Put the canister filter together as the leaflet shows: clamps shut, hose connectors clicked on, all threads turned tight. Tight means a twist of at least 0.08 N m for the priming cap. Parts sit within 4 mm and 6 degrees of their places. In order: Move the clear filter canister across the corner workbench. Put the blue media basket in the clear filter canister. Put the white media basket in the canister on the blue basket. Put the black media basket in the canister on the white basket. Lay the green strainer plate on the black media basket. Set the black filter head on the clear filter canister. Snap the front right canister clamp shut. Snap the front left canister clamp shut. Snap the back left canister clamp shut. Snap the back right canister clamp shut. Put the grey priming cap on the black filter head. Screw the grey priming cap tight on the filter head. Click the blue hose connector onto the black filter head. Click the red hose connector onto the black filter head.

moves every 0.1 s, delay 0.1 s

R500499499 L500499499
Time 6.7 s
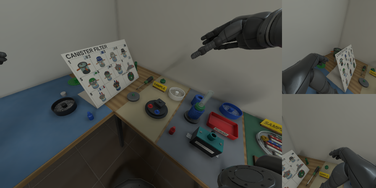C543 R549519330448568553555479581096t515488623i521606624m504606625r487607622l472604602e629529269 L409537304563565542540520411096t515512623i521394624m504394625r487393622l472396602e377577220 E475533

R500496498 L500496499
R501489497501500500500e502487492 L501488498e501489496
R501480497e503475486 L501479497501500500500e502479493
R502473496e503466483 L501472496e503473493
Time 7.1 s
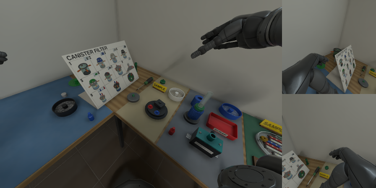C542 R549519330448567553555478581096t515488623i521606624m504606625r487607622l472604602e628530269 L409536304563565543540520411096t515512623i521394624m504394625r487393622l472396602e376578221 E475533

R501473497e501464483 L501473497e504473496
R500475499e501465485 L500474500e504474497
R499478501e501469489 L499479501e504476495
R500481501e501472491 L499482501e504479495
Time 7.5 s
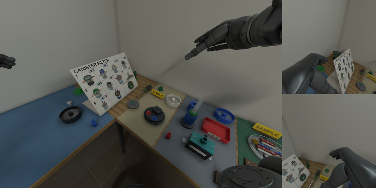C539 R546519336448567553554478581096t515488623i521606624m504606625r487607622l472604602e626526269 L406536310563565543540521411096t515512623i521394624m504394625r487393622l472396602e375577225 E475533

R500480501e501472491 L500481501e504479496
R500480501e500471491 L500481500e504479497
R499481501e500471492 L499482500e504479497
R498483501e500471493 L499484501e504480496
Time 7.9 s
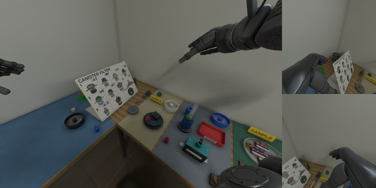C537 R543521342448567553554478581096t515488623i521606624m504606625r487607622l472604602e624524270 L403538315562565543541520411096t515512623i521394624m504394625r487393622l472396602e374578228 E475533

R499489502499500500500e501476495 L499490502499500500500e504485495
R499497502e500488497 L499497502
hold
hold
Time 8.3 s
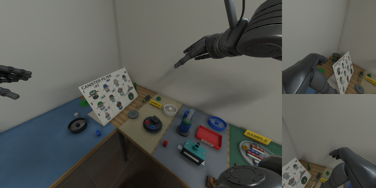C536 R542525345448568552554479581096t515488623i521606624m504606625r487607622l472604602e623522271 L401542318562565543541520411096t515512623i521394624m504394625r487393622l472396602e374579229 E475533

hold
hold
L500499499 E501501
E511514
E531542
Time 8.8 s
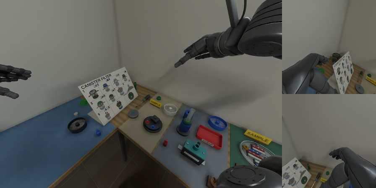C536 R542525345448568552554479581096t515488623i521606624m504606625r487607622l472604602e623522271 L402542318562565543540520411096t515512623i521394624m504394625r487393622l472396602e374579229 E476533

E556575
E573599
E577604
E566589
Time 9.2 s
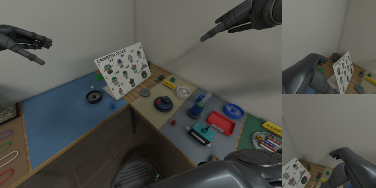C551 R563519338459568561569479569096t515488623i521606624m504606625r487607622l472604602e629516249 L420537338569565530523520405096t515512623i521394624m504394625r487393622l472396602e377574256 E486548

E543558
hold
hold
hold
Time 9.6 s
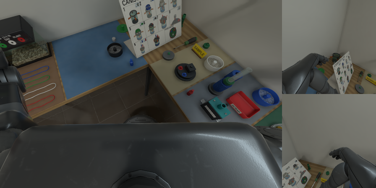C569 R586514326474568569583479552096t515488623i521606624m504606625r487607622l472604602e630511225 L447531358574565514501520402096t515512623i521394624m504394625r487393622l472396602e386569288 E500565

hold
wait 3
Li499500500m500507500r500502500
Li497500500m500533494r500520501l501508504
Li495500500m501555473r501551487l503537506
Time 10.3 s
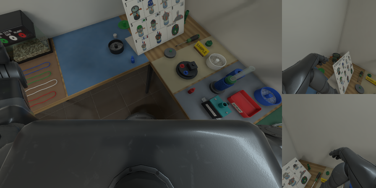C570 R587514325474568569583479551096t515488623i521606624m504606625r487607622l472604602e629511224 L448531359575565513500520402096t515512623i521394624m504395625r487394622l472396602e386569289 E500566

Li495500500m502550457r502562457l507561486
Lm502527461r502541448l506552460
Lr502514463l504526456
Lm500502493r501501487l500503475
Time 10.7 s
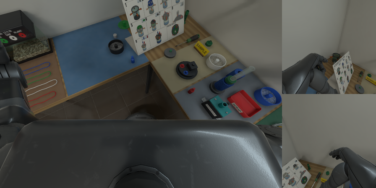C570 R587514325474568569583479551096t515488623i521606624m504606625r487607622l472604602e629511224 L448531359575565513500520402072t515512623i515395624m506455585r489459583l478457589e386569289 E500566

Lm500500495l501500492
Lr500499496l501500495
Ll500500496e497498497
L500499500r500500498e489489491
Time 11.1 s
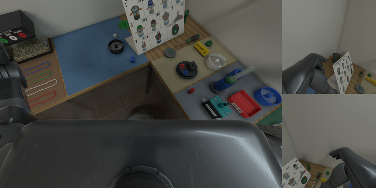C570 R587514325474568569583479551096t515488623i521606624m504606625r487607622l472604602e629511224 L448531359575565513500520402072t515512623i515395624m506456575r490460569l479461563e386569289 E500566

Le481481484
Le479478481
Le482476483
Le484477483
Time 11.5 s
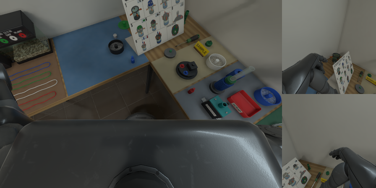C570 R587514325474568569583479551096t515488623i521606624m504606625r487607622l472604602e630511224 L448531359574566513500520402072t515512623i515395624m506456575r490460567l479461560e380562284 E500566

Le487478485
Le490478487
Le491479487
Le492478487
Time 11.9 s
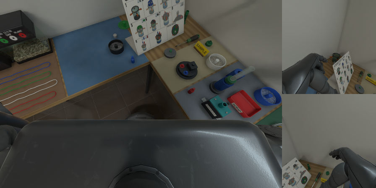C570 R587514325474568569583479551096t515488623i521606624m504606625r487607622l472604602e630511224 L448531359574566513500520402072t515512623i515395624m506456575r490460567l478461560e375553278 E500566

Le493481488
Le495481490
Le496483491
Le496484491
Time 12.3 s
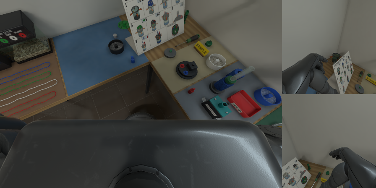C570 R586514325474568569583479551096t515488623i521606624m504606625r487607622l472604602e630511224 L448531359575565513500520402072t515512623i515395624m506456575r490460567l478461560e372544273 E500566

Le497486493
hold
hold
hold
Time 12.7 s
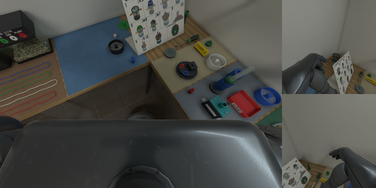C569 R587514325474567569583479551096t515488623i521606624m504606625r487607622l472604602e629511224 L448531359575565513500520402072t515512623i515395624m506456575r490460567l478461560e371539270 E500566

hold
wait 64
B500500499
B502502493
B504504484
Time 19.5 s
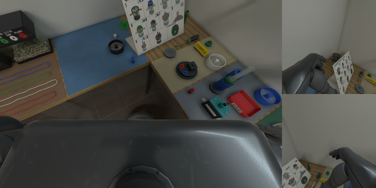C569 R587514325474568569583479551096t515488623i521606624m504606625r487607622l472604602e630511224 L448531359575565513500520402072t515512623i515395624m506456575r490460567l478461560e371539270 E500566

B507506474
B509507465
B512509457
B514511449
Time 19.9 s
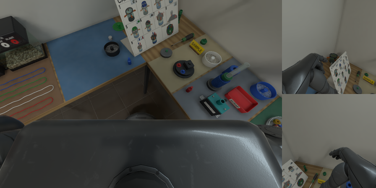C569 R587514325474567569583479551096t515488623i521606624m504606625r487607622l472604602e629511225 L448531359575565513500520402072t515512623i515395624m506456575r490460567l478461560e371539271 E500566

B516513442
B518514435
B519515431
B520515426
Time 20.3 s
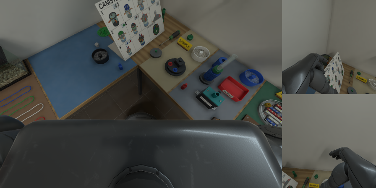C569 R587514325474567569583479551096t515488623i521606624m504606625r487607622l472604602e630511225 L448531359575565513500520402072t515512623i515395624m506456575r490460567l478461560e371539271 E500566

B521516422
B522517419
B522517420
B523517419
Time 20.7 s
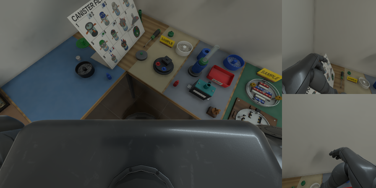C569 R587514325474567569583479551096t515488623i521606624m504606625r487607622l472604602e630511224 L448531359575565513500520402072t515512623i515395624m506456575r490460567l478461560e371539270 E500566

B523517420
B521516423
B520515426
B519514431
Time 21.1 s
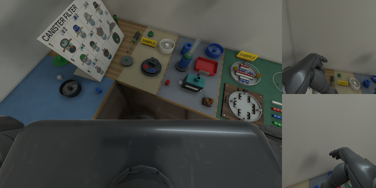C569 R587514325474568569583479551096t515488623i521606624m504606625r487607622l472604602e630511224 L448532359575565513500520402072t515512623i515395624m506456575r490460567l478461560e371539270 E500566

B518514435
B516513442
B513511451
B511509457
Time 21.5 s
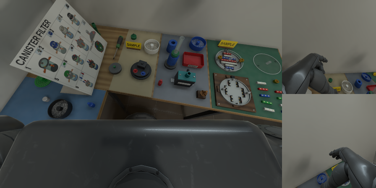C570 R587514325474568569583479551096t515488623i521606624m504606625r487607622l472604602e630511224 L448532359575565513500520402072t515512623i515395624m506456575r490460567l478461560e371539270 E500566

B509507466
B507505474
B505504484
B502502493
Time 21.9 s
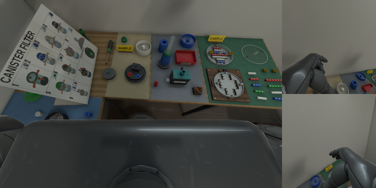C570 R587514325474568569583479551096t515488623i521606624m504606625r487607622l472604602e630511224 L448532359575565513500520402072t515512623i515395624m506456575r490460567l478461560e371539270 E500566

hold
hold
hold
hold
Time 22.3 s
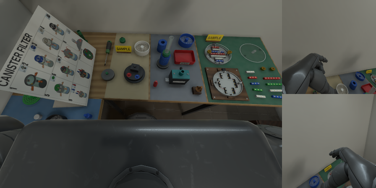C569 R587514325474568569583479551096t515488623i521606624m504606625r487607622l472604602e630511224 L448531359575565513500520402072t515512623i515395624m506456575r490460567l478461560e371539270 E500566

hold
hold
hold
hold
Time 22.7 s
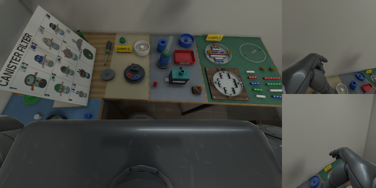C569 R587514325474568569583479551096t515488623i521606624m504606625r487607622l472604602e630511224 L448531359575565513500520402072t515512623i515395624m506456575r490460567l478461560e371539270 E500566

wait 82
E500499
E513491
E539474
E573453
E604433
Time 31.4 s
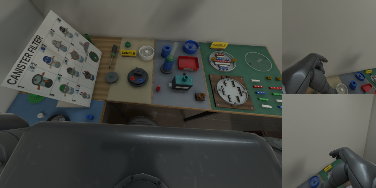C566 R594515316481568571587479544096t515488623i521606624m504606625r487607622l472604602e628512212 L459532362575565506491520402072t515512623i515395624m506456575r490460567l478461560e375540281 E505563

E624420
E628418
E616425
E588443
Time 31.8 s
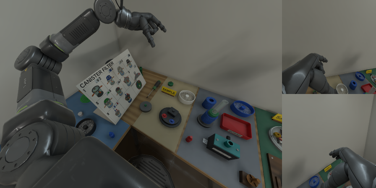C546 R623521255518568571598479495096t515488623i521606624m504606625r487607622l472604602e601518147 L528538361569565468444520419072t515512623i515395624m506456575r490460567l478461560e414546332 E535543

E552466
hold
hold
hold
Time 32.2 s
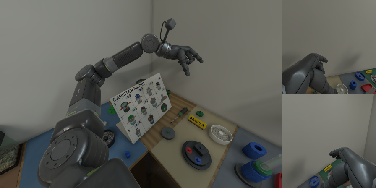C537 R625525224535568565594479472096t515488623i521606624m504606625r487607622l472604602e578521125 L558542350559565453427520435072t515512623i515395624m506456575r490460567l478461560e440549349 E548535

hold
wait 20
L491501510502499501500t500495502i500511502
L481503520504499502500t500489502i500517502
L473505529505498502500i500515501
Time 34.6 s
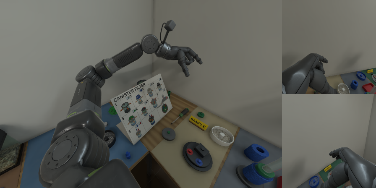C537 R625525224535568565594479472096t515488623i521606624m504606625r487607622l472604602e577522124 L556542352559567455427520435066t515509624i515401625m506456575r490460567l478461560e440550349 E549534

L469506534506498502500t500488500i500511500
L466507537507498502500t500491500i500511500
L466510538507498503500t500491499i500510500
L467511537507498503500t500490500i500504500
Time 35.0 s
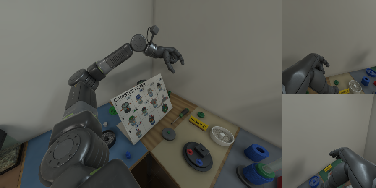C537 R625525224535568565594479472096t515488623i521606624m504606625r487607622l472604602e578522124 L543546367558572462428524435043t515495625i515418626m506456575r490460567l478461560e432552346 E549534

L467512537507498503500t500490500i500503500
L467513537507498503500t500495500i501508499m500500499r500500499l500500499
L467514538507498503500t501479497i502525495m500500497r500500497l501500498
L468515537507497503500t500499500i500499500m500501500r500500499l501500500
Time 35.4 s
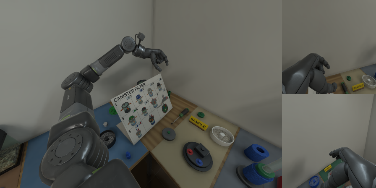C537 R625525224535568565594479472096t515488623i521606624m504606625r487607622l472604602e578522124 L528551383556578472429527436028t515485625i516427625m506456574r490460566l478461559e426554343 E549534

L469517537507497503500t500502500i499491501m500500501r500500501
L470518536507498503500l500500501
L470520536507498503500
L471523535507497503500
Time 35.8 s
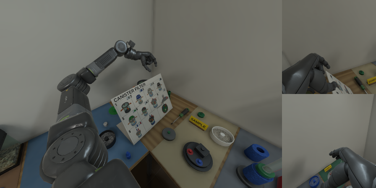C537 R625525224535567565594479472096t515488623i521606624m504606625r487607622l472604602e578522124 L515559399553583481430531436028t515483624i515424625m506456574r490460566l479461560e422555341 E549534

L472526533508497503500
L473530530508497504500
L474533529509497504500
L477536526509497504500
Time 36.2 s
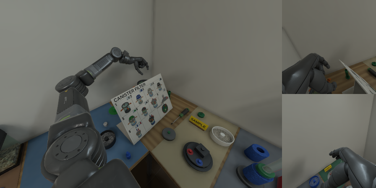C537 R625525224535568565594479472096t515488623i521606624m504606625r487607622l472604602e578522124 L502571413550586493431535437029t515483624i515423625m506456574r490460566l479461560e421557339 E549534

L479540523509497504500
L481542520509497504500
L483543518510497504500
L485545515510497504500
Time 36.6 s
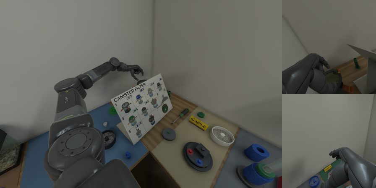C537 R625525224535568565594479472096t515488623i521606624m504606625r487607622l472604602e578522124 L494586422546589505431539439029t515483624i515423625m506456574r490460566l479461560e419558338 E549534

L488542512509497503500
L491533509507497503500
L494522506504498502500
L498511503502499501500
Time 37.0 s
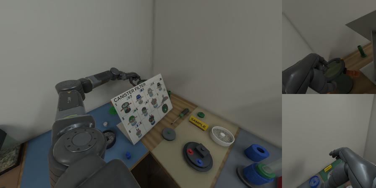C537 R625525224535568565594479472096t515488623i521606624m504606625r487607622l472604602e578522124 L487604428541589518432543441029t515483624i515423625m506456574r490460566l479461560e418560338 E549534

hold
hold
L501499499
hold
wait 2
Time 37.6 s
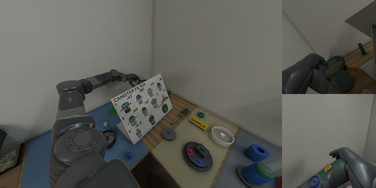C537 R625525224535568565594479472096t515488623i521606624m504606625r487607622l472604602e578521124 L487606429540589519432544441029t515483624i515423625m506456574r490460566l479461560e418561338 E549534

L502499499
L503498499
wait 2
L502499500
hold
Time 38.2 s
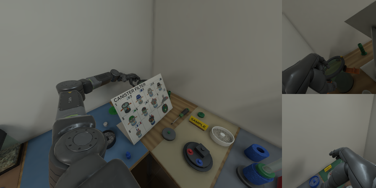C537 R625525224535568565594479472096t515488623i521606624m504606625r487607622l472604602e578521124 L487606428540589519432544441029t515483624i515423625m506456574r490460566l479461560e418561338 E549534

hold
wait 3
Re500500500 Le500505499
hold
Le500507499
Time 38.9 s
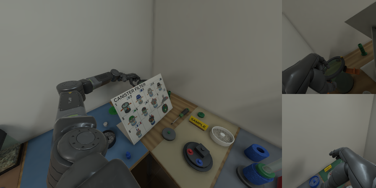C537 R625525224535568565594479472096t515488623i521606624m504606625r487607622l472604602e578522124 L487606428540589519432544441029t515483624i515423625m506456574r490460566l479461560e418561338 E549534

hold
Le500507499
hold
Le500509499
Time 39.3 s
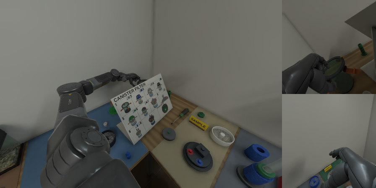C537 R625524224535567565594479472096t515488623i521606624m504606625r487607622l472604602e578522124 L487606428540589519432543441029t515483624i515423625m506456574r490460566l479461560e418563337 E549534

Le500513498
hold
Le501513499
Le502518498
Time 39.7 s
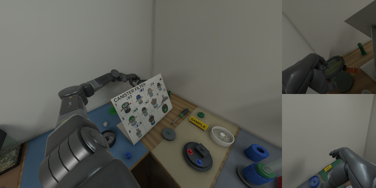C537 R625525224535568565594479472096t515488623i521606624m504606625r487607622l472604602e578522124 L487606428540589519432543441029t515483624i515423625m506456574r490460566l479461560e418568337 E549534

Le503520498
Le505520499
Le507522499
Le508523498
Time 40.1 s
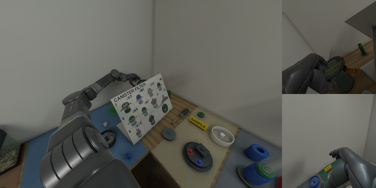C537 R625524224535568565594479472096t515488623i521606624m504606625r487607622l472604602e578521124 L487606428540589519432544441029t515483624i515423625m506456574r490460566l479461560e420575336 E549534

Le507518499
hold
hold
hold
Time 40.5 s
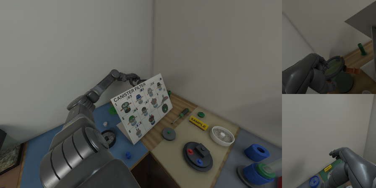C537 R625524224535568565594479472096t515488623i521606624m504606625r487607622l472604602e578521124 L487605428540589519432544441029t515483624i515423625m506456574r490460566l479461560e422582336 E549534

hold
L506508503
L511516506
L514521506
L513520506501500501500
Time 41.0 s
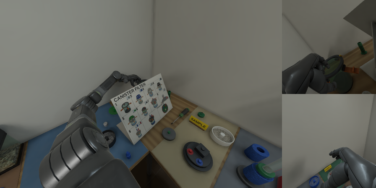C537 R625524224535568565594479472096t515488623i521606624m504606625r487607622l472604602e578521124 L490610430541589519432544441029t515483624i515423625m506456574r490460566l479461560e425584337 E549534

L510519504
L508515503
L505508502500500500500
hold
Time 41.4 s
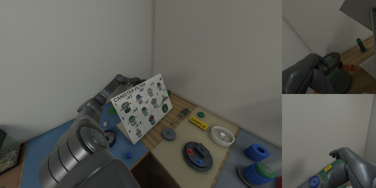C537 R625524224535568565594479472096t515488623i521606624m504606625r487607622l472604602e578521124 L493617432540589520432544441029t515483624i515423625m506456573r490460566l479461560e430589338 E549534

hold
Lt500496500i500503500
Lt500494500i500505500
hold
Lt500496500i500505500
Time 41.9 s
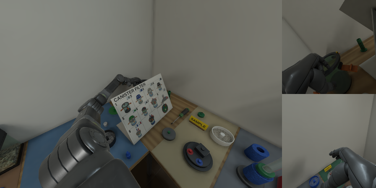C537 R625524224535567565594479472096t515488623i521606624m504606625r487607622l472604602e578521124 L493617432540589520432544441024t515480624i515426625m506456573r490460566l479461560e431589338 E549534

Lt500496500i500505500
Li500505500
Lt500496500i500505500
Lt500496500i500505500
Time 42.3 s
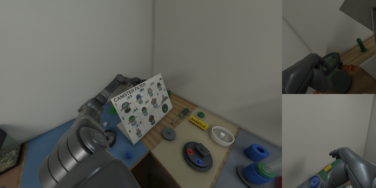C537 R625524224535567565594479472096t515488623i521606624m504606625r487607622l472604602e578521125 L493617432540589520432544441017t516475624i515431625m506456573r490460566l479461560e431589338 E549534

Lt500496500i500505500
Lt499496500i500505500
Lt499496500i500505500
Lt499496500i500505500
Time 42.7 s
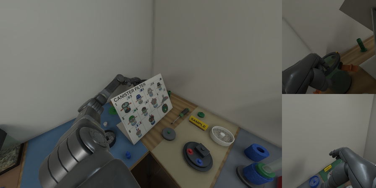C537 R625524224535567565594479472096t515488623i521606624m504606625r487607622l472604602e578521125 L493617432540589520432544441009t515471624i515437626m506456573r490460566l479461560e431589338 E549534

Lt500496500i500505500
Lt500495500i501506500
Lt500495500i501506500
Lt500497500i501506500
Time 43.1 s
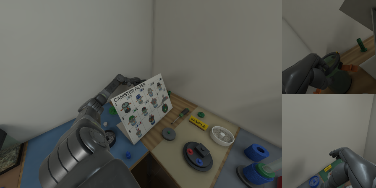C537 R625524224535567565594479472096t515488623i521606624m504606625r487607622l472604602e578521125 L493617432540589520432544441001t515466624i516443626m506456573r490460566l479461560e431589338 E549534

Lt501496498i501504498
Lt501491497i501509496m500500499r500499498l500500498
Lt501488497i502511496m500500498r500500497
Lt501487496l500500498
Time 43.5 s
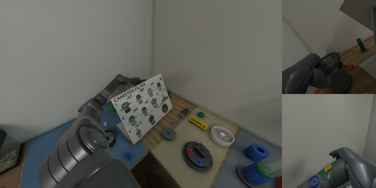C537 R625524224535567565594479472096t515488623i521606624m504606625r487607622l472604602e578521124 L493617432540589520432544441000t515464624i517448625m506456572r490460566l479461559e431589338 E549534

L501502499t501486496i502510497m500501498r500500497l500499498
Lt501486495i502512495
Lt501485495i502514495m500500498l500499498
Lt501484494i501514494r500499499
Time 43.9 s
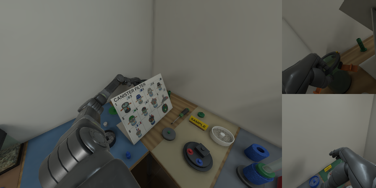C537 R625524224535567565594479472096t515488623i521606624m504606625r487607622l472604602e578521124 L493617432540590520432543441000t515463624i518448625m506456570r490460562l478460556e431589338 E549534

L501496500t501483494i501515493r500499499
L501486500t502482494i503516493m500500499r500499499l501500499
L501475500t502481493i503517493r499500499
L500467499t502479492m500500499r499500499
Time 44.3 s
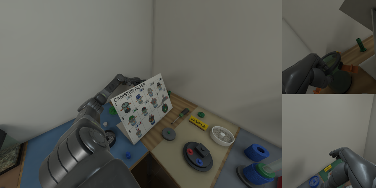C537 R625524224535568565594479472096t515488623i521606624m504606625r487607622l472604602e578521124 L493616431539590519431542441000t515463624i517449625m506456568r490459561l479460555e430588338 E549534

L498462496t503478491i503518492m500500499r500500499l500500499
L495459493t503477491i502519491m500500499r500499499
L492458491t505476490i502519490m500500499r500499499
L491458490t507475490i503520490m500500499r500499499l500499499e482475497
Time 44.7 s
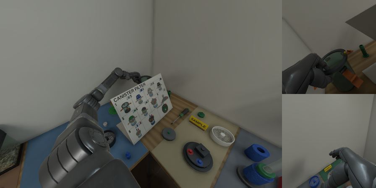C537 R625524223535568565594479472096t515488623i521606624m504606625r487607622l472604602e578522124 L492602430539590520431543441000t513462624i518450625m506456567r490459560l479460554e426582338 E549534

L492463491t509474489m500500499
L494469493t510473488i504520490m500500499r500500499
L497479495t510472488i504522489m500500499
Lt510471487i505523488r500500499l500500499
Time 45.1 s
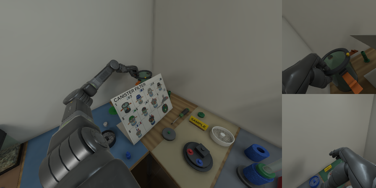C537 R625524223535568565594479472096t515488623i521606624m504606625r487607622l472604602e578522124 L489588427539590520431543441000t511462624i517451624m506456566r490458559l478459553e420573337 E549534

L501496499
Lt510469485i505525486m500499499r500499499
Lt511468484m500499498
Li505526485r500499499l501500499
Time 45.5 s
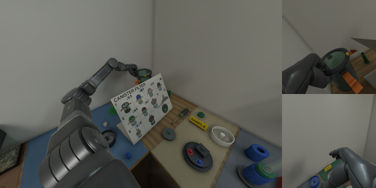C537 R625524223535568565594479472096t515488623i521606624m504606625r487607622l472604602e578522124 L488585426539590520431543441000t511462624i517451625m506456565r490458558l478459552e420572337 E549534

Lt512467483i506527484
L495497497500499499500t512466482i506528483r499500499l500499499e496502497
L486497493500498499500e491508492
L478497489500497499500e487514487
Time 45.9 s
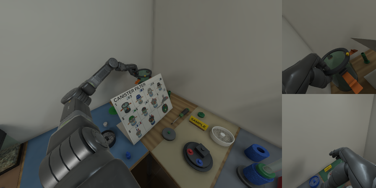C537 R625525223535568565594479472096t515488623i521606624m504606625r487607622l472604602e578522124 L487585426539590520432543441000t512461624i517451624m506455564r490457557l478459551e419572336 E549534

L473497485500497499500e488522485
L470496483501497499500
L469496481501496500500
L468496478500496500500t513466482i506527484m500500499r500500499
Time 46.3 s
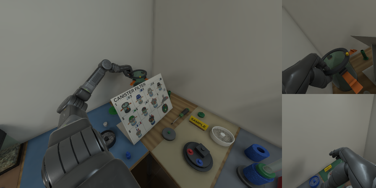C537 R625524223535568565594479472096t515488623i521606624m504606625r487607622l472604602e578522124 L477585421539590522435543438000t512461624i517451624m506455564r489457556l478458551e414580330 E549534

L467496474500496499500
L467497470500496499500
L467498468500496500500
L467498467500496500500
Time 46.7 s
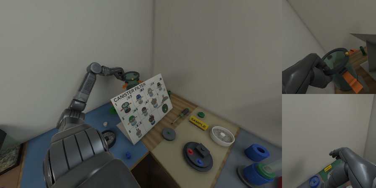C537 R625524223535568565594479472096t515488623i521606624m504606625r487607622l472604602e578522124 L462585410537590524439543434000t512461624i517451624m506455563r490457556l478458551e411592321 E549534

L467498467500496499500t514466481e493519474
L468498467500496499500
L468499467500496499500
L469499467500496499500
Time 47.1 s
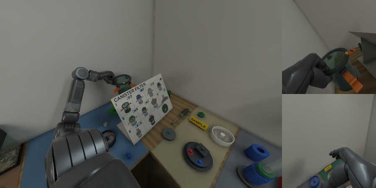C537 R625524224535567565594479472096t515488623i521606624m504606625r487607622l472604602e578522124 L448585397535590527443543430000t512461624i517450624m506455563r490457556l478458551e409601310 E549534

L469500466499497500500e494512473
L470500465500497500500e492508471
L471500465500497499500
L470501465500497499500t515466482i506527485
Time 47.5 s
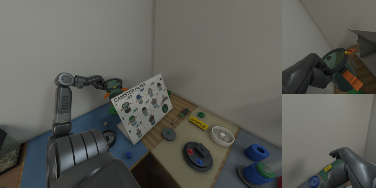C537 R625524224535568565594479472096t515488623i521606624m504606625r487607622l472604602e578521124 L434586383533590529447543427000t513461623i517450624m506455563r490457556l478458551e406607298 E549534

L471502465500498499500
L472503464500498499500
L472503463500498499500
L472503463500498500500
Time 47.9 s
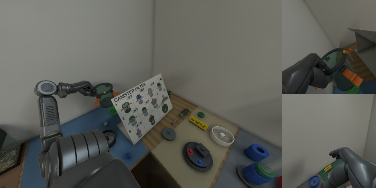C537 R625525224535568565594479472096t515488623i521606624m504606625r487607622l472604602e578521125 L421588368532590530451543424000t514461624i517450625m506455563r490457556l478458551e406611287 E549534

L473503464500498500500
L473504464500498499500
L473504464500498499500e498500468
L475503467500498499500t503467482i506528484e494494462
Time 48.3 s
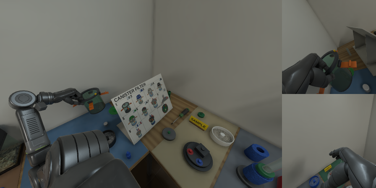C537 R625525224535567565594479472096t515488623i521606624m504606625r487607622l472604602e578521125 L408590352531590531454543422000t522461624i517450625m506455563r490457556l478458551e406613277 E549534

L479502473501498500500t495471485e493491464
L486500481
L495499491t491474486
L500498498500500500500
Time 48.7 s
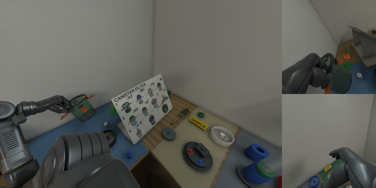C537 R625525224535567565594479472096t515488623i521606624m504606625r487607622l472604602e579521125 L399591341531590532456543421000t530457622i517451624m506455563r490457556l478458551e404611264 E549534

Lt490474487i506527484
hold
L501498500t489474486i506528483
hold
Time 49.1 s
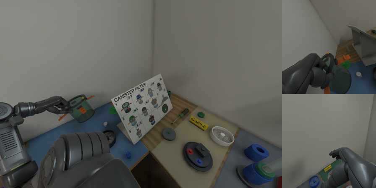C537 R625525224535568565594479472096t515488623i521606624m504606625r487607622l472604602e578521125 L399592340530590532456543421000t529457622i517451624m506455563r490457556l478458551e404611263 E549534

Lt488473486
L501498501
Lt486473486
hold
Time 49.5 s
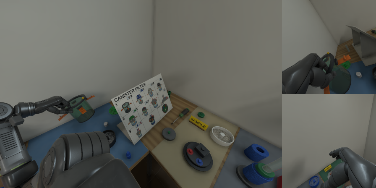C537 R625525224535567565594479472096t515488623i521606624m504606625r487607622l472604602e579521125 L399592341530590532456543421000t529457622i517451624m506455563r490457556l478458551e404611263 E549534

Lt485473486i506529482
hold
hold
L500500493501500501500t484473486i506530481
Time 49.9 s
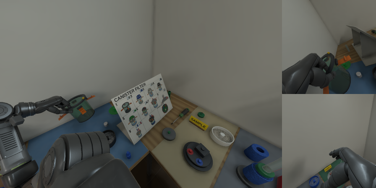C537 R625525224535568565594479472096t515488623i521606624m504606625r487607622l472604602e579521125 L399592341531590532456543421000t527457622i517451624m506455563r490457556l478458551e404611263 E549534

L499504482501501503500e503500482
L498506474501502504500e503497469
L497506471502503504500t483473485i507531480e505497469
L497507470502503503500
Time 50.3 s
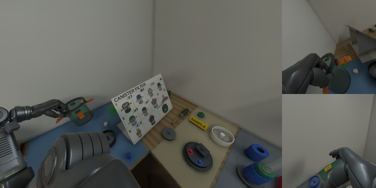C537 R625525224535568565594479472096t515488623i521606624m504606625r487607622l472604602e579521125 L398594334528591531453541422000t527457622i517451624m506455563r490457556l478458551e405610256 E549534

L497508471501503503500
L497508471501502504500
L498508471501502504500t482473485i506532479
L498508471501503503500
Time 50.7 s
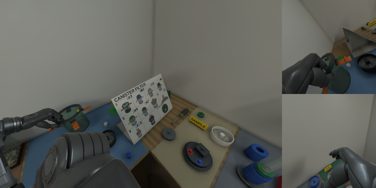C537 R625525224535568565594479472096t515488623i521606624m504606625r487607622l472604602e579521125 L396598322524592532448540424000t526457622i517451624m506455563r490457556l478458551e409611247 E549534

L497507471501503503500
L497507471501503504500e509496476
L497508471501502504500e510492471
L497508472501502503500
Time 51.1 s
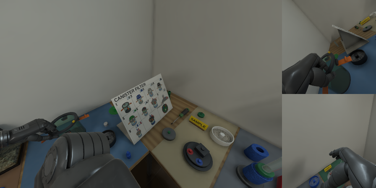C537 R625525224535568565594479472096t515488623i521606624m504606625r487607622l472604602e579521125 L395602310520593532443537427000t526457622i517450624m506455563r490457556l478458551e414611238 E549534

L497507472501503503500e512501486
L497507472501503504500e512509498
L497508472501503504500e512515507
L497508474501502503500e511511503
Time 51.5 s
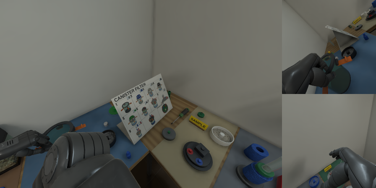C537 R626525224535567565594479472096t515488623i521606624m504606625r487607622l472604602e578521126 L393606298516593532439535429000t526457622i517450624m506455563r490457556l478458551e419612232 E549534

L498506478501502502500e508502493
L499503486e505497490
hold
L500498500
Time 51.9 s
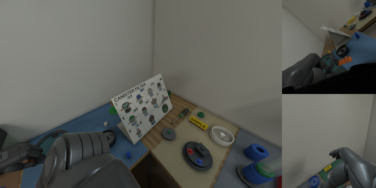C537 R625525224535568565594479472096t515488623i521606624m504606625r487607622l472604602e578521126 L392609288514594532436533431000t526457622i517450624m506455563r490457556l478458551e423614231 E549534

hold
hold
hold
L501498501501500501500
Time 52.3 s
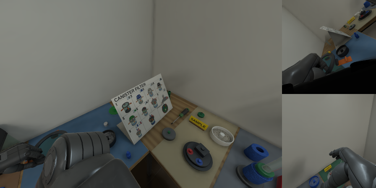C537 R626525224535567565594479472096t515488623i521606624m504606625r487607622l472604602e579521125 L392609288514594532436533431000t526457622i517450624m506455563r490457556l478458551e423614231 E549534

L500498501
hold
L500498501
hold
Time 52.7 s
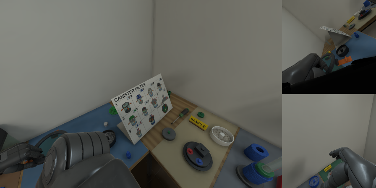C537 R626525224535567565594479472096t515488623i521606624m504606625r487607622l472604602e579521126 L391609288513594532435533431000t526457622i517450624m506455563r490457556l478458551e423614231 E549534

hold
L500506502500500498500
L499514502499500498500
L499516502499500498500
L499512502
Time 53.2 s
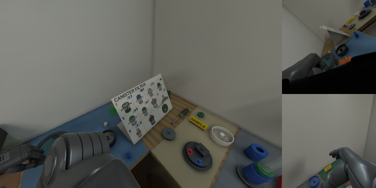C537 R626525224535567565594479472096t515488623i521606624m504606625r487607622l472604602e578521126 L391612289515594531436533431000t526457622i517450624m506455563r490457556l478458551e423615231 E549534

L499509501500500499500
L500506501
hold
L501503501
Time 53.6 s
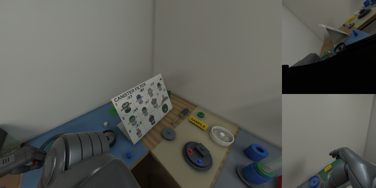C537 R626525224535567565594479472096t515488623i521606624m504606625r487607622l472604602e578521126 L391617289516594531436533430000t526457622i517450624m506455563r490457556l478458551e424616232 E549534

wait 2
L501504501500500500500t490487494i503518491
Lt500501500i500501500
Li500499500
Lt499502500
Lt499502500i500500499
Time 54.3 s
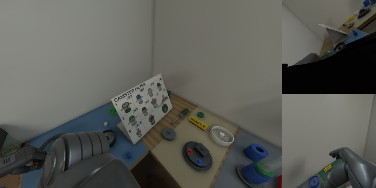C537 R625525224535567565594479472096t515488623i521606624m504606625r487607622l472604602e578521126 L391617289516594530436533430000t527458622i517447625m506455563r490457556l478458551e424616232 E549534

Lt499503500i500499499
L500500501t494511502i498489500m500501504r500500503l501502502
Lt490520502i498480500r500501504l500501503
Lt492521502i499478500m500501508r500502507l501502506
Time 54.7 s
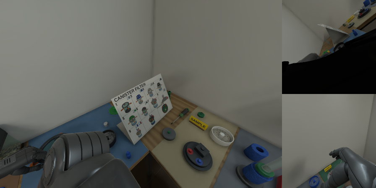C537 R625525224535567565594479472096t515488623i521606624m504606625r487607622l472604602e578521126 L391618289516594531436533430002t523466623i516441625m506456565r490458557l478459552e425616232 E549534

Lt495514501i500486501m500500505l500501504
Lt497507500m500500505r500499503
Lm500501505r500500502l500500502
Lm500501505r500500502
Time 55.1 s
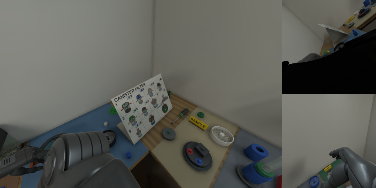C537 R625525224535567565594479472096t515488623i521606624m504606625r487607622l472604602e578521126 L391617289516594531436533430029t516483624i515423626m506456570r490459563l478460557e425616232 E549534

Lm500500505r500501503
Lm500499505r500501501l501500501
Lr500501501
Lm499498505
L501502502l500500501
hold
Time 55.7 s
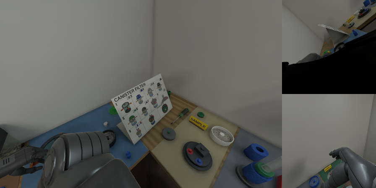C537 R626525224535567565594479472096t515488623i521606624m504606625r487607622l472604602e578521126 L390617289515594531436533431029t515484624i515423626m506457574r490460566l479461559e425616232 E549534

L501500502
L500491501
L499480499m500500503
L499472498m500500499
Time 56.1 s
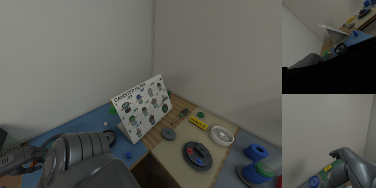C537 R626525224535567565594479472096t515488623i521606624m504606625r487607622l472604602e578521126 L391615289516594531436533430030t515484624i515423626m506456577r490460566l478461560e424616232 E549534

L500469498
L504466502m500500498
L509464507m500501498
L513462511
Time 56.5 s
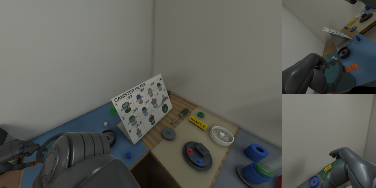C537 R625525224535567565594479472096t515488623i521606624m504606625r487607622l472604602e578521126 L391601288516594531436533430030t515484624i515423626m506456576r490460566l478461560e419610230 E549534

L515462513e485480495
L513468512e488478490
L510477509e492483492
L505489505
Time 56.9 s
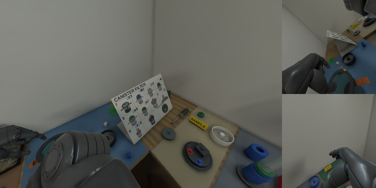C537 R625525224535567565594479472096t515488623i521606624m504606625r487607622l472604602e578521126 L397587293515594530436533430029t515484624i515423626m506457574r490460566l478461560e413602227 E549534

L502496503
hold
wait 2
E492501
E470503
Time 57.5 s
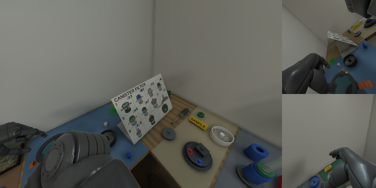C537 R626525224535567565594479472096t515488623i521606624m504606625r487607622l472604602e578521126 L397585293516594531436533430029t515484624i515423626m506457574r490460566l478461560e412600227 E549534

E438505
E404508
E379511
E368512
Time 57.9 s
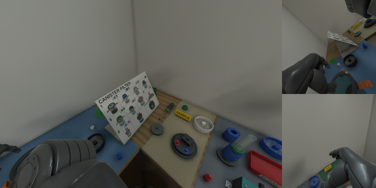C538 R624524251520567571597479492096t515488623i521606624m504606625r487607622l472604602e598521144 L386585270509594533452533419029t515484624i515423626m506457574r490460566l478461560e414599208 E536535

E373511
E394509
E426507
hold
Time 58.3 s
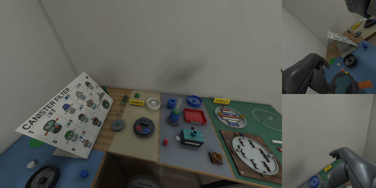C542 R594523311481567571587479544096t515488623i521606624m504606625r487607622l472604602e628519208 L381583205490594533502533406029t515484624i515423626m506457574r490460566l478461560e437598166 E505538

hold
hold
hold
hold
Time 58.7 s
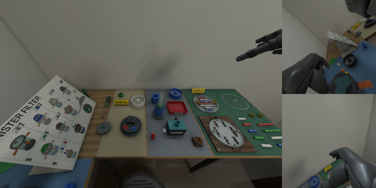C542 R582523324471567568580479555096t515488623i521606624m504606625r487607622l472604602e630519225 L386583188486594531515533407029t515484624i515423626m506457574r490460566l478461560e446598158 E497539

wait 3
R497500502500499502500
R495502502499498505500
R492503502498497508500e503506500
R490504502498496511500e503506498
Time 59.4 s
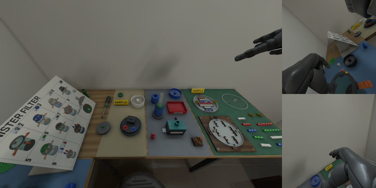C542 R581523324468567567580482557096t515488623i521606624m504606625r487607622l472604602e630520226 L386583188486594531515533407029t515484624i515423626m506457574r490460566l478461560e447598158 E497539

R486505502498494515500e504509498
R482504502497493519500e505511499
R479503501496492524500e506514501 L500500501
R477500501496492527500e506515502
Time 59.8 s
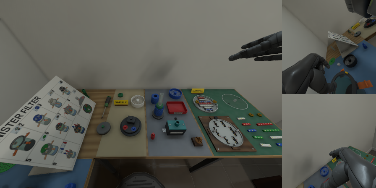C542 R575525324449560561577501563096t515488623i521606624m504606625r487607622l472604602e631523226 L386583188486594531515533407029t515484624i515423626m506457574r490460566l478461560e447598158 E497539

R474495500496491531500e507518503
R473491499496490534500e507519504
R473484497495489538500e508522505
R476477497494489541500e507521506
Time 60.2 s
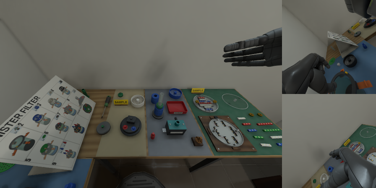C542 R563522323420534550560536572096t515488623i521606624m504606625r487607622l472604602e634529227 L386583188486594531515533407029t515484624i515423626m506457574r490460566l478461560e447598158 E497539

R479470497493489545500e506522508
R484463498492490547500e506523510
R492458500490490550500e506524512
R501455503488490552500e505523513
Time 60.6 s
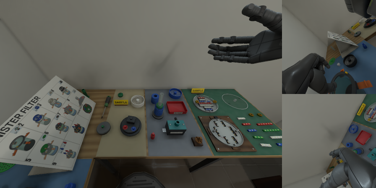C542 R554508320408481535514568572096t515488623i521606624m504606625r487607622l472604602e636537231 L386583188486594531515533407029t515484624i515423626m506457574r490460566l478461560e447598158 E497539

R511454507487490554500e504523514
R521457513485490554500e503523517
R530462520482490555500e502521518
R537469527479490556500
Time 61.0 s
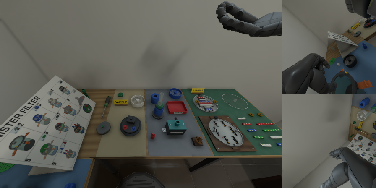C542 R560488322441427534449566555096t515488623i521606624m504606625r487607622l472604602e638547237 L386583188486594531515533407029t515484624i515423626m506457574r490460566l478461560e447598158 E497539

R540481535476491555500
R541493541474491554500
R537507546472491553500
R531521550469491551500e495513525
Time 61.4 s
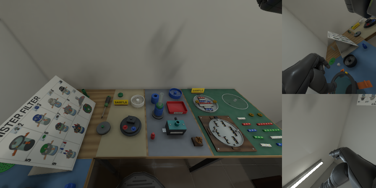C542 R580479336501419558406519529096t515488623i521606624m504606625r487607622l472604602e638554247 L386583188486594531515533407029t515484624i515423626m506457574r490460566l478461560e447598158 E497539

R521534551467490548500e494513526
R511547551465490545500e493510525
R499553546464491542500
R487560540462491539500
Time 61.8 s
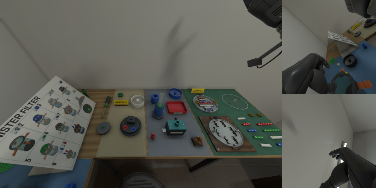C542 R591495358533469589410462520096t515488623i521606624m504606625r487607622l472604602e635560257 L386583188486594531515533407029t515484624i515423626m506457574r490460566l478461560e447598158 E497539

R475563532461490535500
R467562522461491530500e491500522
R461561512460492525500e491497521
R460558503459494521500e489496523
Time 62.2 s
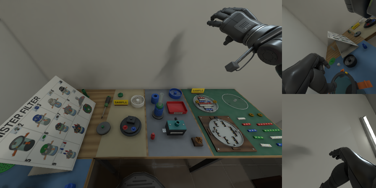C542 R582524371519537591433437540096t515488623i521606624m504606625r487607622l472604602e631562268 L386583188486594531515533407029t515484624i515423626m506457574r490460566l478461560e447598158 E497539

R464553497461496516500e488495523
R475543493465500510500e489492520
R487535492470504504500e490490517
R496525492476506499500e492489513
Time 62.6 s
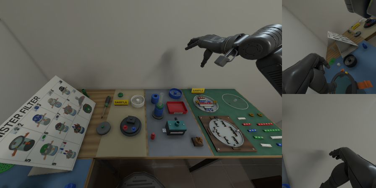C543 R568548369501582557445453569096t515488623i521606624m504606625r487607622l472604602e626560278 L386583188486594531515533407029t515484624i515423626m506457574r490460566l478461560e447598158 E497539

R502518492480507497500e493490511
R505514493483508496500e494490509
R506511493485508495500e495490507
R507507494487507495500e494490508
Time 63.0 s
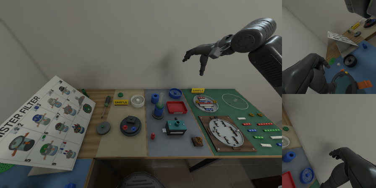C543 R568557364508596528452479585096t515488623i521606624m504606625r487607622l472604602e623556283 L386583188486594531515533407029t515484624i515423626m506457574r490460566l478461560e447598158 E497539

R506505494490506496500e496492505
R504504495492506497500
R504501496494505497500
R503501498495503498500
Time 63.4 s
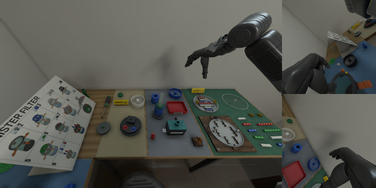C542 R571560360515598512459495591096t515488623i521606624m504606625r487607622l472604602e621553285 L386583188486594531515533407029t515484624i515423626m506457574r490460566l478461560e447598158 E497539

R501501499
R500500501499500499500
R500500501
hold
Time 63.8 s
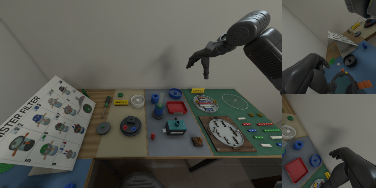C542 R572560359517598507462500592096t515488623i521606624m504606625r487607622l472604602e620552286 L386583188486594531515533407029t515484624i515423626m506457574r490460566l478461560e447598158 E497539

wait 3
R499499502
hold
hold
R499500502
hold
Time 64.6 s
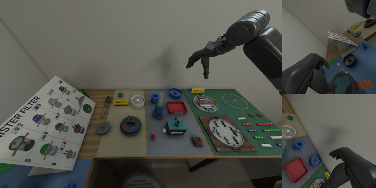C542 R572560360518598507462500592096t515488623i521606624m504606625r487607622l472604602e620552286 L386583188486594531515533407029t515484624i515423626m506457574r490460566l478461560e447598158 E497539

hold
Rm500499500
Ri498500500m500485500r500492501l500499501
Ri496500500m500453485r500462496l502480507
Ri495500500m501445465r502437471l505448498
Rm502459453r502448450l507438471
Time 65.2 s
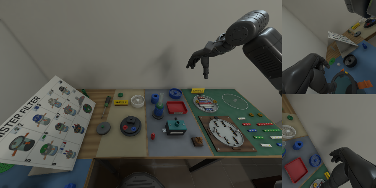C542 R572560360518598507462500592085t515488623i518605624m504571618r487580621l473591608e620552286 L386583188486594531515533407029t515484624i515423626m506457574r490460566l478461560e447598158 E497539

Ri498500500m502483465r502475452l505460452
Rr501496474l502487464
Rl500500483
hold
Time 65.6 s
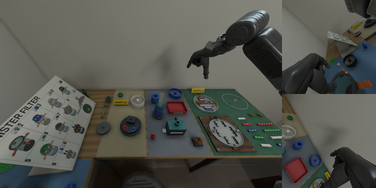C542 R572560360518598507462500592071t515488623i515605624m506543575r490540568l478538564e620552286 L386583188486594531515533407029t515484624i515423626m506457574r490460566l478461560e447598158 E497539

R499506505500499500500t500505501i500495501r500500498l500501497
R499518512500497500500t500511502i500489502
R500531520500495500500t500512501i500488501r500500499
R500541526500493500500t500513500i500487500
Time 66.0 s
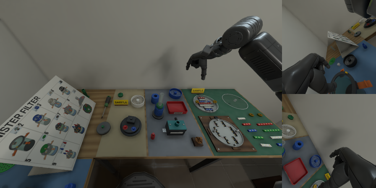C542 R572565363518598508459500591059t515496625i515597625m506543575r490540566l478539560e620553287 L386583188486594531515533407029t515484624i515423626m506457574r490460566l478461560e447598158 E497539

R499547529500492500500t500510500i500489500e497516503
R499549530500492500500t500511500i500488500
R499547529500492500500t500512500i500488500
R499547529500492500500t500511500i500490500
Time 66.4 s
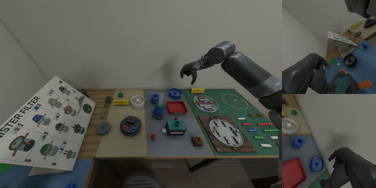C542 R572585374517598509449500586037t515510625i515582626m506543575r490540566l478539560e618560288 L386583188486594531515533407029t515484624i515423626m506457574r490460566l478461560e447598158 E497539

R499547530501492500500t500509500i500495500
R500548531501492500500t500503499i500494499m500500499
R500547530501493500500t501520495i502477494m500500497r500501498l501500498
R499546528500493500500t500501500i499500500m500501500r500501500l501500500
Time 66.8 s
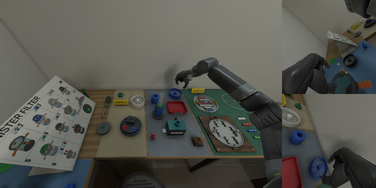C542 R572605387515598511439500580022t515520624i516571625m506543574r490540566l478539560e612568293 L386583188486594531515533407029t515484624i515423626m506457574r490460566l478461560e447598158 E497539

R499538524500493500500m500500501r500500501
R499528518501495500500l500500501
R500517512501497500500
Ri500501500
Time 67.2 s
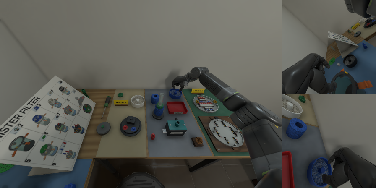C543 R571620395514598513433500574022t515521624i515573625m506543574r490540566l479539560e603575299 L386583188486594531515533407029t515484624i515423626m506457574r490460566l478461560e447598157 E497539

R500501502
hold
hold
R501509505
R503517509e492502505
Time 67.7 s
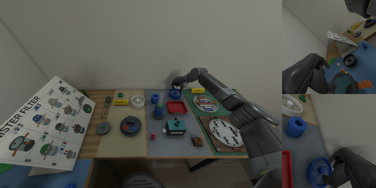C542 R572621396514598513432500574023t515520624i515573625m506543574r490540566l479539560e602575300 L386583188486594531515533407029t515484624i515423626m506457574r490460566l478461560e447598158 E497539

R503521509
R503520507
R502520504
R503516503
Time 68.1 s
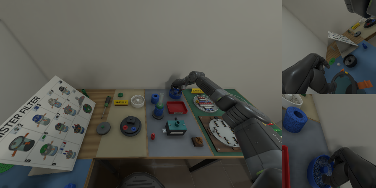C543 R573629399514598513432500574023t515520624i515573625m506543574r490540566l479539560e598577301 L386583188486594531515533407029t515484624i515423626m506457574r490460566l478461560e447598158 E497539

R501509502
hold
R500500501
Rt500503500i500498500
Rt500506500i500495500
hold
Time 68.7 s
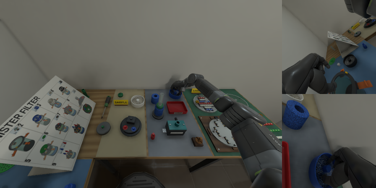C543 R573633400514598513432500574022t515521624i515573625m506543574r490540566l479539560e596579302 L386583188486594531515533407029t515484624i515423626m506457574r490460566l478461560e447598158 E497539

Rt500505500i500495500
Rt500504500i500495500
Rt500504500i500495500
Rt500504500i500495500
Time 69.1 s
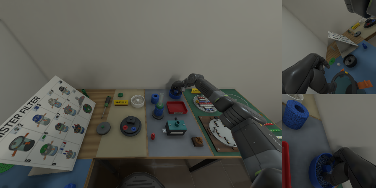C543 R573633400514598513432500574012t515527624i515567625m506543574r490540566l479539560e596579302 L386583188486594531515533407029t515484624i515423626m506457574r490460566l478461560e447598158 E497539

Rt500504500i501495500
Rt499500500i500499500
Rt500506498i501494498m500500499r500500499l500500499
Rt501513496i502488496m500500497r500500497l501500497
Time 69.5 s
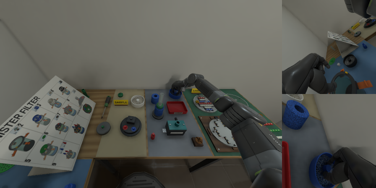C543 R573633400514598513432500574009t515529625i515564626m506543574r490540566l479539560e596579302 L386583188486594531515533407029t515484624i515423626m506457574r490460566l478461560e447598158 E497539

Rt502517494i503484494
Rm500500497r500500497l501501497
Rt502516495i502484495m500500497r500500497l501500497
Rm500500497r500500497l500500498
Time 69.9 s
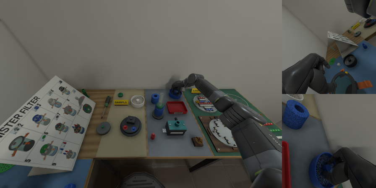C543 R573633400514598513432500574006t515531624i517562625m507543571r490540563l479540556e596579302 L386583188486594531515533407029t515484624i515423626m506457574r490460566l478461560e447598158 E497539

Rm500500497r500500497l500500498
hold
Rm500500497r500501497l500501498
R500493501
R499479500m500500497l500501498
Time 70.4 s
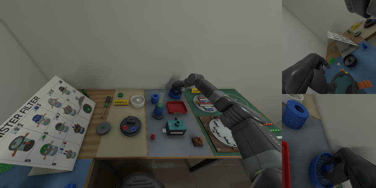C543 R573633400514598513432500574006t516531624i516562625m507544567r490540559l479540553e596579302 L386583188486594531515533407029t515484624i515423626m506457574r490460566l478461560e447598158 E497539

R497464497r500501498
R494455490
R492450484m500501498r499501499l500501499
R490450481e520479491
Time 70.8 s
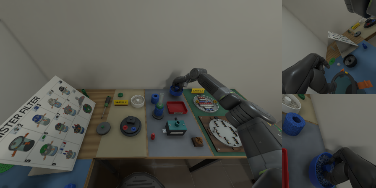C543 R572620397514598513433500574006t516531624i516562625m507544564r490541557l478541551e601574300 L386583187486594531515533407029t515484624i515423626m506457574r490460566l478461560e447598157 E497539

R490450480
R489449479m500501500r500501499
R489449480
R489449480
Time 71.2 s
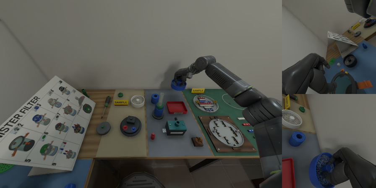C543 R569599389514598513433500574007t516531624i516562625m507545563r490542556l478542551e609566297 L386583188486594531515533407029t515484624i515423626m506457574r490460566l478461560e447598158 E497539

R490449480
R489449479
R490450480e503477498
R490451481
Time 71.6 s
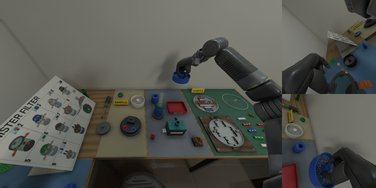C543 R564577380514598513433500574007t516531624i516562625m507545563r490543556l478542551e611559295 L386583188486594531515533407029t515484624i515423626m506457574r490460566l478461560e447598158 E497539

R491459484
R492469488
R496482493
R498492498
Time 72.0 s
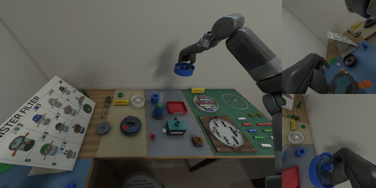C542 R561560372514598513433500574007t516531624i516562625m507545563r490543556l478542551e611551296 L386583188486594531515533407029t515484624i515423626m506457574r490460566l478461560e447598158 E497539

hold
hold
R500499501
hold
B499501505
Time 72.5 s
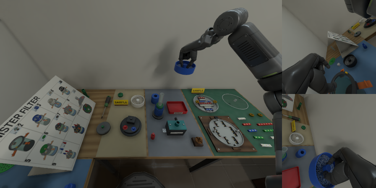C543 R561558371514598513433500574007t516531624i516562625m507545563r490543556l478542551e610550296 L386583188486594531515533407029t515484624i515423626m506457574r490460566l478461560e447598158 E497539

B498502513
R499500501 B496502523
B494503532
B492505541
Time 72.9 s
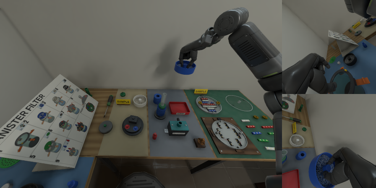C543 R561558371514598513433500574007t516531624i516562625m507545563r490543556l478542551e611550295 L386583188486594531515533407029t515484624i515423626m506457574r490460566l478461560e447598157 E497539

B491506549
B490506557
B489506563
B488507568
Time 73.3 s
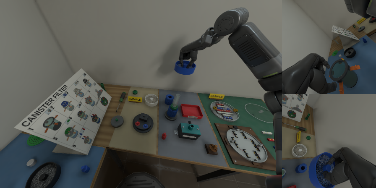C543 R561558371514598513433500574007t516531624i516562625m507545563r490543556l478542551e611550296 L386583187486594531515533407029t515484624i515423626m506457574r490460566l478461560e447598158 E497539

B487508573
B486508577
B486508578
B486509580
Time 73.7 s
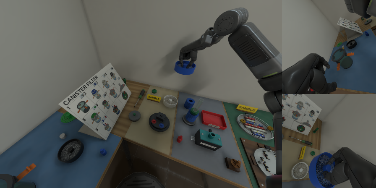C543 R561558371514598513433500574007t516531624i516562625m507545563r490543556l478542551e611550296 L386583187486594531515533407029t515484624i515423626m506457574r490460566l478461560e447598157 E497539

Rt503516495 B486509580
B485508579
B486508577
B487508574
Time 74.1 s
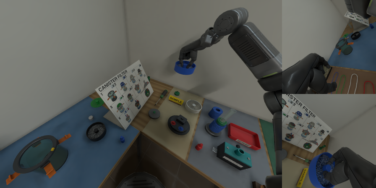C543 R561558371514598513433500574007t517531624i516562625m507545563r490543556l478542551e611550296 L386583188486594531515533407029t515484624i515423626m506457574r490460566l478461560e447598157 E497539

B487507570
B488507565
B490506559
B491505550
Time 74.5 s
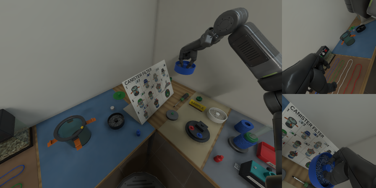C543 R561558371514598513433500574007t517531624i516562625m507545563r490543556l478542551e611550296 L386583188486594531515533407029t515484624i515423626m506457574r490460566l478461560e447598158 E497539

B492505542
B494504535
B496503526
B497502517
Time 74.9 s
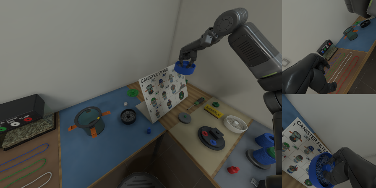C542 R561558371514598513433500574007t517531624i516562625m507545563r490543556l478542551e611550296 L386583188486594532515534407029t515484624i515423626m506457574r490460566l478461560e447598158 E497539

hold
hold
hold
hold
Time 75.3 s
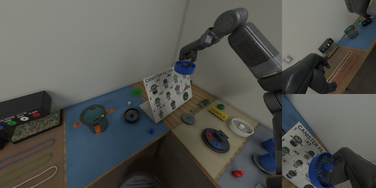C542 R561558371514598513433500574007t517531624i516562625m507545563r490543556l478542551e611550296 L386583188486594531515533407029t515484624i515423626m506457574r490460566l478461560e447598158 E497539

Rt500516495i502484494
hold
hold
hold
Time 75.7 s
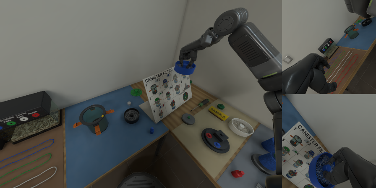C543 R561558371514598513433500574007t517531624i515562625m507545563r490543556l478542551e611550296 L386583188486594531515533407029t515484624i515423626m506457574r490460566l478461560e447598158 E497539

R489497494500497500500 L501502515499502497500
R476493486500495500500 L503505531497503493500
R464490480500492500500 L504507543496504491500
R457489477500490500500 L503508550497505489500
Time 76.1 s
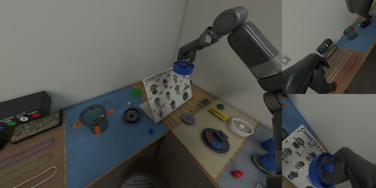C542 R556557368513598514430500571007t516531624i515562625m507545563r490543556l478542551e610549296 L387584193491595530514531406029t515484624i515423626m506457574r490460566l478461560e446598158 E497539

R453491475500489500500 L503508554497504488500
R452494476499489500500 L502507556498503488500
R452497478499489501500e484495511 L502505556499502488500e466507509
R451500478500488501500 L501503558500501487500e457513517
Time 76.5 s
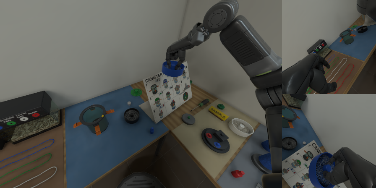C543 R538553358512598516420500560007t516531624i515562625m507545563r490543556l478542551e605548300 L389588215508596526513524404029t515484624i515423626m506457574r490460566l478461560e438597158 E497539

R450503480500488500500 L498501558501499488500e458508516
R449506482500487500500 L497499557501498488500e461501513
R450509484499487501500 L496498555503497488500
R451512485499487501500 L496496556504495489500
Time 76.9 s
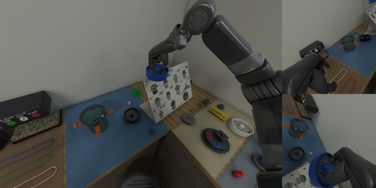C543 R517554349509598518411500545007t516531624i515562625m507545563r490543556l478542551e596546306 L389589238526593526517522404029t515484624i515423626m506457574r490460566l478461560e421600163 E497539

R451515488500487501500 L494494556505494489500
R452517490500488501500 L493493555507493489500
R452520491500487501500 L491491555508491490500
R454521492500487500500 L490490553509489491500
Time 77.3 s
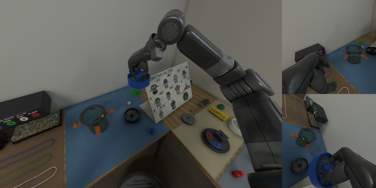C543 R495560343504598518404499527007t516531624i515562625m507545563r490543556l478542551e583549311 L387587262539585534528524407029t515484624i515423626m506457574r490460566l478461560e406599171 E497539

R454522491500487500500 L490488552510488491500
R454522491500487501500e465509507 L490487552511487491500
R456524491500487501500e466510505 L490486551511487492500
R455525490500486501500e464512503 L492485552511487493500
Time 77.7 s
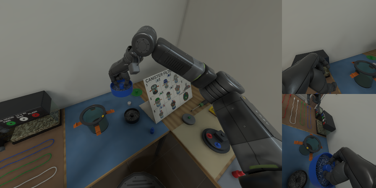C543 R476569339501598519400499509007t516531624i515562625m507545563r490543556l478542551e569553315 L384582284544574551545531416029t515484624i515423626m506457574r490460566l478461560e396600180 E497539

R456526489500486501500 L496485552510487493500
R457527489500486501500 L500485552509488493500
R458528488500485501500 L506485552507489494500
R458528488500484501500e465503496 L510484552506490494500
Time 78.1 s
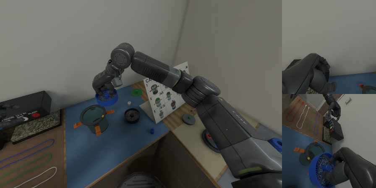C543 R457581334497598518401499488007t516531624i515562625m507545563r490543556l478542551e553559315 L382576306541561567562535430029t515484624i515423626m506457574r490460566l478461560e386598192 E497539

R462528489500485501500e469492496 L516484551504491494500
R466526490500487501500e470489495 L521484549502492493500
R474521491500489501500t500516495e475493494 L527484547500493493500
R482515493500492501500e479494495 L530484543498495494500e473449545
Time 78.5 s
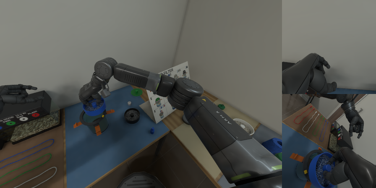C543 R440593329493598516406498467007t516531624i515562625m507545563r490543556l478542551e540558313 L388569328538554575573532440029t515484624i515423626m506457574r490460566l478461560e375592210 E497539

R492506497501496501500 L526487533498497495500e478442533
L522491523498498496500
R501498499 L520492518497499496500
L518491516497499496500
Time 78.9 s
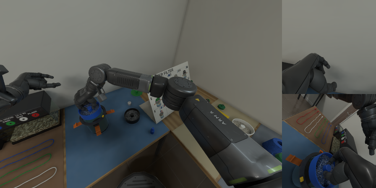C543 R434597327491598516408498460007t516531624i515562625m507545563r490543556l478542551e535557312 L399565343539553575578524442029t515484624i515423626m506457574r490460566l478461560e366568225 E497539

L522490519496500496500
L532490524494501495500
L541490527493502493500
L543489527493502492500
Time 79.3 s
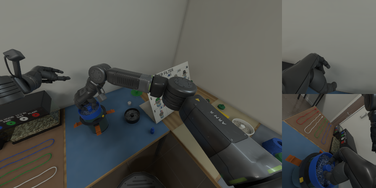C543 R434597327491598516408498460007t516531624i515562625m507545563r490543556l478542551e535557312 L408562351543555572579516441029t515484624i515423626m506457574r490460566l478461560e369530235 E497539

L539490523493502493500
L531492517495502495500
L519494510497502497500
L509496503
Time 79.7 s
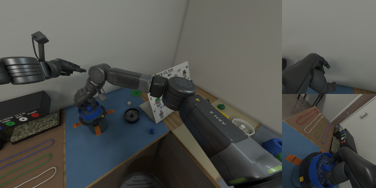C543 R434597327490598516408498460007t516531624i515562625m507545563r490543556l478542551e534557312 L424559361550557565578502438029t515484624i515423626m506457574r490460566l478461560e379513250 E497539

hold
L501498498500500500500
hold
hold
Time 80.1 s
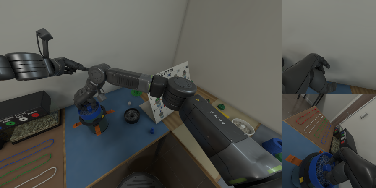C543 R434597327491598516408498460007t516531624i515562625m507545563r490543556l478542551e534557312 L426558362552557564578500437029t515484624i515423626m506457574r490460566l478461560e381512251 E497539

hold
L501499499
R501499498
R502498497 L501499497
R503498497
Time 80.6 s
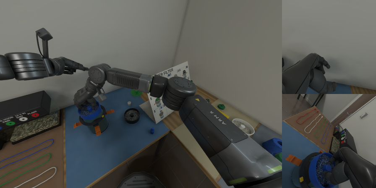C543 R434597327490598516408498460007t516531624i515562625m507545563r490543556l478542551e534557312 L426558362552557564578500437029t515484624i515423626m506457574r490460566l478461560e381512251 E497539

L502498498
hold
hold
hold
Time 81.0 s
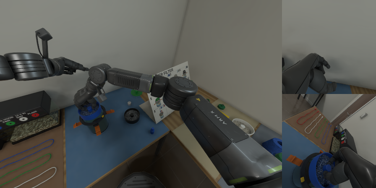C543 R435597326490598516408498460007t516531624i515562625m507545563r490543556l478542551e535557312 L426558361552557564578500437029t515484624i515423626m506457574r490460566l478461560e381512251 E497539

R501504499500500499500e497496499
R501511499e497495499
R501514500500500499500e498500499
R502516500e498506500
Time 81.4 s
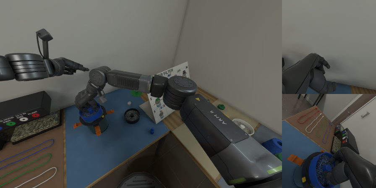C543 R435601327492598516408499460007t516531624i515562625m507545563r490543556l478542551e535556312 L426558362552557564578500437029t515484624i515423626m506457574r490460566l478461560e381512251 E497539

R502521499
R501526499
R501529498
R501531498
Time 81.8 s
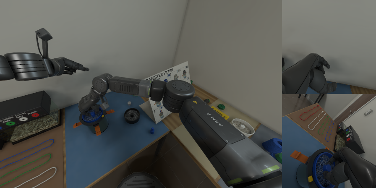C543 R435610327492598516408499460007t516531624i515562625m507545563r490543556l478542551e535560312 L426558362552557564578500437029t515484624i515423626m506457574r490460566l478461560e381512251 E497539

R501531499
R501531499
R501528499
R501523499
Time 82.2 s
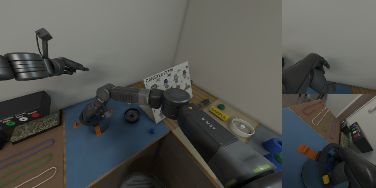C543 R435624326492598516408499460007t516531624i515562625m507545563r490543556l478542551e534568311 L426558362552557564578500437029t515484624i515423626m506457574r490460566l478461560e381512251 E497539

R501517499
R501512499
R501506499
R501501499
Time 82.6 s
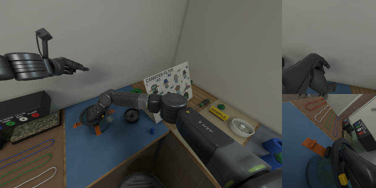C543 R435631326492598516408499460007t516531624i515562625m507545563r490543556l478542551e533574309 L426558362552557564578500437029t515484624i515423626m506457574r490460566l478461560e381512251 E497539

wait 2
Rt500508498i502491498
Rt501500500i500499500
Rt500499500i500501500
Rt500499500i500501500
Rt500498500i500502500
Rt500497500i500502500
Rt500496500i500504500
Rt500495500
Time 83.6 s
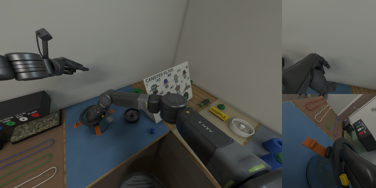C543 R435631327492598516408499460011t516529624i515565625m507545563r490543556l478542551e533574309 L426558362552557564578500437029t515484624i515423626m506457574r490460566l478461560e381512251 E497539

hold
Ri499502499
R501492499
R501479500i500501500
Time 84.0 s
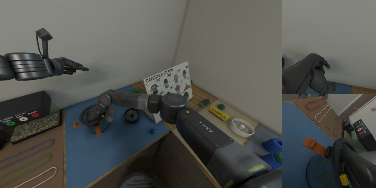C543 R435631326492598516408499460016t515525624i515568625m507545563r490543556l478542551e533574309 L426558362552557564578500437029t515484624i515423626m506457574r490460566l478461560e381512251 E497539

R501464500m500499503r500499502l500499502
R501456499t500501501m500498507r500499504l500499503e501475505
R501453499t500501500m500498507r500498507l501497504e501472504
R501452499m500500507r500499506l501499505e499473503
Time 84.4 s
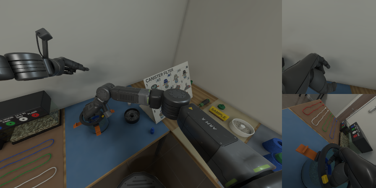C543 R435619326492598516408499460017t515524624i515569625m507544566r490542558l478541552e534567311 L426558362552557564578500437029t515484624i515423626m506457574r490460566l478461560e381512251 E497539

R504454499500501500500t500496500i500504500e504475502
R510455499500503500500m499500502r500500502l500500503e510474503
R521464499500508500500m499500502r500500502
R534477498500514500500r500500502l500500502
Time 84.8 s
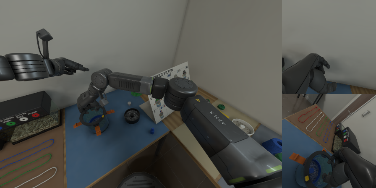C543 R436601327492598517408499462020t515522624i515572625m507544573r490540564l479540557e537556312 L426558362552557564578500437029t515484624i515423626m506457574r490460566l478461560e381512251 E497539

R544488498500518500500m500500501r500500502
R546492498500519500500
R547493497499519500500e547479499
R545493497499519500500e543480496
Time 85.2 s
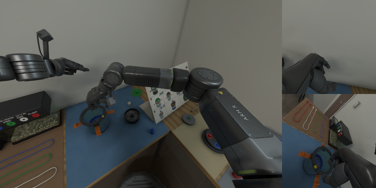C543 R452594327496598519401499485022t515521624i515573625m506543574r490540566l478539559e555549315 L426559362552557564578500437029t515484624i515423626m506457574r490460566l478461560e381512251 E497539

R545493497499519500500
R545493497500519499500
R546493498500519499500
R546495499500520499500
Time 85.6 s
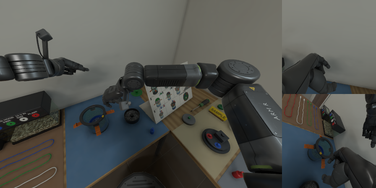C543 R469592326500598518400498509022t515521624i515573625m506543574r490540566l478540559e573542313 L426558362552557564578500437029t515484624i515423626m506457574r490460566l478461560e381512251 E497539

R546496499499520500500e534492487
R544497499499519500500e533491485
R544498500500519500500
R544499500500519499500
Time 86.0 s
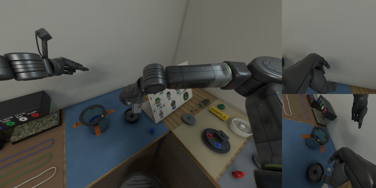C543 R490589326506598517408499540022t515521624i515573625m506543574r490540566l478540559e589538307 L426558362552557564578500437029t515484624i515423626m506457574r490460566l478461560e380512251 E497539

R544500500500519499500
R544501501500519499500
R544503501500519499500
R544504502500519499500
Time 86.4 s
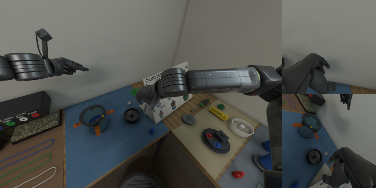C543 R509590326511598515423499564022t515521624i515573625m506543574r490540566l478540559e602538300 L426558362552557564578500437029t515484624i515423626m506457574r490460566l478461560e380512251 E497539

R543505502500518500500e526502479
R542506502499519500500
R542506503500519499500
R542508503500519499500
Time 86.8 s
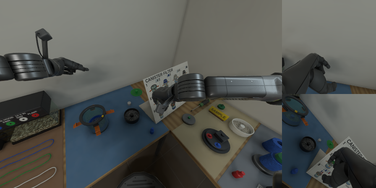C543 R527592328514598511443499582022t515521624i515573625m506543574r490540566l478540559e613540291 L426558362552557564578500437029t515484624i515423626m506457574r490460566l478461560e380512251 E497539

R543509504500519499500
R542509504500519500500
R532507502500515500500
R516504501
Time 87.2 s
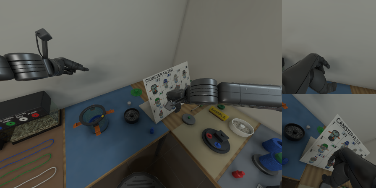C543 R545596329517598506468499595022t515521624i515573625m506543574r490540566l478540559e621544283 L426558362552557564578500437029t515484624i515423626m506457574r490460566l478461560e380512251 E497539

R504500500
hold
hold
hold
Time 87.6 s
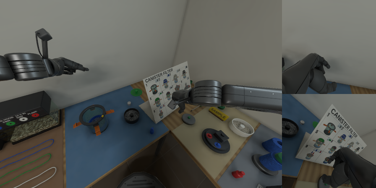C543 R549597330518598505474500597022t515521624i515573625m506543574r490540566l478540559e623545281 L426558362552557564578500437029t515484624i515423626m506457574r490460566l478461560e380512251 E497539

hold
hold
R499500500
hold
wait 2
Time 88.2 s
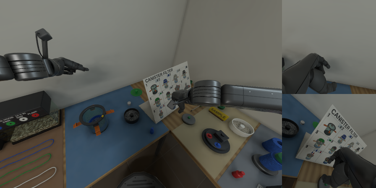C543 R548597330518598505474500597022t515521624i515573625m506543574r490540566l478540559e623545281 L426558362552557564578500437029t515484624i515423626m506457574r490460566l478461560e380512251 E497539

R517503501500508500500e506499492
R534507502500516500500
R542509502500519500500
R542509501500519500500
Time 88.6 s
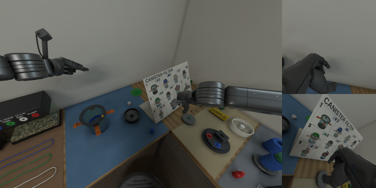C543 R557599330518598502488500599022t515521624i515573625m506543574r490540566l478540559e625545278 L426558362552557564578500437029t515484624i515423626m506457574r490460566l478461560e380512251 E497539

R542509501500519500500
R541508501500519499500
R540508501500519499500
R541509500500520499500
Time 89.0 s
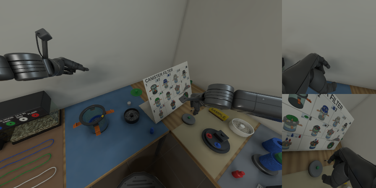C543 R575603331518598497516500599022t515521624i515573625m506543574r490540566l478540559e630549269 L426558362552557564578500437029t515484624i515423626m506457574r490460566l478461560e380512251 E497539

R540508500500519500500e507502484
R540508499500519500500
R539507499500519500500
R539508498500519499500
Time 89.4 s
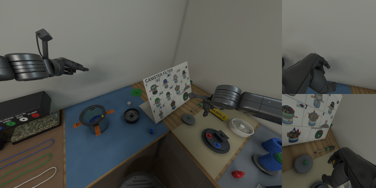C543 R592607331516598492543500590022t515521624i515573625m506543574r490540566l478540559e633551262 L426558362552557564578500437029t515484624i515423626m506457574r490460566l478461560e380512252 E497539

R539507497500519499500
R539507497500519500500
R539507497500519500500
R538508496500519499500
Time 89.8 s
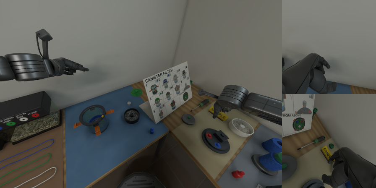C543 R608611330514598488566500575022t515521624i515573625m506543574r490540566l478540559e635553257 L426558362551557564578500437029t515484624i515423626m506457574r490460566l478461560e380512252 E497539

R539507495500519499500
R539507495500519500500
R538507495500519500500
R537507495500519499500
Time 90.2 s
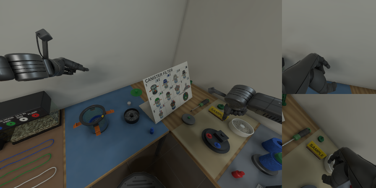C543 R625614328510598484585500553022t515521624i515573625m506543574r490540566l478540559e636555253 L426558362551557564578500437029t515484624i515423626m506457574r490460566l478461560e380512252 E497539

R538506494500519499500
R538506494500519500500
R539506494500519500500
R537507494500518500500
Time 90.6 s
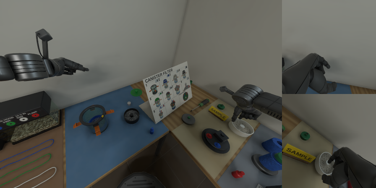C543 R641618326505598482596501528022t515521624i515573625m506543574r490540566l478540559e636555252 L426558362551557564578500437029t515484624i515423626m506457574r490460566l478461560e380512252 E497539

R531505496500515499500
R524504497500512499500e499498506
R513501498500507499500e500495505
R504499499e499498502
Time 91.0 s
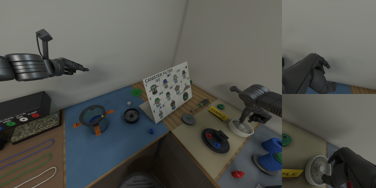C543 R653620324501598481600500508022t515521624i515573625m506543574r490540566l478540559e636556254 L426558362551557564578500437029t515484624i515423626m506457574r490460566l478461560e380512252 E497539

R499498499500500500500
hold
hold
R499499500
hold
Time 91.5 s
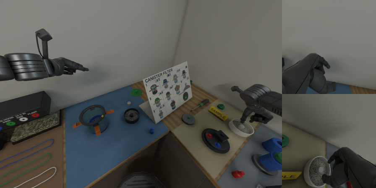C543 R653620324501598481600500507022t515521624i515573625m506543574r490540566l478540559e636555254 L426558362551557564578500437029t515484624i515423626m506457574r490460566l478461560e380512251 E497539

R498499501
hold
hold
hold
R501508499
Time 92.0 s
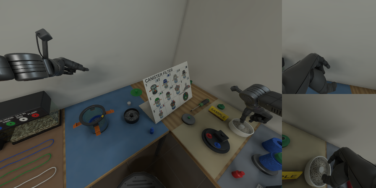C543 R653620324501598481600500507022t515521624i515573625m506543574r490540566l478540559e636555255 L426558362551557564578500437029t515484624i515423626m506457574r490460566l478461560e380512251 E497539

R502517498
R502521497
R501520497
R500517497
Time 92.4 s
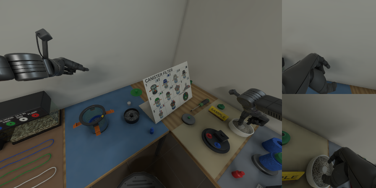C543 R654627324501598481600500507022t515521624i515573625m506543574r490540566l478540559e636556255 L426558362551557564578500437029t515484624i515423626m506457574r490460566l478461560e380512251 E497539

R500514497
R500507498
hold
R499499499
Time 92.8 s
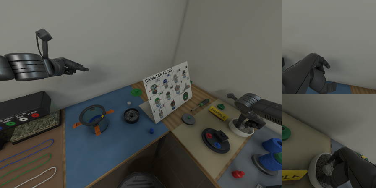C543 R654632323501598481600500507022t515521624i515573625m506543574r490540566l478540559e635557256 L426558362551557564578500437029t515484624i515423626m506457574r490460566l478461560e380512251 E497539

Rt500505500i500496500
hold
Rt500505500i500496500
Rt500504500i500496500
Rt499504500i499496500
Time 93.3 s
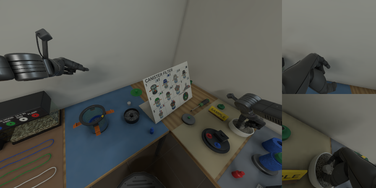C543 R654632323501598481600500507016t516526624i516570625m506543574r490540566l478540559e635557256 L426558362551557564578500437029t515484624i515423626m506457574r490460566l478461560e380512251 E497539

Rt499504500i499496500
Rt500504500i500496500
Rt500499500i500495500
Ri500495500
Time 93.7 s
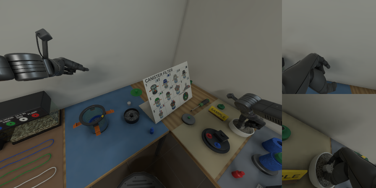C543 R654632323501598481600500507009t515530625i515565625m506543574r490540566l478540559e635557256 L426558362551557564578500437029t515484624i515423626m506457574r490460566l478461560e380512251 E497539

Rt500505499i500497499
Rt501512497i501492497m500500498r500500498l501500498
Rt502519495i503486495m500500497r500500497
Ri503484495m500500497r500500497l501500497
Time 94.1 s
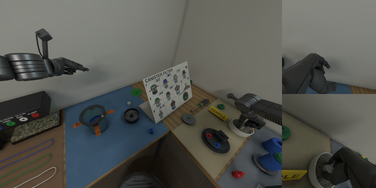C543 R654632323501598481600500507007t515530624i515563625m506543574r490540566l479540559e635557256 L426558362551557564578500437029t515484624i515423626m506457574r490460566l478461560e380512251 E497539

Rt501517495m500500497r500500497
Rm500500497r500500497l500500498
Ri502484494m500500497r500500497l500500498
Rm500500497r500500497l500501498
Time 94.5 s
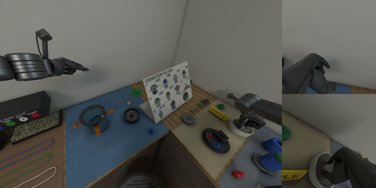C543 R654632323501598481600500507006t515531624i516562625m506544570r490540562l479540556e635557256 L426558362551557564578500437029t515484624i515423626m506457574r490460566l478461560e380512251 E497539

R499496500
R498485500t502517495m500500497r500501497l500501498
R495471500500499500500
R483463499500493500500m500500497l500501498
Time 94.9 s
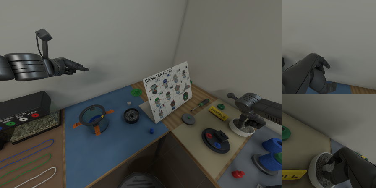C543 R654630323501598481600500507006t515531624i516562625m506544566r490540559l479541553e635557255 L426558362551558564578500437029t515484624i515423626m506457574r490460566l478461560e380512251 E497539

R469461498500487500500m500501498r500501498l500501498
R460463497500484500500
R456464497500482500500
R455465497500482500500i502485495r499502500
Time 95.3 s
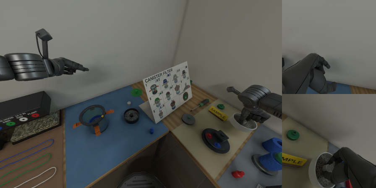C543 R643615322504598482597500523007t515531624i516562625m506545563r490542556l478542551e637555250 L426558362551557564578500437029t515484624i515423626m506457574r490460566l478461560e380512252 E497539

R454465497500482500500
R454466497499482500500
R454466498499481500500
R452467498500481501500
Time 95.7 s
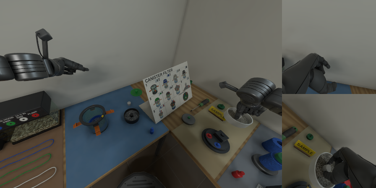C543 R625601321510598483588499547007t515532624i516562625m506545563r490543556l478542551e637554248 L426558362551557564578500437029t515484624i515423626m506457574r490460566l478461560e380512252 E497539

R450469499500481501500e497489514 Le500500500
R450472499499481500500
R449474499499481500500
R448478499499482501500
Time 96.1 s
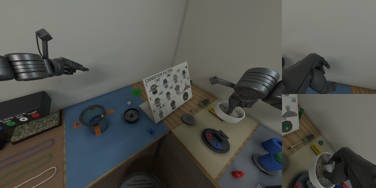C543 R605588320514598487571499570007t515532624i516562625m506545563r490543556l478542551e636550254 L426558362551557564578500437029t515484624i515423626m506457574r490460566l478461560e380512252 E497539

R447480500500482501500
R446482501500482501500e485482532
R446485502500482500500e483480533
R444488502500482500500e479479535
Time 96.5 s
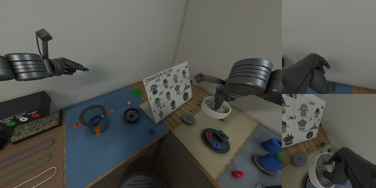C543 R583580320517598490551500586007t515532624i516562625m506545563r490543556l478542551e631544266 L426558362551557564578500437029t515484624i515423626m506457574r490460566l478461560e380512252 E497539

R445491502500483501500e475482535
R445494503500483501500e472484535
R445497503500483501500e468486535
R444498503500484501500e466486534
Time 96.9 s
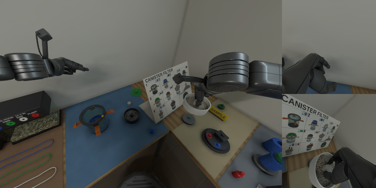C543 R560577321519598495527500596007t515532624i516562625m506545563r490543556l478542551e621536281 L426558362551557564578500437029t515484624i515423626m506457574r490460566l478461560e380512251 E497539

R445498503500484501500t503517495e463489532
R445498503500483500500e461490530
R445499503500483500500e461491527
R446500503500484501500
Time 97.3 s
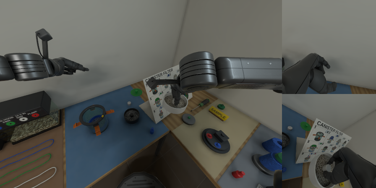C543 R536576323520598499503500600007t516532625i516562625m506545563r490543556l478542551e605531295 L426558362551557564578500437029t515484624i515423626m506457574r490460566l478461560e380512251 E497539

R445502502500484501500
R446502502500483501500
R446503502500483501500
R447505502500483501500e461500514
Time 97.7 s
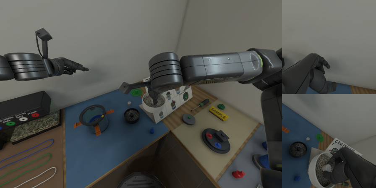C543 R513577324519598503479501598007t516532625i516562625m506545563r490543556l478542551e588529305 L426558362551557564578500437029t515484624i515423626m506457574r490460566l478461560e380512251 E497539

R447507502501483501500
R447507502501483501500
R447508502500482501500
R448510502500482501500
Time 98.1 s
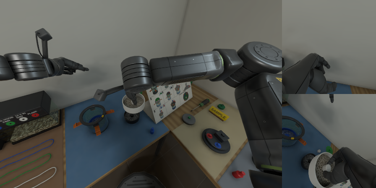C543 R490580325518598508456501590007t516532625i516562625m506545563r490543556l478542551e571530310 L426558362551557564578500437029t515484624i515423626m506457574r490460566l478461560e380512251 E497539

R448511502501482501500e462508505
R448512501501482501500
R449513501501482501500
R450515501500483501500
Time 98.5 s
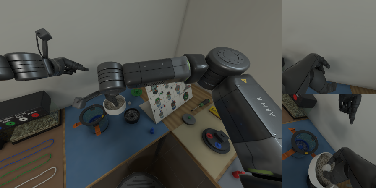C543 R467585326515598512434501575007t516532625i516562625m506545563r490543556l478542551e555535312 L426558362552557564578500437029t515484624i515423626m506457574r490460566l478461560e381512251 E497539

R450516501500483501500
R453516501501483501500
R457516501501484501500e467515495
R466512501501487501500e472510494
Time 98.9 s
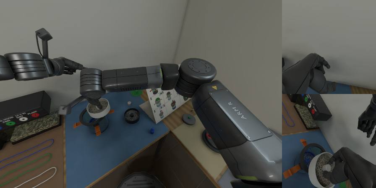C543 R445593326511598515417501556007t516532625i516562625m506545563r490543556l478542551e540542312 L426558362552557564578500437029t515484624i515423626m506457574r490460566l478461560e381512251 E497539

R477508501500491501500
R490503501
Rt501517494
R501498500
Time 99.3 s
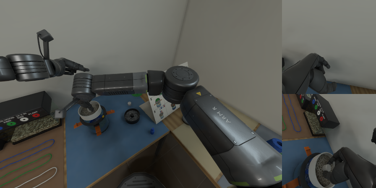C543 R434598327509598516410501544007t516532625i516562625m506545563r490543556l478542551e532547311 L426559362552557564578500437029t515484624i515423626m506457574r490460566l478461560e381512252 E497539

hold
R501499499501499500500
hold
R502498499500500500500
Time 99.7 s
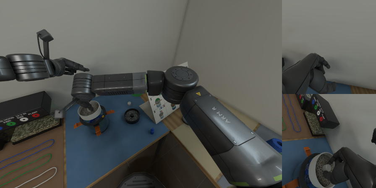C543 R434598327509598517410500544006t516532624i516562625m506545563r490543556l478542551e531547310 L426559362552557564578500437029t515484624i515423626m506457574r490460566l478461560e381512252 E497539

R503501499
R505506499
R505511498
R503513498
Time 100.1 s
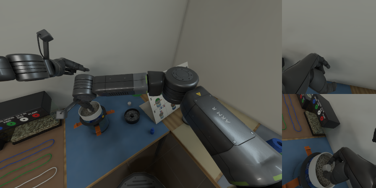C543 R435599327509598517410500544006t516532624i516562625m506545563r490543556l478542551e532547311 L426559362552557564578500437029t515484624i515423626m506457574r490460566l478461560e381512252 E497539

R501516498e499519501
R501521499e498525501
R501525499e499529500
R501527499e499531498
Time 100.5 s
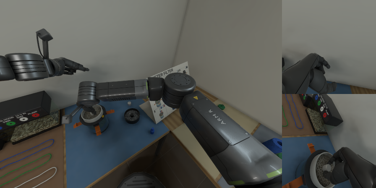C543 R435606327509598517410501544006t516532624i516562625m506545563r490543556l478542551e532554311 L426558362552557564578500437029t515484624i515423626m506457574r490460566l478461560e381512251 E497539

R501527499
R501524499
R501519499e499520497
R501514499e499521497
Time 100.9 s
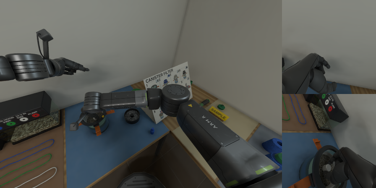C543 R435618327509598517410501544006t516532624i516562625m506545563r490543556l478542551e532565311 L426558362552557564578500437029t515484624i515423626m506457574r490460566l478461560e381512251 E497539

R501509499e499515497
R501502499
hold
hold
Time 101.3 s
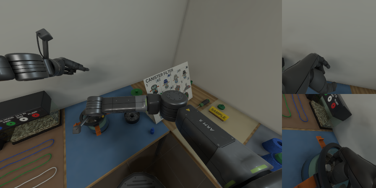C543 R435622327509598517410500544006t515532624i515562625m506545563r490543556l478542551e532571310 L426558362552557564578500437029t515484624i515423626m506457574r490460566l478461560e381512251 E497539

hold
R501500499t500509498i501492498
Rt501500500i500499500
Rt500499500i500501500
Rt500499500i500501500
Rt500498500i500502500
Rt500497500i500503500
Rt500494500i500505500m500500502r500498503l500499503
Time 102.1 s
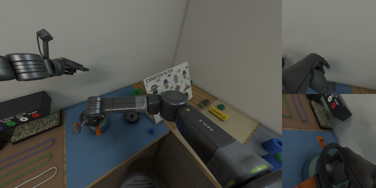C543 R435623327509598517410500544010t515529625i515565625m506545563r490543556l478542551e532571310 L426558362552557564578500437029t515484624i515423626m506457574r490460566l478461560e381512252 E497539

Rt500494500i500506500m500499507r500499503
Rt500495500i499506500m500498508r500498506l501498506
Rm500499507r500500504l500499503
R501492500i500503500m500500504r500500503l500500503
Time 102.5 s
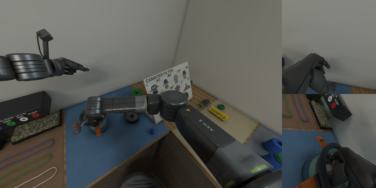C543 R435623327509598517410500544018t515523624i515571625m506543570r490541561l478540556e532571310 L426558362552557564578500437029t515484624i515423626m506457574r490460566l478461560e381512252 E497539

R501479500t500502500i501500500m500501503r500499504l501499503
R501466499t501509499i501492499m500501501r500499502l501499502
R501459499t501515496i501486497m500500497r500500499l501500499
R503456499t501511497i501489498m500500498r500500498e499471503
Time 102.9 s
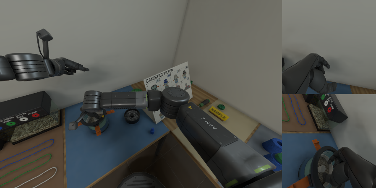C543 R435613327509598517410500544012t515528624i516568625m506544573r490541565l479539559e533567310 L426558362552557564578500437029t515484624i515423626m506457574r490460566l478461560e381512251 E497539

R505455500t500499500i500500501r500499500l501500500e501461503
R516463505500502500500t499488502i499510502m500500502r500500502l500500502e512468505
R531473510500503500500t499485503i499512502r500500502e526482507
R544488514500504500500m500500502r500500502l500500502e538495508
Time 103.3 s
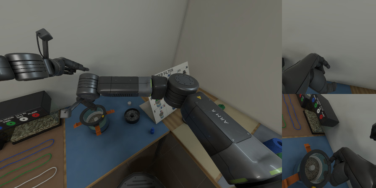C543 R440597328509598517411500545012t515528623i516568625m507543572r490541565l479539558e535553312 L426558362552557564578500437029t515484624i515423626m506457574r490460566l478461560e381512251 E497539

R550499515500505500500e544501507
R551511513500505500500e545507505
R549517512500504500500
R545522510500504500500e540519499
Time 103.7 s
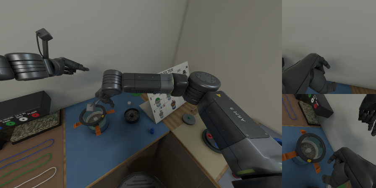C543 R459598335510598517414500551023t515520625i515573626m507543574r490540566l479539560e553553315 L426558362552557564578500437029t515484624i515423626m506457574r490460566l478461560e381512251 E497539

R543529509499504499500e537524497
R539533508499504500500
R534535508500504500500
R527531506500504500500
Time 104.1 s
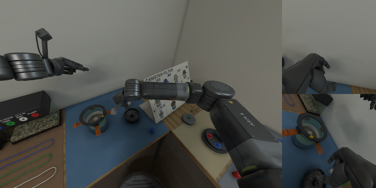C543 R476610339510598515417500556023t515520625i515573626m507543574r490540566l479539560e569562314 L426558361552557564578500437029t515484624i515423626m506457574r490460566l478461560e381512251 E497539

R519524503
R511514501500501500500
R505505500
hold
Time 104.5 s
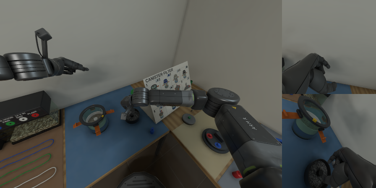C543 R483620340511598515419500559023t515520625i515573626m507543574r490540566l479539560e577569312 L426558361552557564578500437029t515484624i515423626m506457574r490460566l478461560e380512251 E497539

hold
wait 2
R503499499
hold
hold
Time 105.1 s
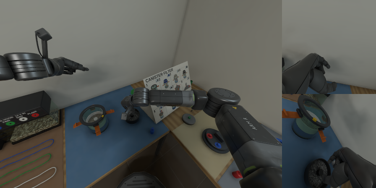C543 R484620341511598515419500559023t515520625i515573626m507543574r490540566l479539560e577569312 L426558362552557564578500437029t515484624i515423626m506457574r490460566l478461560e381512251 E497539

hold
R503507500501500500500
R505517500
R505522501
R504521502e500508498
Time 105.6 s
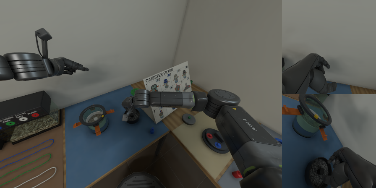C543 R485623341511598516419500559023t515520625i515573626m507543574r490540566l479539560e578571311 L426558362552557564578500437029t515484624i515423626m506457574r490460566l478461560e381512251 E497539

R503518502
R503514502
R502508500
hold
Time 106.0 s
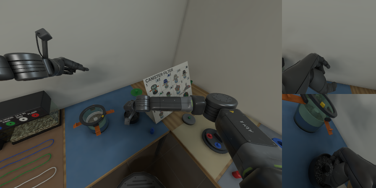C543 R486631342511598516419500559023t515520625i515573626m507543574r490540566l479539560e578574310 L426558362552557564578500437029t515484624i515423626m506457574r490460566l478461560e380512251 E497539

hold
Rt500506500i499497500
Rt500508500i499494500
Ri500494500
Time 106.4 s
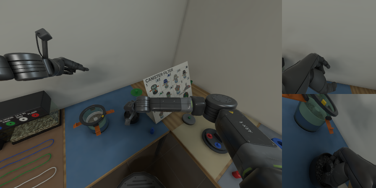C543 R486632342511598516419500559019t515523625i515572626m507543574r490540566l479539560e578575310 L426558362552557564578500437029t515484624i515423626m506457574r490460566l478461560e380512251 E497539

Rt500506500i500493500
Rt500505500i500493500
Rt500505500i500493500
Ri501495500
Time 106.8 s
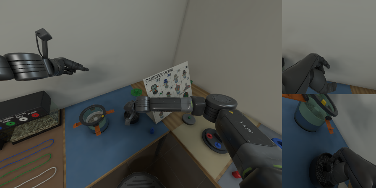C543 R486632342511598516419500559009t515530625i515564626m507543574r490540566l479539560e578575310 L426558362552557564578500437029t515484624i515423626m506457574r490460566l478461560e380512251 E497539

Rt501507498i501492498r500500499l500500499
Rt501514495i502487495m500500497r500500497l500500497
Rt502519493i503482493l501500497
Rm500500497r500500497
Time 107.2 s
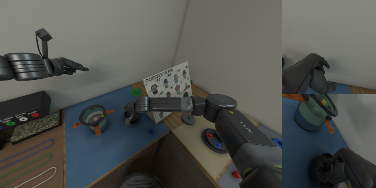C543 R486632342511598516419500559007t515531625i515562626m507544572r490540564l478539558e578575310 L426558362552557564578500437029t515484624i515423626m506457574r490460566l478461560e380512251 E497539

Rt502519494i503482494m500500497r500500497l501501497
Rm500500497
Rm500500497r500500497l500500498
Rm500500497r500501497l500500498
hold
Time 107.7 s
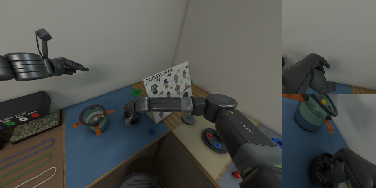C543 R486632342511598516419500559006t515531624i515562626m507544568r490540560l479540555e578575310 L426558362552557564578500437029t515484624i515423626m506457574r490460566l478461560e380512251 E497539

R501492500m500500497r500501497l500501498
R501479500
R497465498500498500500
R492455495500494500500m500501498r500501499l500501499
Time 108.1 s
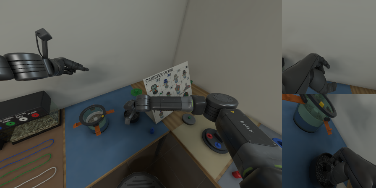C543 R486629342511598516419500559006t515531624i515562626m507544565r490541557l478541552e579573310 L426558362552557564578500437029t515484624i515423626m506457574r490460566l478461560e380512251 E497539

R487450493500491500500
R485448493500490500500e491469506
R483448492500488500500e489468505
R481450491500487500500
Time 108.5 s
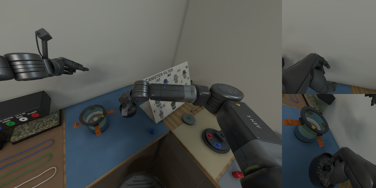C543 R481609340509598517413500549007t515531624i515562626m507545563r490542556l478542551e576562313 L426558362552557564578500437029t515484624i515423626m506457574r490460566l478461560e380512251 E497539

R474455488500486500500
R466464486500484500500
R459477483500483500500
R455490481500483501500
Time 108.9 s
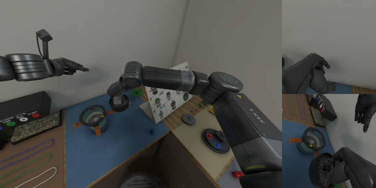C543 R469591336506598519405500530007t515531624i515562626m507545563r490542556l478542551e567553315 L426558362552557564578500437029t515484624i515423626m506457574r490460566l478461560e380512251 E497539

R452500481500482501500
R454506483500482500500e458505499
R459509486500482500500e461502497
R464512491500482501500e467498495
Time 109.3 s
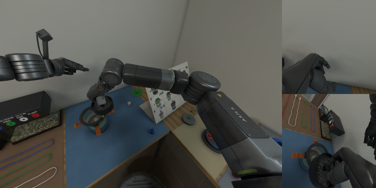C543 R452590329502598519400500508007t515531624i515562626m507545563r490542556l478542551e550553315 L426558362552557564578500437029t515484624i515423626m506457574r490460566l478461560e381512251 E497539

R472512496500483501500e471496495
R479511499500486501500e476501495
R487508500500490501500e484506496
R495502500
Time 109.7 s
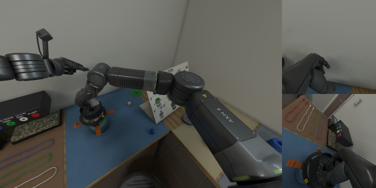C543 R436596326497598518402500480007t515531624i515562626m507545563r490542556l478542551e538553313 L426558362552557564578500437029t515484624i515423626m506457574r490460566l478461560e381512251 E497539

hold
hold
hold
R501505500
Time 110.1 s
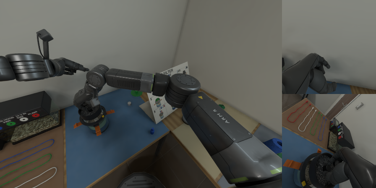C543 R435597326495598518403500476007t515531624i515562626m507545563r490542556l478542551e536554312 L426559362552557564578500437029t515484624i515423626m506457574r490460566l478461560e381512252 E497539

R502512500499500501500
R502518500
R502519500
R501522499
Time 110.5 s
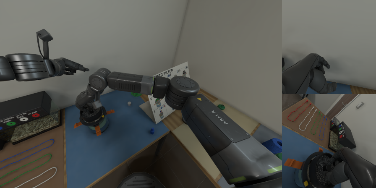C543 R435601327495598517403499476007t515531624i515562626m507545563r490542556l478542551e537557313 L426559362552557564578500437029t515484624i515423626m506457574r490460566l478461560e381512252 E497539

R501523499
R501520498
R501514498
hold
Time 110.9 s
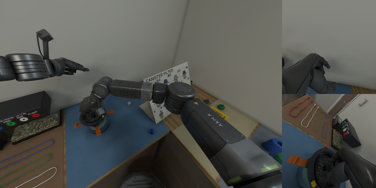C543 R435611327494598517403499476007t515531624i515562626m507545563r490542556l478542551e537563312 L426559362552557564578500437029t515484624i515423626m506457574r490460566l478461560e381512251 E497539

R502501499
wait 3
Rt501509497i502491497
Rt500499500i500499500
Ri500501500
Rt500499500i499501500
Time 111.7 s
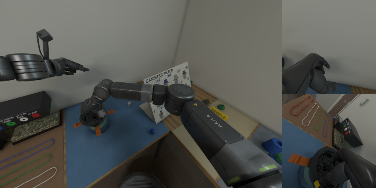C543 R435613327494598517403499476009t515530624i515563626m507545563r490542556l478542551e537564312 L426559362552557564578500437029t515484624i515423626m506457574r490460566l478461560e381512252 E497539

Rt500498500i500502500
Rt500497500i500502500
Rt500495500i500506500m500499504r500500503l501498502
Rt500497500i500504500r500499504l501498503
Rm500498507r500497504l500498505
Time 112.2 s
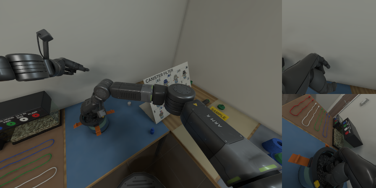C543 R435614327494598517403499476015t515526625i515568626m507544565r490542558l479540552e537564312 L426559362552557564578500437029t515484624i515423626m506457574r490460566l478461560e381512252 E497539

Rm499500506r500499505l500499504
R501491499i500500499m499500503r500500504e498492501
R501478499m500500502r500501503l501500502
R502464500500501500500m500500502r500500502
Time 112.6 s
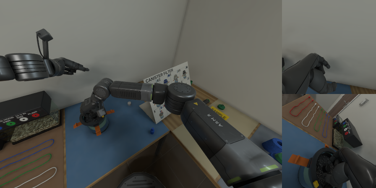C543 R435611326494598517403499476016t515525624i515569625m506543571r490540563l478539557e537563312 L426558362552557564578500437029t515484624i515423626m506457574r490460566l478461560e381512251 E497539

R504457501499502500500r500500502l500500502
R510458503498506499500m500500502
R519466505495512499500
R525472508493516499500e521479503
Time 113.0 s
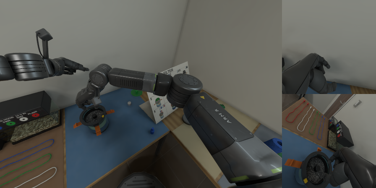C543 R438595328496599515402499483016t515525624i515569625m506543573r490541566l478539559e539554313 L426558362552557564578500437029t515484624i515423626m506457574r490460566l478461560e381512251 E497539

R528476510492518500500m500501501
R528478509492518500500
R527480508492518500500
R527479509492518501500
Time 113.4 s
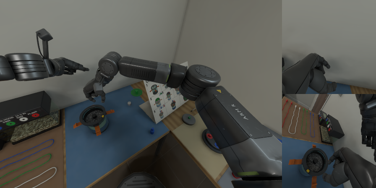C543 R449586331499600504400499509016t515525624i515569625m506544574r490541566l478539559e548547314 L426558362552557564578500437029t515484624i515423626m506457574r490460566l478461560e381512251 E497539

R528479509492517501500
R529480509492517502500e526486498
R529482509493518502500e526487497
R530483510493518503500e525491497
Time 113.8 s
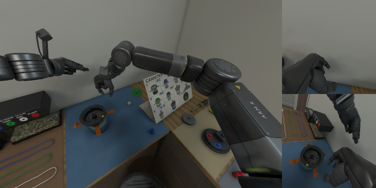C543 R460577335496600493406499534016t515525624i515569625m506544574r490541566l478539559e559542314 L426558362552557564578500437029t515484624i515423626m506457574r490460566l478461560e381512251 E497539

R530483510493517503500e526494496
R531485510493517504500e527494495
R531486510493517504500
R532488511494518504500
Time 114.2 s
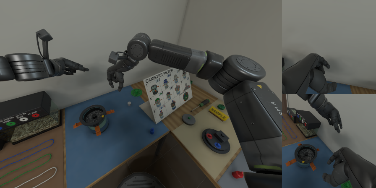C543 R472571340488598485418499557016t515525624i515569625m506544574r490541566l478539559e571539312 L426558362552557564578500437029t515484624i515423626m506457574r490460566l478461560e381512251 E497539

R532487511494518505500
R533489511494517506500
R534490511495517506500
R533491511496517506500
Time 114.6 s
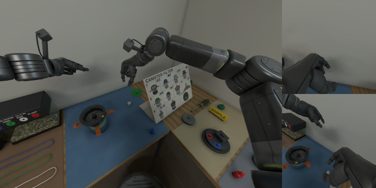C543 R485567345476595481435499576016t515525624i515569625m506544574r490541566l478539559e584538309 L426558362552557564578500437029t515484624i515423626m506457574r490460566l478461560e380512251 E497539

R534491511496518506500e527497488
R534492511496518506500e527497486
R534492510496517507500e526500485
R534492510497518507500
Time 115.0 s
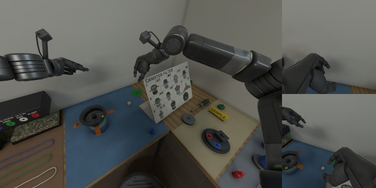C543 R498563350463591483457499590016t515525624i515569625m506544574r490541566l478539559e595538304 L426558362552557564578500437029t515484624i515423626m506457574r490460566l478461560e380512251 E497539

R534493510497518507500
R534493510498517507500
R534495509498517508500
R534495508499518508500
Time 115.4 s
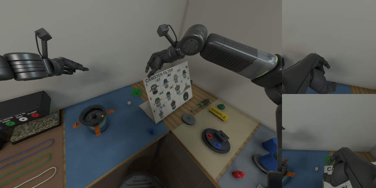C543 R512560355450586491482500598016t515525624i515569625m506544574r490541566l478539559e606539297 L426558362552557564578500437029t515484624i515423626m506457574r490460566l478461560e380512251 E497539

R533495508500518508500
R533496508500518507500e519502482
R533497507500517507500e518502482
R533496507501517508500e517504482
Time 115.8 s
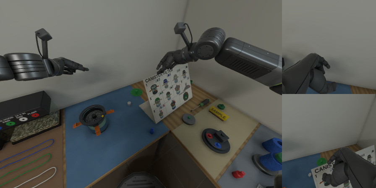C543 R525559359440580505508500600016t515525624i515569625m506544574r490541566l478539559e615541290 L426558362552557564578500437029t515484624i515423626m506457574r490460566l478461560e380512251 E497539

R533498506502518508500e516505482
R533499506502518507500
R532498506502518507500
R532499506503518507500
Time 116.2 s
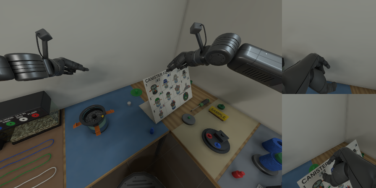C543 R539558363435572523533500594016t515525624i515569625m506544574r490541566l478539559e622543282 L426558362552557564578500437029t515484624i515423626m506457574r490460566l478461560e380512251 E497539

R532499506504518507500
R532500505504518507500
R531500505504518506500
R529500505504516506500
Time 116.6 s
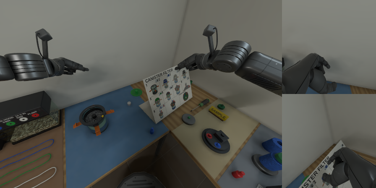C543 R552558367437564544557500582016t515525624i515569625m506544574r490541566l478539559e626546276 L426558362552557564578500437029t515484624i515423626m506457574r490460566l478461560e380512251 E497539

R525500504504514505500
R517500502503510503500
R507499501
hold
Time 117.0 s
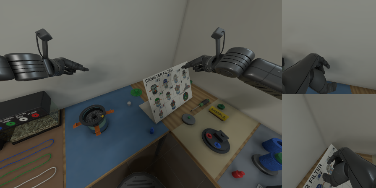C543 R561558369442557558570500571016t515525624i515569625m506544574r490541566l478539559e629549272 L426558362551557564578500437029t515484624i515423626m506457574r490460566l478461560e380512251 E497539

hold
hold
R500499499
hold
hold
R499500498
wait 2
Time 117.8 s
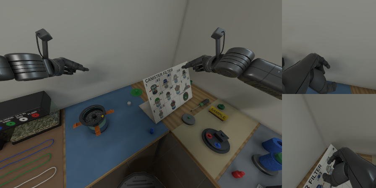C543 R561558369442557558570500571016t515525624i515569625m506544574r490541566l478539559e629549272 L426558362551557564578500437029t515484624i515423626m506457574r490460566l478461560e380512251 E497539

hold
L499499499
L496498499500499500500
L491496498501498501500
L486493496501497501500
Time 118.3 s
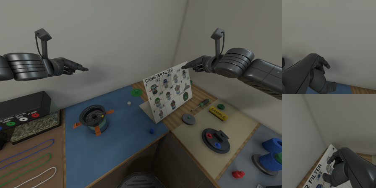C543 R561558369442558557570500571016t515525624i515569625m506544574r490541566l478539559e629549272 L425558362551558564578500438029t515484624i515423626m506457574r490460566l478461560e380512251 E497539

L480491494501495502500
L474489492502494502500
L469489490502493502500
L465489488501492503500
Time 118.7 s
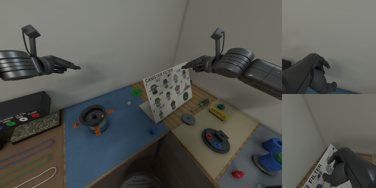C543 R561558369442558557570500571016t515525624i515569625m506544574r490541566l478539559e629549272 L415554359545557569582504444029t515484624i515423626m506457574r490460566l478461560e377513246 E497539

L463490486501492503500
L462491483500491502500
L461494481500491501500
L462496479499491501500
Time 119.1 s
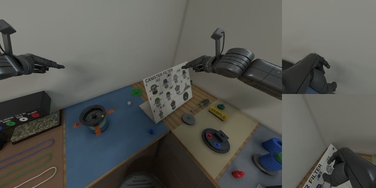C543 R561558369442557557570500571016t515525624i515569625m506544574r490541566l478539559e629549273 L399551353534558574588507454029t515484624i515423626m506457574r490460566l478461560e373518237 E497539

R500499500 L465500479498492500500
L469504479497493500500
L475508480496494499500e489533485
L482512482495496498500e490536489
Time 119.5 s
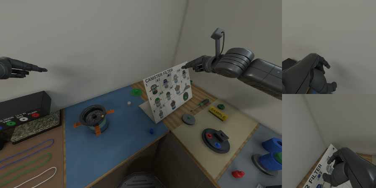C543 R561558369442557557570500571016t515525624i515569625m506544574r490541566l478539559e629549273 L385552345526560575593506463029t515484624i515423626m506457574r490460566l478461560e368529227 E497539

L490515485494499498500e492537494
L498517488493501498500e494537501
L506517493493504497500e495537505
R501499500 L513518499494506496500
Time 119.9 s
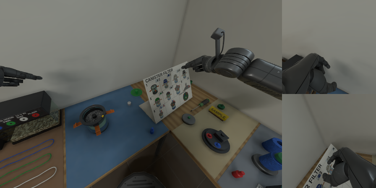C543 R561558369442557558570500571016t515525624i515569625m506544574r490541566l478539559e629549273 L382558339528566570593499464029t515484624i515423626m506457574r490460566l478461560e364545225 E497539

L519519505495507495500e499536518
L524520511496507494500e501530521
L531517517497508494500e503525527
L537515519497509495500e505522532
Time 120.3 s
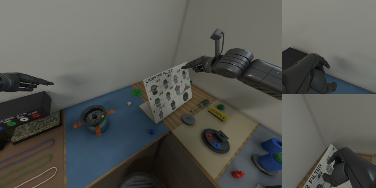C543 R561558369442558558570500571016t515525624i515569625m506544574r490541566l478539559e629549273 L391567342540567562589489455029t515484624i515423626m506457574r490460566l478461560e364559231 E497539

L542509520498511497500e507517535
Re500497500 L545505519498511499500e508511535
L547502518499512500500e510506536
L548498516499512501500e511501536
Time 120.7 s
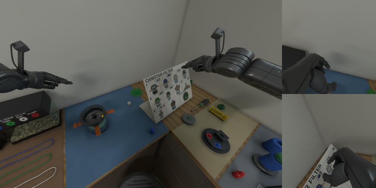C543 R561558369442558558570500571016t515525624i515569625m506544574r490541566l478539559e629549272 L409571349551568553580484442029t515484624i515423626m506457574r490460566l478461560e366567245 E497539

L547497514499512503500e512497535
L545494511499511505500e512492532
L543493509500510506500e513490531
L539492507500510506500e512488527
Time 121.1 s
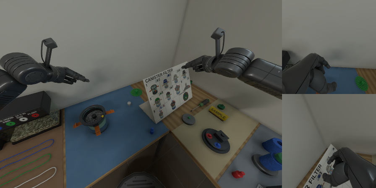C543 R561558369442558558570500571016t515525624i515569625m506544574r490541566l478539559e629548272 L428570355556571542570487430029t515484624i515423626m506457574r490460566l478461560e371566260 E497539

L535492505500509507500e512486524
L530492503501508507500e511485520
L527493501501507506500e510486517
L522494500501505506500e510487515
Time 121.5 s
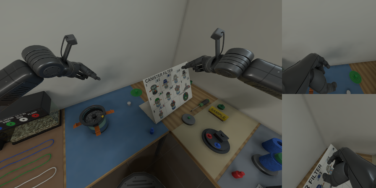C543 R561558369442558557570500571016t515525624i515569625m506544574r490541566l478539559e629548272 L443567357553577536561494421029t515484624i515423626m506457574r490460566l478461560e376560271 E497539

L518493500501504505500e508488512
L514495500501504504500e507490509
L510496499500503503500e505494507
L505496499500501502500e503495504
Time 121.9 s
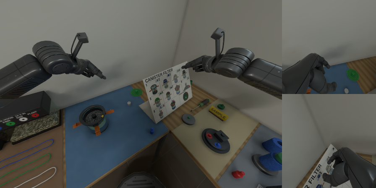C543 R561558369442558557570500571016t515525624i515569625m506544574r490541566l478539559e628548272 L450566358550580533557499418029t515484624i515423626m506457574r490460566l478461560e380555276 E497539

hold
hold
hold
hold
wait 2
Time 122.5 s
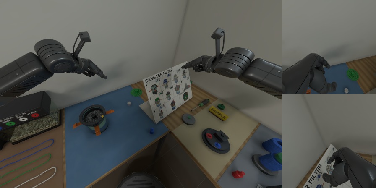C543 R561558369442558557570500571016t515525624i515569625m506544574r490541566l478539559e629548272 L451565357549581533556499417029t515484624i515423626m506457574r490460566l478461560e381554277 E497539

hold
L505509506t500497500i500504499
L511520514t500496500i500505499
L517531522t500485498i501515497m501500498r500499498l501500498
L520537527t499500500i499500500m501500500r500499500l501500500
L521540528t501489498i501510498m500500499r500500499l501500499
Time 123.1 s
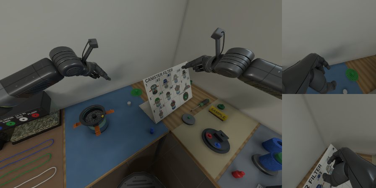C543 R561558369442558558570500571016t515525624i515569625m506544574r490541566l478539559e629548272 L455573363549581533556499417020t515478624i516430624m506457574r490460566l478461559e384557281 E497539

L521540528501500500500t500505501i499494501m500500501r500500501l500500501e522517519
L522540528e524516519
L522540529
L522541529
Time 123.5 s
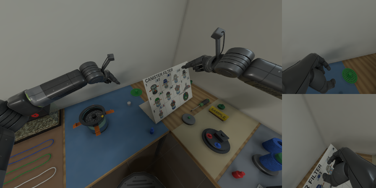C543 R561558369442558557570500571016t515525624i515569625m506544574r490541566l478539559e629548272 L464590375549581533556500417019t515477624i515429625m507457574r490460566l479460559e393564289 E497539

L521540529
L521539528501500500500
L521539528e534515514
L520538527
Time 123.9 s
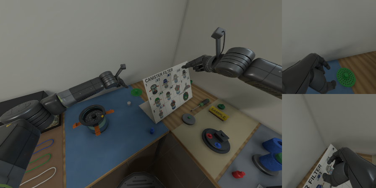C543 R561558369442558557570500571016t515525624i515569625m506544574r490541566l478539559e628548272 L473607388549581533556500417023t515479624i515427625m507457574r490460566l479460560e406573296 E497539

L519535526
L515528520
L510518514
L503508507
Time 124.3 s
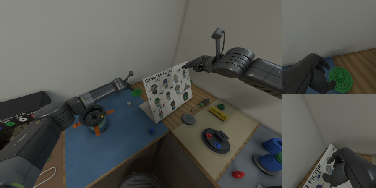C543 R561558369442558557570500571016t515525624i515569625m506544574r490541566l478539559e628548272 L481623399549581532556500417023t515480624i515427625m507457574r490460566l479460560e420579301 E497539

hold
hold
hold
hold
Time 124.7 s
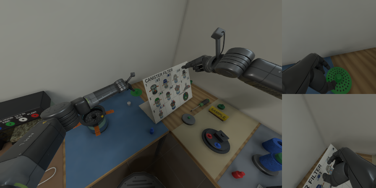C543 R561558369442557557570500571016t515525624i515569625m506544574r490541566l478539559e628548272 L482625401549581533556500417023t515480624i515427625m507457574r490460566l479460560e424580302 E497539

hold
L506506503500500501500
L511514507
L514519508
L512518507
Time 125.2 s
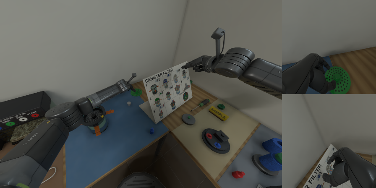C543 R561558369442558557570500571016t515525624i515569625m506544574r490541566l478539559e628548272 L485628403548581533556500417023t515480624i515427625m507457574r490460566l479460560e428581303 E497539

L511516506
L508512505
L504507502
hold
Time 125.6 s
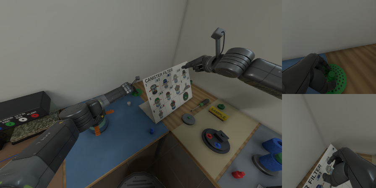C543 R561558369442558557570500571016t515525624i515569625m506544574r490541566l478539559e628548272 L489635406548581533556500417023t515480624i515427625m507457574r490460566l479460560e437584303 E497539

hold
Lt499497500i500502500
Lt499495500i500504500
Lt499495500
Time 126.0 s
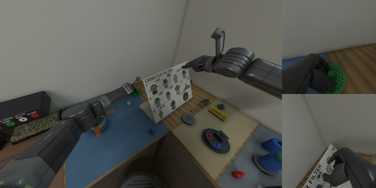C543 R561558369442557557570500571016t515525624i515569625m506544574r490541566l478539559e628548272 L490636406548581533556501417021t516479624i515428625m507457574r490460566l479460560e438584303 E497539

Lt499495500i500504500
Lt499496500i500504500
Lt499496500i500504500
Lt499495500i500504500
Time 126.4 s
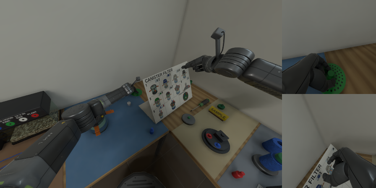C543 R561558369442557557570500571016t515525624i515569625m506544574r490541566l478539559e628548272 L490636406548581533556500417014t516473625i515433625m507457574r490460566l479460560e438584303 E497539

Lt499495500i500504500
Lt499495500i500504500
Lt498497500i500504500
L499499499t499494498i501505499r500500499
Lt500488496i502511497m500500497r500500497l500500498
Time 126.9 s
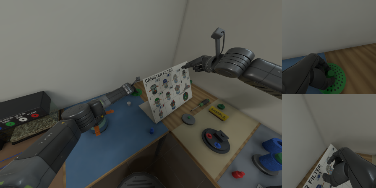C543 R561558369442557557570500571016t515525624i515569625m506544574r490541566l478539559e628548272 L490636406548581533556500417008t516470625i515436626m507457574r490460566l479460560e438584303 E497539

Lt500485495i502513495l501500497
Lt500491497i501508497m500500497r500500497
Lt500494498i501506498m500500497r500500497l501499498
Lm500500497r500500497l500500498
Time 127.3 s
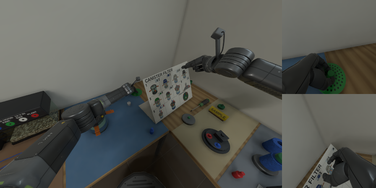C543 R561558369442558557570500571016t515525624i515569625m506544574r490541566l478539559e628548272 L490636406548581533556501417006t516468624i515437625m507457571r490460563l479460557e438584303 E497539

Lm500500497r500500497l500500498
Lm500500497r500500497l500500498
L499491499
L499478498m500500497r500499498l500499498e491488503
L493467492500502500500
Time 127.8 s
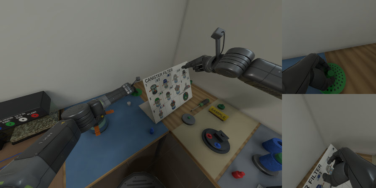C543 R561558369442558557570500571016t515525624i515569625m506544574r490541566l478539559e628548272 L490635406548581533556501417007t516469624i516437625m507457567r490460559l479460554e438584303 E497539

L484464481500504500500
L474465471500506500500t500492498i501507498m500499499r500499499l500499499
L470466466500507499500t500491498i501509498
L469469464500508499500t500489497i501511497m500499499r500499499e446486482
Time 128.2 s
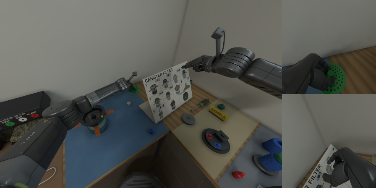C543 R561558369442557557570500571016t515525624i515569625m506544574r490541566l478539559e628548272 L484622399549581531552501415007t516469624i516437625m507456564r490459558l478459552e422578302 E497539

L469470463499508500500t501487496i501512496r500499499l500500499
L470471462499509500500t502486496i502514496
L470473461500509500500t502484495i503515495r499499499
L468474460500510500500
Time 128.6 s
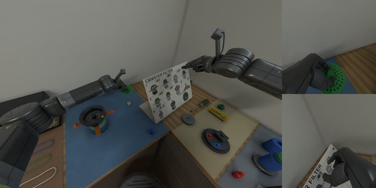C543 R561558369442558557570500571016t515525624i515569625m506544574r490541566l478539559e629548272 L472610384553581525542501409007t516468624i515437625m507455563r490458556l478458551e401573293 E497539

L468476459500510500500i502516495
L469478459499510500500e462483465
L469480458499511500500
L469483458500512500500
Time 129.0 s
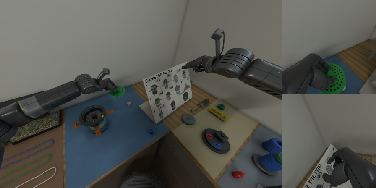C543 R561558369442558557570500571016t515525624i515569625m506544574r490541566l478539559e629548272 L459600367555581518530501405007t516468624i515437625m507455563r489457556l478458551e383567279 E497539

L468486456500512500500
L469492455500513500500
L469497454500514499500
L470503456500514499500
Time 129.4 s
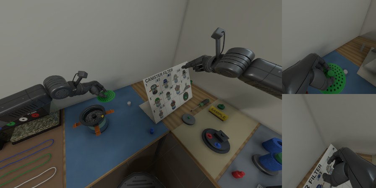C543 R561558369442557557570500571016t515525624i515569625m506544574r490541566l478539559e629548272 L447595349557582509514501401007t516468624i515437625m507455563r489457556l478458551e371562260 E497539

L471508458500514500500
L477511464500513500500
L483510474500510500500
L490506485500506500500t502486496i502513496m500499499
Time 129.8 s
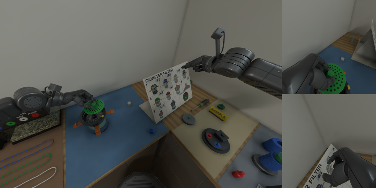C543 R561558369442558557570500571016t515525624i515569625m506544574r490541566l478539559e629548272 L436598331558581498495501400007t516468624i515437625m507455563r489457556l478458551e365560241 E497539

L496502493t501491498i501508498
L499500498499501500500t501493498i501507498
Li501507498m500500501
hold
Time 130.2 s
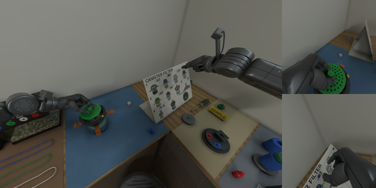C543 R561558369442558558570500571016t515525624i515569625m506544574r490541566l478539559e629548272 L433600327558581495489501401008t516468624i515437625m507454562r489457556l478458551e364559237 E497539

hold
hold
L501499500
L501500501
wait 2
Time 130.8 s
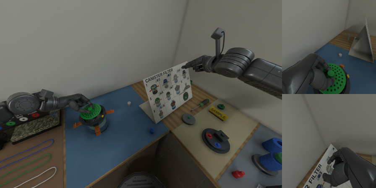C543 R561558369442558558570500571016t515525624i515569625m506544574r490541566l478539559e629548272 L433600327558581494489501401008t516468624i515437625m507455563r489457556l478458551e364559237 E497539

hold
L501504497501500499500
L502509496501500498500
L501511496
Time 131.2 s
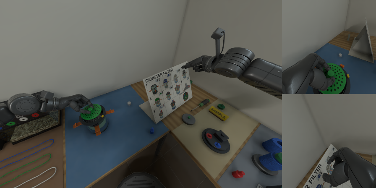C543 R561558369442558557570500571016t515525624i515569625m506544574r490541566l478539559e629548272 L433601327559581495489501401008t516468624i515437625m507455563r489457556l478458551e364559237 E497539

L501509498
L501509499
L501508500
L500508500
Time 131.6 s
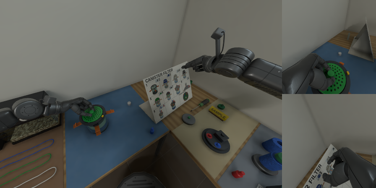C543 R561558369442558557570500571016t515525624i515569625m506544574r490541566l478539559e629548272 L434606326559580495489502401008t516468624i515437625m507455563r489457556l478458551e364560237 E497539

L500506500
L500503500
hold
L500500499
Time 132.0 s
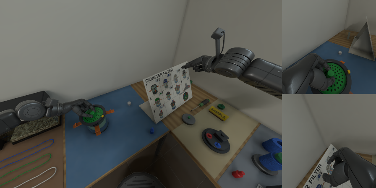C543 R561558369442558558570500571016t515525624i515569625m506544574r490541566l478539559e629548272 L434608327559580495489502401008t517468624i515437625m507455563r489457556l478458551e364560237 E497539

hold
hold
R505505495499493499500t501494500i500506500 Lt500497499i501504499
R510511490498486498500t501488500i500511500 L500497500t499500500i500500501
R514513488498482497500t500483500i500516500 L501486500t500501500i500499500
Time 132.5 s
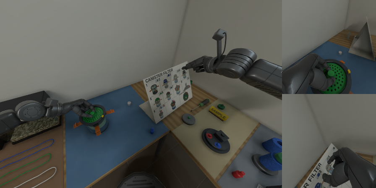C543 R562559368439559553566500575021t515522625i515573625m506544574r490541566l478539559e630549271 L434608326559580495489502401008t517469624i515437625m507455563r489457556l478458551e364560237 E497539

R513512487498481497500t500486500i500513500 L501472501500499500500t500501500i500498500
R513513487498481497500 L499463506500494498500t501502500i500498499
R513513488498481497500 L497462512500489496500t500503500i500497500
R512513488499481497500 L495467517500485495500t500505500i500496500m500501504r500501504l501502502
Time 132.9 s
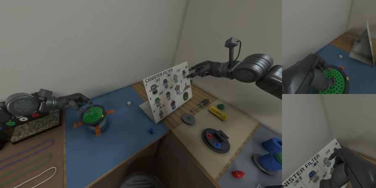C543 R567566362430563533543501590044t515506625i515588625m506544574r490541566l478539559e634551261 L433596328561579498495502400012t517471624i515434625m507455563r489457556l478458551e364559236 E497539

R511513488499481497500 L494472520500483494500t499504500m500500506l500501503
R511513488499481496500 L494475522501482494500t499503500m499500506r500502507l501502506
R512513488500481496500 L495475522501481494500m499500505l500500504
R511514488500480496500 L495475521501481494500t499501500m500501504r500499503e501496510
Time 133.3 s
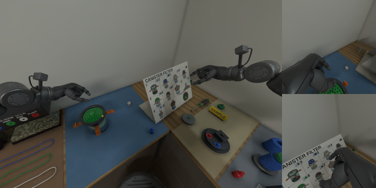C543 R572571356427567513517501598045t515505625i515588625m506544574r490541566l478539559e636553256 L431585338566574514519502402018t516475624i515430625m506455569r490459562l478460556e364558238 E497539

R510513488500480497500 L495475520502482494500m500501504r500500502l501500502
R510512488500481497500 L495475520502482494500r500500502l501500502
R510513487501481496500 L495475521502481494500r500501502
R510513487501481496500 L495475521503481495500l500500501
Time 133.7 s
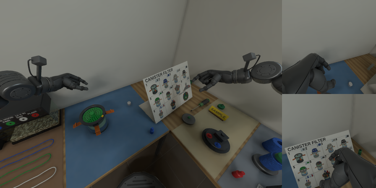C543 R577577351429570493490500600045t515505625i515588625m506544574r490541566l478539559e636554255 L429574347565568533544501410018t515476624i515430625m506456574r490459565l479460558e365557243 E497539

R510514488501480496500 L495475521503481495500l500501501
R510513488501481496500 L496475520503481495500
R510513488501481496500e497499509 L496476520504482495500
R510513487501481497500 L497478517504484496500
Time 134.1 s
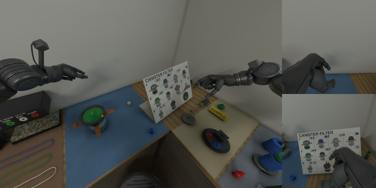C543 R582583345438574475463500593045t515505625i515588625m506544574r490541566l478539559e635556258 L427563356558562553567501426018t515476624i515430625m506456574r490460566l478461560e367556252 E497539

R509513487502481497500 L497483513503487497500
R509514486502481497500 L498491508502492498500
R509513487502481497500
R509512487502481497500
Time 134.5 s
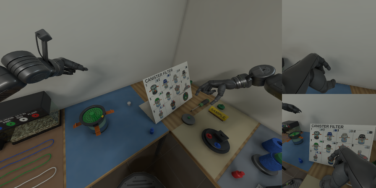C543 R586590339450577461439500579045t515505625i515588625m506544574r490541566l478539559e633556262 L425558362551557564578500437018t515476624i515430625m506456574r490460566l478461560e370556259 E497539

R509512486503481497500
R509513486503482497500
R509513485503481497500
R509513486503481498500
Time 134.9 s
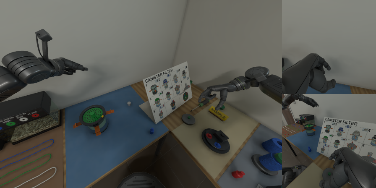C543 R591596333464581453420500560045t515505625i515588625m506544574r490541566l478539559e632558266 L426558362551557564578501437018t515476624i515430625m506456574r490460566l478461560e370556260 E497539

R509513486503481498500
R509513485503481498500e497500507
R509513485503481498500e497499506
R509512485504481499500
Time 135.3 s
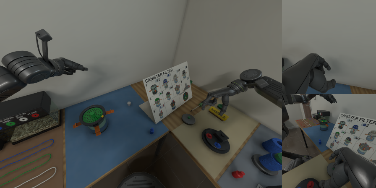C543 R596602327480584449406500535045t515505625i515588625m506544574r490541566l478539559e630559269 L426558362551557564578501437018t515476624i515430625m506456574r490460566l478461560e370556259 E497539

R508513485504482499500
R509513485503482499500
R509513485503481499500
R509513485504481499500
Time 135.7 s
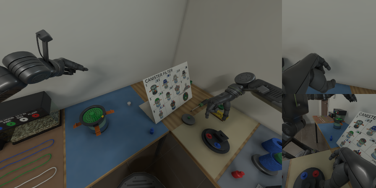C543 R600608321495586450400500509045t515505625i515588625m506544574r490541566l478539559e630560271 L426558362551557564578501437018t515476624i515430625m506456574r490460566l478461560e370556260 E497539

R509512485504481500500
R510512485503481500500
R510512485503482501500
R509512485503483501500
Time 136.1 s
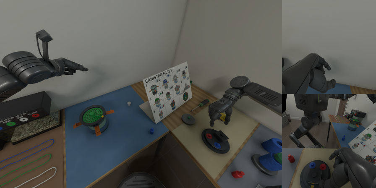C543 R605614315509589455402500481045t515505625i515588625m506544574r490541566l478539559e630561270 L426558362551557564578501437018t515476624i515430625m506456574r490460566l478461560e370556260 E497539

R507510487503486501500
R504506493502491500500
R501501497
hold
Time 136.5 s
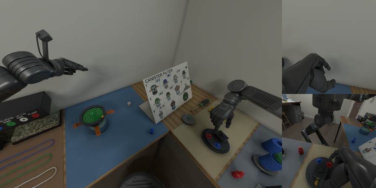C543 R608618312515591460407500465045t515505625i515588625m506544574r490541566l478539559e630562269 L425558362551557564578501437018t515476624i515430625m506456574r490460566l478461560e370556260 E497539

hold
hold
R502507497
R504515495
R505520492
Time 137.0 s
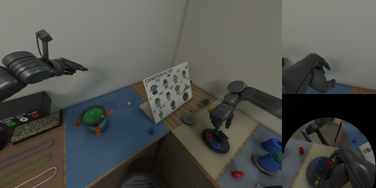C543 R608620311515591460406500465045t515505625i515588625m506544574r490541566l478539559e630562269 L426558362551557564578501437018t515476624i515430625m506456574r490460566l478461560e370556260 E497539

R504519491
R503517491e502500496
R502513493
R500507496
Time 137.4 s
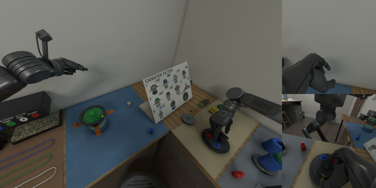C543 R610628308515590460406500465045t515505625i515588625m506544574r490541566l478539559e631563267 L425558362551557564578501437018t515476624i515430625m506456574r490460566l478461560e370556260 E497539

L499498499
hold
Rt500502500i500496500
Rt500504500i500494500
Ri500494500
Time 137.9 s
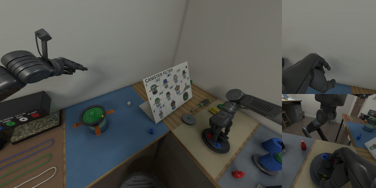C543 R610629307515591460406500465044t515506625i515587625m506544574r490541566l478539559e631564266 L425558362551557564578501437018t515476624i515430625m506456574r490460566l478461560e370556260 E497539

Rt500504500i500495500
Rt500503500i500495500
Rt500503500i500495500
Rt500503500i500495500
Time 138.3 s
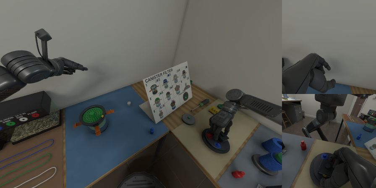C543 R610629307515591460406500465036t515510625i515580625m506544574r490541566l478539559e631564266 L425558362551557564578501437018t515476624i515430625m506456574r490460566l478461560e370556259 E497539

Rt500504500i500495500
Rt500504500i500496500
Rt500504500i500499500
Rt500504500i500501500
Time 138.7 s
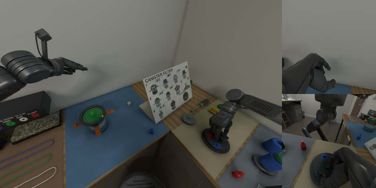C543 R610629307515591460406500465029t515515625i515575625m506544574r490541566l478539559e631564266 L425558362551557564578501437018t515476624i515430625m506456574r490460566l478461560e370556259 E497539

Rt500505500
Rt500505500
Rt500507499i500493499
Rt501522495i502477495m500500497r500500498l501501498
Rt503536487i505464487r500500497
Rt504540484i506461484m500500497l501501497
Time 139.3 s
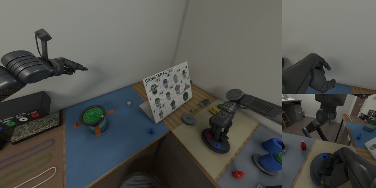C543 R610629307515591460406500465024t515520624i515574625m506544574r490541565l479539559e631564266 L425558362551557564578501437018t515476624i515430625m506456574r490460566l478461560e370556259 E497539

Rt504542483i507460483m500500497r500500497
Rt504541484m500500497r500500497l500500498
Ri507459483m500500497l500500498
Rm500500497r499500497l500500498
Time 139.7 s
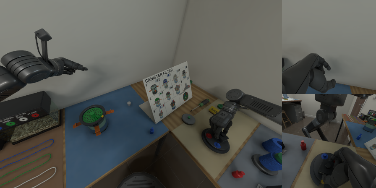C543 R610629307515591460406500465022t515521624i514573625m507544569r491541561l479540555e631564266 L425558362551557564578501437018t515476624i515430625m506456574r490460566l478461560e370556259 E497539

hold
Rm500500497r500501497l500501498
R500497499
R499485499m500500497r500501498l500501498
R495473500
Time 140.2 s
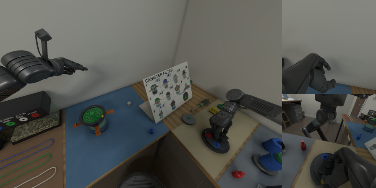C543 R610629307515591460406500465022t515521624i514573625m507544565r490541558l479541552e631564266 L425558362551557564578501437018t515476624i515430625m506456574r490460566l478461560e370556259 E497539

R478471500500501500500
R460476499500503500500m500501499r500501499
R449482499500504500500
R445486500500504500500
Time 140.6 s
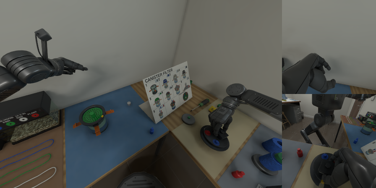C543 R602619307515591460406500466022t515521624i514573625m507544563r490542556l478541551e632561265 L425558362551557564578501437018t515476624i515430625m506456574r490460566l478461560e370556259 E497539

R445488500500504501500e495498512
R445488500500504501500e493498515
R446487500500504501500e492500516
R446486501500504501500e490500519
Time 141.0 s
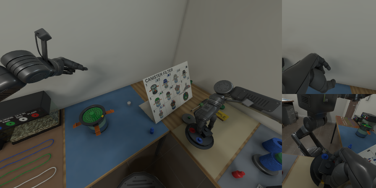C543 R579614307513591460404501471022t515521624i514573625m507545563r490542556l478541551e630561270 L425558362551557564578501437018t515476624i515430625m506456574r490460566l478461560e370556259 E497539

R447485502500505500500e488499521
R447484503500506500500e486499523
R447483503500506501500e484498524
R448482504500506501500e482498525
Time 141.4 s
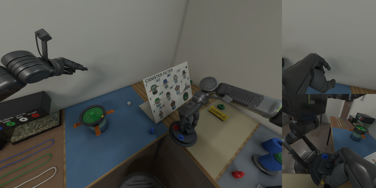C543 R556609308510591459402501478022t515521624i514573625m507545563r490542556l478541551e625561279 L425558362551557564578501437018t515476624i515430625m506456574r490460566l478461560e370556259 E497539

R449480506500506501500e480495526
R449480506500506501500
R450478506500507501500
R450477507500507501500
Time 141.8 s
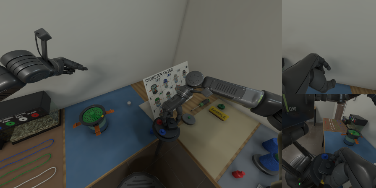C543 R535602310506590458401500486022t515521624i514573625m507545563r490542556l478541551e616559290 L425558362551557564578500437018t515476624i515430625m506456574r490460566l478461560e370556259 E497539

R450477508501507500500
R450479508501507500500e469488524
R450481508500508501500t503540484r499501500e468487522
R449484508500508501500e465488521
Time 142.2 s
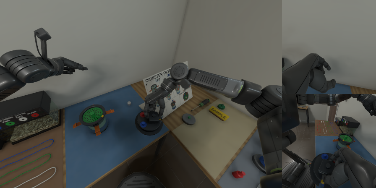C543 R513593313502591458400501496022t515521624i514573625m507545563r490542556l478541551e604556300 L426558362551557564578501437018t515476624i515430625m506456574r490460566l478461560e370556259 E497539

R449486508500507501500e462490520
R449488508501507501500e461491518
R448492509501507500500e459492516
R448495509500507500500e457493514
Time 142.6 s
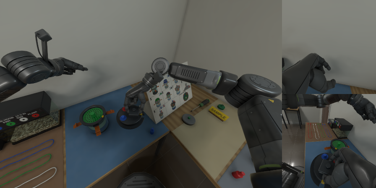C543 R491588317497590457400500507022t514521624i514573625m507545563r490543556l478541551e588551309 L426558362551557564578500437018t515476624i515430625m506456574r490460566l478461560e371556259 E497539

R448497509500507501500e457494511
R447500508501507501500e454496509
R448503508501507501500e454497506
R449506509501507501500
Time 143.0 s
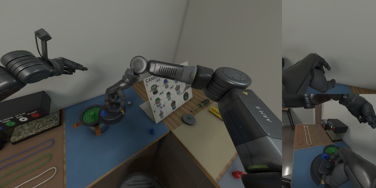C543 R471587320494590457401501515022t514521624i514573625m507545563r490543556l478541551e569549314 L426558362551557564578500437018t515476624i515430625m506456574r490460566l478461560e371556259 E497539

R451507509501507501500
R454508508501506501500
R464506506500504501500
R475504505501503500500
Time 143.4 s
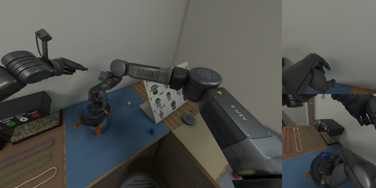C543 R447591324489590458403500525022t514521624i514573625m507545563r489543556l478541551e550550314 L426558362551557564578500437018t515476624i515430625m506456574r490460566l478461560e371556259 E497539

R489501503501502500500
Re496497499
hold
hold
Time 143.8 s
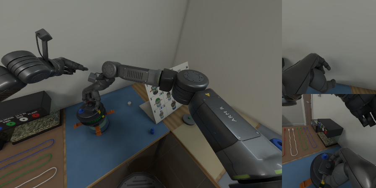C543 R440593326489590459404501528022t514521624i514573625m507545563r489543556l478541551e543551313 L426558362551557564578500437018t515476624i515430625m506456574r490460566l478461560e371556259 E497539

hold
hold
R502503499500500502500
R503508498499500503500
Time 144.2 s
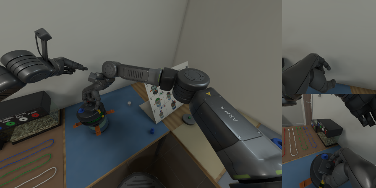C543 R440592326488591459404501528022t514521624i514573625m507545563r489543556l478541551e543550313 L426558362552557564578500437018t515476624i515430625m506456574r490460566l478461560e371556259 E497539

R503510499
R502509499
R501508499
R501507499
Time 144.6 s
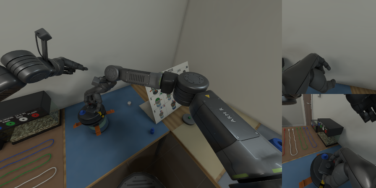C543 R440597325486590458404499528022t514521624i514573625m507545563r489543556l478541551e544554314 L426558362551557564578500437018t515476624i515430625m506456574r490460566l478461560e371556259 E497539

hold
hold
hold
R501500499t501522494i504477494
Rt501500500i500499500
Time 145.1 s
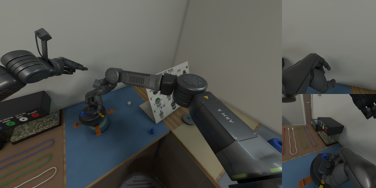C543 R440599326486590458404499528023t514521624i514573625m507545563r489543556l478541551e544555314 L426558362551557564578500437018t515476624i515430625m506456574r490460566l478461560e371556259 E497539

Rt500499500i500501500
Rt500499500i500502500
Rt500499500i500502500
Rt500498500i500502500
Rt500491500i500508500m500499504r500498503l500499501
Rt500489500i501509500m500499506r500497504l501498505
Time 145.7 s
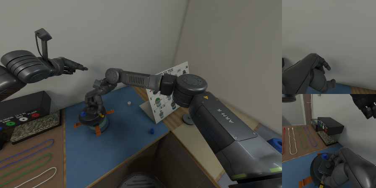C543 R440599326486590458404498528028t515518624i514577625m507545563r489543556l478541551e544556314 L426558362552557564578500437018t515476624i515430625m506456574r490460566l478461560e371556259 E497539

Rt500492500i501506500m500500506r500498507l500499504
Rt501497500i501501500m500500506
Rm500500505r500500504l500500502
Rt500501500m500499504
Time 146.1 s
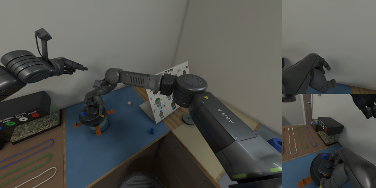C543 R440600326486590458404498528041t515508624i515585625m507544570r490540563l478540555e544556314 L426558362552557564578500437018t515476624i515430625m506456574r490460566l478461560e371556259 E497539

R502492500r500500502l501500502
R503480503
R506471504499503500500t500505500i500494500m500500501l501499503e504483500
R512470503498508501500t500510500i500489500e516479501
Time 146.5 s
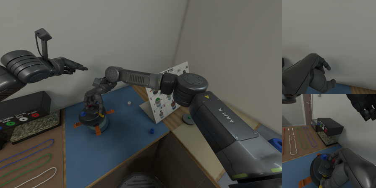C543 R440596326486590458404498528039t515509624i515584625m507543574r490540565l478540558e544554314 L426558362552557564578500437018t515476624i515430625m506456574r490460566l478461560e371556259 E497539

R518476503497512501500t500511500i500489500e526481501
R520486503496515501500t500502500i500497500l500500499e529484500
R520496505496517502500t501506499i501493499m500500497r500500498l500500498e528488500
R518504507496517502500t500501500i500499500m499500500r501500500l500501500e525491499
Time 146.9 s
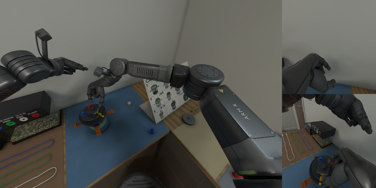C543 R446587328478588457410499543024t515519625i515574625m507543574r490540566l479539560e553546315 L426558362552557564578500437018t515476624i515430625m506456574r490460566l478461560e371556259 E497539

R517509510496517503500i500498500r500500501l500500501e523491498
R516510510496517503500t500505499i500494499m500500499r500500499l500500499e518491498
R517512510496518503500t500501500i500499500m500500501r500500501l501500500
R517513510496518503500i500502500
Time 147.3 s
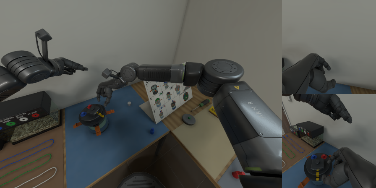C543 R452590332465584460423499564020t515521624i516570625m506543573r490540565l478539559e563542314 L426558362552557564578500437018t515476624i515430625m506456574r490460566l478461560e371556259 E497539

R516514509497517503500r500500501
R514516508497517503500i499502500l500500501
R513518507497516503500e497476494
R511519504497514503500e498491498
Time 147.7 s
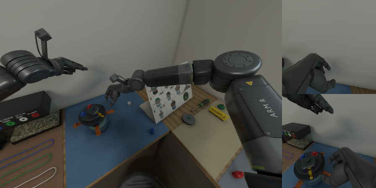C543 R458596337451581466442499582021t515521624i516572625m506543575r490540566l479539559e568535312 L426558362552557564578500437018t515476624i515430625m506456574r490460566l478461560e371556259 E497539

R510520502498513503500e509518503 Le500499500
R510524502498514503500
R510530503498516504500
R508527503499515504500
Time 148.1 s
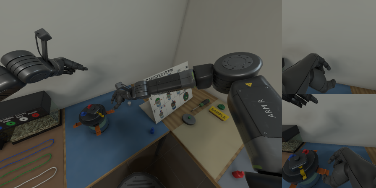C543 R462606339442577474459500591021t515521624i515572625m506543575r490540566l479539560e571540313 L426558362552557564578500437018t515476624i515430625m506456574r490460566l478461560e371555259 E497539

R506522502500512503500
R504511501500507502500
R502504499
hold
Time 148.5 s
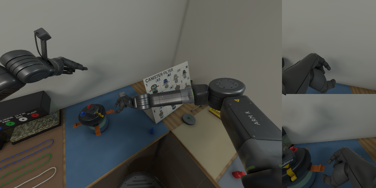C543 R463615340436575483475500597021t515521624i515572625m506543575r490540566l479539560e576559313 L426558362551557564578501437018t515476624i515430625m506456574r490460566l478461560e370555259 E497539

hold
R501499500
hold
R498501498
R493508497
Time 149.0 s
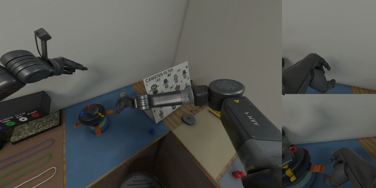C543 R464615341435574484476500597021t515521624i515572625m506543575r490540566l479539560e576560313 L426558362551557564578500437018t515476624i515430625m506456574r490460566l478461560e371555259 E497539

R489513496
R487515496501499500500e485511502
R490511497e488508501
R495506498
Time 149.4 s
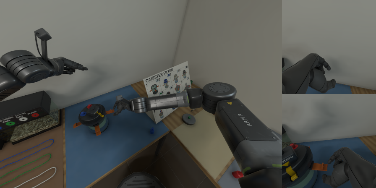C543 R459620340435574483475500597021t515521624i515572625m506543575r490540566l479539560e572564313 L426558362551557564578500437018t515476624i515430625m506456574r490460566l478461560e371555259 E497539

hold
hold
Rt500505500i500497500
Rt500510500i500491500
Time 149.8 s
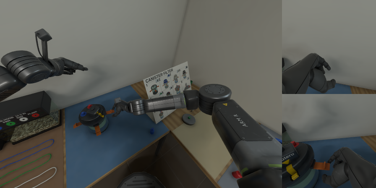C543 R458622339435574484475500597021t515521624i515572625m506543575r490540566l479539560e571566313 L426558362551557564578500437018t515476624i515430625m506456574r490460566l478461560e371556259 E497539

Rt500511500i501489500
Rt500502500i500498500m500501500
Rt501506498i501495498m500500498r500500498l500500498
Rt500502500i500497500m500501500r500501500l500500499
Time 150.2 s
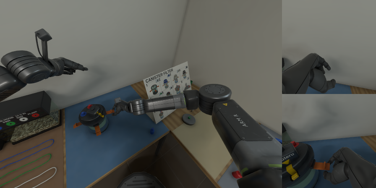C543 R458622339435574484475500597008t515530624i516564625m506543574r490540566l479539560e571566313 L426558362552557564578500437018t515476624i515430625m506456574r490460566l478461560e371556259 E497539

Rt500501500i500498500r500501500
Rt500503499i500496499m500500498r500500498l500500499
Rt500501500i500499500m500500501r500499500l500500501
Rt500502500i500499500m500499500
Rt500505499i500496499m500500498r500500499l501500499
Rt500506498i500494498m500500497r500500497l501501497
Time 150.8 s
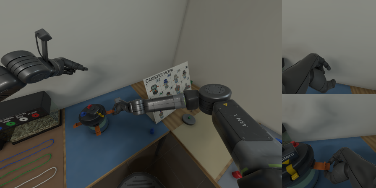C543 R458622339435574484475500597002t516535624i516560625m506543574r490540565l478539559e571565313 L426558362552557564578500437018t515476624i515430625m506456574r490460566l478461560e371556259 E497539

Rt500504499i500496499m500500497
R501498499m500500497r500500497l501500498
R503495500m500500497r500500497l500500498
R506487502t501504499m500500497l500500498
R508480504i501496499m500500497r500500497l500500498
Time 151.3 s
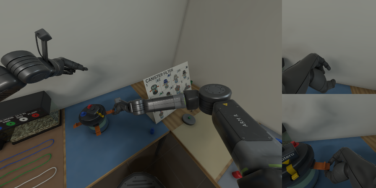C543 R458622339435574483475500597000t515537623i516558624m506544569r490540561l479540556e571565313 L426558362552557564578500437018t515476624i515430625m506456574r490460566l478461560e371556259 E497539

R506475504t501505499m500500497r500501498l500501498
R501475501m500500497r500501498l500501498
R495475498t501505499i500498500m500500497l500501498e494479502
R491477495m500501498r499501498
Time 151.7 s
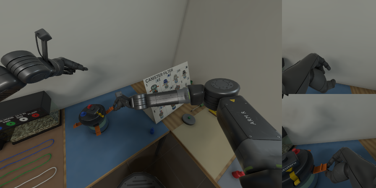C543 R460613341435574484475500597000t515538623i517554623m506544565r490541558l479541553e573559314 L426558362551557564578501437018t515476624i515430625m506456574r490460566l478461560e371556259 E497539

R490482494t501504499m500501498l500501499
R490487493i500498499r500501499l500501499
R491490493i500499500r500502499
R493492494t502501500m500500501r500501500
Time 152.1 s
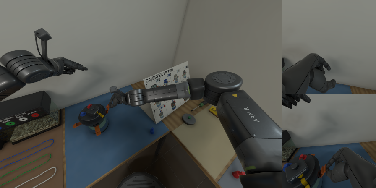C543 R456606339435574484475500597000t514541623i517553623m506545563r490541556l478542551e570553314 L426558362552557564578500437018t515476624i515430625m506456574r490460566l478461560e371555259 E497539

Rt502502500l501499501
Rt501503499i500497499
Rt500496502i499504502m500499506r500499505l501498504
Rt500500502i500500502m500499511r500498510l500498508
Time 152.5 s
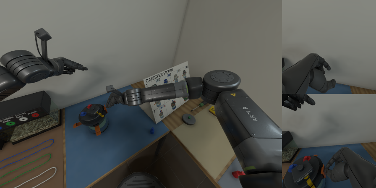C543 R454604337435574484475500597000t515541623i517553624m506545564r490542557l479541552e568552314 L426558362552557564578500437018t515476624i515430625m506456574r490460566l478461560e371555259 E497539

Ri500499501
Rt501504500i501495500
Rt501505498i501494498m500500501r500500501
R503494500m500500499r500500499l501500499
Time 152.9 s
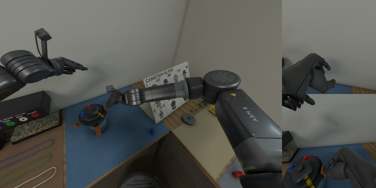C543 R454604338435574484475500597000t515540625i516554626m506544574r490540566l478539559e568552314 L426558362552557564578500437018t515476624i515430625m506456574r490460566l478461560e371555259 E497539

R507483501t500499499i500501499l501500500
R513477498500503502500t500501500i500499500m499500500r499500500
R521486484499508505500t500504499i500496499m500500499r500500499l500500499
R524500472499513507500t501508498i501492498m500500497r500500497l500500498e524524496
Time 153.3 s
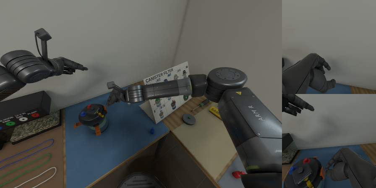C543 R456599338434574485477500597000t515540624i517554625m506544574r490540566l479539559e571549314 L426558362552557564578500437018t515476624i515430625m506456574r490460566l478461560e371555259 E497539

R520511465499515509500t501507498l501500497e516536496
R513518463499516509500t501504499i501496499m500500497r500500497e503546496
R506526461500517510500m500500497r500500497l500501498e491553496
R500529461500516510500r500501498e481560493
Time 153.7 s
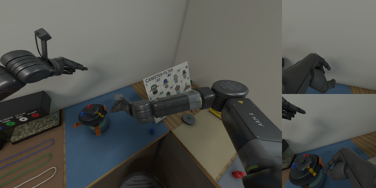C543 R464602326425566498497500600000t515541624i517552626m506544570r490540563l479539557e578563312 L426558362552557564578501437018t515476624i515430625m506456574r490460566l478461560e370556259 E497539

R496529463501515509500l500501499e477570485
R494526466501515509500e473575476
R492522471502516509500e471568470
R490519476503516509500e469559467
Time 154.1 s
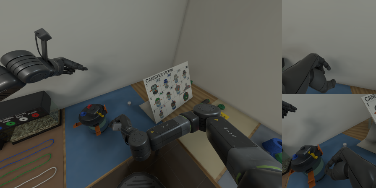C543 R462614311418555517520500598000t515541624i517552626m506544568r490541561l479540555e570591306 L426558362551557564578500437018t515476624i515430625m506456574r490460566l478461560e371555259 E497539

R488515480504516509500e467551464
R487513482504516508500e467545462
R486510484504514508500e469537462
R489508488503511506500e476527468
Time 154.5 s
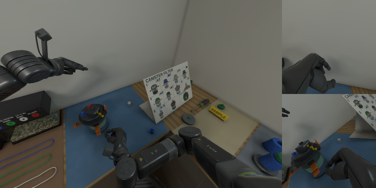C543 R458620304418543538542500591000t515541624i517552626m506544568r490541561l479540555e557613292 L426558362552557564578500437018t515476624i515430625m506456574r490460566l478461560e371556260 E497539

R495504494502506503500
hold
hold
hold
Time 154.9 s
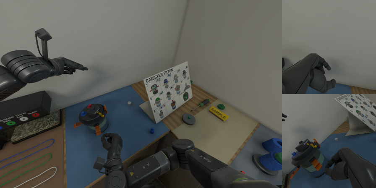C543 R455622301421538548551500586000t515541624i517552626m506544568r490541561l479540555e551620283 L426558362552557564578500437018t515476624i515430625m506456574r490460566l478461560e371555260 E497539

Ri500497499
Rt500503499
R498499502
R491501506e494506491
R487501508500500501500i501497499e491509486
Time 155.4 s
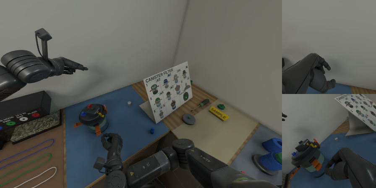C543 R454622301420538547551500586000t515541624i516552626m506544568r490541561l479540555e551620284 L426558362552557564578501437018t515476624i515430625m506456574r490460566l478461560e371556260 E497539

R489495504e490508488
R494486500e491505491
R500479496
R502473496t501506497i501493497e491496504
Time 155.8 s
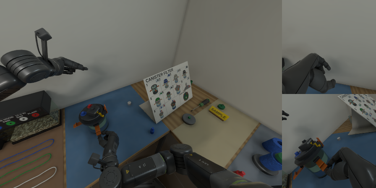C543 R450621303420538547551500586000t514541624i517553626m506544568r490541561l479540555e548623279 L426558362551557564578500437018t515476624i515430625m506456574r490460566l478461560e371555260 E497539

R500471501t501508497i501491497m500500498r500501498l500500498e488492509
R497473506m500500497r500501497e488491509
R496478509m500500497l500501498e489491507
R495483510t501508498m500500497r500501498l500501498e490492506
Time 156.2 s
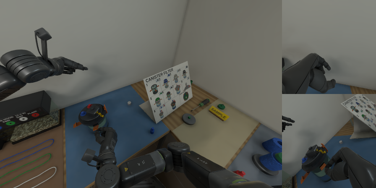C543 R449610303420537547551500586000t515541624i517552626m506544566r490542559l478541553e544621281 L426557362551557564578501437018t515476624i515430625m506456574r490460566l478461560e371555260 E497539

R496488510500501500500t501509498m500501498r500501498e492494505
R497491508m500501498
R499496505t501507498i501494498r499501498l500500499
R500498501t501504499i501497499m500500501r500500501l501500501
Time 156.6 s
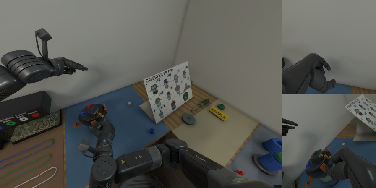C543 R447605307421537548552500586000t514541624i517552626m506545563r490543557l478542552e541618283 L426558362552557564578501437018t515476624i515430625m506456574r490460566l478461560e371556260 E497539

Rt501503498m500499503r500499502l501499502
Rm500499504r500499503
R501499500r500499502l500499502 Lt500498500i500502500
R503490498m500500502 L495494493500502500500t500495500i500505500
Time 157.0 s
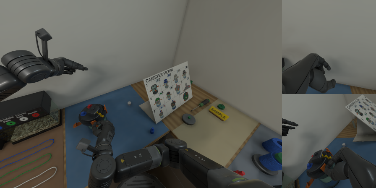C543 R447604308421537548552500586000t515541624i517552626m506544566r490542558l479541553e540618283 L426558362551557564578501437018t515476624i515430625m506456574r490460566l478461560e371556260 E497539

R507478495r500500501 L486487485500503500500
R518473501e503493510 L476483475500505500500t500496500i500505500
R532475511499501499500r500500501e518484524 L470483467500507500500t500496500i500505500
R541479521499502498500e528485523 L468490462500508500500t500496500i500505500
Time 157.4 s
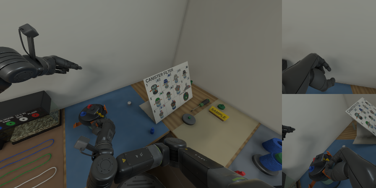C543 R450597307421537548552500586000t515541624i517552626m506544568r490542560l478540554e540617285 L420554356554557562575500434011t515471624i516435626m506456574r490460566l478461560e368554252 E497539

R543481526499503498500 L469498460500508500500t499496500i500506500
R544483527499503498500 L470511460500507500500t499496500i500506500
R543482526499502498500e534492509 L473519461500507500500t500496500i501506500
R543482526499502498500i500497499e535489510 L475526463500506500500t500496500i501506500
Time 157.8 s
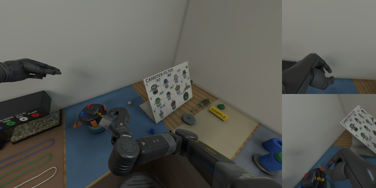C543 R467590317423541550555500584000t515541624i517552626m506544568r490541560l478540554e554612292 L407553340560557556568501426003t515466624i516442626m506456574r490460566l478461560e364553227 E497539

R542482526499503498500e533488508 L477528465500506500500t500495500i501506500
R543481527499503498500e533488506 L478532465500506500500t500495500
R543481526498503498500e533486505 L478533466500506501500t500495500
R543481526498503498500e533485504 L481535468499506501500t500499499i500502499e512506465
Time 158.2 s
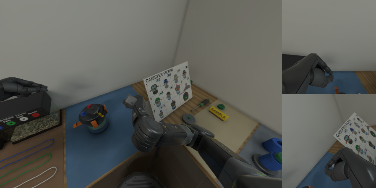C543 R485582329426544551557500582000t515541624i517552626m506544568r490541560l478540554e569608296 L397566324565557550561501421000t515461625i517449626m506456574r490460566l478461560e368551204 E497539

R543480526499504498500t501503499e535480504 L484538471499507500500t501495498i501505498m500500498r500500499l501500499e511514472
R543480526499504498500i501498499e536478503 L490543475500509500500t500496499i500503499r500500498l501500498
R542480526498503498500e534479501 L496546481500510501500t500494499
R544481526498503498500e532482497 L503549488500511501500m500500499
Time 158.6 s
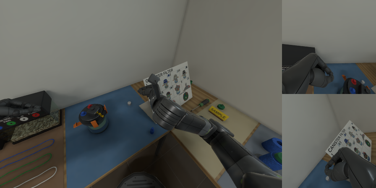C543 R503575340430547554561500579000t515541624i517552626m506544568r490541560l478540554e583600297 L390582312570557544553501415000t515462625i517452625m506456573r490460565l479461559e372556192 E497539

R544482525498503498500t500503499e530484494 L509550495499512501500t501496499i500499500
R545483525498503498500i500497499e530484491 L516550503499512501500t500497499m500500501r500500501l500500501
R546484525498503498500e529485490 L521548509500512501500
R547486524499503498500e528486488 L523544513500511501500i500499500
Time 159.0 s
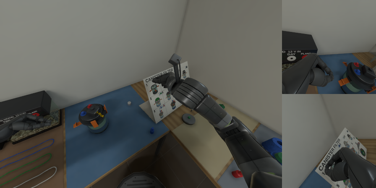C543 R521567350434551555564501577000t515541624i517553625m506544568r490541560l478540554e597593295 L393603308576557532539500408000t515462625i517450625m506456572r490460564l479461558e372564194 E497539

R546487522499503498500e526487487 L523539514500510501500m500500501r500500501
R547487522499503498500e522490486 L520531512500508501500
R548489521498503498500e518493487 L515522509499505501500
R547491520498503498500e517493487 L508512504499503501500
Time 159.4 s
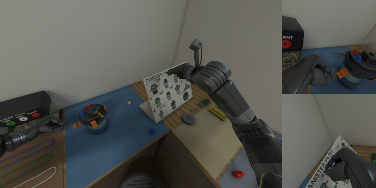C543 R540561360438554556567500574000t515541623i517553625m506544568r490541560l478540554e608587289 L402619313579557521525501403000t514462625i517451625m506456573r490460565l479461559e368568206 E497539

R545492519499503498500e516491488 L503504501
R536493515499503499500 L502500500500500500500
R526496510499502499500 L501499500
R514497505
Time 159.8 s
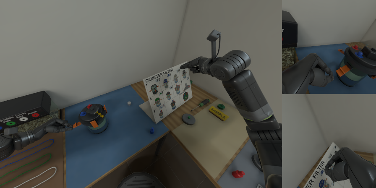C543 R558558368441557557570500571000t515541623i517553625m506544568r490541560l478540554e614584285 L404623314580558518522501402000t514462625i517451625m506456574r490460566l479461559e367568210 E497539

R505499502
hold
hold
hold
hold
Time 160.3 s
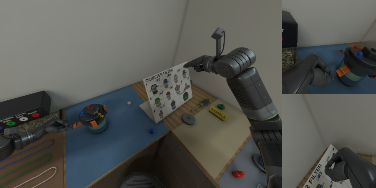C543 R561558369442557558570500571000t515541623i517553625m506544568r490541560l478540554e615583284 L404623314580558519522500403000t514462625i517451625m506456574r490460566l479461559e367568210 E497539

L501499500
R501500501 L502499500
Lt500497499
hold
hold
hold
Li500499500
hold
hold
hold
Lr500500499
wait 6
L502500501i500498500
L508502501
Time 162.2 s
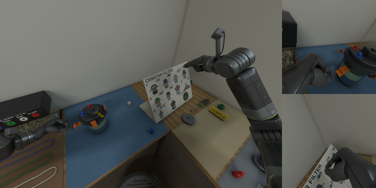C543 R561558369442557558570500571000t515541623i517553625m506544568r490541560l478540554e615583284 L404623314580558519522500403000t514462625i517451625m506456574r490460565l479461559e367568210 E497539

L515504502500499500500
L515502501e497490508
L511496500500499500500e498491503
L503487498500499500500
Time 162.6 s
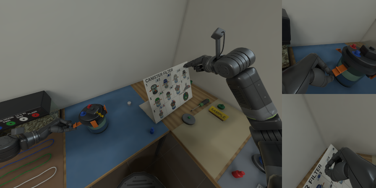C543 R561558369442557558570500571000t515541623i517553625m506544568r490541560l478540554e615583284 L409624315580557519523500403000t514462625i517451625m506456574r490460565l479461559e366565212 E497539

L499479496
L498475497
L501474499
L505474502
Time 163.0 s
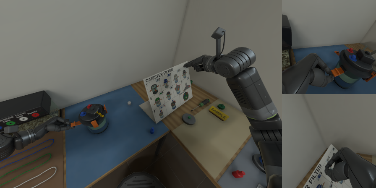C543 R562557369442557558570500571000t515541623i517553625m506544568r490541560l478540554e615583284 L409617314579557520524500403000t514462625i517450625m506456574r490460565l479461559e366563209 E497539

L508476504
L510480505
L510485505
L510489505
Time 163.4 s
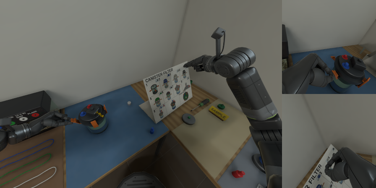C543 R561558369442557558570500571000t515541623i517553625m506544568r490541560l478540554e615583284 L411608315579558520524500403000t514462625i517450625m506456574r490460565l479461559e366560208 E497539

R501500500 L509491505
L506494503
Lm500500499
hold
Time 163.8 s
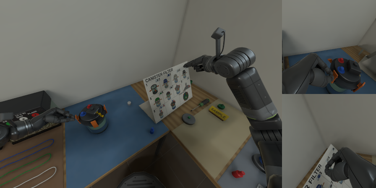C543 R561558369442557558570500571000t515541623i517553625m506544568r490541560l478540554e615583284 L414604317579557520524500403000t514462625i517450625m506456574r490460565l479461559e365558210 E497539

hold
hold
hold
L500500500
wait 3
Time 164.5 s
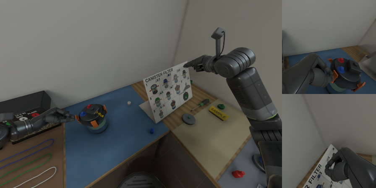C543 R561558369442557558570500571000t515541623i517553625m506544568r490541560l478540554e615583284 L414604317579557520524500403000t514462625i518450625m506456573r490460565l479461559e366558210 E497539

hold
hold
hold
hold
Rt501503499
hold
hold
hold
hold
hold
hold
hold
hold
hold
hold
hold
hold
hold
hold
hold
hold
hold
hold
hold
hold
hold
hold
hold
hold
hold
Li500498500
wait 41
L500497499
L497487498
L494476498499501501500t500498499
Rt500503499 L498468506499506504500t500503499i499493501m500500501
L504465514499511507500t500512500i498482502r500500501l500500501
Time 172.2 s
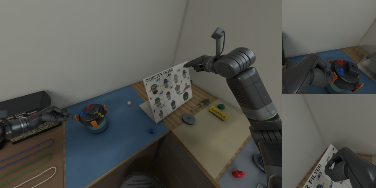C543 R561558369442557558570500571000t515541623i517553625m506544568r490541560l478540554e615583284 L413599316579558519523500403000t514462625i518450625m506456573r490460565l479461559e366558208 E497539

L509467522499513509500t500518500i497473502
L509474524499514510500i498481499m500500501r500500501
L508483527499514510500
L506494529500514510500t500502500
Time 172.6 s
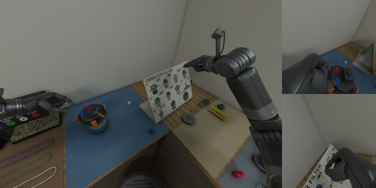C543 R561558369442557558571500571000t515541623i517553625m506544568r490541560l478540554e615583284 L415587323574568505506500400021t514478625i515428627m506456574r490460566l478461560e364556220 E497539

L504506533501515510500
L502517535501514510500
L500523537502514510500e509495549
L500524535503514510500t500499500
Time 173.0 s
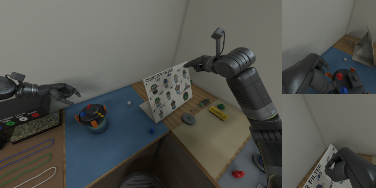C543 R561558369442558558571500571000t515541623i517553625m506544568r490541560l478540554e615583284 L415589336563577490485500401024t514480625i515426626m506456574r490460566l478461560e365554241 E497539

L501522531504514510500
L502521523503513510500
L503520516504513510500
L505518511505514509500
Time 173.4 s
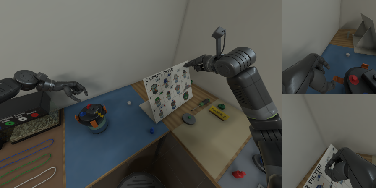C543 R561557369442558558571500571000t515541623i517553625m506544568r490541560l478540554e615583283 L415599349548586482465500406023t515479625i515426626m506456574r490460566l478461560e370553259 E497539

L506516506505514509500
L507515501505514509500
L508514497506514509500
L508513495507514508500
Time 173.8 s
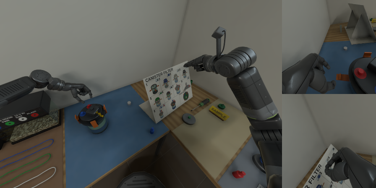C543 R561557369442558558570500571000t515541623i517553625m506544568r490541560l478540554e615583283 L416607352532592479446500416023t515479625i515426626m506456574r490460566l478461560e374555267 E497539

L508511493506513507500
L507509493505512506500e502499503
L504505495503507504500
hold
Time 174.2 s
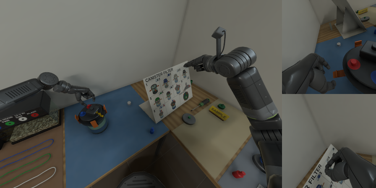C543 R561558369442558558570500571000t515541623i517553625m506544568r490541560l478540554e615583283 L419613350519597482431500428023t515479625i515426626m506456574r490460566l478461560e375556268 E497539

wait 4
L501498499
hold
L501498499
L500498499
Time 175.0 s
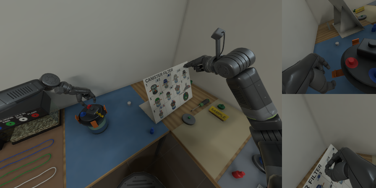C543 R561558369442558558570500571000t515541623i517553625m506544568r490541560l478540554e615583283 L419614350517597483430500429023t515479625i515426626m506456574r490460566l478461560e375556268 E497539

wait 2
L502505498
L503511497501501500500
L504514496
L504514497
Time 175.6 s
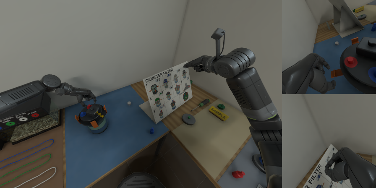C543 R561558369442557558570500571000t515541623i517553625m506544568r490541560l478540554e615583283 L420616349517597483429500429023t515479625i515426626m506456574r490460566l478461560e375557268 E497539

L504513497
L503511497
L502505498
L501501498
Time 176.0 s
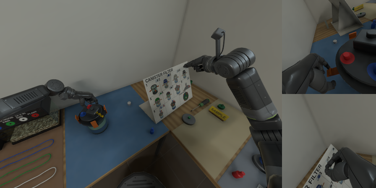C543 R561558369442558558570500571000t515541623i517553625m506544568r490541560l478540554e615583283 L421622349517597484429500430023t515479625i515426626m506456574r490460566l478461560e375559268 E497539

hold
L500499499t500497500i500502500
Lt500491500i500508500
Lt500488500i500511500
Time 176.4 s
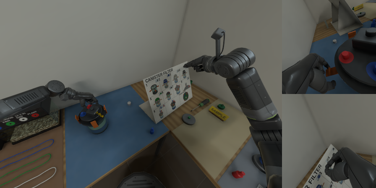C543 R561558369442557558570500571000t515541623i517553625m506544568r490541560l478540554e615583283 L421622348517597484429501430022t515479625i515426626m506456574r490460566l478461560e375560268 E497539

Lt500497499i500503499
Lt501493498i501507498m500500497r500500498l501500498
Lt500497500i500503500m500500501r500500501l501500500
Lt500498500i500502500m500501500r500499500
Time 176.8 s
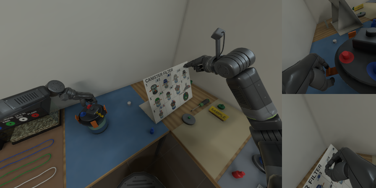C543 R561558369442558558570500571000t515541623i517553625m506544568r490541560l478540554e615583283 L421622348517597484429501430009t515470624i515435625m506456574r490460565l479461559e375560268 E497539

Lt501496499i501504499m500500498r500499498l500499499
Lt500500501i500499500m500500501r500500501l500500501
Lt500499500i500499500m500500501r500501501l500500501
Lt500497499i500502499m500500499r500500499l500500499
Lt501493498i501506499m500500497r500500497l501500497
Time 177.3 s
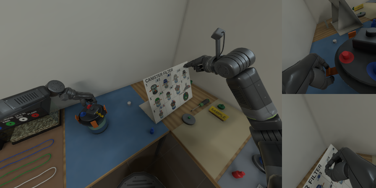C543 R561558369442558558570500571000t515541623i517553625m506544568r490541560l478540554e615583283 L421622348517597484429501430004t515466624i516437625m506457574r490460566l479461560e375560268 E497539

Lm500500497r500500497
Lt500497499m500500497r500500497l501500497
Lm500500497r500500497
Lm500500497r500500497l500500498
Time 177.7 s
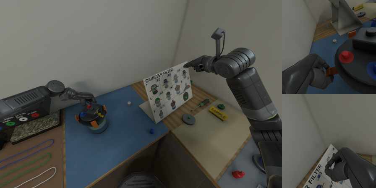C543 R561558369442558558570500571000t515541623i517553625m506544568r490541560l478540554e615583283 L421623348517597484429501430000t516462623i517442624m506457570r490460562l479461556e375560268 E497539

L500497500i499502499m500500497r500500497l500500498
L498492505i500502499m500500497l500499498
L496485510t500497499m500500497r500499498l500499498
L496480510
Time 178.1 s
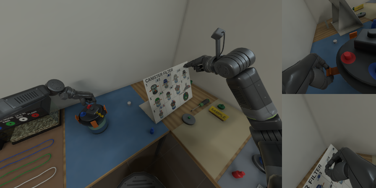C543 R561558369442558558570500571000t515541623i517553625m506544568r490541560l478540554e615583283 L421621350517597484429500430000t515462623i516443623m507456566r490460559l479460553e375559269 E497539

L499477506i500503499m500499498r500499498l500499499
L502475500i500502500r500499498l500499499e500488501
L504476494m500499498l500499499
L506478490r499499499l500499499
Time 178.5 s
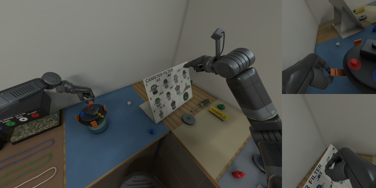C543 R561558369442558558570500571000t515541623i517553625m506544568r490541560l478540554e615584283 L420612352517597484429501430000t515462623i517446623m507456564r490459557l478459552e376557270 E497539

L506483488t501497500i500501500r499498499
L507486489t501497500
L506490489i500501500
L506492490t501496499i500502500
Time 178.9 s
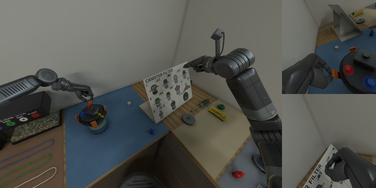C543 R561558369442558558570500571000t515541623i517553625m506544568r490541560l478540554e615584283 L423606348517597484429501429000t514460623i517446623m507455562r490457556l478458551e374554267 E497539

L505493491t502496499
L503495494
hold
Lt500503502i499498502m500501512r500503510l501503509
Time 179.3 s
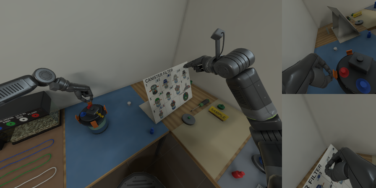C543 R561558369442557558570500571000t515541623i517553625m506544568r490541560l478540554e615584283 L424604345517597484429501430000t515459622i517446624m507455562r490457556l478458551e373553264 E497539

L500499499t500501502i500500502
Lt500499501i500502501
Lt500500501
L499490502t500509500i499492499
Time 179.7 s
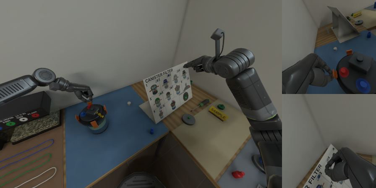C543 R561558369442558558570500571000t515541623i517553625m506544568r490541560l478540554e615584283 L424604345517597484429501430000t515460624i516446626m507456574r490460565l479461560e373553264 E497539

L498478507t500506500i499494500
L509471513502496501500
L526473516503492503500t500506500i499493500
L541483518503490504500t500511500i499489500
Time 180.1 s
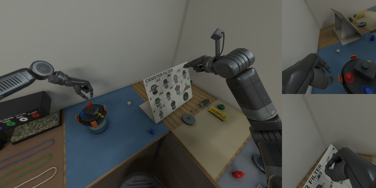C543 R561558369442558558570500571000t515541623i517553625m506544568r490541560l478540554e615584283 L426596349517598486432501427003t515466624i516440626m507456574r490460566l479461560e374551266 E497539

L547495519503488505500t500516500i499484500e516485522
L546511519503488505500e520488526
L542524518503489504500i500494500e521494526
L540532517503490503500e524499528
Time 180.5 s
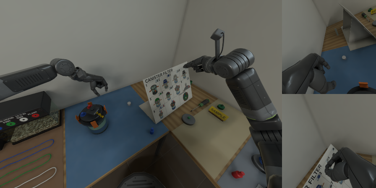C543 R561558369442558558571500571000t515541623i517553625m506544568r490541560l478540554e615584283 L442595357512599491443499418025t515480625i515425626m507456574r490460566l479461560e380545276 E497539

L539534516503490504500
L539533516503490504500
L540533516503489504500
L540530515503489504500
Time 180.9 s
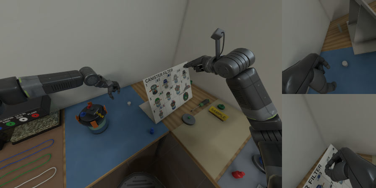C543 R561558369442558558571500571000t515541623i517553625m506544568r490541560l478540554e615584283 L461611365507600496457500410028t515483624i515424626m507456574r490460566l479461560e392545288 E497539

L539528514502489505500
L532522511502490504500
L524516508502493503500e530506516
L512508504501496501500
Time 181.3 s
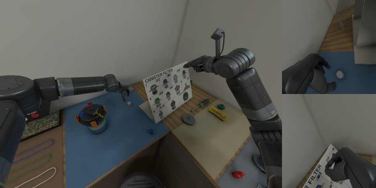C543 R561558369442558558571500571000t515541623i517553625m506544568r490541560l478540554e615583283 L475622371501600499470500405028t515483624i515424626m507456574r490460566l479461560e407549299 E497539

hold
L499500499500499500500
hold
hold
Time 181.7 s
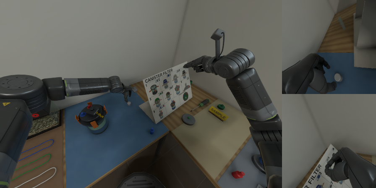C543 R561558369442557558570500571000t515541623i517553625m506544568r490541560l478540554e615584283 L478623372500600500473500404028t515483624i515424626m507456574r490460566l479461560e412550301 E497539

hold
hold
L498499499
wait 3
L499508498
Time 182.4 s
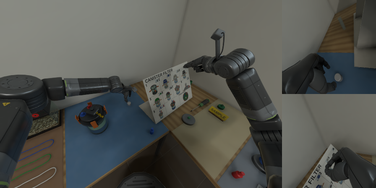C543 R561558369442557558570500571000t515541623i517553625m506544568r490541560l478540554e615584283 L477624372500600500473500404028t515483624i515424626m507456574r490460566l479461560e412550301 E497539

L499518498501500500500
L500523498
L500522499
L500518499
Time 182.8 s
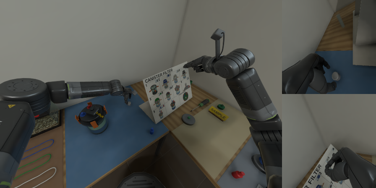C543 R561558369442557558570500571000t515541623i517553625m506544568r490541560l478540554e615584283 L477630372500600500473500404028t515483624i515424626m507456574r490460566l479461560e412554302 E497539

L499515499
L499508499
hold
L499499499
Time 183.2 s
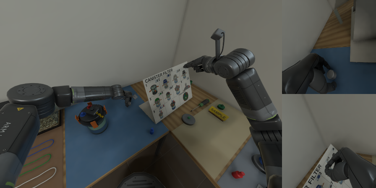C543 R561558369442557558570500571000t515541623i517553625m506544568r490541560l478540554e615584283 L478637371500600500473500404028t515483624i515424626m507456574r490460566l479461560e413558302 E497539

Lt500496500i500504500
Lt500494500i500506500
Li500507500
Lt500495500i500507500
Lt500496500i500507500
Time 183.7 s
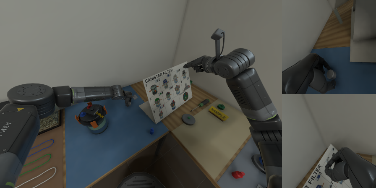C543 R561558369442557558570500571000t515541623i517553625m506544568r490541560l478540554e615584283 L478637371500600500473500404020t515478624i515429626m507456574r490460566l479461560e413558302 E497539

Lt500496500i500507500
Lt500495500i501507500
Lt500496499i501505498
Lt501491498i502510497m500500498r500500498l500500498
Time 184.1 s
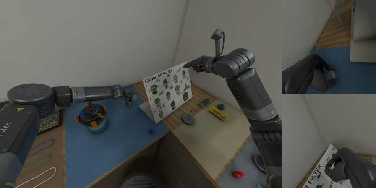C543 R561558369442557558570500571000t515541623i517553625m506544568r490541560l478540554e615584283 L478637372500600500473500404014t515475625i515435626m507456574r490460566l479461560e413558302 E497539

Lt501485496i502514495m500500497r500500497l501500497
Lm500500497
Lt501484496i502515496m500500497r500500497l501499497
Li502515495m500500497r500500497
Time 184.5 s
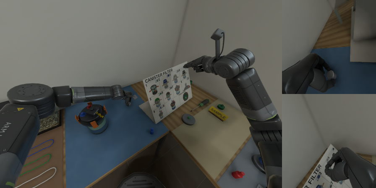C543 R561558369442557558570500571000t515541623i517553625m506544568r490541560l478540554e615584283 L478637372500600500473500404013t515474624i515437626m507456572r490460563l479461557e413558302 E497539

Lm500500497l500500498
Rt501502499 Lt502484496m500500497r500499497l500500498
hold
R499492499 L499492499t502485496m500500497r500499497l500499498e501492501
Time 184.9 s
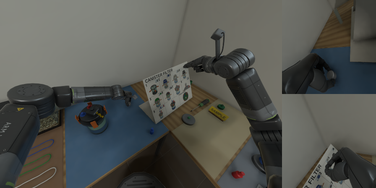C543 R561558369442557558570500571000t515541623i517553625m506544568r490541560l478540554e615584283 L478637371500600500473500404013t515474624i515437625m507456568r490460560l479460555e413558302 E497539

R499480499 L499480499
R499467498t500503499 L494467498m500500497r500499498l500499498
R498459498 L485461496
R498461498 L477458495
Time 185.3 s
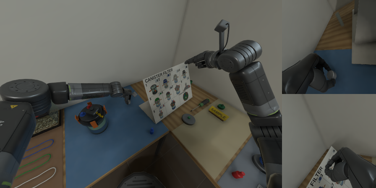C543 R561551369442557558571500571000t515541623i517552625m506544568r490541560l478540554e613580286 L477629371500600501473501404013t516474624i515437625m507456565r490459557l478459552e411553301 E497539

R498469499 L471457494m500499498r500499499l500499499e475476484
R499481499 L469457493e475476482
R500491499 L469458493e477480482
R500497499 L469458494e478481481
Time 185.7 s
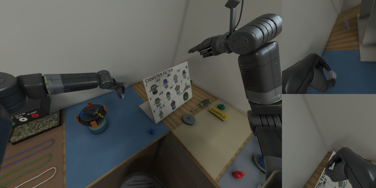C543 R561539369442558557570500571000t515541623i517552625m506544568r490541560l478540554e611573292 L466612369500600501473501404013t516474624i515437625m507455562r490458556l478458551e401543295 E497539

L469458494
L469457494
L469458493
L469458493
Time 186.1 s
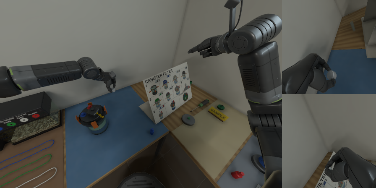C543 R561539370442558558570500571000t514541623i517552625m506544568r490541560l478540554e610573292 L453595367500600501473501404013t516474624i515437625m507455562r490457556l478458551e392537286 E497539

L469458494
L469458494e488489482
L469457493e491488484
L470459493e492490485
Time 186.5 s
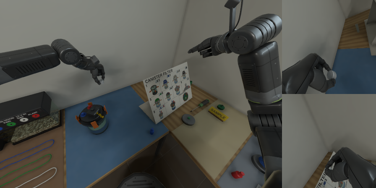C543 R561539369442557558570500571000t514541623i517552625m506544568r490541560l478540554e611573292 L440578365500600501473501404013t516474624i515437625m507455562r490457556l478458551e386532278 E497539

L471460494e494491488
L476466495e496493491
L482475496e498494494
L490485497
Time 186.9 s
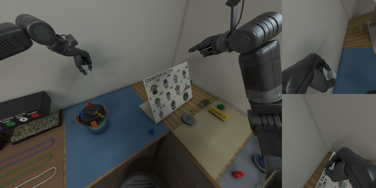C543 R561538369442557558570500571000t514541623i517552625m506544568r490541560l478540554e611572293 L429561363500600501473501404013t516474624i515437625m507455562r490457556l478458551e383528272 E497539

hold
Rt501504499 L499498499
L500499499t500484496
hold
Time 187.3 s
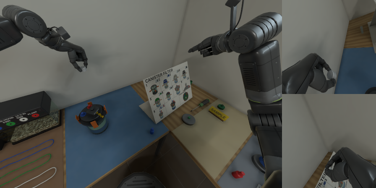C543 R561538369442558558570500571000t515541623i517552625m506544568r490541560l478540554e611573293 L426558362500600501473500404013t516474624i515437625m507455562r490457556l478458551e382527271 E497539

hold
hold
R500498498 L501499499
R500498497
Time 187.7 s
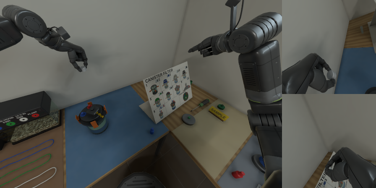C543 R561538369442558558570500571000t515541623i517552625m506544568r490541560l478540554e611573293 L426558362500600501473500404013t515474624i515437625m507455562r490457556l478458551e382527271 E497539

hold
hold
hold
B498499495
B492495481
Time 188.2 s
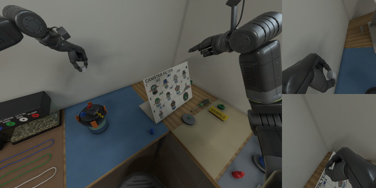C543 R561538369442558558570500571000t515541623i517552625m506544568r490541560l478540554e611572293 L426558362500600501473500404013t515474624i515437625m507455562r490457556l478458551e382527271 E497539

B484490463
Rt500503499 B478487450
B476486444
B478487449
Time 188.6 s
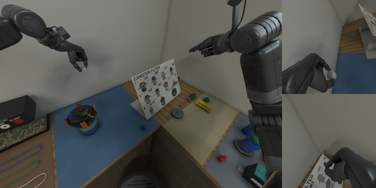C543 R562538368442558558571500571000t515541623i517552625m506544568r490541560l478540554e609572295 L426558361500600500473500404013t515474624i515437625m507455562r490457556l478458551e381527269 E497539

B484490463
B493496483
hold
hold
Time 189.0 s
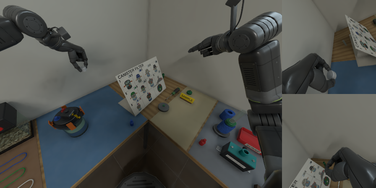C542 R561538369442557558570500571000t514541623i517552625m506544568r490541560l478540554e609573294 L425557362499600501473501404013t515474624i515437625m507455562r490457556l478458551e381527273 E497539

hold
hold
hold
R502498497
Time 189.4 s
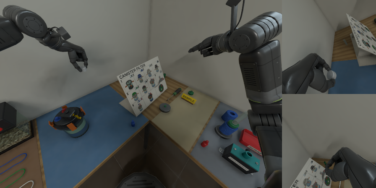C543 R561538369442558558570500571000t514541623i517552625m506544568r490541560l478540554e611572292 L426558362500600500473500404013t515474624i515437625m507455562r490457556l478458551e383527271 E497539

hold
hold
hold
hold
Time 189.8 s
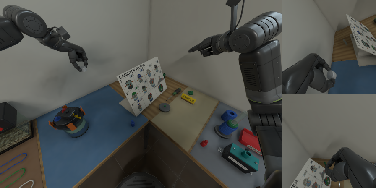C543 R561538369442558558570500571000t514541623i517552625m506544568r490541560l478540554e611572293 L426558362500600500473500404013t515474624i515437625m507455562r490457556l478458551e383527271 E497539

R489504494500498500500t501501500i501499500m500500501l501500501 L497504490500493500500t502484496i502514496
R477509489500496500500t500493501i499507501m500500503r500500502 L493511481500486500500
R464515485500495500500t500481501i498518501m500500505r500500503l500500502 L491515476500482500500
R458517483501494500500t500478500i498522500m500500505r500501503 L490514476500481500500
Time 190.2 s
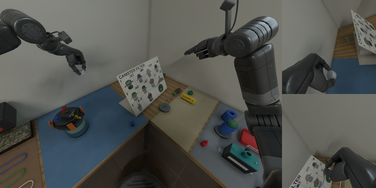C543 R555541366440558555568500573000t515537624i517556626m506544570r490541562l479540555e609574293 L424561357500600500485500401013t515474624i515436626m507455562r490457556l478458551e380528268 E497539

R455520482500493500500t500484500r500500502l500500502 L490515477500481500500
R455521483500492501500m500500502r500500502 L491515477500481500500
R455521483500491501500l500500502e485513506 L492515477500481500500
R455521483500490500500r500499501 L492515477500481500500e494501488
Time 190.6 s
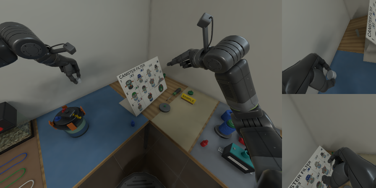C543 R536550359434557549560500580026t515518624i515576626m506544574r490542564l478540557e604580296 L420568348500600501513501401013t515474624i515436626m507455562r490457556l478458551e376530261 E497539

R456521484500490500500t500501500 L492514477500482500500
R455522484500490501500i500499500r500499501l500499501 L492515476499481500500
R456523485501490501500 L491515476499481500500
R456523485501489500500l501499501 L491515477499481500500
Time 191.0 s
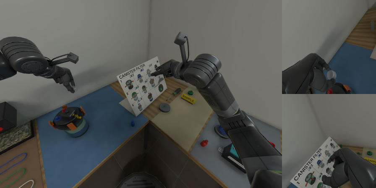C543 R516559352427556539548500588026t515519624i515576626m506544574r490540566l478540559e596586298 L417575338500600501540501408013t515474624i515436626m507455562r490457556l478458551e373531257 E497539

R456524486500488500500e482515501 L492515477500482500500
R457524487500488501500e482515500 L492515477500482500500
R457525487500488501500e481516499 L492515476499481500500
R457525487500487501500e481516499 L492515477499481500500
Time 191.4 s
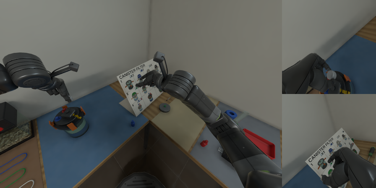C543 R497570346422556527532500595025t515519624i515575626m506544574r490540566l479539560e588593299 L413582329500600501563500422013t515474624i515436626m507455562r490457556l478458551e371534254 E497539

R457525488500487501500 L493513480500483501500
R457526489500487501500 L495511483500487501500
R456525489501486501500 L498505489499492500500
R456525490501486501500 L500501496
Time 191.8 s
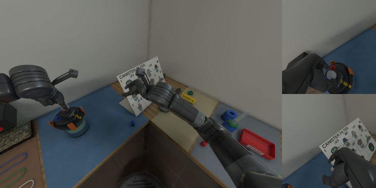C543 R478581341417555511514500599025t515519624i515575626m506544574r490540566l479539560e579600298 L410587321500600501578501438013t515474624i515436626m507455562r490457556l478458551e370536253 E497539

R457525492500486501500e479507500
R457525494500486501500e479504502
R455525496500486501500e476503503
R455525497500486501500e474501503
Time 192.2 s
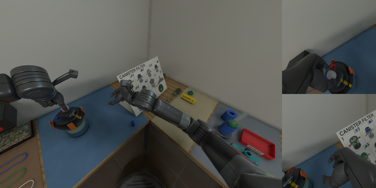C543 R459592337416554494493500600025t515519624i515575626m506544574r490540566l479539560e570604298 L410588321500600500579500439013t515474624i515436626m507455562r490457556l478458551e371536253 E497539

R454525498500485501500
R455525500500485501500
R458523502500486501500
R461521503500487501500
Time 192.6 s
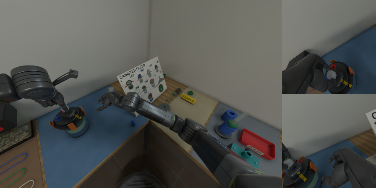C543 R442602336419554478474500597025t515519624i515575626m506544574r490540566l479539560e559603300 L410588321500600500579500439013t515474624i515436626m507455562r490457556l478458551e371536253 E497539

R469516503500490500500
R478511502500493500500
R489504501500496500500
hold
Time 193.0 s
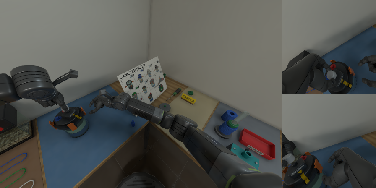C543 R427610336423553465458500591025t515519624i515575626m506544574r490540566l479539560e548599302 L410588321500600500579500439013t515474624i515436626m507455562r490457556l478458551e371536253 E497539

hold
hold
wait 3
R502499500
hold
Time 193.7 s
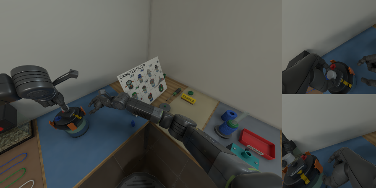C543 R427610336423553464458500591025t515519624i515575626m506544574r490540566l479539560e547598302 L410588321500600500579500439013t515474624i515436626m507455562r490457556l478458551e371536253 E497539

hold
hold
R495502496e497495503 L500504498
R488505493501500501500e493492504 L499509498
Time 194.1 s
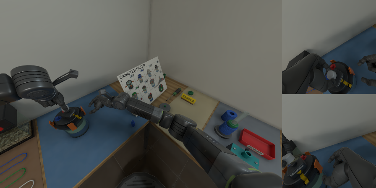C543 R427610337423553464458500591025t515519624i515575626m506544574r490540566l479539560e547598302 L410588321500600500579500439013t515474624i515436626m507455562r490457556l478458551e371536253 E497539

R485507492e491491504 L499511498
R486508492e490492503 L500509499
R489507493e491493502 L501505499
R492505494e492496501
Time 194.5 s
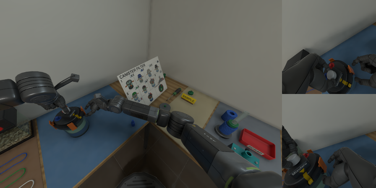C543 R422613334423553465458499591025t515519624i515575626m506544574r490540566l479539560e544595304 L409592321500600500579500439013t515474624i515436626m507455562r490457556l478458551e371537253 E497539

R496502497e494498500
Re497499500
hold
Rt500502500i499496499
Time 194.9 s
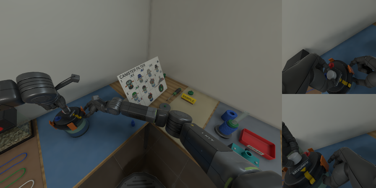C543 R419615333423553465458499591025t515519624i515575626m506544574r490540566l479539560e542594304 L409592321500600500579500439013t515473624i515436626m507455562r490457556l478458551e371538253 E497539

Rt500504500i499493499
Ri500494500
Rt500504500i500496500
Rt500504500i500495500
Rt500504500i500495500
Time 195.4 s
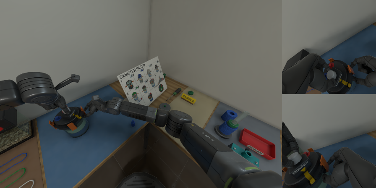C543 R419615333423553465458499591018t515523624i515569625m506544574r490540566l479539560e542594304 L409592321500600500579500439013t515473624i515436626m507455562r490457556l478458551e371538253 E497539

Rt500504500i500495500
Rt500504500i500495500
Rt500504500i500499500
Rt500504500
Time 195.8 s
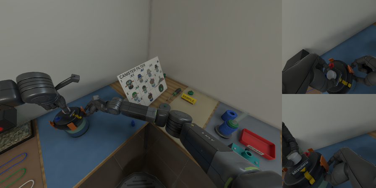C543 R419615333423553465458499591011t515528624i515565626m506544574r490540566l479539560e542594304 L409592321500600500579500439013t515473624i515436626m507455562r490457556l478458551e371538253 E497539

Rt500502500
Rt500504499i501492498m500500499l500500499
Rt501509497i502486496m500500497r500500497l500500498
Rt502513496i503483495l501500497
Rm500500497r500500497
Rm500500497r500500497l501501497
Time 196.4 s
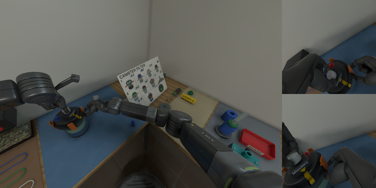C543 R419615333423553465458499591008t515531624i516563626m506544571r490540563l479539557e542594304 L409592321500600500579500439013t515473624i515436626m507455562r490457556l478458551e371538253 E497539

Rm500500497
Rm500500497r500500497l500500498
Rm500500497r500500497l500500498
hold
Rm500500497r499501497l500501498
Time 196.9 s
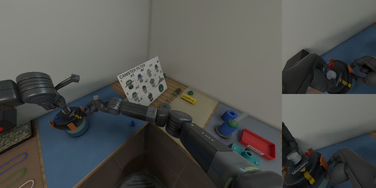C543 R419615333423553465458499591008t515531624i516563626m506544567r491540559l479540553e542594304 L409592321500600500579500439013t515473624i515436626m507455562r490457556l478458551e371537253 E497539

hold
Rm500500497l500501498 L502499499
hold
Rm500501498r500501499l500501499
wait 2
Rr500502499 L502499499500511500500
L502499499500524500500
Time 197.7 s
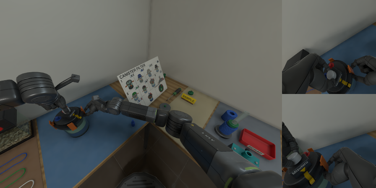C543 R419615333423553465458499591008t515531624i516563626m507545563r490542556l478542551e543594304 L410592321500600500579500439013t515473624i515436626m507455562r490457556l478458551e371537253 E497539

L501499499500535500500
L501499499500542500500
L502500499500547500500
L502500499501549500500
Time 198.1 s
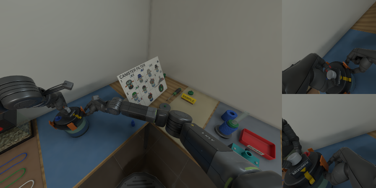C543 R419615333423553465458499591008t515531624i516563626m507545563r490543556l478542551e542594304 L410592321500600499544499410013t516473624i515436626m507455562r490457556l478458551e366545241 E497539

L502499499501549500500
L502499499500547500500
L502500499500547500500
L502500499500546499500
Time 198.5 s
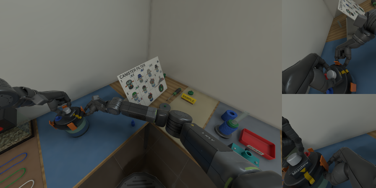C543 R419615333423553465458499591008t515531624i516563626m507545563r490543556l478542551e543594304 L410592321499600499476499403013t516473624i515436626m507455562r490457556l478458551e365552231 E497539

L502499499500547500500e502491512
L502499498500548500500
Rt503512496 L502499498500550500500e506483528
L502500498500550500500
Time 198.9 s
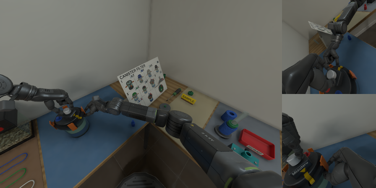C542 R419616333423553465458499591008t515531624i516563626m507545563r490543556l478542551e543594304 L411593321500600499421499439013t516473624i515436626m507455562r490457556l478458551e365550236 E497539

L502499498501551500500
L502499498500552500500e514486541
L501499498500551500500
L501499498500549500500t500485496i503516495e518489539
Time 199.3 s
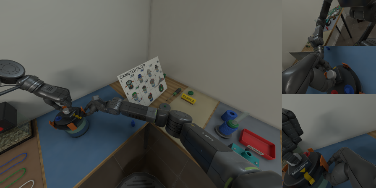C543 R419615333423553465458499591008t516530624i516563626m507545562r490543556l478542551e543594304 L411593321500600500400500507013t516473624i515436626m507455562r490457556l478458551e369543252 E497539

L501499498500543500500
R501498498 L501499498500535501500
L501499498500524501500
L501499498500511500500
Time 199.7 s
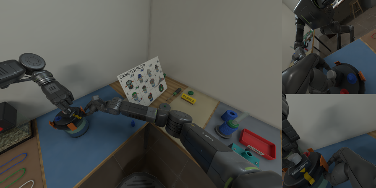C543 R419615333423553465458499591008t516530624i516563626m507545562r490543556l478542551e542594304 L411593320500600500423500564013t515473624i516436626m507455562r490457556l478458551e376540265 E497539

L501499498500503500500
hold
hold
Lt500489497i501512496
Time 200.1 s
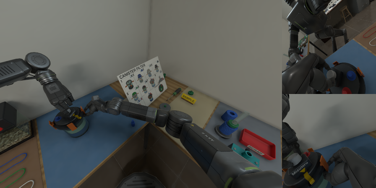C543 R419615332423553465458499591008t515530624i516563626m507545562r490543556l478542551e543594304 L411593320500600500430500571013t515473624i516436626m507455562r490457556l478458551e377540267 E497539

Lt500496499i500504499
Lt500501500i500499500
Li500498500
Lt500501500i500498500
Lt500502500i500498500
Lt500505500i500494500m500501502r500501502l500501501
Lm500501506r500503503
Lt501502500m499500507r500502506l501502505
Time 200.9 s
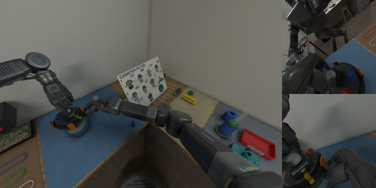C543 R419615333423553465458499591008t515530624i516563626m507545562r490543556l478542551e543594304 L411593320500600500430500571019t514477624i515432626m507455563r490458556l478458551e377540267 E497539

Lt501499500m499500506r500501504l501501503
L501498499500498500500t500501500i500498500m500500506r500500503l501501506
Rt504513497 L501498499500489500500i500498500m500501504r500500502e497497494
L501497499500478500500t500502500m500500503r500500502l500501504
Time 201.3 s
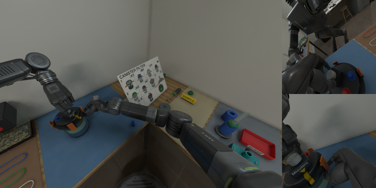C543 R419615333423553465458499591008t515530624i516563626m507545562r490543556l478542551e543594304 L411593320500600500429500570022t515479624i515427626m506456571r490460562l478460556e377540267 E497539

L500497499500467500500r500500502
L500497499500458500500m500500501r500500502
L500497500501453500500r500500502
L501498499501451500500e484510458
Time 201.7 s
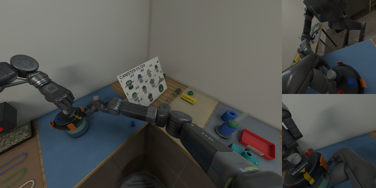C543 R419616333423553465458499591008t516530624i516562626m507545562r490543556l478542551e542594304 L410592320500600500405500532025t515481624i515426626m506456574r490460564l478461559e372541258 E497539

L501498499500450500500
L501498499500449500500
L501498499500450500500
L501498499501451500500
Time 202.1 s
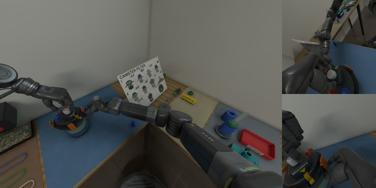C543 R419616333423553465458499591008t516530624i516563626m507545562r490543556l478542551e543594304 L410592321499600500407499463025t515481624i515426626m506456574r490460566l478461560e366546241 E497539

L501498500501452500500
L501498500500453500500
L501498499500454500500
L501499499500454500500
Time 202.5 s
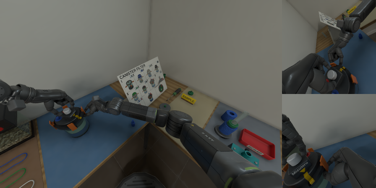C543 R419616333423553465458499591008t516530624i516563626m507545562r490543556l478542551e543594304 L410592321499600500453500412025t515481624i515426626m506456574r490460566l478461560e365552231 E497539

L500499499500452500500
L500499500501450500500e504483522
L501499500501450500500
L501499500500452500500e510471538
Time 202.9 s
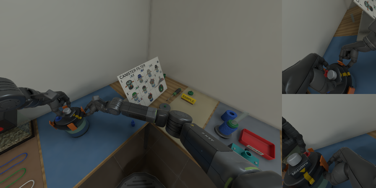C543 R419616333423553465458499591008t516530624i516562626m507545562r490543556l478542551e543594304 L410593321500600500519500402025t515481624i515426626m506456574r490460566l478461560e365549235 E497539

L501500499500457500500t500498500i500504499
L500499499500464501500t501493499i501509498m500500499r500500499l501500499
L500499498499476501500t500498500i500503500m500500501r500500501l501500500
L500499498499489500500t500494499i500506499m500500499r500500499l500500499
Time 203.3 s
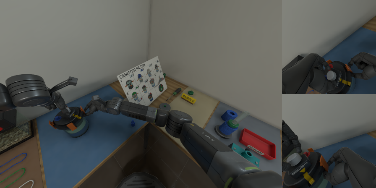C543 R419615333423553465458499591008t516530624i516562626m507545562r490543556l478542551e542594304 L410592321500600501572501431020t515478624i516430625m506457574r490460565l478461559e369538250 E497539

L501498499500497500500t499502501i499496501m500500501r500500501l500500501
L501499499t500502500
L501499499t500502500i500502500
Li500505500
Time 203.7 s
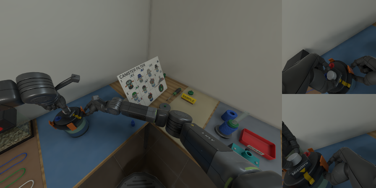C543 R419615333423553465458499591008t516530624i516562626m507545562r490543556l478542551e542594304 L410592320500600500579500439019t515477624i515429625m506457574r490460566l479461560e371537253 E497539

Li500505500
Lt500496500i500502500m500500499l500500499
Lt501490499i501506498m500500498r500499498l500499498
Lt500496500i500501500m499500500r500499500l501500500
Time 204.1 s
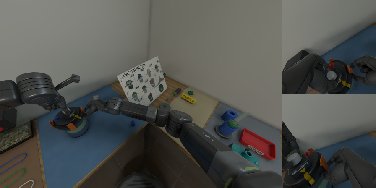C543 R419615333423553465458499591008t516530624i516562626m507545562r490543556l478542551e542594304 L410592320500600500579500438017t515477624i515434625m506457574r490460566l479461560e371537253 E497539

Lt500499500i500502500m500500501
Lt500494499i500507499m500500499r500500499l500500499
Lt501488497i502513496m500500497r500500497l500500497
Lt501486497i502513496
L501499499500506500500t501485496i502514496m500500497r500500497l501500497
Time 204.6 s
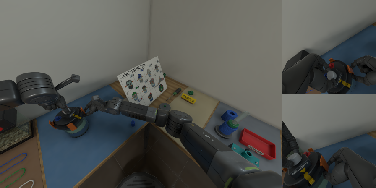C543 R419615333423553465458499591008t516530624i516562626m507545562r490543556l478542551e542594304 L410592320500600500579500438013t515474624i516437625m506457572r490459564l479461557e371537253 E497539

L501499499500517500500m500500497r500500497
L501499499500528500500m500500497l501499498e489514472
L501499499500538500500m500500497r499500497l500500498
L501499499500545500500
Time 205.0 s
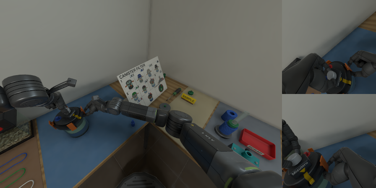C543 R419615333423553465458499591008t516530624i516562626m507545562r490543556l478542551e542594304 L410592321500600500558500418012t516474624i515437625m506456568r491460561l479460555e368540247 E497539

L501500499500549500500t500486497i502513496m500500497r500499497l500500498
L501500499500549500500
L501500499500547500500t499487497i502512496m500500497r500499498l500499498
L501500499500547499500t499489497i502511497m500499498r499499498
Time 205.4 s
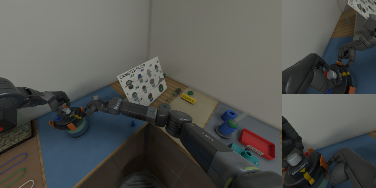C543 R419615333423553465458499591008t516530624i516562626m507545562r490543556l478542551e542594304 L410592321499600499493499400012t516474624i515437625m506456565r490459558l479460552e365550233 E497539

L501500499500547499500t499490498i502509498m500499498l500499499
L501500499500547499500t499491498m500499499r500499499l500499499
L501500499500547500500r500499499e503489517
L501500499500548500500t498493499i500508498r500499500l500499500
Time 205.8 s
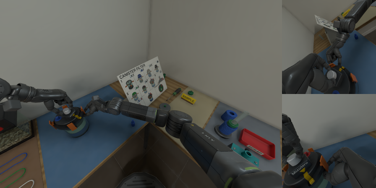C543 R419615333423553465458499591008t516530624i516562626m507545562r490543556l478542551e542594304 L410592321500600500432500427013t516474624i516436626m506455563r490458556l478459551e364551232 E497539

Ri501486496 L501499499500550500500t498494499i500507498m500500501e507482533
L502500498499551499500t498495499i500506498r500500501l501500501
L502499499499551500500t499496499i501505499m500501503r500501502l501501502
L502500499499551500500t499497499i501504499m500501503r500501503l501501503e516485543
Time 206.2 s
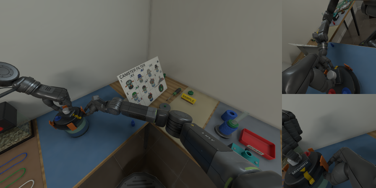C543 R419615333423553465458499591008t516530624i515563626m507545562r490543556l478542551e542594304 L410592321500600500401500489014t516474625i515436625m506455564r490457557l478458551e367544245 E497539

L502500498499550500500t499494499i501506499
L502499498499547500500t499493498i501508498l500500501
L502499499499539500500t499490498i501511497m500499499r500499499l500500499e517494532
L502499499499531500500i501510497m500499498r500499498l500499498
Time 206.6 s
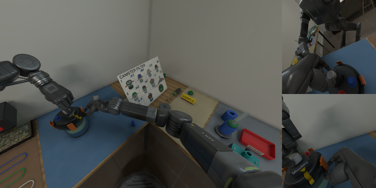C543 R419615333423553465458499591009t516530624i515562626m507545562r490543556l478542551e542594304 L410592320500600501416500554013t516474624i515436626m507456566r490458559l478459554e373540261 E497539

L502499498499518500500m500499498r500499497
Lt499491498m500499498
L501499499
Lt499491498i501508498l500500499
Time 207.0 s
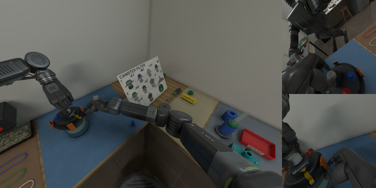C543 R419615332423553465458499591009t516530624i515562626m507545562r490543556l478542551e542594304 L410592320501600500430501571014t515474624i515437625m507455563r490457557l478458552e377539267 E497539

hold
Lt500496499i501504499
Lt501500500i500501500l500500501
Lt500501500i500499500
Lt500502500i500499500
Li500498500
Lt500503500i500497500
Lt500504500i500494500m500502503r500501504l501502502
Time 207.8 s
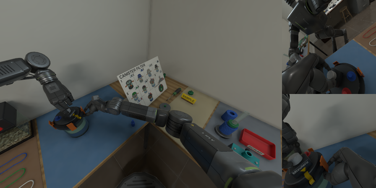C543 R419615332423553465458499591009t516530624i515562626m507545562r490543556l478542551e542594304 L410592320501600500430501571017t516476624i515434626m507455563r490457556l478458552e377539268 E497539

Lt500502500m500500506l500501503
Lm500500506r500503504l501502505
Lm500500506r500501505
L501498499500494500500t500502500i500497500m500501505r500501505l500500503
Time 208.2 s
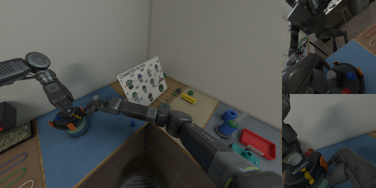C543 R419615332423553465458499591009t516530624i515562626m507545562r490543556l478542551e543594304 L410592320500600500430501571022t516479624i515429626m507455568r490459560l478460555e377539268 E497539

L501498499500483500500r500499503l500500502
L501498499501471501500r500500502e488501478
L501498499501462501500m500500501l501500501
L501498499500455500500l501500501
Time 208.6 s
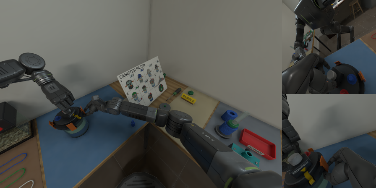C543 R419615332423553465458499591009t516530624i515562626m507545562r490543556l478542551e542594304 L410592320500600500416500554025t516481624i515426626m507456573r490459565l478461558e374539263 E497539

L501499499500452499500r500500501
L501498499501451500500e485512458
L501497499501450500500
L501498499500450500500
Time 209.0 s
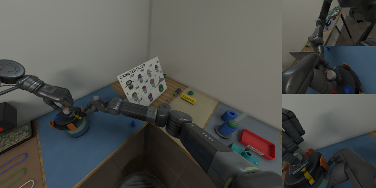C543 R419615333423553465458499591009t516530624i515562626m507545562r490543556l478542551e543594304 L410592321499600500401499489025t516481624i515426626m507456574r490460566l479461559e368544247 E497539

L501498499500450499500
L501498500500451500500
L501498500500452500500
L501499500501454500500
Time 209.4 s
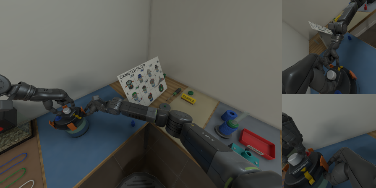C543 R419615333423553465458499591009t516530624i515562626m507545562r490543556l478542551e543594304 L410592321500600500433499426025t516481624i515426626m507456574r490460566l479461559e365550233 E497539

L500499499501453500500
L500499499500453500500
L500499500500452500500
L501499500500451500500
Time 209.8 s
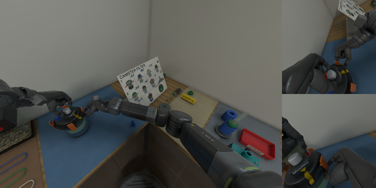C543 R419615333423553465458499591008t516530624i515562626m507545562r490543556l478542551e543594304 L410592321500600500493500400025t516481624i515426626m507456574r490460566l479461559e365551232 E497539

L501499500500450500500e508476537
L501499499500453500500t500497500i500503500
Rt502514496 L500499499500460501500t500496499i500505499r500500499e513474536
L500500499500470501500t500498500i500502500r499500500
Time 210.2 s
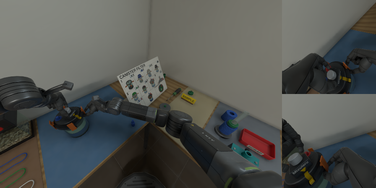C543 R419615333423553465458499591009t516530624i515562626m507545562r490543556l478542551e542594304 L410592321501600500558500419024t516481624i515426626m507456574r490460566l479461559e367543245 E497539

L500499499500482501500
hold
hold
Lt500498500i500503500r501500500
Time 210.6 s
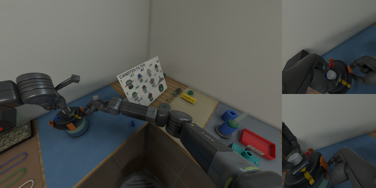C543 R419615332423553465458499591008t515530624i515562626m507545562r490543556l478542551e542594304 L410592320500600500579501439021t516479624i515428626m507456574r490460566l479461559e370537253 E497539

Lt500496500i500506500
hold
Lt500496500i500505500
Lt500496500
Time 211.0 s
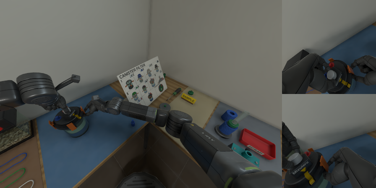C543 R419615333423553465458499591008t515530624i515562626m507545562r490543556l478542551e542594304 L410592320500600500579501438016t516476624i515433626m507456574r490460566l479461559e371537253 E497539

Lt499496499i500506498
Lt500491498i501511497m500500497r500500497l500500498
Lt501487497i502514496
L501498499500501500500m500500497r500500497l501500497
L502498499500511500500t501486496i502514496m500500497r500500497
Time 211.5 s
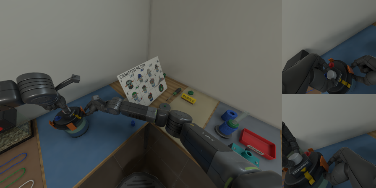C543 R419615333423553465458499591008t515530624i515562626m507545562r490543556l478542551e542594304 L410592321500600500579500438012t516473624i515436625m507456571r491460564l479461558e371537253 E497539

L502499499500523500500m500500497l501499498
L501499499500534500500t500487496i502513496m500500497r499500497l500500498
L501499499500541500500t500488497m500500497r499500497l500500498
L501499499500547500500
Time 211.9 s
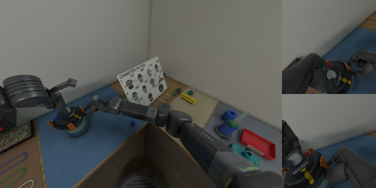C543 R419615333423553465458499591008t515530624i515562626m507545562r490543556l478542551e542594304 L410592321500600500557500418012t516473624i515436625m507456568r490460561l479460555e367542245 E497539

L502499499500549500500m500500497r500499497l500499498
L502499499500549500500
L501499499500548499500
L501499499501547499500m500499498r500499499l500499498
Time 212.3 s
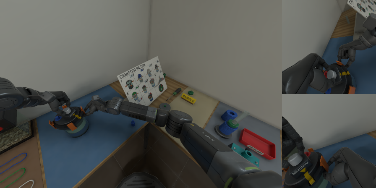C543 R419615333423553465458499591008t515530624i515562626m507545562r490543556l478542551e543594304 L410592321499600499492499400012t515473624i515436625m507456565r490459558l479459553e365551232 E497539

L501499499501546500500
L501499499500547500500e502491513
L502499499500548500500r500499499
L502499499500550500500e506483530
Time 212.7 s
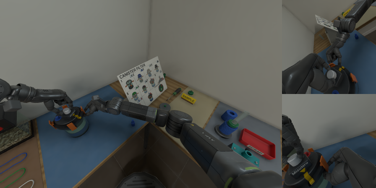C543 R419615333423553465458499591008t515530624i515562626m507545562r490543556l478542551e543594304 L410593321500600500432500426013t515473624i515436625m507455563r490458557l478458551e365551233 E497539

L502499498500551500500
L501499499500551500500
L501499499501551500500e514486542
L501499498501550500500
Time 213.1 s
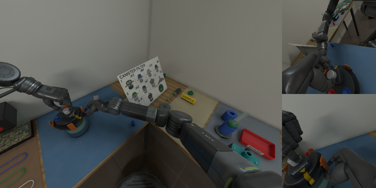C543 R419615333423553465458499591008t515530624i515562626m507545562r490543556l478542551e543594304 L410593321500600500401500490013t515473624i515436625m507455563r490458556l478458551e368545248 E497539

L501499498500547500500
L501499498499543500500e517493533
L501499499500536500500
L501499499500524501500
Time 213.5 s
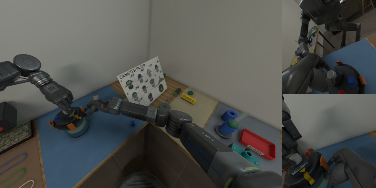C543 R419615333423553465458499591008t515530624i515562626m507545562r490543556l478542551e543594304 L410593320501600500412500548013t515473624i515436625m507455563r490458556l478458551e374541263 E497539

L501499499500511501500
hold
hold
Lt501490498i502510498
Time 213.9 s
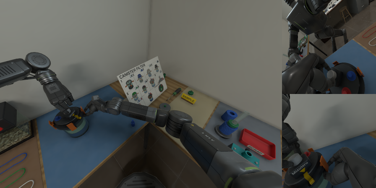C543 R419615333423553465458499591008t515530624i515562626m507545562r490543556l478542551e542594304 L410593320500600500430500572013t515473624i515436625m507455563r490458556l478458551e377540268 E497539

Lt500497499i500503499
Lt500501500i500499500
Lt500501500
Lt500502500i500499500
Lt500502500i500498500
Lt500505500i500496500
Lt500503500
Li500497500m500501505r500500503l500501504
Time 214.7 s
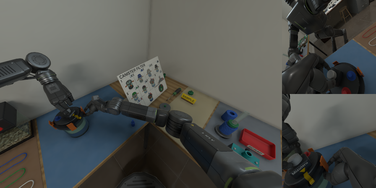C543 R419615333423553465458499591008t515530624i515562626m507545562r490543556l478542551e542594304 L410593320500600500430500571018t515477624i515432625m507455563r490458556l478458551e377540268 E497539

Li500498500m500501506r500501504l500501503
L501498499500498500500t500501500i500497500m499500506r500500505l501502505
L501498499500489500500t500502500i500497500m499500506r500500504l500500503
L501498499500477500500m500500505r500500504l500500503e491501484
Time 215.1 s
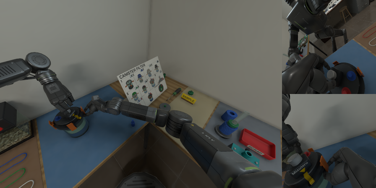C543 R419615332423553465458499591008t515530624i515562626m507545562r490543556l478542551e542594304 L410593320500600500429500571021t515479624i515428625m507456568r490458560l478460554e377540268 E497539

L501498499501466500500m500501504l500500502
L501498499501458500500m500500502
L501498499500453500500r500501502l500500501e483508462
L501498499500451500500l500500501
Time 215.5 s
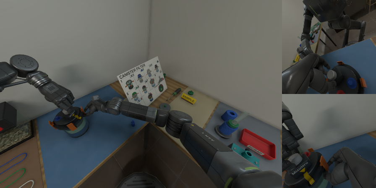C543 R419615332423553465458499591008t515530624i515562626m507545562r490543556l478542551e542594304 L410593320500600500409500541024t515480624i515426625m506457573r490458564l478460558e372542258 E497539

L501498499500449500500
L501498499501449500500r500501501
L501498500501450500500l501501501
L501498500500451500500
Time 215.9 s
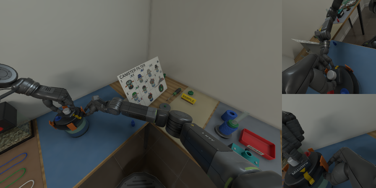C543 R419615333423553465458499591008t515530624i515562626m507545562r490543556l478542551e543594304 L410593321499600500407499462024t515480624i515426625m506456574r490460566l478460559e366547241 E497539

L501498499500453499500
L501499499501453500500
L501499499501453500500
L501499500500453500500
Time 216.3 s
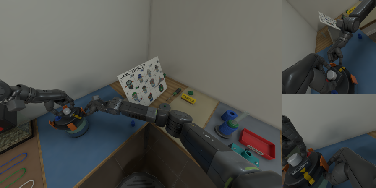C543 R419615333423553465458499591008t515530624i515562626m507545562r490543556l478542551e543594304 L410592321500600500445500416024t515480624i515426625m506456574r490460566l479461559e364552231 E497539

L500499500500452500500
Re497500500 L500499500500451500500e503481523
L500499500500450500500
L500498500500451501500
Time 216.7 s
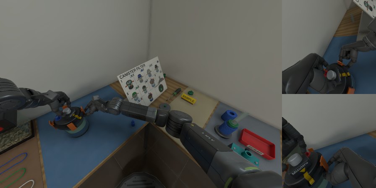C543 R419615333423553465458499591008t515530624i515562626m507545562r490543556l478542551e543594304 L410593321500600500510500400024t515480624i515426625m506456574r490460566l479461559e365549235 E497539

L501500499500457500500t500499500i500502500
L501500499500464500500t500494499i501507499m500500499r500500499l500500499
L500500499500476501500t500499500i500502500m500500501r499500500l500499500e510485523
L501499499500489501500t500494499i500506499m500500499r500499499l500500499
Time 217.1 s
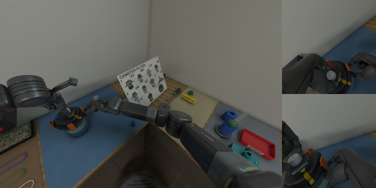C543 R419615333423553465458499591008t515530624i515562626m507545562r490543556l478542551e542594304 L410593321500600500572500431021t515479624i515428625m506456574r490460566l479461559e369540250 E497539

Lt500501501i500498501m500500501r500499500l500500501
Li500498500
Lt500498500i500504500r500500501
L501498499t500495500i500505500
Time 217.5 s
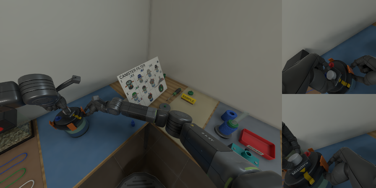C543 R419615333423553465458499591008t515530624i515562626m507545562r490543556l478542551e542594304 L410593321499600501579501438019t515477624i516429626m506457574r490459566l479461559e371537253 E497539

Lt500495500
Lt500499500i500501500
Lt500495499i500505499m500500499r500500499l500500499
Lt501490497i501510497m500500497r500500497l501500497
Lt501487496i502513496
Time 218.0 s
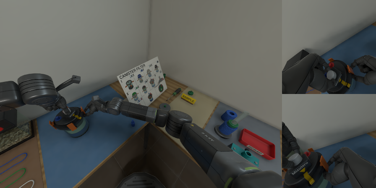C543 R419615333423553465458499591008t515530624i515562626m507545562r490543556l478542551e542594304 L410593321499600500579501438014t515474624i515434625m506457574r490460566l479461559e371537253 E497539

Lm500500497r500500497l501499497
L501499499500506500500t501486497i502512497m500500497r500500497l501500497
L501499499500516500500m500500497r500500497l500500498
L501499499500528500500m500500497r500500497l500500498
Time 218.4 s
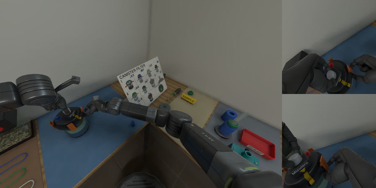C543 R419615333423553465458499591008t515530624i515562626m507545562r490543556l478542551e542594304 L410593321499600500575500434012t515473624i516436625m506456570r490460562l479461555e370538252 E497539

L501499500500538500500m500500497r500500497l500500498
L501499500500545500500
L502499499500549500500i501513496m500500497r500499497l500499498
L502499499500550500500
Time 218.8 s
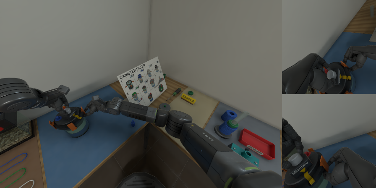C543 R419615333423553465458499591008t515530624i515562626m507545562r490543556l478542551e542594304 L410593321500600500528500404012t516473624i516436625m507456566r491460559l479460553e366546239 E497539

L502499499500548500500
Rt504514496 L501499499500547500500m500499498r499499499l500499499
L501499499500547500500
L501499499501548500500
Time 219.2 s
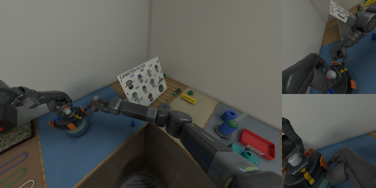C543 R419615333423553465458499591008t515530624i515562626m507545562r490543556l478542551e543594304 L410593321500600499461499408012t516473624i515436625m507456563r490458557l478459551e364552231 E497539

L502499499501548500500i502512496r500498499e503489517
L502499499500548500500
L502499499500550500500
L502499499500551500500e510483539
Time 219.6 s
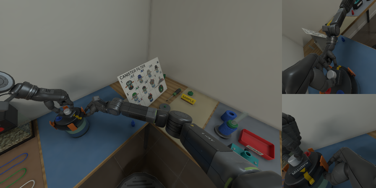C542 R419616333423553465458499591008t516530624i515562626m507545562r490543556l478542551e543594304 L410594321500600500411500454012t516473624i515436625m507455563r490457556l478459551e365549238 E497539

L502499499500551500500
L502499498500551501500
L502499498500549500500e518488542
L501499498500547500500t498486496
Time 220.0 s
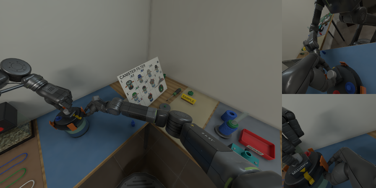C543 R419616333423553465458499591008t516530624i515562626m507545562r490543556l478542551e543594304 L411593321500600500403500524012t518473624i515436625m507455563r490457556l478459551e370543254 E497539

L501499498500540501500
L501499498500531501500t494487496i502513497
L501499498499519501500
hold
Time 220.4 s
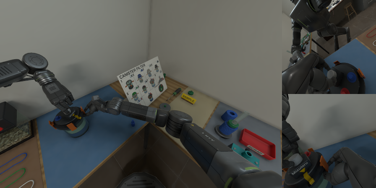C543 R419615333423553465458499591008t516530624i515562626m507545562r490543556l478542551e543594304 L411593320501600500427501569012t520472624i515436625m507455563r490457556l478459551e376540266 E497539

hold
Lt494491497i502510497
Lt498497499i501503499
Lt500501500i500499500
Lt500501500i500499500
Lt500502500i500498500
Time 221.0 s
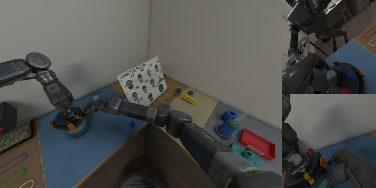C543 R419615333423553465458499591008t516530624i515562626m507545562r490543556l478542551e543594304 L410593320500600499430501571014t521474624i515434625m507455563r490457556l478459551e377540268 E497539

Lt499502500i500498500
Lt499504500i500495500m500500502r500501501l500501501
Lt497504500m500501506r500501502l501502503
Lt496502500r500502506l501502505
Lm500500506r500501504
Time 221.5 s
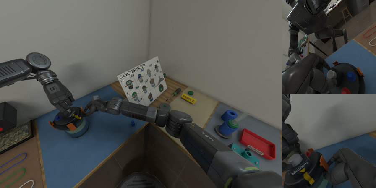C543 R419615333423553465458499591008t516530624i515562626m507545562r490543556l478542551e542594304 L410593320500600499430501571020t518478624i515429625m507456567r490458557l479460553e377540268 E497539

L501499499501499500500t498503500i500497500m500500506r500501506
L501498499501491500500m500500502r500501505l500500502
L501498499500483500500t499502500m500500502r500502503e494499489
L501498499500474500500m500500502r500500502l500500502
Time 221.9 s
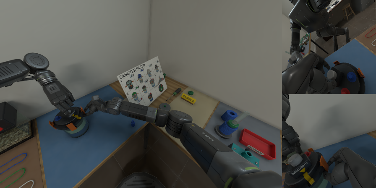C543 R419615332423553465458499591008t516530624i515562626m507545562r490543556l478542551e542594304 L411593320500600500424500565024t516480624i515426625m507456572r490460565l479461557e376540267 E497539

L501499499500469500500t499498500i500502500l500500502
L501499499500471500500t500495500i501505500m500500501
L501499499500477500500t500498500i500502500
Rt502514496 L501499499500487500500t500495499i500505499
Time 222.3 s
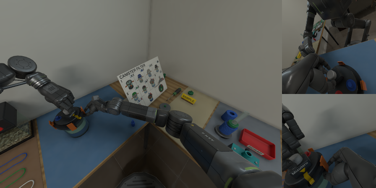C543 R419615333423553465458499591008t516530624i515562626m507545562r490543556l478542551e543594304 L411593320500600500405500530020t515478624i515429625m507457574r490460566l478461559e372541259 E497539

Lt500501500i500499500
hold
Lt500500501i500501501
Lt500497500i500504500
Lt500496500i500505500
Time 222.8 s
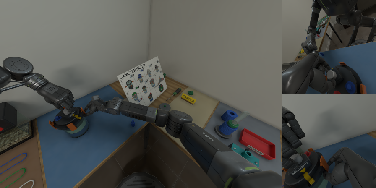C543 R419615333423553465458499591008t515530624i515562626m507545562r490543556l478542551e543594304 L411593320500600500403500523019t515477624i515430626m507457574r490460566l478461559e371542256 E497539

Lt500495500i500504500
Lt500496499i500504499
Lt501490497i501509497m500500498r500500498l501500498
Lt501484495i502515495m500500497r500500497
Lt501483495i502516495m500500497l501499497
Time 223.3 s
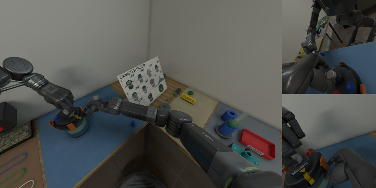C543 R419615333423553465458499591008t515530624i515562626m507545562r490543556l478542551e543594304 L410593320500600500403500523012t516473624i516435625m507456572r490460564l479461558e371542256 E497539

L502498499501502500500t501483495m500500497r500500497
L502498499501509500500m500500497r500500497l500500498
L501498499500517500500m500500497r500500497l500500498e507493513
L501498499500526500500m500500497r500500497l500500498
L501498498500531500500
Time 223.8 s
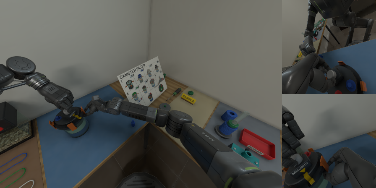C543 R419615333423553465458499591008t515530624i515562626m507545562r490543556l478542551e543594304 L411593320500600500406500535012t517473624i515435625m507456569r490460561l479460555e372541259 E497539

L502498498500529501500t498483496i503516495m500500497r500499497l500499498
L501498498500523501500t496484496m500500497l500499498
L501498499500513500500
Lt493484495m500499498r499499499l500499499
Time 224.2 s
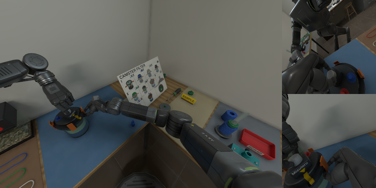C543 R419615333423553465458499591008t515530624i515562626m507545562r490543556l478542551e543594304 L410593320500600500427500568011t520472624i515436625m507456565r491459558l479459552e376540267 E497539

hold
hold
L502499500r500499499
Rt502506499i501492498 Lt498493498i501508498
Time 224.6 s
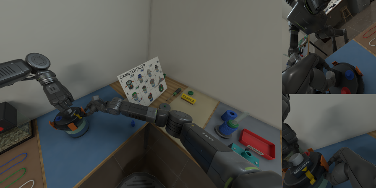C543 R419615333423553465458499591008t514531624i515563626m507545562r490543556l478542551e543594304 L410593320501600500430501571010t517471624i516436625m507455563r490458557l478458551e377540268 E497539

Rt499500500i500499500 Lt501500500i499500500r500501500
Rt500499500i500501500 Lt500501500i500499500r500501501
Rt500499500i500502500 Lt499501500i500498500
Rt501499500i500502500 Lt498502500i500498500
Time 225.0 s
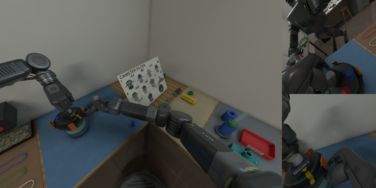C543 R419615333423553465458499591011t514529624i515564626m507545562r490543556l478542551e543594304 L410593320501600500430501571013t519473624i515435625m507455563r490459557l478458551e377540268 E497539

Rt501498500i500503500 Li500498500
Rt501491500i500508500m500499504r500498504l500499503 Lt498507500i500493500m500501504r500500502l501502502
Ri500507499 Lt498506500m500502507r500502503l501502503
Rt500495500m500500506r500498507l501498506 Lt498505500m499502507r500501506l500502505
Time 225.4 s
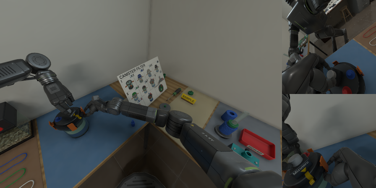C543 R419615333423553465458499591016t515525624i515568626m507545563r490543556l478541552e542594304 L411593320501600500430500571018t517476624i516431625m507456564r490459558l478459552e377540268 E497539

Rt500500499m500500506r500500504 Lm499500506r500500504l500501504
Rt500501500m500500506r500500504l500500503 Lm500499504r500501503
Ri500499500m500499505l500500502 Lm500499503r500500502l501500502
R506495502i500499500r500500502l500500502e505494504 L501493499r500500502
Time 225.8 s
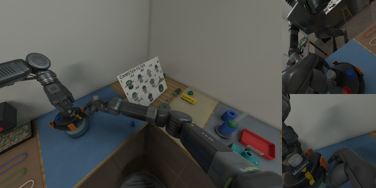C543 R419615333423553465458499591022t515521624i515573625m507544571r490541563l479540557e542594304 L411593320501600500430500571024t516481624i516426625m506457572r490460563l478461557e377540268 E497539

R516488506e515485511 L501484499r500500502l500500502e502492500
R526478508500502500500r500499501e524485512 L501473500r500500502
R532469507500505500500r500499501e528491507 L501464501
R533461504500508500500e528494504 L501461501
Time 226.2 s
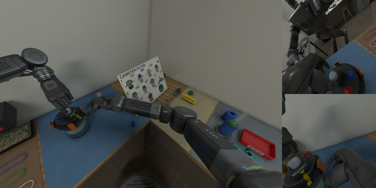C543 R425611335423553466459499591021t515521624i515572625m507543574r490541565l478539559e549590307 L411587320501600500430500571025t516481624i516426625m506456574r490460566l478461559e378537267 E497539

R533457502500510500500e526493504 L501463498
R532457502500511499500 L502470496
R533457502500511499500 L501477497
R536459503500511500500 L501486498
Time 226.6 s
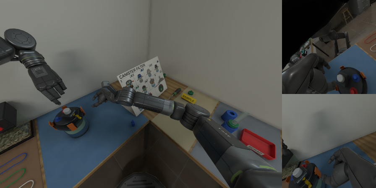C543 R438594337419553477472499596022t515521624i515572625m507543574r490540566l478540559e560587309 L410572320501600500429500571025t516481624i516426625m506456574r490460566l478461559e379532267 E497539

R540464505500511500500 L501493499
R544470507500511499500
R547476509500512499500
R548484511500512500500
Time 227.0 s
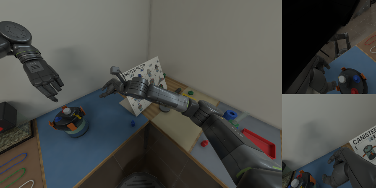C543 R455579340416554491489499599022t515521624i515572625m507543574r490540566l478540559e571583309 L410569320501600500429500571025t516481624i516426625m506456574r490460566l478461559e379531267 E497539

R550491513500511500500
R551498514500511499500
R552502514500511499500
R551503514500510500500e535500484
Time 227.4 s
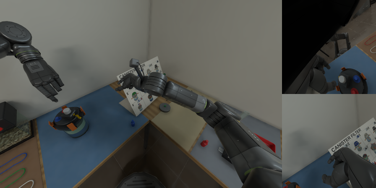C543 R475575347416555505506499600022t515521624i515572625m507543574r490540566l478540559e585583305 L410569320501600500429500571025t516481624i516426625m506456574r490460566l478461559e379531267 E497539

R551502514500510500500e536497482
R551500514499511499500e532496482
R551499513499511499500e530495482
R551496512500512500500e528493482
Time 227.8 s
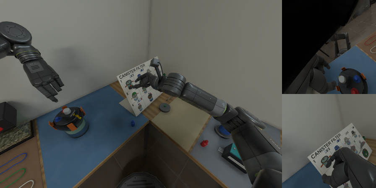C543 R496576354419555518522500598022t515521624i515572625m507543574r490540566l478540559e599583298 L410569320501600500429500571025t516481624i516426625m506456574r490460566l478461559e379531267 E497539

R551494511500512500500
R550490511500512499500
R551488510500512499500
R549485509500512499500
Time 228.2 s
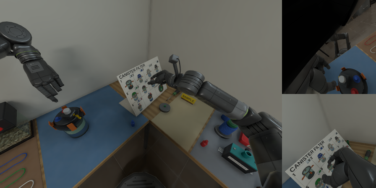C543 R518574360423556532538500592022t515521624i515572625m507543574r490540566l478540559e611579290 L410569320501600500429500571025t516481624i516426625m506456574r490460566l478461559e379531267 E497539

R550483509500512500500e520485483
R548481508500512500500e517485485
R549479508500513499500e516484486
R547479507499513499500
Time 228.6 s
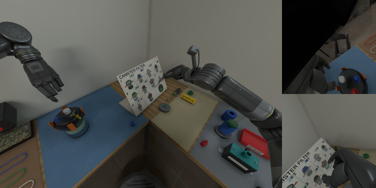C543 R538568365430556544554500584022t515521624i515572625m507543574r490540566l478540559e619574283 L410569320500600500429500571025t516481624i516426625m506456574r490460566l478461559e379531268 E497539

R544480507499512500500
R538483505500510500500
R529486504500508499500
R517492502500505499500
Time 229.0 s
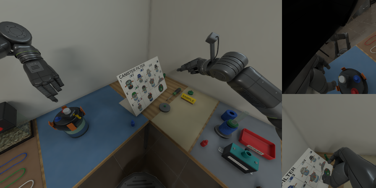C543 R557560368439557555567500574022t515521624i515572625m507543574r490540566l478540559e624569278 L410569320500600500429500571025t516481624i516426625m506456574r490460566l478461559e379531268 E497539

R507496500
hold
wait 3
R499499498
hold
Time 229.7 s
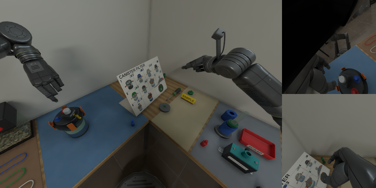C543 R562558369442558558570500571022t515521624i515572625m507543574r490540566l478540559e625568278 L410569320500600500429500571025t516481624i516426625m506456574r490460566l478461559e379531268 E497539

hold
hold
B496499496
B485495486
L500498497 B471491473
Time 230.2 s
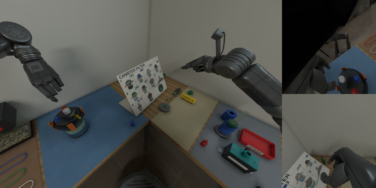C543 R562558369442558558570500571022t515521624i515572625m507543574r490540566l478540559e625568277 L410569320501600500429500571025t516481624i516426625m506456574r490460566l478461559e379531267 E497539

B458487462
L504495492501501501500 B450485456
B448484454
B455487459
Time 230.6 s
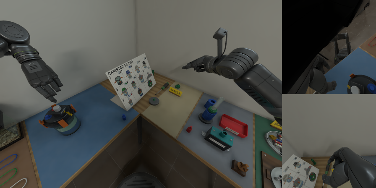C543 R562558367442558558570500571022t515521624i515572625m507543574r490540566l478540559e625568276 L410569319500600500430500571025t516481624i516426625m506456574r490460566l478461559e378531265 E497539

B465490468
B481494481
hold
hold
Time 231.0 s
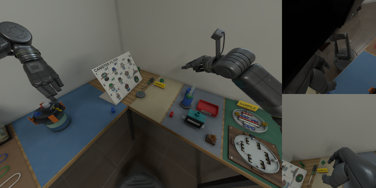C542 R561557369442557558570499571022t515521624i515572625m507543574r490540566l478540559e623568280 L409569321500600501430499571025t516481624i516426625m506456574r490460566l478461559e378531270 E497539

R498501504
hold
hold
hold
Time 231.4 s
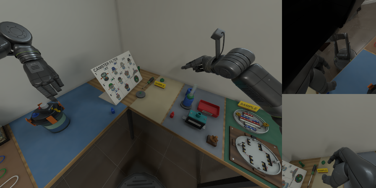C543 R561558369442558557570500571022t515521624i515572625m507543574r490540566l478540559e625568277 L410569320500600500430500571025t516481624i516426625m506456574r490460566l478461559e379531267 E497539

hold
L500500501
hold
hold
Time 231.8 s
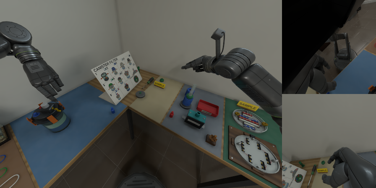C543 R561558369442558558570500571022t515521624i515572625m507543574r490540566l478540559e624568278 L410569320500600500430500571025t516481624i516426625m506456574r490460566l478461559e378531268 E497539

L507503496499493501500t499498500i499501500
L513506493497485503500t500498500
L515508491496482503500t500492499i500506499m500500499r500500499l501500499
L516509492496481503500t500497500i500503500m500500501r500499500l501500500
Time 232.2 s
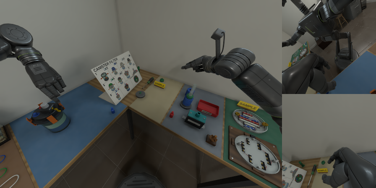C543 R561558369442558558570500571022t515521624i515572625m507543574r490540566l478540559e625568278 L412571319498600498423500564023t515480624i515427625m506456574r490460566l478461559e378532266 E497539

L516510494496481503500t500495499i501506499m500500499r500500499
L516510495495481502500t500501501i500500501m500500501r500500501l500500501e496501493
L516510495495481501500t500497500i500503500r499500500e496500492
L516510495496482501500t501490498i501510498m500500498r500500497l500499498
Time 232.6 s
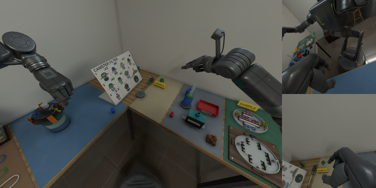C543 R561558369442558558570500571022t515521624i515572625m507543574r490540566l478540559e625568278 L419575316495599490409500541016t515475624i516431625m506457573r490460566l479461559e375533263 E497539

L517510496496482501500t500502500i500499500m500500501r499500500l500499500
L516511497495481501500m500500501r500500501l500500501
L516511498495481501500
L516511499495481500500
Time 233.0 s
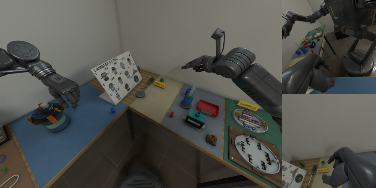C543 R561558369442558558570500571022t515521624i515572625m507543574r490540566l478540559e624568278 L426580315497598482401500515015t515474624i516432625m506457574r490460566l479460559e374534260 E497539

L517511499495482499500e495510495
L517512500495482499500
L516512500495482499500
L517512501496481499500
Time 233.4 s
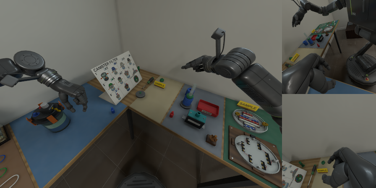C543 R561558369442558558570500571022t515521624i515572625m507543574r490540566l478540559e625568278 L433585315503597474401500488018t515477624i516430625m506457574r490460566l478461560e372537259 E497539

L517512501496481499500
L516513502496481498500
L516513503495481498500
L516513503496482498500
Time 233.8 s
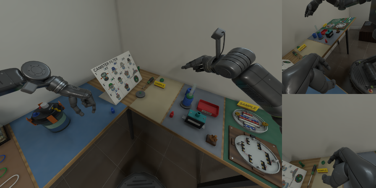C543 R561558369442558558570500571022t515521624i515572625m507543574r490540566l478540559e624568278 L440591315513595470408500461018t515477624i516430625m506457574r490460566l478461560e371539258 E497539

L516513503496482497500
L515513504496481496500
L514513506496481496500
L512513507497482497500
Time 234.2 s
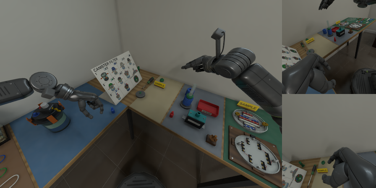C543 R561558369442558558570500571022t515521624i515572625m507543574r490540566l478540559e624568278 L448596317525592469422500438018t515477624i516430625m506457574r490460566l478461560e371541257 E497539

L510513508497482497500
L508513508497481496500e498508499
L506514510498481495500
L504514512498481495500e499508501
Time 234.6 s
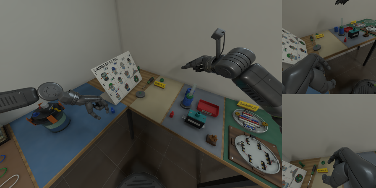C543 R561558369442558558570500571022t515521624i515572625m507543574r490540566l478540559e624568278 L453602321537588472441500419018t515477624i516430625m506457574r490460566l478461560e370542258 E497539

L502513515498481495500e501505504
L500514516498481495500e500507505
L496514519498481496500e501507505
Re500502500 L492514521499482496500e501509505
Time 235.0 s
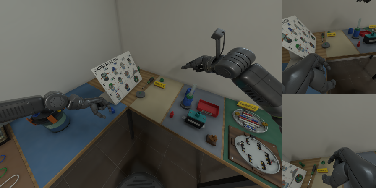C543 R561558369442558558570500571022t515521624i515572625m507543574r490540566l478540559e624568278 L454608328550584482465500406018t515477624i516430625m506457574r490460566l478461560e370545259 E497539

L488513525499482495500e501511504
L484512527500483495500e503507507
L480515531500482495500e504507509
L479514532500482495500
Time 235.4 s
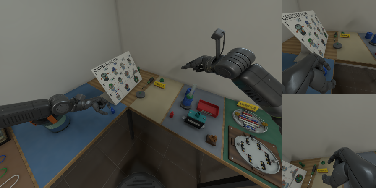C543 R561558369442558558570500571022t515521624i515572625m507543574r490540566l478540559e624568278 L450614339559581494490500400018t515477624i516430625m506457574r490460566l478461560e371549261 E497539

L481511527500485496500
L485508520500489497500
L492503511
hold
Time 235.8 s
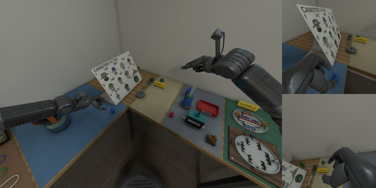C543 R561558369442558558570500571022t515521624i515572625m507543574r490540566l478540559e624568278 L443620350564577507511500401018t515477624i516430625m506457574r490460566l478461560e372553264 E497539

L500499499500499500500
hold
hold
hold
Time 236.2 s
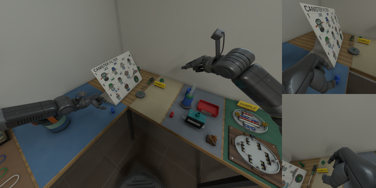C543 R561558369442558558570500571022t515521624i515572625m507543574r490540566l478540559e624568278 L442620352564576508513500401018t515477624i516430625m506457574r490460566l478461560e372554264 E497539

L505506500
L511513500501500501500
L513517500
L513516501
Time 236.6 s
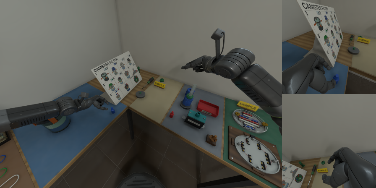C543 R561558369442558558570500571022t515521624i515572625m507543574r490540566l478540559e624568278 L444623352564577508513500401018t515477624i516430625m506457574r490460566l478461560e373557265 E497539

L512513501
L510511500
L505506499
L502501499
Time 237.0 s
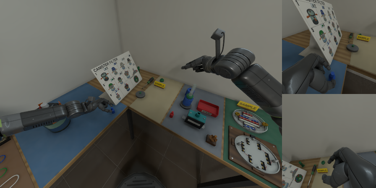C543 R561558369442558558570500571022t515521624i515572625m507543574r490540566l478540559e624568278 L449629352563577509513500401018t515477624i516430625m506457574r490460566l478461560e375563268 E497539

hold
Lt500497500i500502500
Lt500495500i500504500
hold
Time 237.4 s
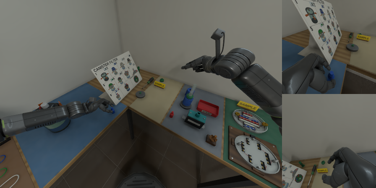C543 R561558369442558558570500571022t515521624i515572625m507543574r490540566l478540559e624568278 L450630352563577509513500401017t515475624i516431625m506457574r490460566l478461560e375564268 E497539

Lt500496500i500504500
Lt500496500i500504500
Li500504500
Lt500497500i500504500
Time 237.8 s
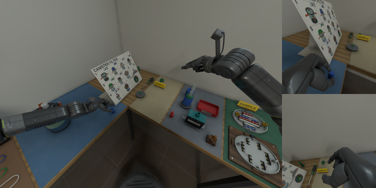C543 R561558369442558558570500571022t515521624i515572625m507543574r490540566l478540559e624568278 L450630352563577509513501401009t515470624i516436625m506457574r490460566l478461560e375564268 E497539

Lt500497500i500504500
Lt500496500i500505500
Lt499496500i500505500
Lt499496500i500505500
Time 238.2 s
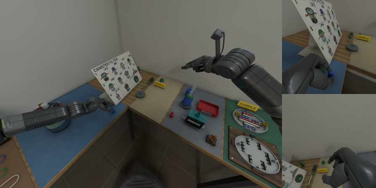C543 R561558369442558558570500571022t515521624i515572625m507543574r490540566l478540559e624568278 L450630352563577509513501401003t515467624i516441626m506457574r490460566l478461560e375564268 E497539

Lt501487496i502513495m500500499r500500499l501500499
Lt503474488i505526487m500500497r500500497l501500497
Lt505463480i507535479
Lt505464481i507534480m500500497r500500497l501500497
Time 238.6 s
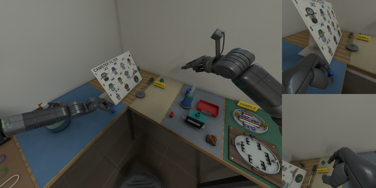C543 R561558369442558558570500571022t515521624i515572625m507543574r490540566l478540559e624568278 L449630352563577509513501401000t515465624i516443625m506457572r490460564l479461558e375564268 E497539

Li507535479m500500497r500500497l501500497
Lm500500497
Lt506464481m500500497r500500497l500500498
hold
Lm500500497r500499497l500500498
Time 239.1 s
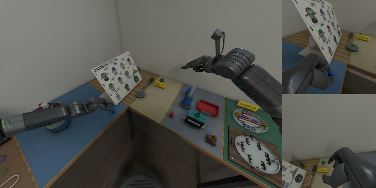C543 R561558369442558558570500571022t515521624i515572625m507543574r490540566l478540559e624568278 L449630352563577509513501401000t515464624i516443625m506456568r490460560l479461554e375564268 E497539

L500492499
L499479499m500500497r500499498l500499498
L493468496
L482463491500499500500e489473482
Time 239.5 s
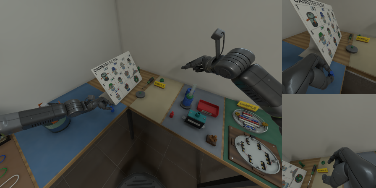C543 R561558369442558558570500571022t515521624i515572625m507543574r490540566l478540559e624568278 L449624352563577509513501401000t515464624i516443625m507456565r490459558l479460552e375562267 E497539

L472461487m500499498r500499499l500499499e486472473
L467462485500499500500e486479468
L464463484500499500500e486486464
L464463484t507464481r499499499l500499500
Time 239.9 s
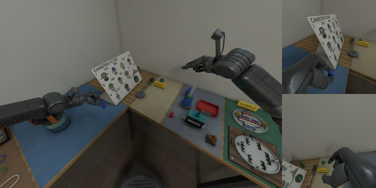C543 R561558369442558558570500571022t515521624i515572625m507543574r490540566l478540559e624568278 L437609347563577510515501401000t515464624i516443625m507455563r490458557l478459551e369552257 E497539

L465463483500499499500
L465464483
L463467481500499500500
L461469478
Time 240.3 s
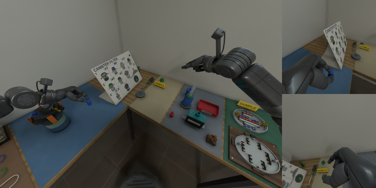C543 R561558369442558558570500571022t515521624i515572625m507543574r490540566l478540559e624568278 L422594340563577512517501401000t515464624i516443625m507455563r490458556l478458551e365551241 E497539

L461474475499499500500
L461478472499498500500
L460483469
L461488467500499500500
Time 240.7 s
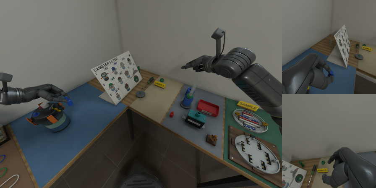C543 R561558369442558558570500571022t515521624i515572625m507543574r490540566l478540559e625568278 L405583330563577513519500402000t515464624i516443625m507455563r490458556l478458551e364556225 E497539

L460493467500499500500
L458496469500498500500e506516472
L455500476500497500500e506515478
L452504486500497500500e503508490
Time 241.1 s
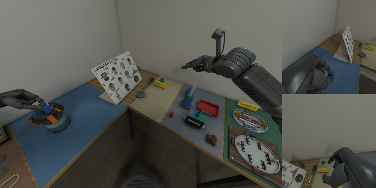C543 R561558369442558558570500571022t515521624i515572625m507543574r490540566l478540559e625568278 L388581316563577515522501402000t515464624i516443625m507455563r490458556l478458551e366562211 E497539

L453508500500497500500e499499504
L457512512499497501500e496494515
L465510518499497501500
L476508517500497501500
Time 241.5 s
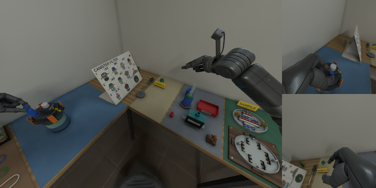C543 R561558369442558558570500571022t515521624i515572625m507543574r490540566l478540559e625568278 L369585317562577517526501403000t515464624i516443625m507455563r490458556l478458551e366564211 E497539

L487505512
hold
L500500501
hold
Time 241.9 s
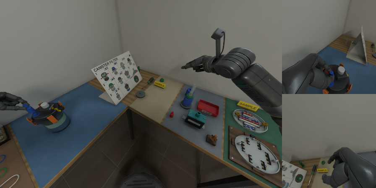C543 R561558369442558558570500571022t515521624i515572625m507543574r490540566l478540559e625568278 L363587321561577519528501404000t515464624i516443625m507455563r490458556l478458551e365561216 E497539

hold
L501498500
hold
L501500500
L503504499
L503508499
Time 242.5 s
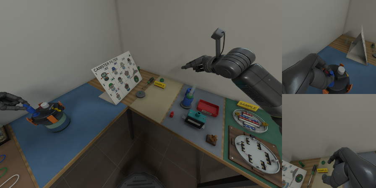C543 R561558369442558558570500571022t515521624i515572625m507543574r490540566l478540559e625568278 L363588321561577519528501404000t515464624i516443625m507455563r490458556l478458551e365561216 E497539

L502508499
L501508499
L501507500
L501505500
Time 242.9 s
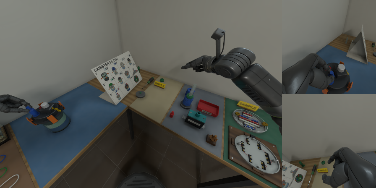C543 R561558369442558558570500571022t515521624i515572625m507543574r490540566l478540559e625568278 L364591321561577519528501404000t515464624i516443625m507455563r490458556l478458551e365561215 E497539

L501502500500500501500
Lt507464481i507534480r500499500
hold
hold
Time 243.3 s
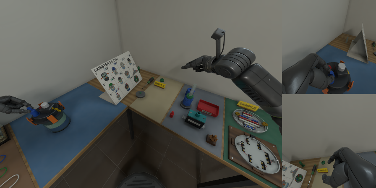C543 R561558369442558558570500571022t515521624i515572625m507543574r490540566l478540559e625568278 L364593321561577519528501404000t515464624i516443625m507455563r490457556l478458551e365561215 E497539

hold
hold
L501499501
hold
hold
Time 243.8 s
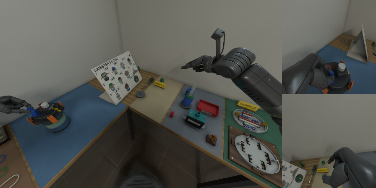C543 R561558369442558558570500571022t515521624i515572625m507543574r490540566l478540559e625568278 L364593321560577519528501404000t516464624i516443625m507455563r490457556l478458551e365561215 E497539

hold
L502503500
L502508500
L501512500
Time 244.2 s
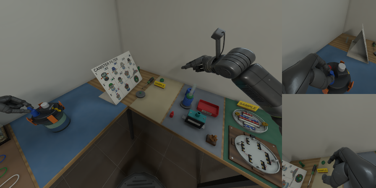C543 R561558369442558558570500571022t515521624i515572625m507543574r490540566l478540559e625568278 L364593321561577519528501404000t516464624i516443625m507455563r490457556l478458551e365561215 E497539

L501516500
L501519499
L502522499t502464481i507535479
L502522500
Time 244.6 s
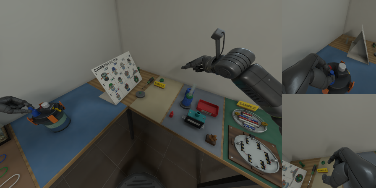C542 R561558369442557558570500571022t515521624i515572625m507543574r490540566l478540559e624569279 L363594322561577521529504404000t518464624i517443625m507455563r490457556l478458551e364561216 E497539

L502520500
L502513500
L502505500
L502499500
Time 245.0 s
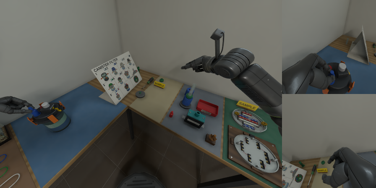C542 R561558370442557558570500571022t515521624i515572625m507543574r490540566l478540559e624569280 L363594322560577521529504404000t518465624i517444625m507455563r490457556l478458551e364561216 E497539

L502494500
L502494500
hold
hold
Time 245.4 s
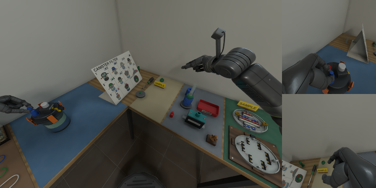C543 R561558369442558558570500571022t515521624i515572625m507543574r490540566l478540559e625568278 L364592321560577519528501404000t516464624i516444625m507455563r490457556l478458551e365561215 E497539

L502498500t502480493i503519492
L501497500t501500500i500501500
L498486499t500501500i500499500
L498474499t500499500i500501500
L513471502500501500500t500499499i500501499
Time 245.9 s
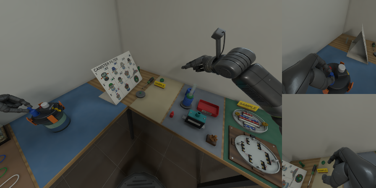C543 R561558369442558558570500571022t515521624i515572625m507543574r490540566l478540559e625568278 L364591321561577519528501404003t515467624i516442626m507455563r490457556l478458551e365561215 E497539

L533477507500502500500t500503500i500496500m500500502r500501502l500501501
L548485511499503500500t500509500i499490500m500503504r500500504l501502505
L554489512499504500500t500511500i499488500m500501507r500501504l500501503
L556491513500504500500i499491500m500500504l501502503
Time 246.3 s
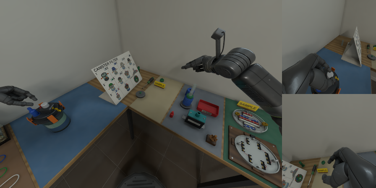C543 R561558369442558558570500571022t515521624i515572625m507543574r490540566l478540559e625568278 L378581324561577517525501403009t515471624i515436625m507457566r490457559l478460554e365559216 E497539

L555492513500504500500t500504500m500500503r500503504l501502503
L555495512500503499500m500500502r500502504
L555497512500503499500r500501505
L555500512500503500500m500500502r500500502l500500502
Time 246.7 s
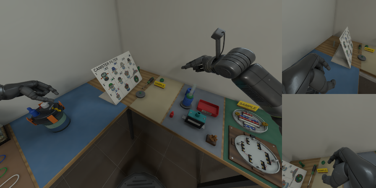C543 R561558369442558558570500571022t515521624i515572625m507543574r490540566l478540559e625568278 L400578329562577513520501402019t515477624i515430625m507457570r490460564l479462557e364556222 E497539

L556502512500503500500m500500502r500500502
L555506510500503500500m500500502e501488527
Re500497499 L555508510501503500500m500500502l500499501e503485530
L553512509501502500500e506486532
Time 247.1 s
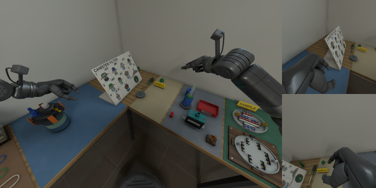C542 R561558369442558558570500571022t515521624i515572625m507543574r490540566l478540559e624569278 L424581335563577510516500401019t515477624i515429625m507457572r490460566l478462559e364553233 E497539

L553515509500502499500m499499502e507487536
L552517509500502499500e510487539
L553518508500502500500
L551519508500502500500
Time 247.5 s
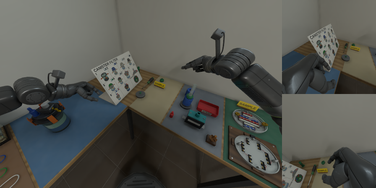C543 R561558369442558558570500571022t515521624i515572625m507543574r490540566l478540559e625568278 L446587338563577508512501401019t515477624i515429625m506456574r490460566l478461560e367546248 E497539

L552518508
L552518507500502499500
L551517506
L552518506500502500500e528509544
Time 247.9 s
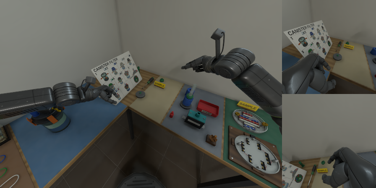C543 R561558369442558558570500571022t515521624i515572625m507543574r490540566l478540559e624568278 L468595342564577506509500400019t515477624i515429625m506456574r490460566l478461560e374545267 E497539

L552518506501502500500e531510542
L553517505501502500500e536513541
L552517504500502500500e537516537
L552516503500502500500e539517534
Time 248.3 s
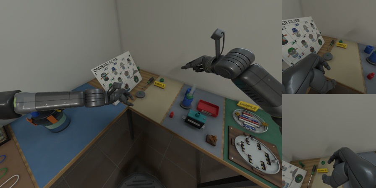C543 R561558369442558558570500571022t515521624i515572625m507543574r490540566l478540559e624568278 L490603344564577504505500400019t515477624i515429625m506456574r490460566l478461560e388550285 E497539

L552516502500502500500e542517531
L552515502501502499500e543517527
L552516501500503499500e546517524
L552516500500503500500e546517520
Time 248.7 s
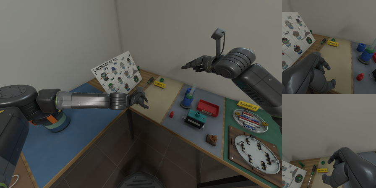C543 R561558369442558558570500571022t515521624i515572625m507543574r490540566l478540559e624568278 L513610345564577501502500400019t515477624i515429625m506456574r490460566l478461560e405556298 E497539

L552515500500503500500e548516517
L551514499501503500500e547516513
L547513499501502500500e545514509
L536509499500501499500e536510506
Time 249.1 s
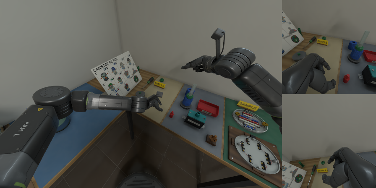C543 R561558369442558558570500571022t515521624i515572625m507543574r490540566l478540559e624568278 L534617346564577498497500400019t515477624i515429625m506456574r490460566l478461560e425563306 E497539

L525506499500501499500
L512503499
hold
hold
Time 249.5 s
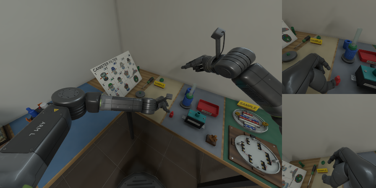C543 R561558369442558558570500571022t515521624i515572625m507543574r490540566l478540559e624568278 L544620346564577497496500400019t515477624i515429625m506456574r490460566l478461560e436566307 E497539

hold
hold
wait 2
L497499499
hold
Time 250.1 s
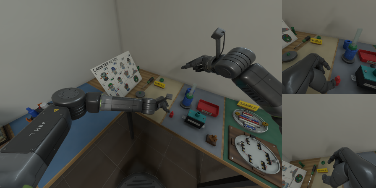C543 R561558369442558558570500571022t515521624i515572625m507543574r490540566l478540559e624568278 L544620346564576497496500400019t515477624i515429625m506456574r490460566l478461560e436566307 E497539

hold
hold
L505506496
L511513494
L514517495
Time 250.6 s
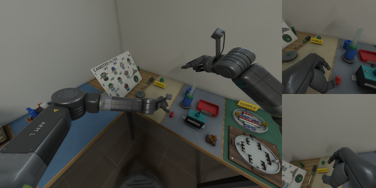C543 R561558369442558558570500571022t515521624i515572625m507543574r490540566l478540559e624568278 L544621345564576497496500400019t515477624i515429625m506456574r490460566l478461560e436567307 E497539

L513515497
L511514498e515507499
L510511498e514505499
L505505499e508504499
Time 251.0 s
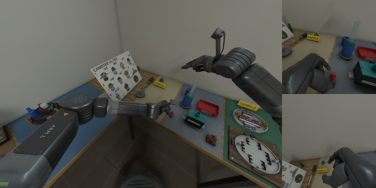C543 R561558369442558558570500571022t515521624i515572625m507543574r490540566l478540559e624568278 L550628344564576497496500400019t515477624i515429625m506456574r490460566l478461560e442573307 E497539

L501501499500500501500e503502499
Le501500500
Lt500498500i500502500
Lt500496500i500504500
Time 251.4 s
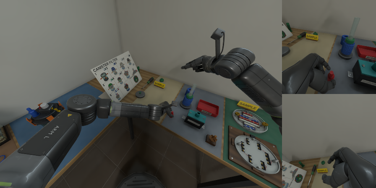C543 R561558369442558558570500571022t515521624i515572625m507543574r490540566l478540559e624568278 L551630344564577497496500400019t515477624i515429625m506456574r490460566l478461560e444574307 E497539

hold
Lt500496500i500504500
Li500504500
Lt500497500i500504500
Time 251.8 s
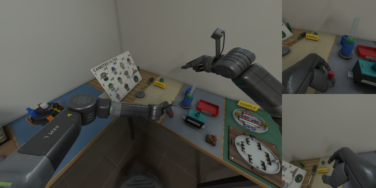C543 R561558369442558558570500571022t515521624i515572625m507543574r490540566l478540559e624568278 L551629344564577497496500400014t515473624i515433625m506456574r490460566l478461560e444574307 E497539

Lt499497500i500505500
Lt499497500i500505500
Lt499497500i500505500
Lt500497500i500505500
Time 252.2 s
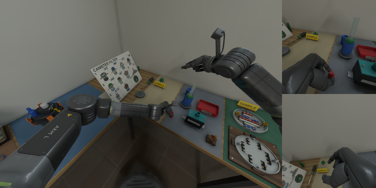C543 R561558369442558558570500571022t515521624i515572625m507543574r490540566l478540559e624568278 L551629344564577497496500400007t515469624i515438625m506456574r490460566l478461560e444574307 E497539

Lt500497500i500505500
Lt501496500i501505500
Lt501493498i501508497m500500499r500500499
Lt502479492i504521490m500500497r500500497l501500498
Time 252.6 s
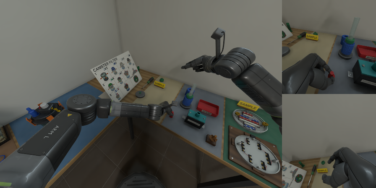C543 R561558369442558558570500571022t515521624i515572625m507543574r490540566l478540559e624568278 L551629344564577497496500400003t515467624i516442626m506456574r490460566l478461560e444574307 E497539

Lt504466483i507532481
Lt505464481i507534479m501500497r500500497l501499497
Lt505464482m501500497r500500497
Lt505465482i507534479m500500497r500500497l501500498
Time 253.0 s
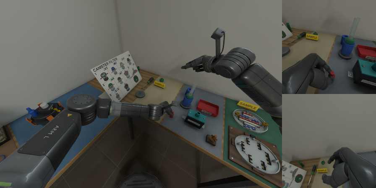C543 R561558369442558558570500571022t515521624i515572625m507543574r490540566l478540559e624568278 L551629344564577497496500400000t515465623i516444625m506456571r490460563l479461557e444574306 E497539

Lm500500497r500500497l500500498
Lm500500497r500500497l500500498
hold
Lm500500497r500499497l500499498
L499492498
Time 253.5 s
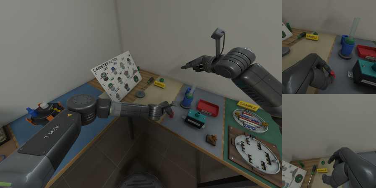C543 R561558369442558558570500571022t515521624i515572625m507543574r490540566l478540559e624568278 L551629344564577497496500400000t515465624i516444625m507456567r490460559l479460554e444574307 E497539

L498479498m500500497l500499498
L489469496e487479503
L473467493m500499498r500499499l500499498e472476502
L461470489e460478499
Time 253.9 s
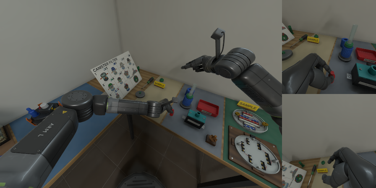C543 R561558369442557558570500571022t515521624i515572625m507543574r490540566l478540559e623568278 L548621343564577497496500400000t515465624i516444625m507456564r490459557l478459552e441570307 E497539

L454474486e455480496
L452475485r499498499e452481492
L452476486e452481488
L452475486e453480484
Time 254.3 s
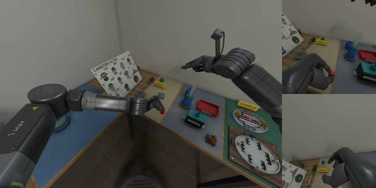C543 R561558369442558558570500571022t515521624i515572625m507543574r490540566l478540559e624568278 L530610338564577498496500400000t515465624i516444625m507455563r490458556l478458550e423561306 E497539

L452476485e452480480
L451477485e453480476
L451477487e455480472
L450478489e455481467
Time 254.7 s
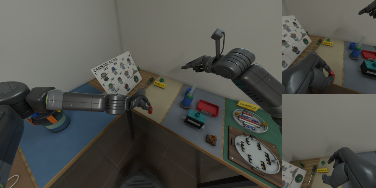C543 R561558369442558558570500571022t515521624i515572625m507543574r490540566l478540559e624568278 L510601332564577498496500400000t515465624i516444625m507455563r489457556l478458550e403553297 E497539

L449479490e456483462
L449480492e457485458
L448482494e461487455
L447483497e464490452
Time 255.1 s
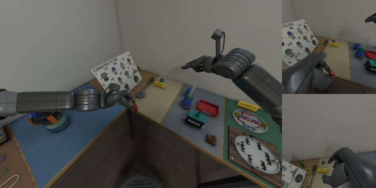C543 R561558369442558558570500571022t515521624i515572625m507543574r490540566l478540559e624568278 L489592329564577498496500400000t515465624i516444625m507455563r489457556l478458550e385546282 E497539

Re500497499 L447484499e470493452
L447486501e475497453
L447490503500500500500e479504456
L447490506
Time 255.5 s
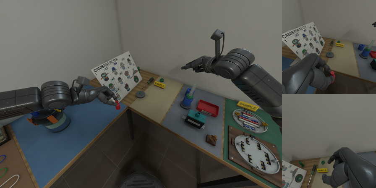C543 R561558369442558558570500571022t515521624i515572625m507543574r490540566l478540559e624568278 L469587329564577498496500400000t515465624i516444625m507455563r489457556l478458550e372543262 E497539

L447491508
L448494510
L447496512
L447497513
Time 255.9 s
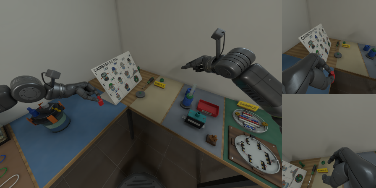C543 R561558369442558558570500571022t515521624i515572625m507543574r490540566l478540559e625568278 L444583333564577498496500400000t515465624i516444625m507455563r489457556l478458550e366547247 E497539

L448497514
L449497515
L449498516
L448498516e500499503
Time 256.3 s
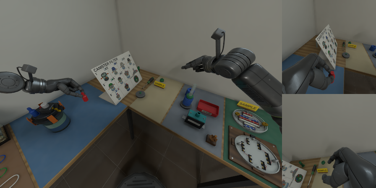C543 R561558369442558558570500571022t515521624i515572625m507543574r490540566l478540559e625568278 L422582339564577498496500400000t515465624i516444625m507455563r489457556l478458550e365550241 E497539

L448498516e500497506
L449498515e501497510
L448498515e503498514
L448498513e505498517
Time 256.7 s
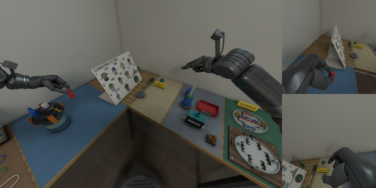C543 R561558369442558558570500571022t515521624i515572625m507543574r490540566l478540559e625568278 L400582346564577498496500400000t515465624i516444625m507455563r489457556l478458550e366550244 E497539

L448499510e505498518
L449501502500499501500
L450504491
L454506480500499500500
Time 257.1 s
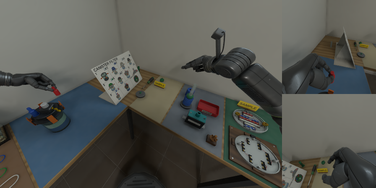C543 R561558369442558558570500571022t515521624i515572625m507543574r490540566l478540559e625568278 L378582348564577498496500400000t515465624i516444625m507455563r489457556l478458550e367549251 E497539

L461508471500499500500
L471508468
L482506473
L491504483
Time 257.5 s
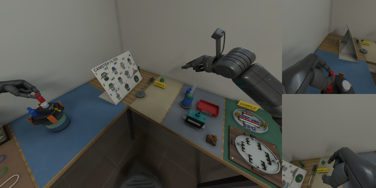C543 R561558369442558558570500571022t515521624i515572625m507543574r490540566l478540559e625568278 L363586337564577498498500400000t515465624i516444625m507455563r489457556l478458550e366552247 E497539

L497501493
hold
hold
hold
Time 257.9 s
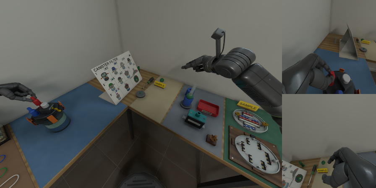C543 R561558369442558558570500571022t515521624i515572625m507543574r490540566l478540559e625568278 L361587334564577498497500400000t515465624i516444625m507455563r489457556l478458550e365552243 E497539

hold
hold
L502498499
L503498499
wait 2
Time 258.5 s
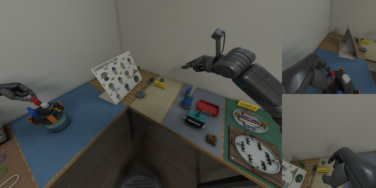C543 R561558369442558558570500571022t515521624i515572625m507543574r490540566l478540559e625568278 L362587334564577498497500400000t515465624i516444625m507455563r489457556l478458550e365552243 E497539

hold
L500503500502500500500
L500507500
L500509500502500500500
L501508500
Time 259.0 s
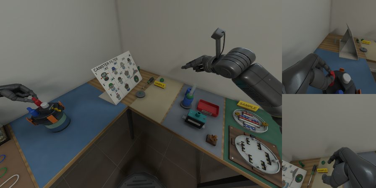C543 R561558369442558558570500571022t515521624i515572625m507543574r490540566l478540559e625568278 L362589334564577500497502400000t515465624i516444625m507455563r489457556l478458550e365553243 E497539

L501507500
L501506499
hold
Lt506465481i507534480
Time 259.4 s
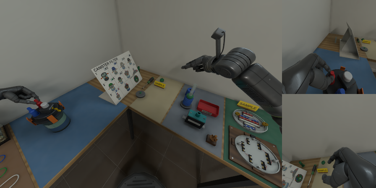C543 R561558369442558558570500571022t515521624i515572625m507543574r490540566l478540559e625568278 L361593334564577500497502400000t515465624i516444625m507455563r489457556l478458550e365554243 E497539

L501499500
hold
Lt505468484i507532482
L501501499t504476490i505525488m500500498r500499499l500499499
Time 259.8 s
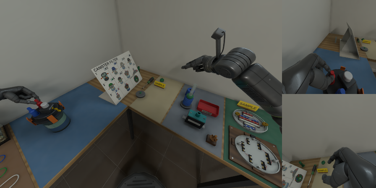C543 R561558369442558558570500571022t515521624i515572625m507543574r490540566l478540559e625568278 L361593335564577500497503400000t516464623i516444625m507455563r489457556l478458550e365554243 E497539

L501506499t502484494i503518493
L501510499t502483494m500500499
L501515499499500500500t502478491i504522490m500500501l501501501
L501518499t501475489i505526487r500500501
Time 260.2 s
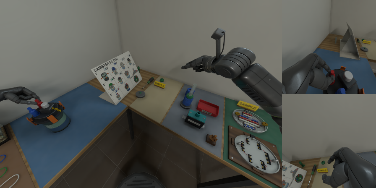C543 R561558369442557558570500571022t515521624i515572625m507543574r490540566l478540559e624568278 L361593335564576502498504400000t518465623i516444625m507455561r490456555l478457550e365554244 E497539

L501520499t500472487i506530484
L503521499t501468485i506533482
Lt501465482i506535478
L503516499
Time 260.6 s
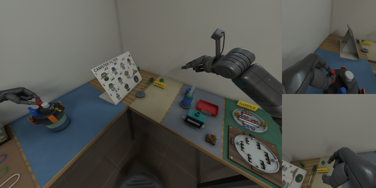C542 R561558369442557558570500571022t515521624i515572625m507543574r490540566l478540559e624568279 L360594336565576503499506400000t519465624i517444625m507455562r490456556l478458551e365555245 E497539

L502508499e500497497
L503501499e499495498
L503495499
L503492499
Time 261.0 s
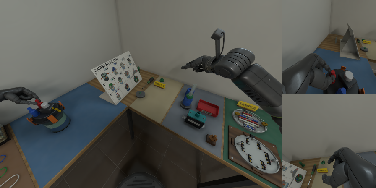C543 R561558369442558558570500571022t515521624i515572625m507543574r490540566l478540559e625568278 L361594335564577501498503400000t518465623i517444625m507455562r490456556l478458551e365554244 E497539

hold
hold
hold
hold
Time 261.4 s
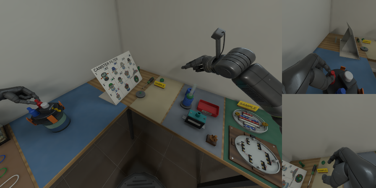C543 R561558369442558558570500571022t515521624i515572625m507543574r490540566l478540559e625568278 L362593334564577500498502400000t517465624i517445625m507455562r490456556l478458551e366553243 E497539

L501497499t503473488i505527486
L500497499t501490497i501510496
L497487499t500501500i500499500
L496475500500499500500t500501500i500499500
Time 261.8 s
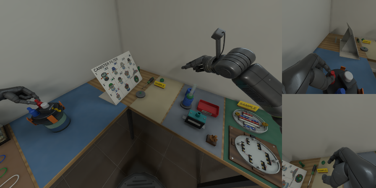C543 R562558369442558558570500571022t515521624i515572625m507543574r490540566l478540559e625568278 L361593334564577500498502400001t516465624i516444625m507455562r490456556l478458551e366553243 E497539

L508468504500494498500t501502500i500498500
L524472508499489497500t500505500i499494500m500500502r500501502l500501501
L536476512500485496500t499509500i499489500m500503504r500502506l501503503
L542480514500483495500t499508501m500502507r500501504l500501504
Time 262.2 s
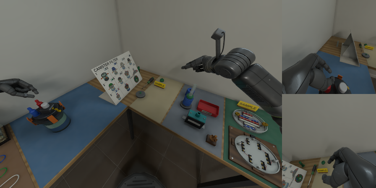C543 R561558369442558558570500571022t515521624i515572625m507543574r490540566l478540559e625568278 L367581338566575507509502400006t516468624i516441625m507455563r490457557l478459551e365552240 E497539

L546482514500482495500m500501504r500503504l500501503
L547483514501482495500m500500503r500501504l501501505
L547483515502482495500i500499500m500500502r500501504
L546483515501482495500r500500502l501500504
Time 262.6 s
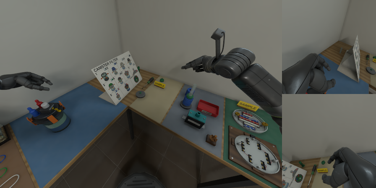C543 R561558369442558558570500571022t515521624i515572625m507543574r490540566l478540559e625568278 L385573345567570525534502406016t515475625i515432625m507457569r490460563l479461557e364553232 E497539

L546482514501483495500m500500502r500500502
L546482514502483495500m499500502
Re500499500 L546483515503482495500m499500502e503487520
L547482515503482495500m500500502
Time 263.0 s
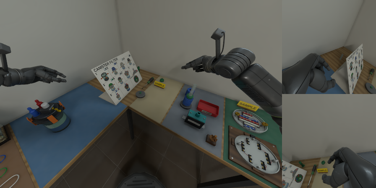C543 R561558369442558558570500571022t515521624i515572625m507543574r490540566l478540559e625568278 L404566352563565543556501417016t515475625i515432625m506457571r490460566l479461560e364552235 E497539

L544482514504482495500m500500502
L541484514503483496500
L532487511503487497500m500499502
L522490507502491497500m500499501
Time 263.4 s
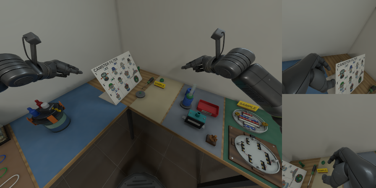C543 R561558369442558558570500571022t515521624i515572625m507543574r490540566l478540559e625568278 L422559358554559560574501433016t515475625i515432625m506457573r490460566l479461560e367545249 E497539

L511495503501495498500
hold
hold
hold
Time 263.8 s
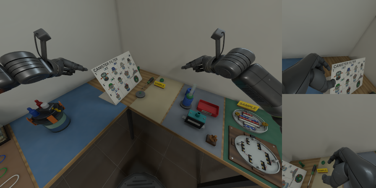C543 R561558369442558558570500571022t515521624i515572625m507543574r490540566l478540559e625568278 L426558360551557564578500438016t515475625i515432625m506457574r490460566l479461560e370542255 E497539

hold
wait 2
L499500499
hold
hold
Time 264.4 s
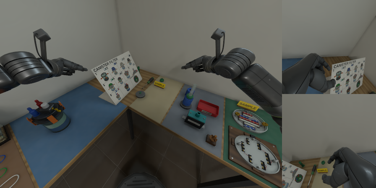C543 R561558369442558558570500571022t515521624i515572625m507543574r490540566l478540559e625568278 L426558360551557564578500437016t515475625i515432625m506457574r490460566l479461560e369542255 E497539

hold
hold
hold
hold
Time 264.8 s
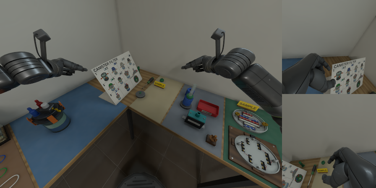C543 R561558369442558558570500571022t515521624i515572625m507543574r490540566l478540559e625568278 L426558360551557564578500437016t515475625i515432625m506457574r490460566l479461560e369542255 E497539

hold
hold
hold
hold
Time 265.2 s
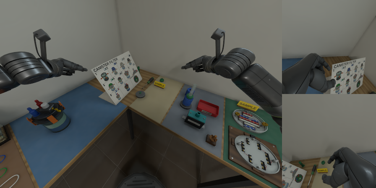C543 R561558369442558558570500571022t515521624i515572625m507543574r490540566l478540559e625568278 L426558360551557564578500437016t515475625i515432625m506457574r490460566l479461560e369542255 E497539

done
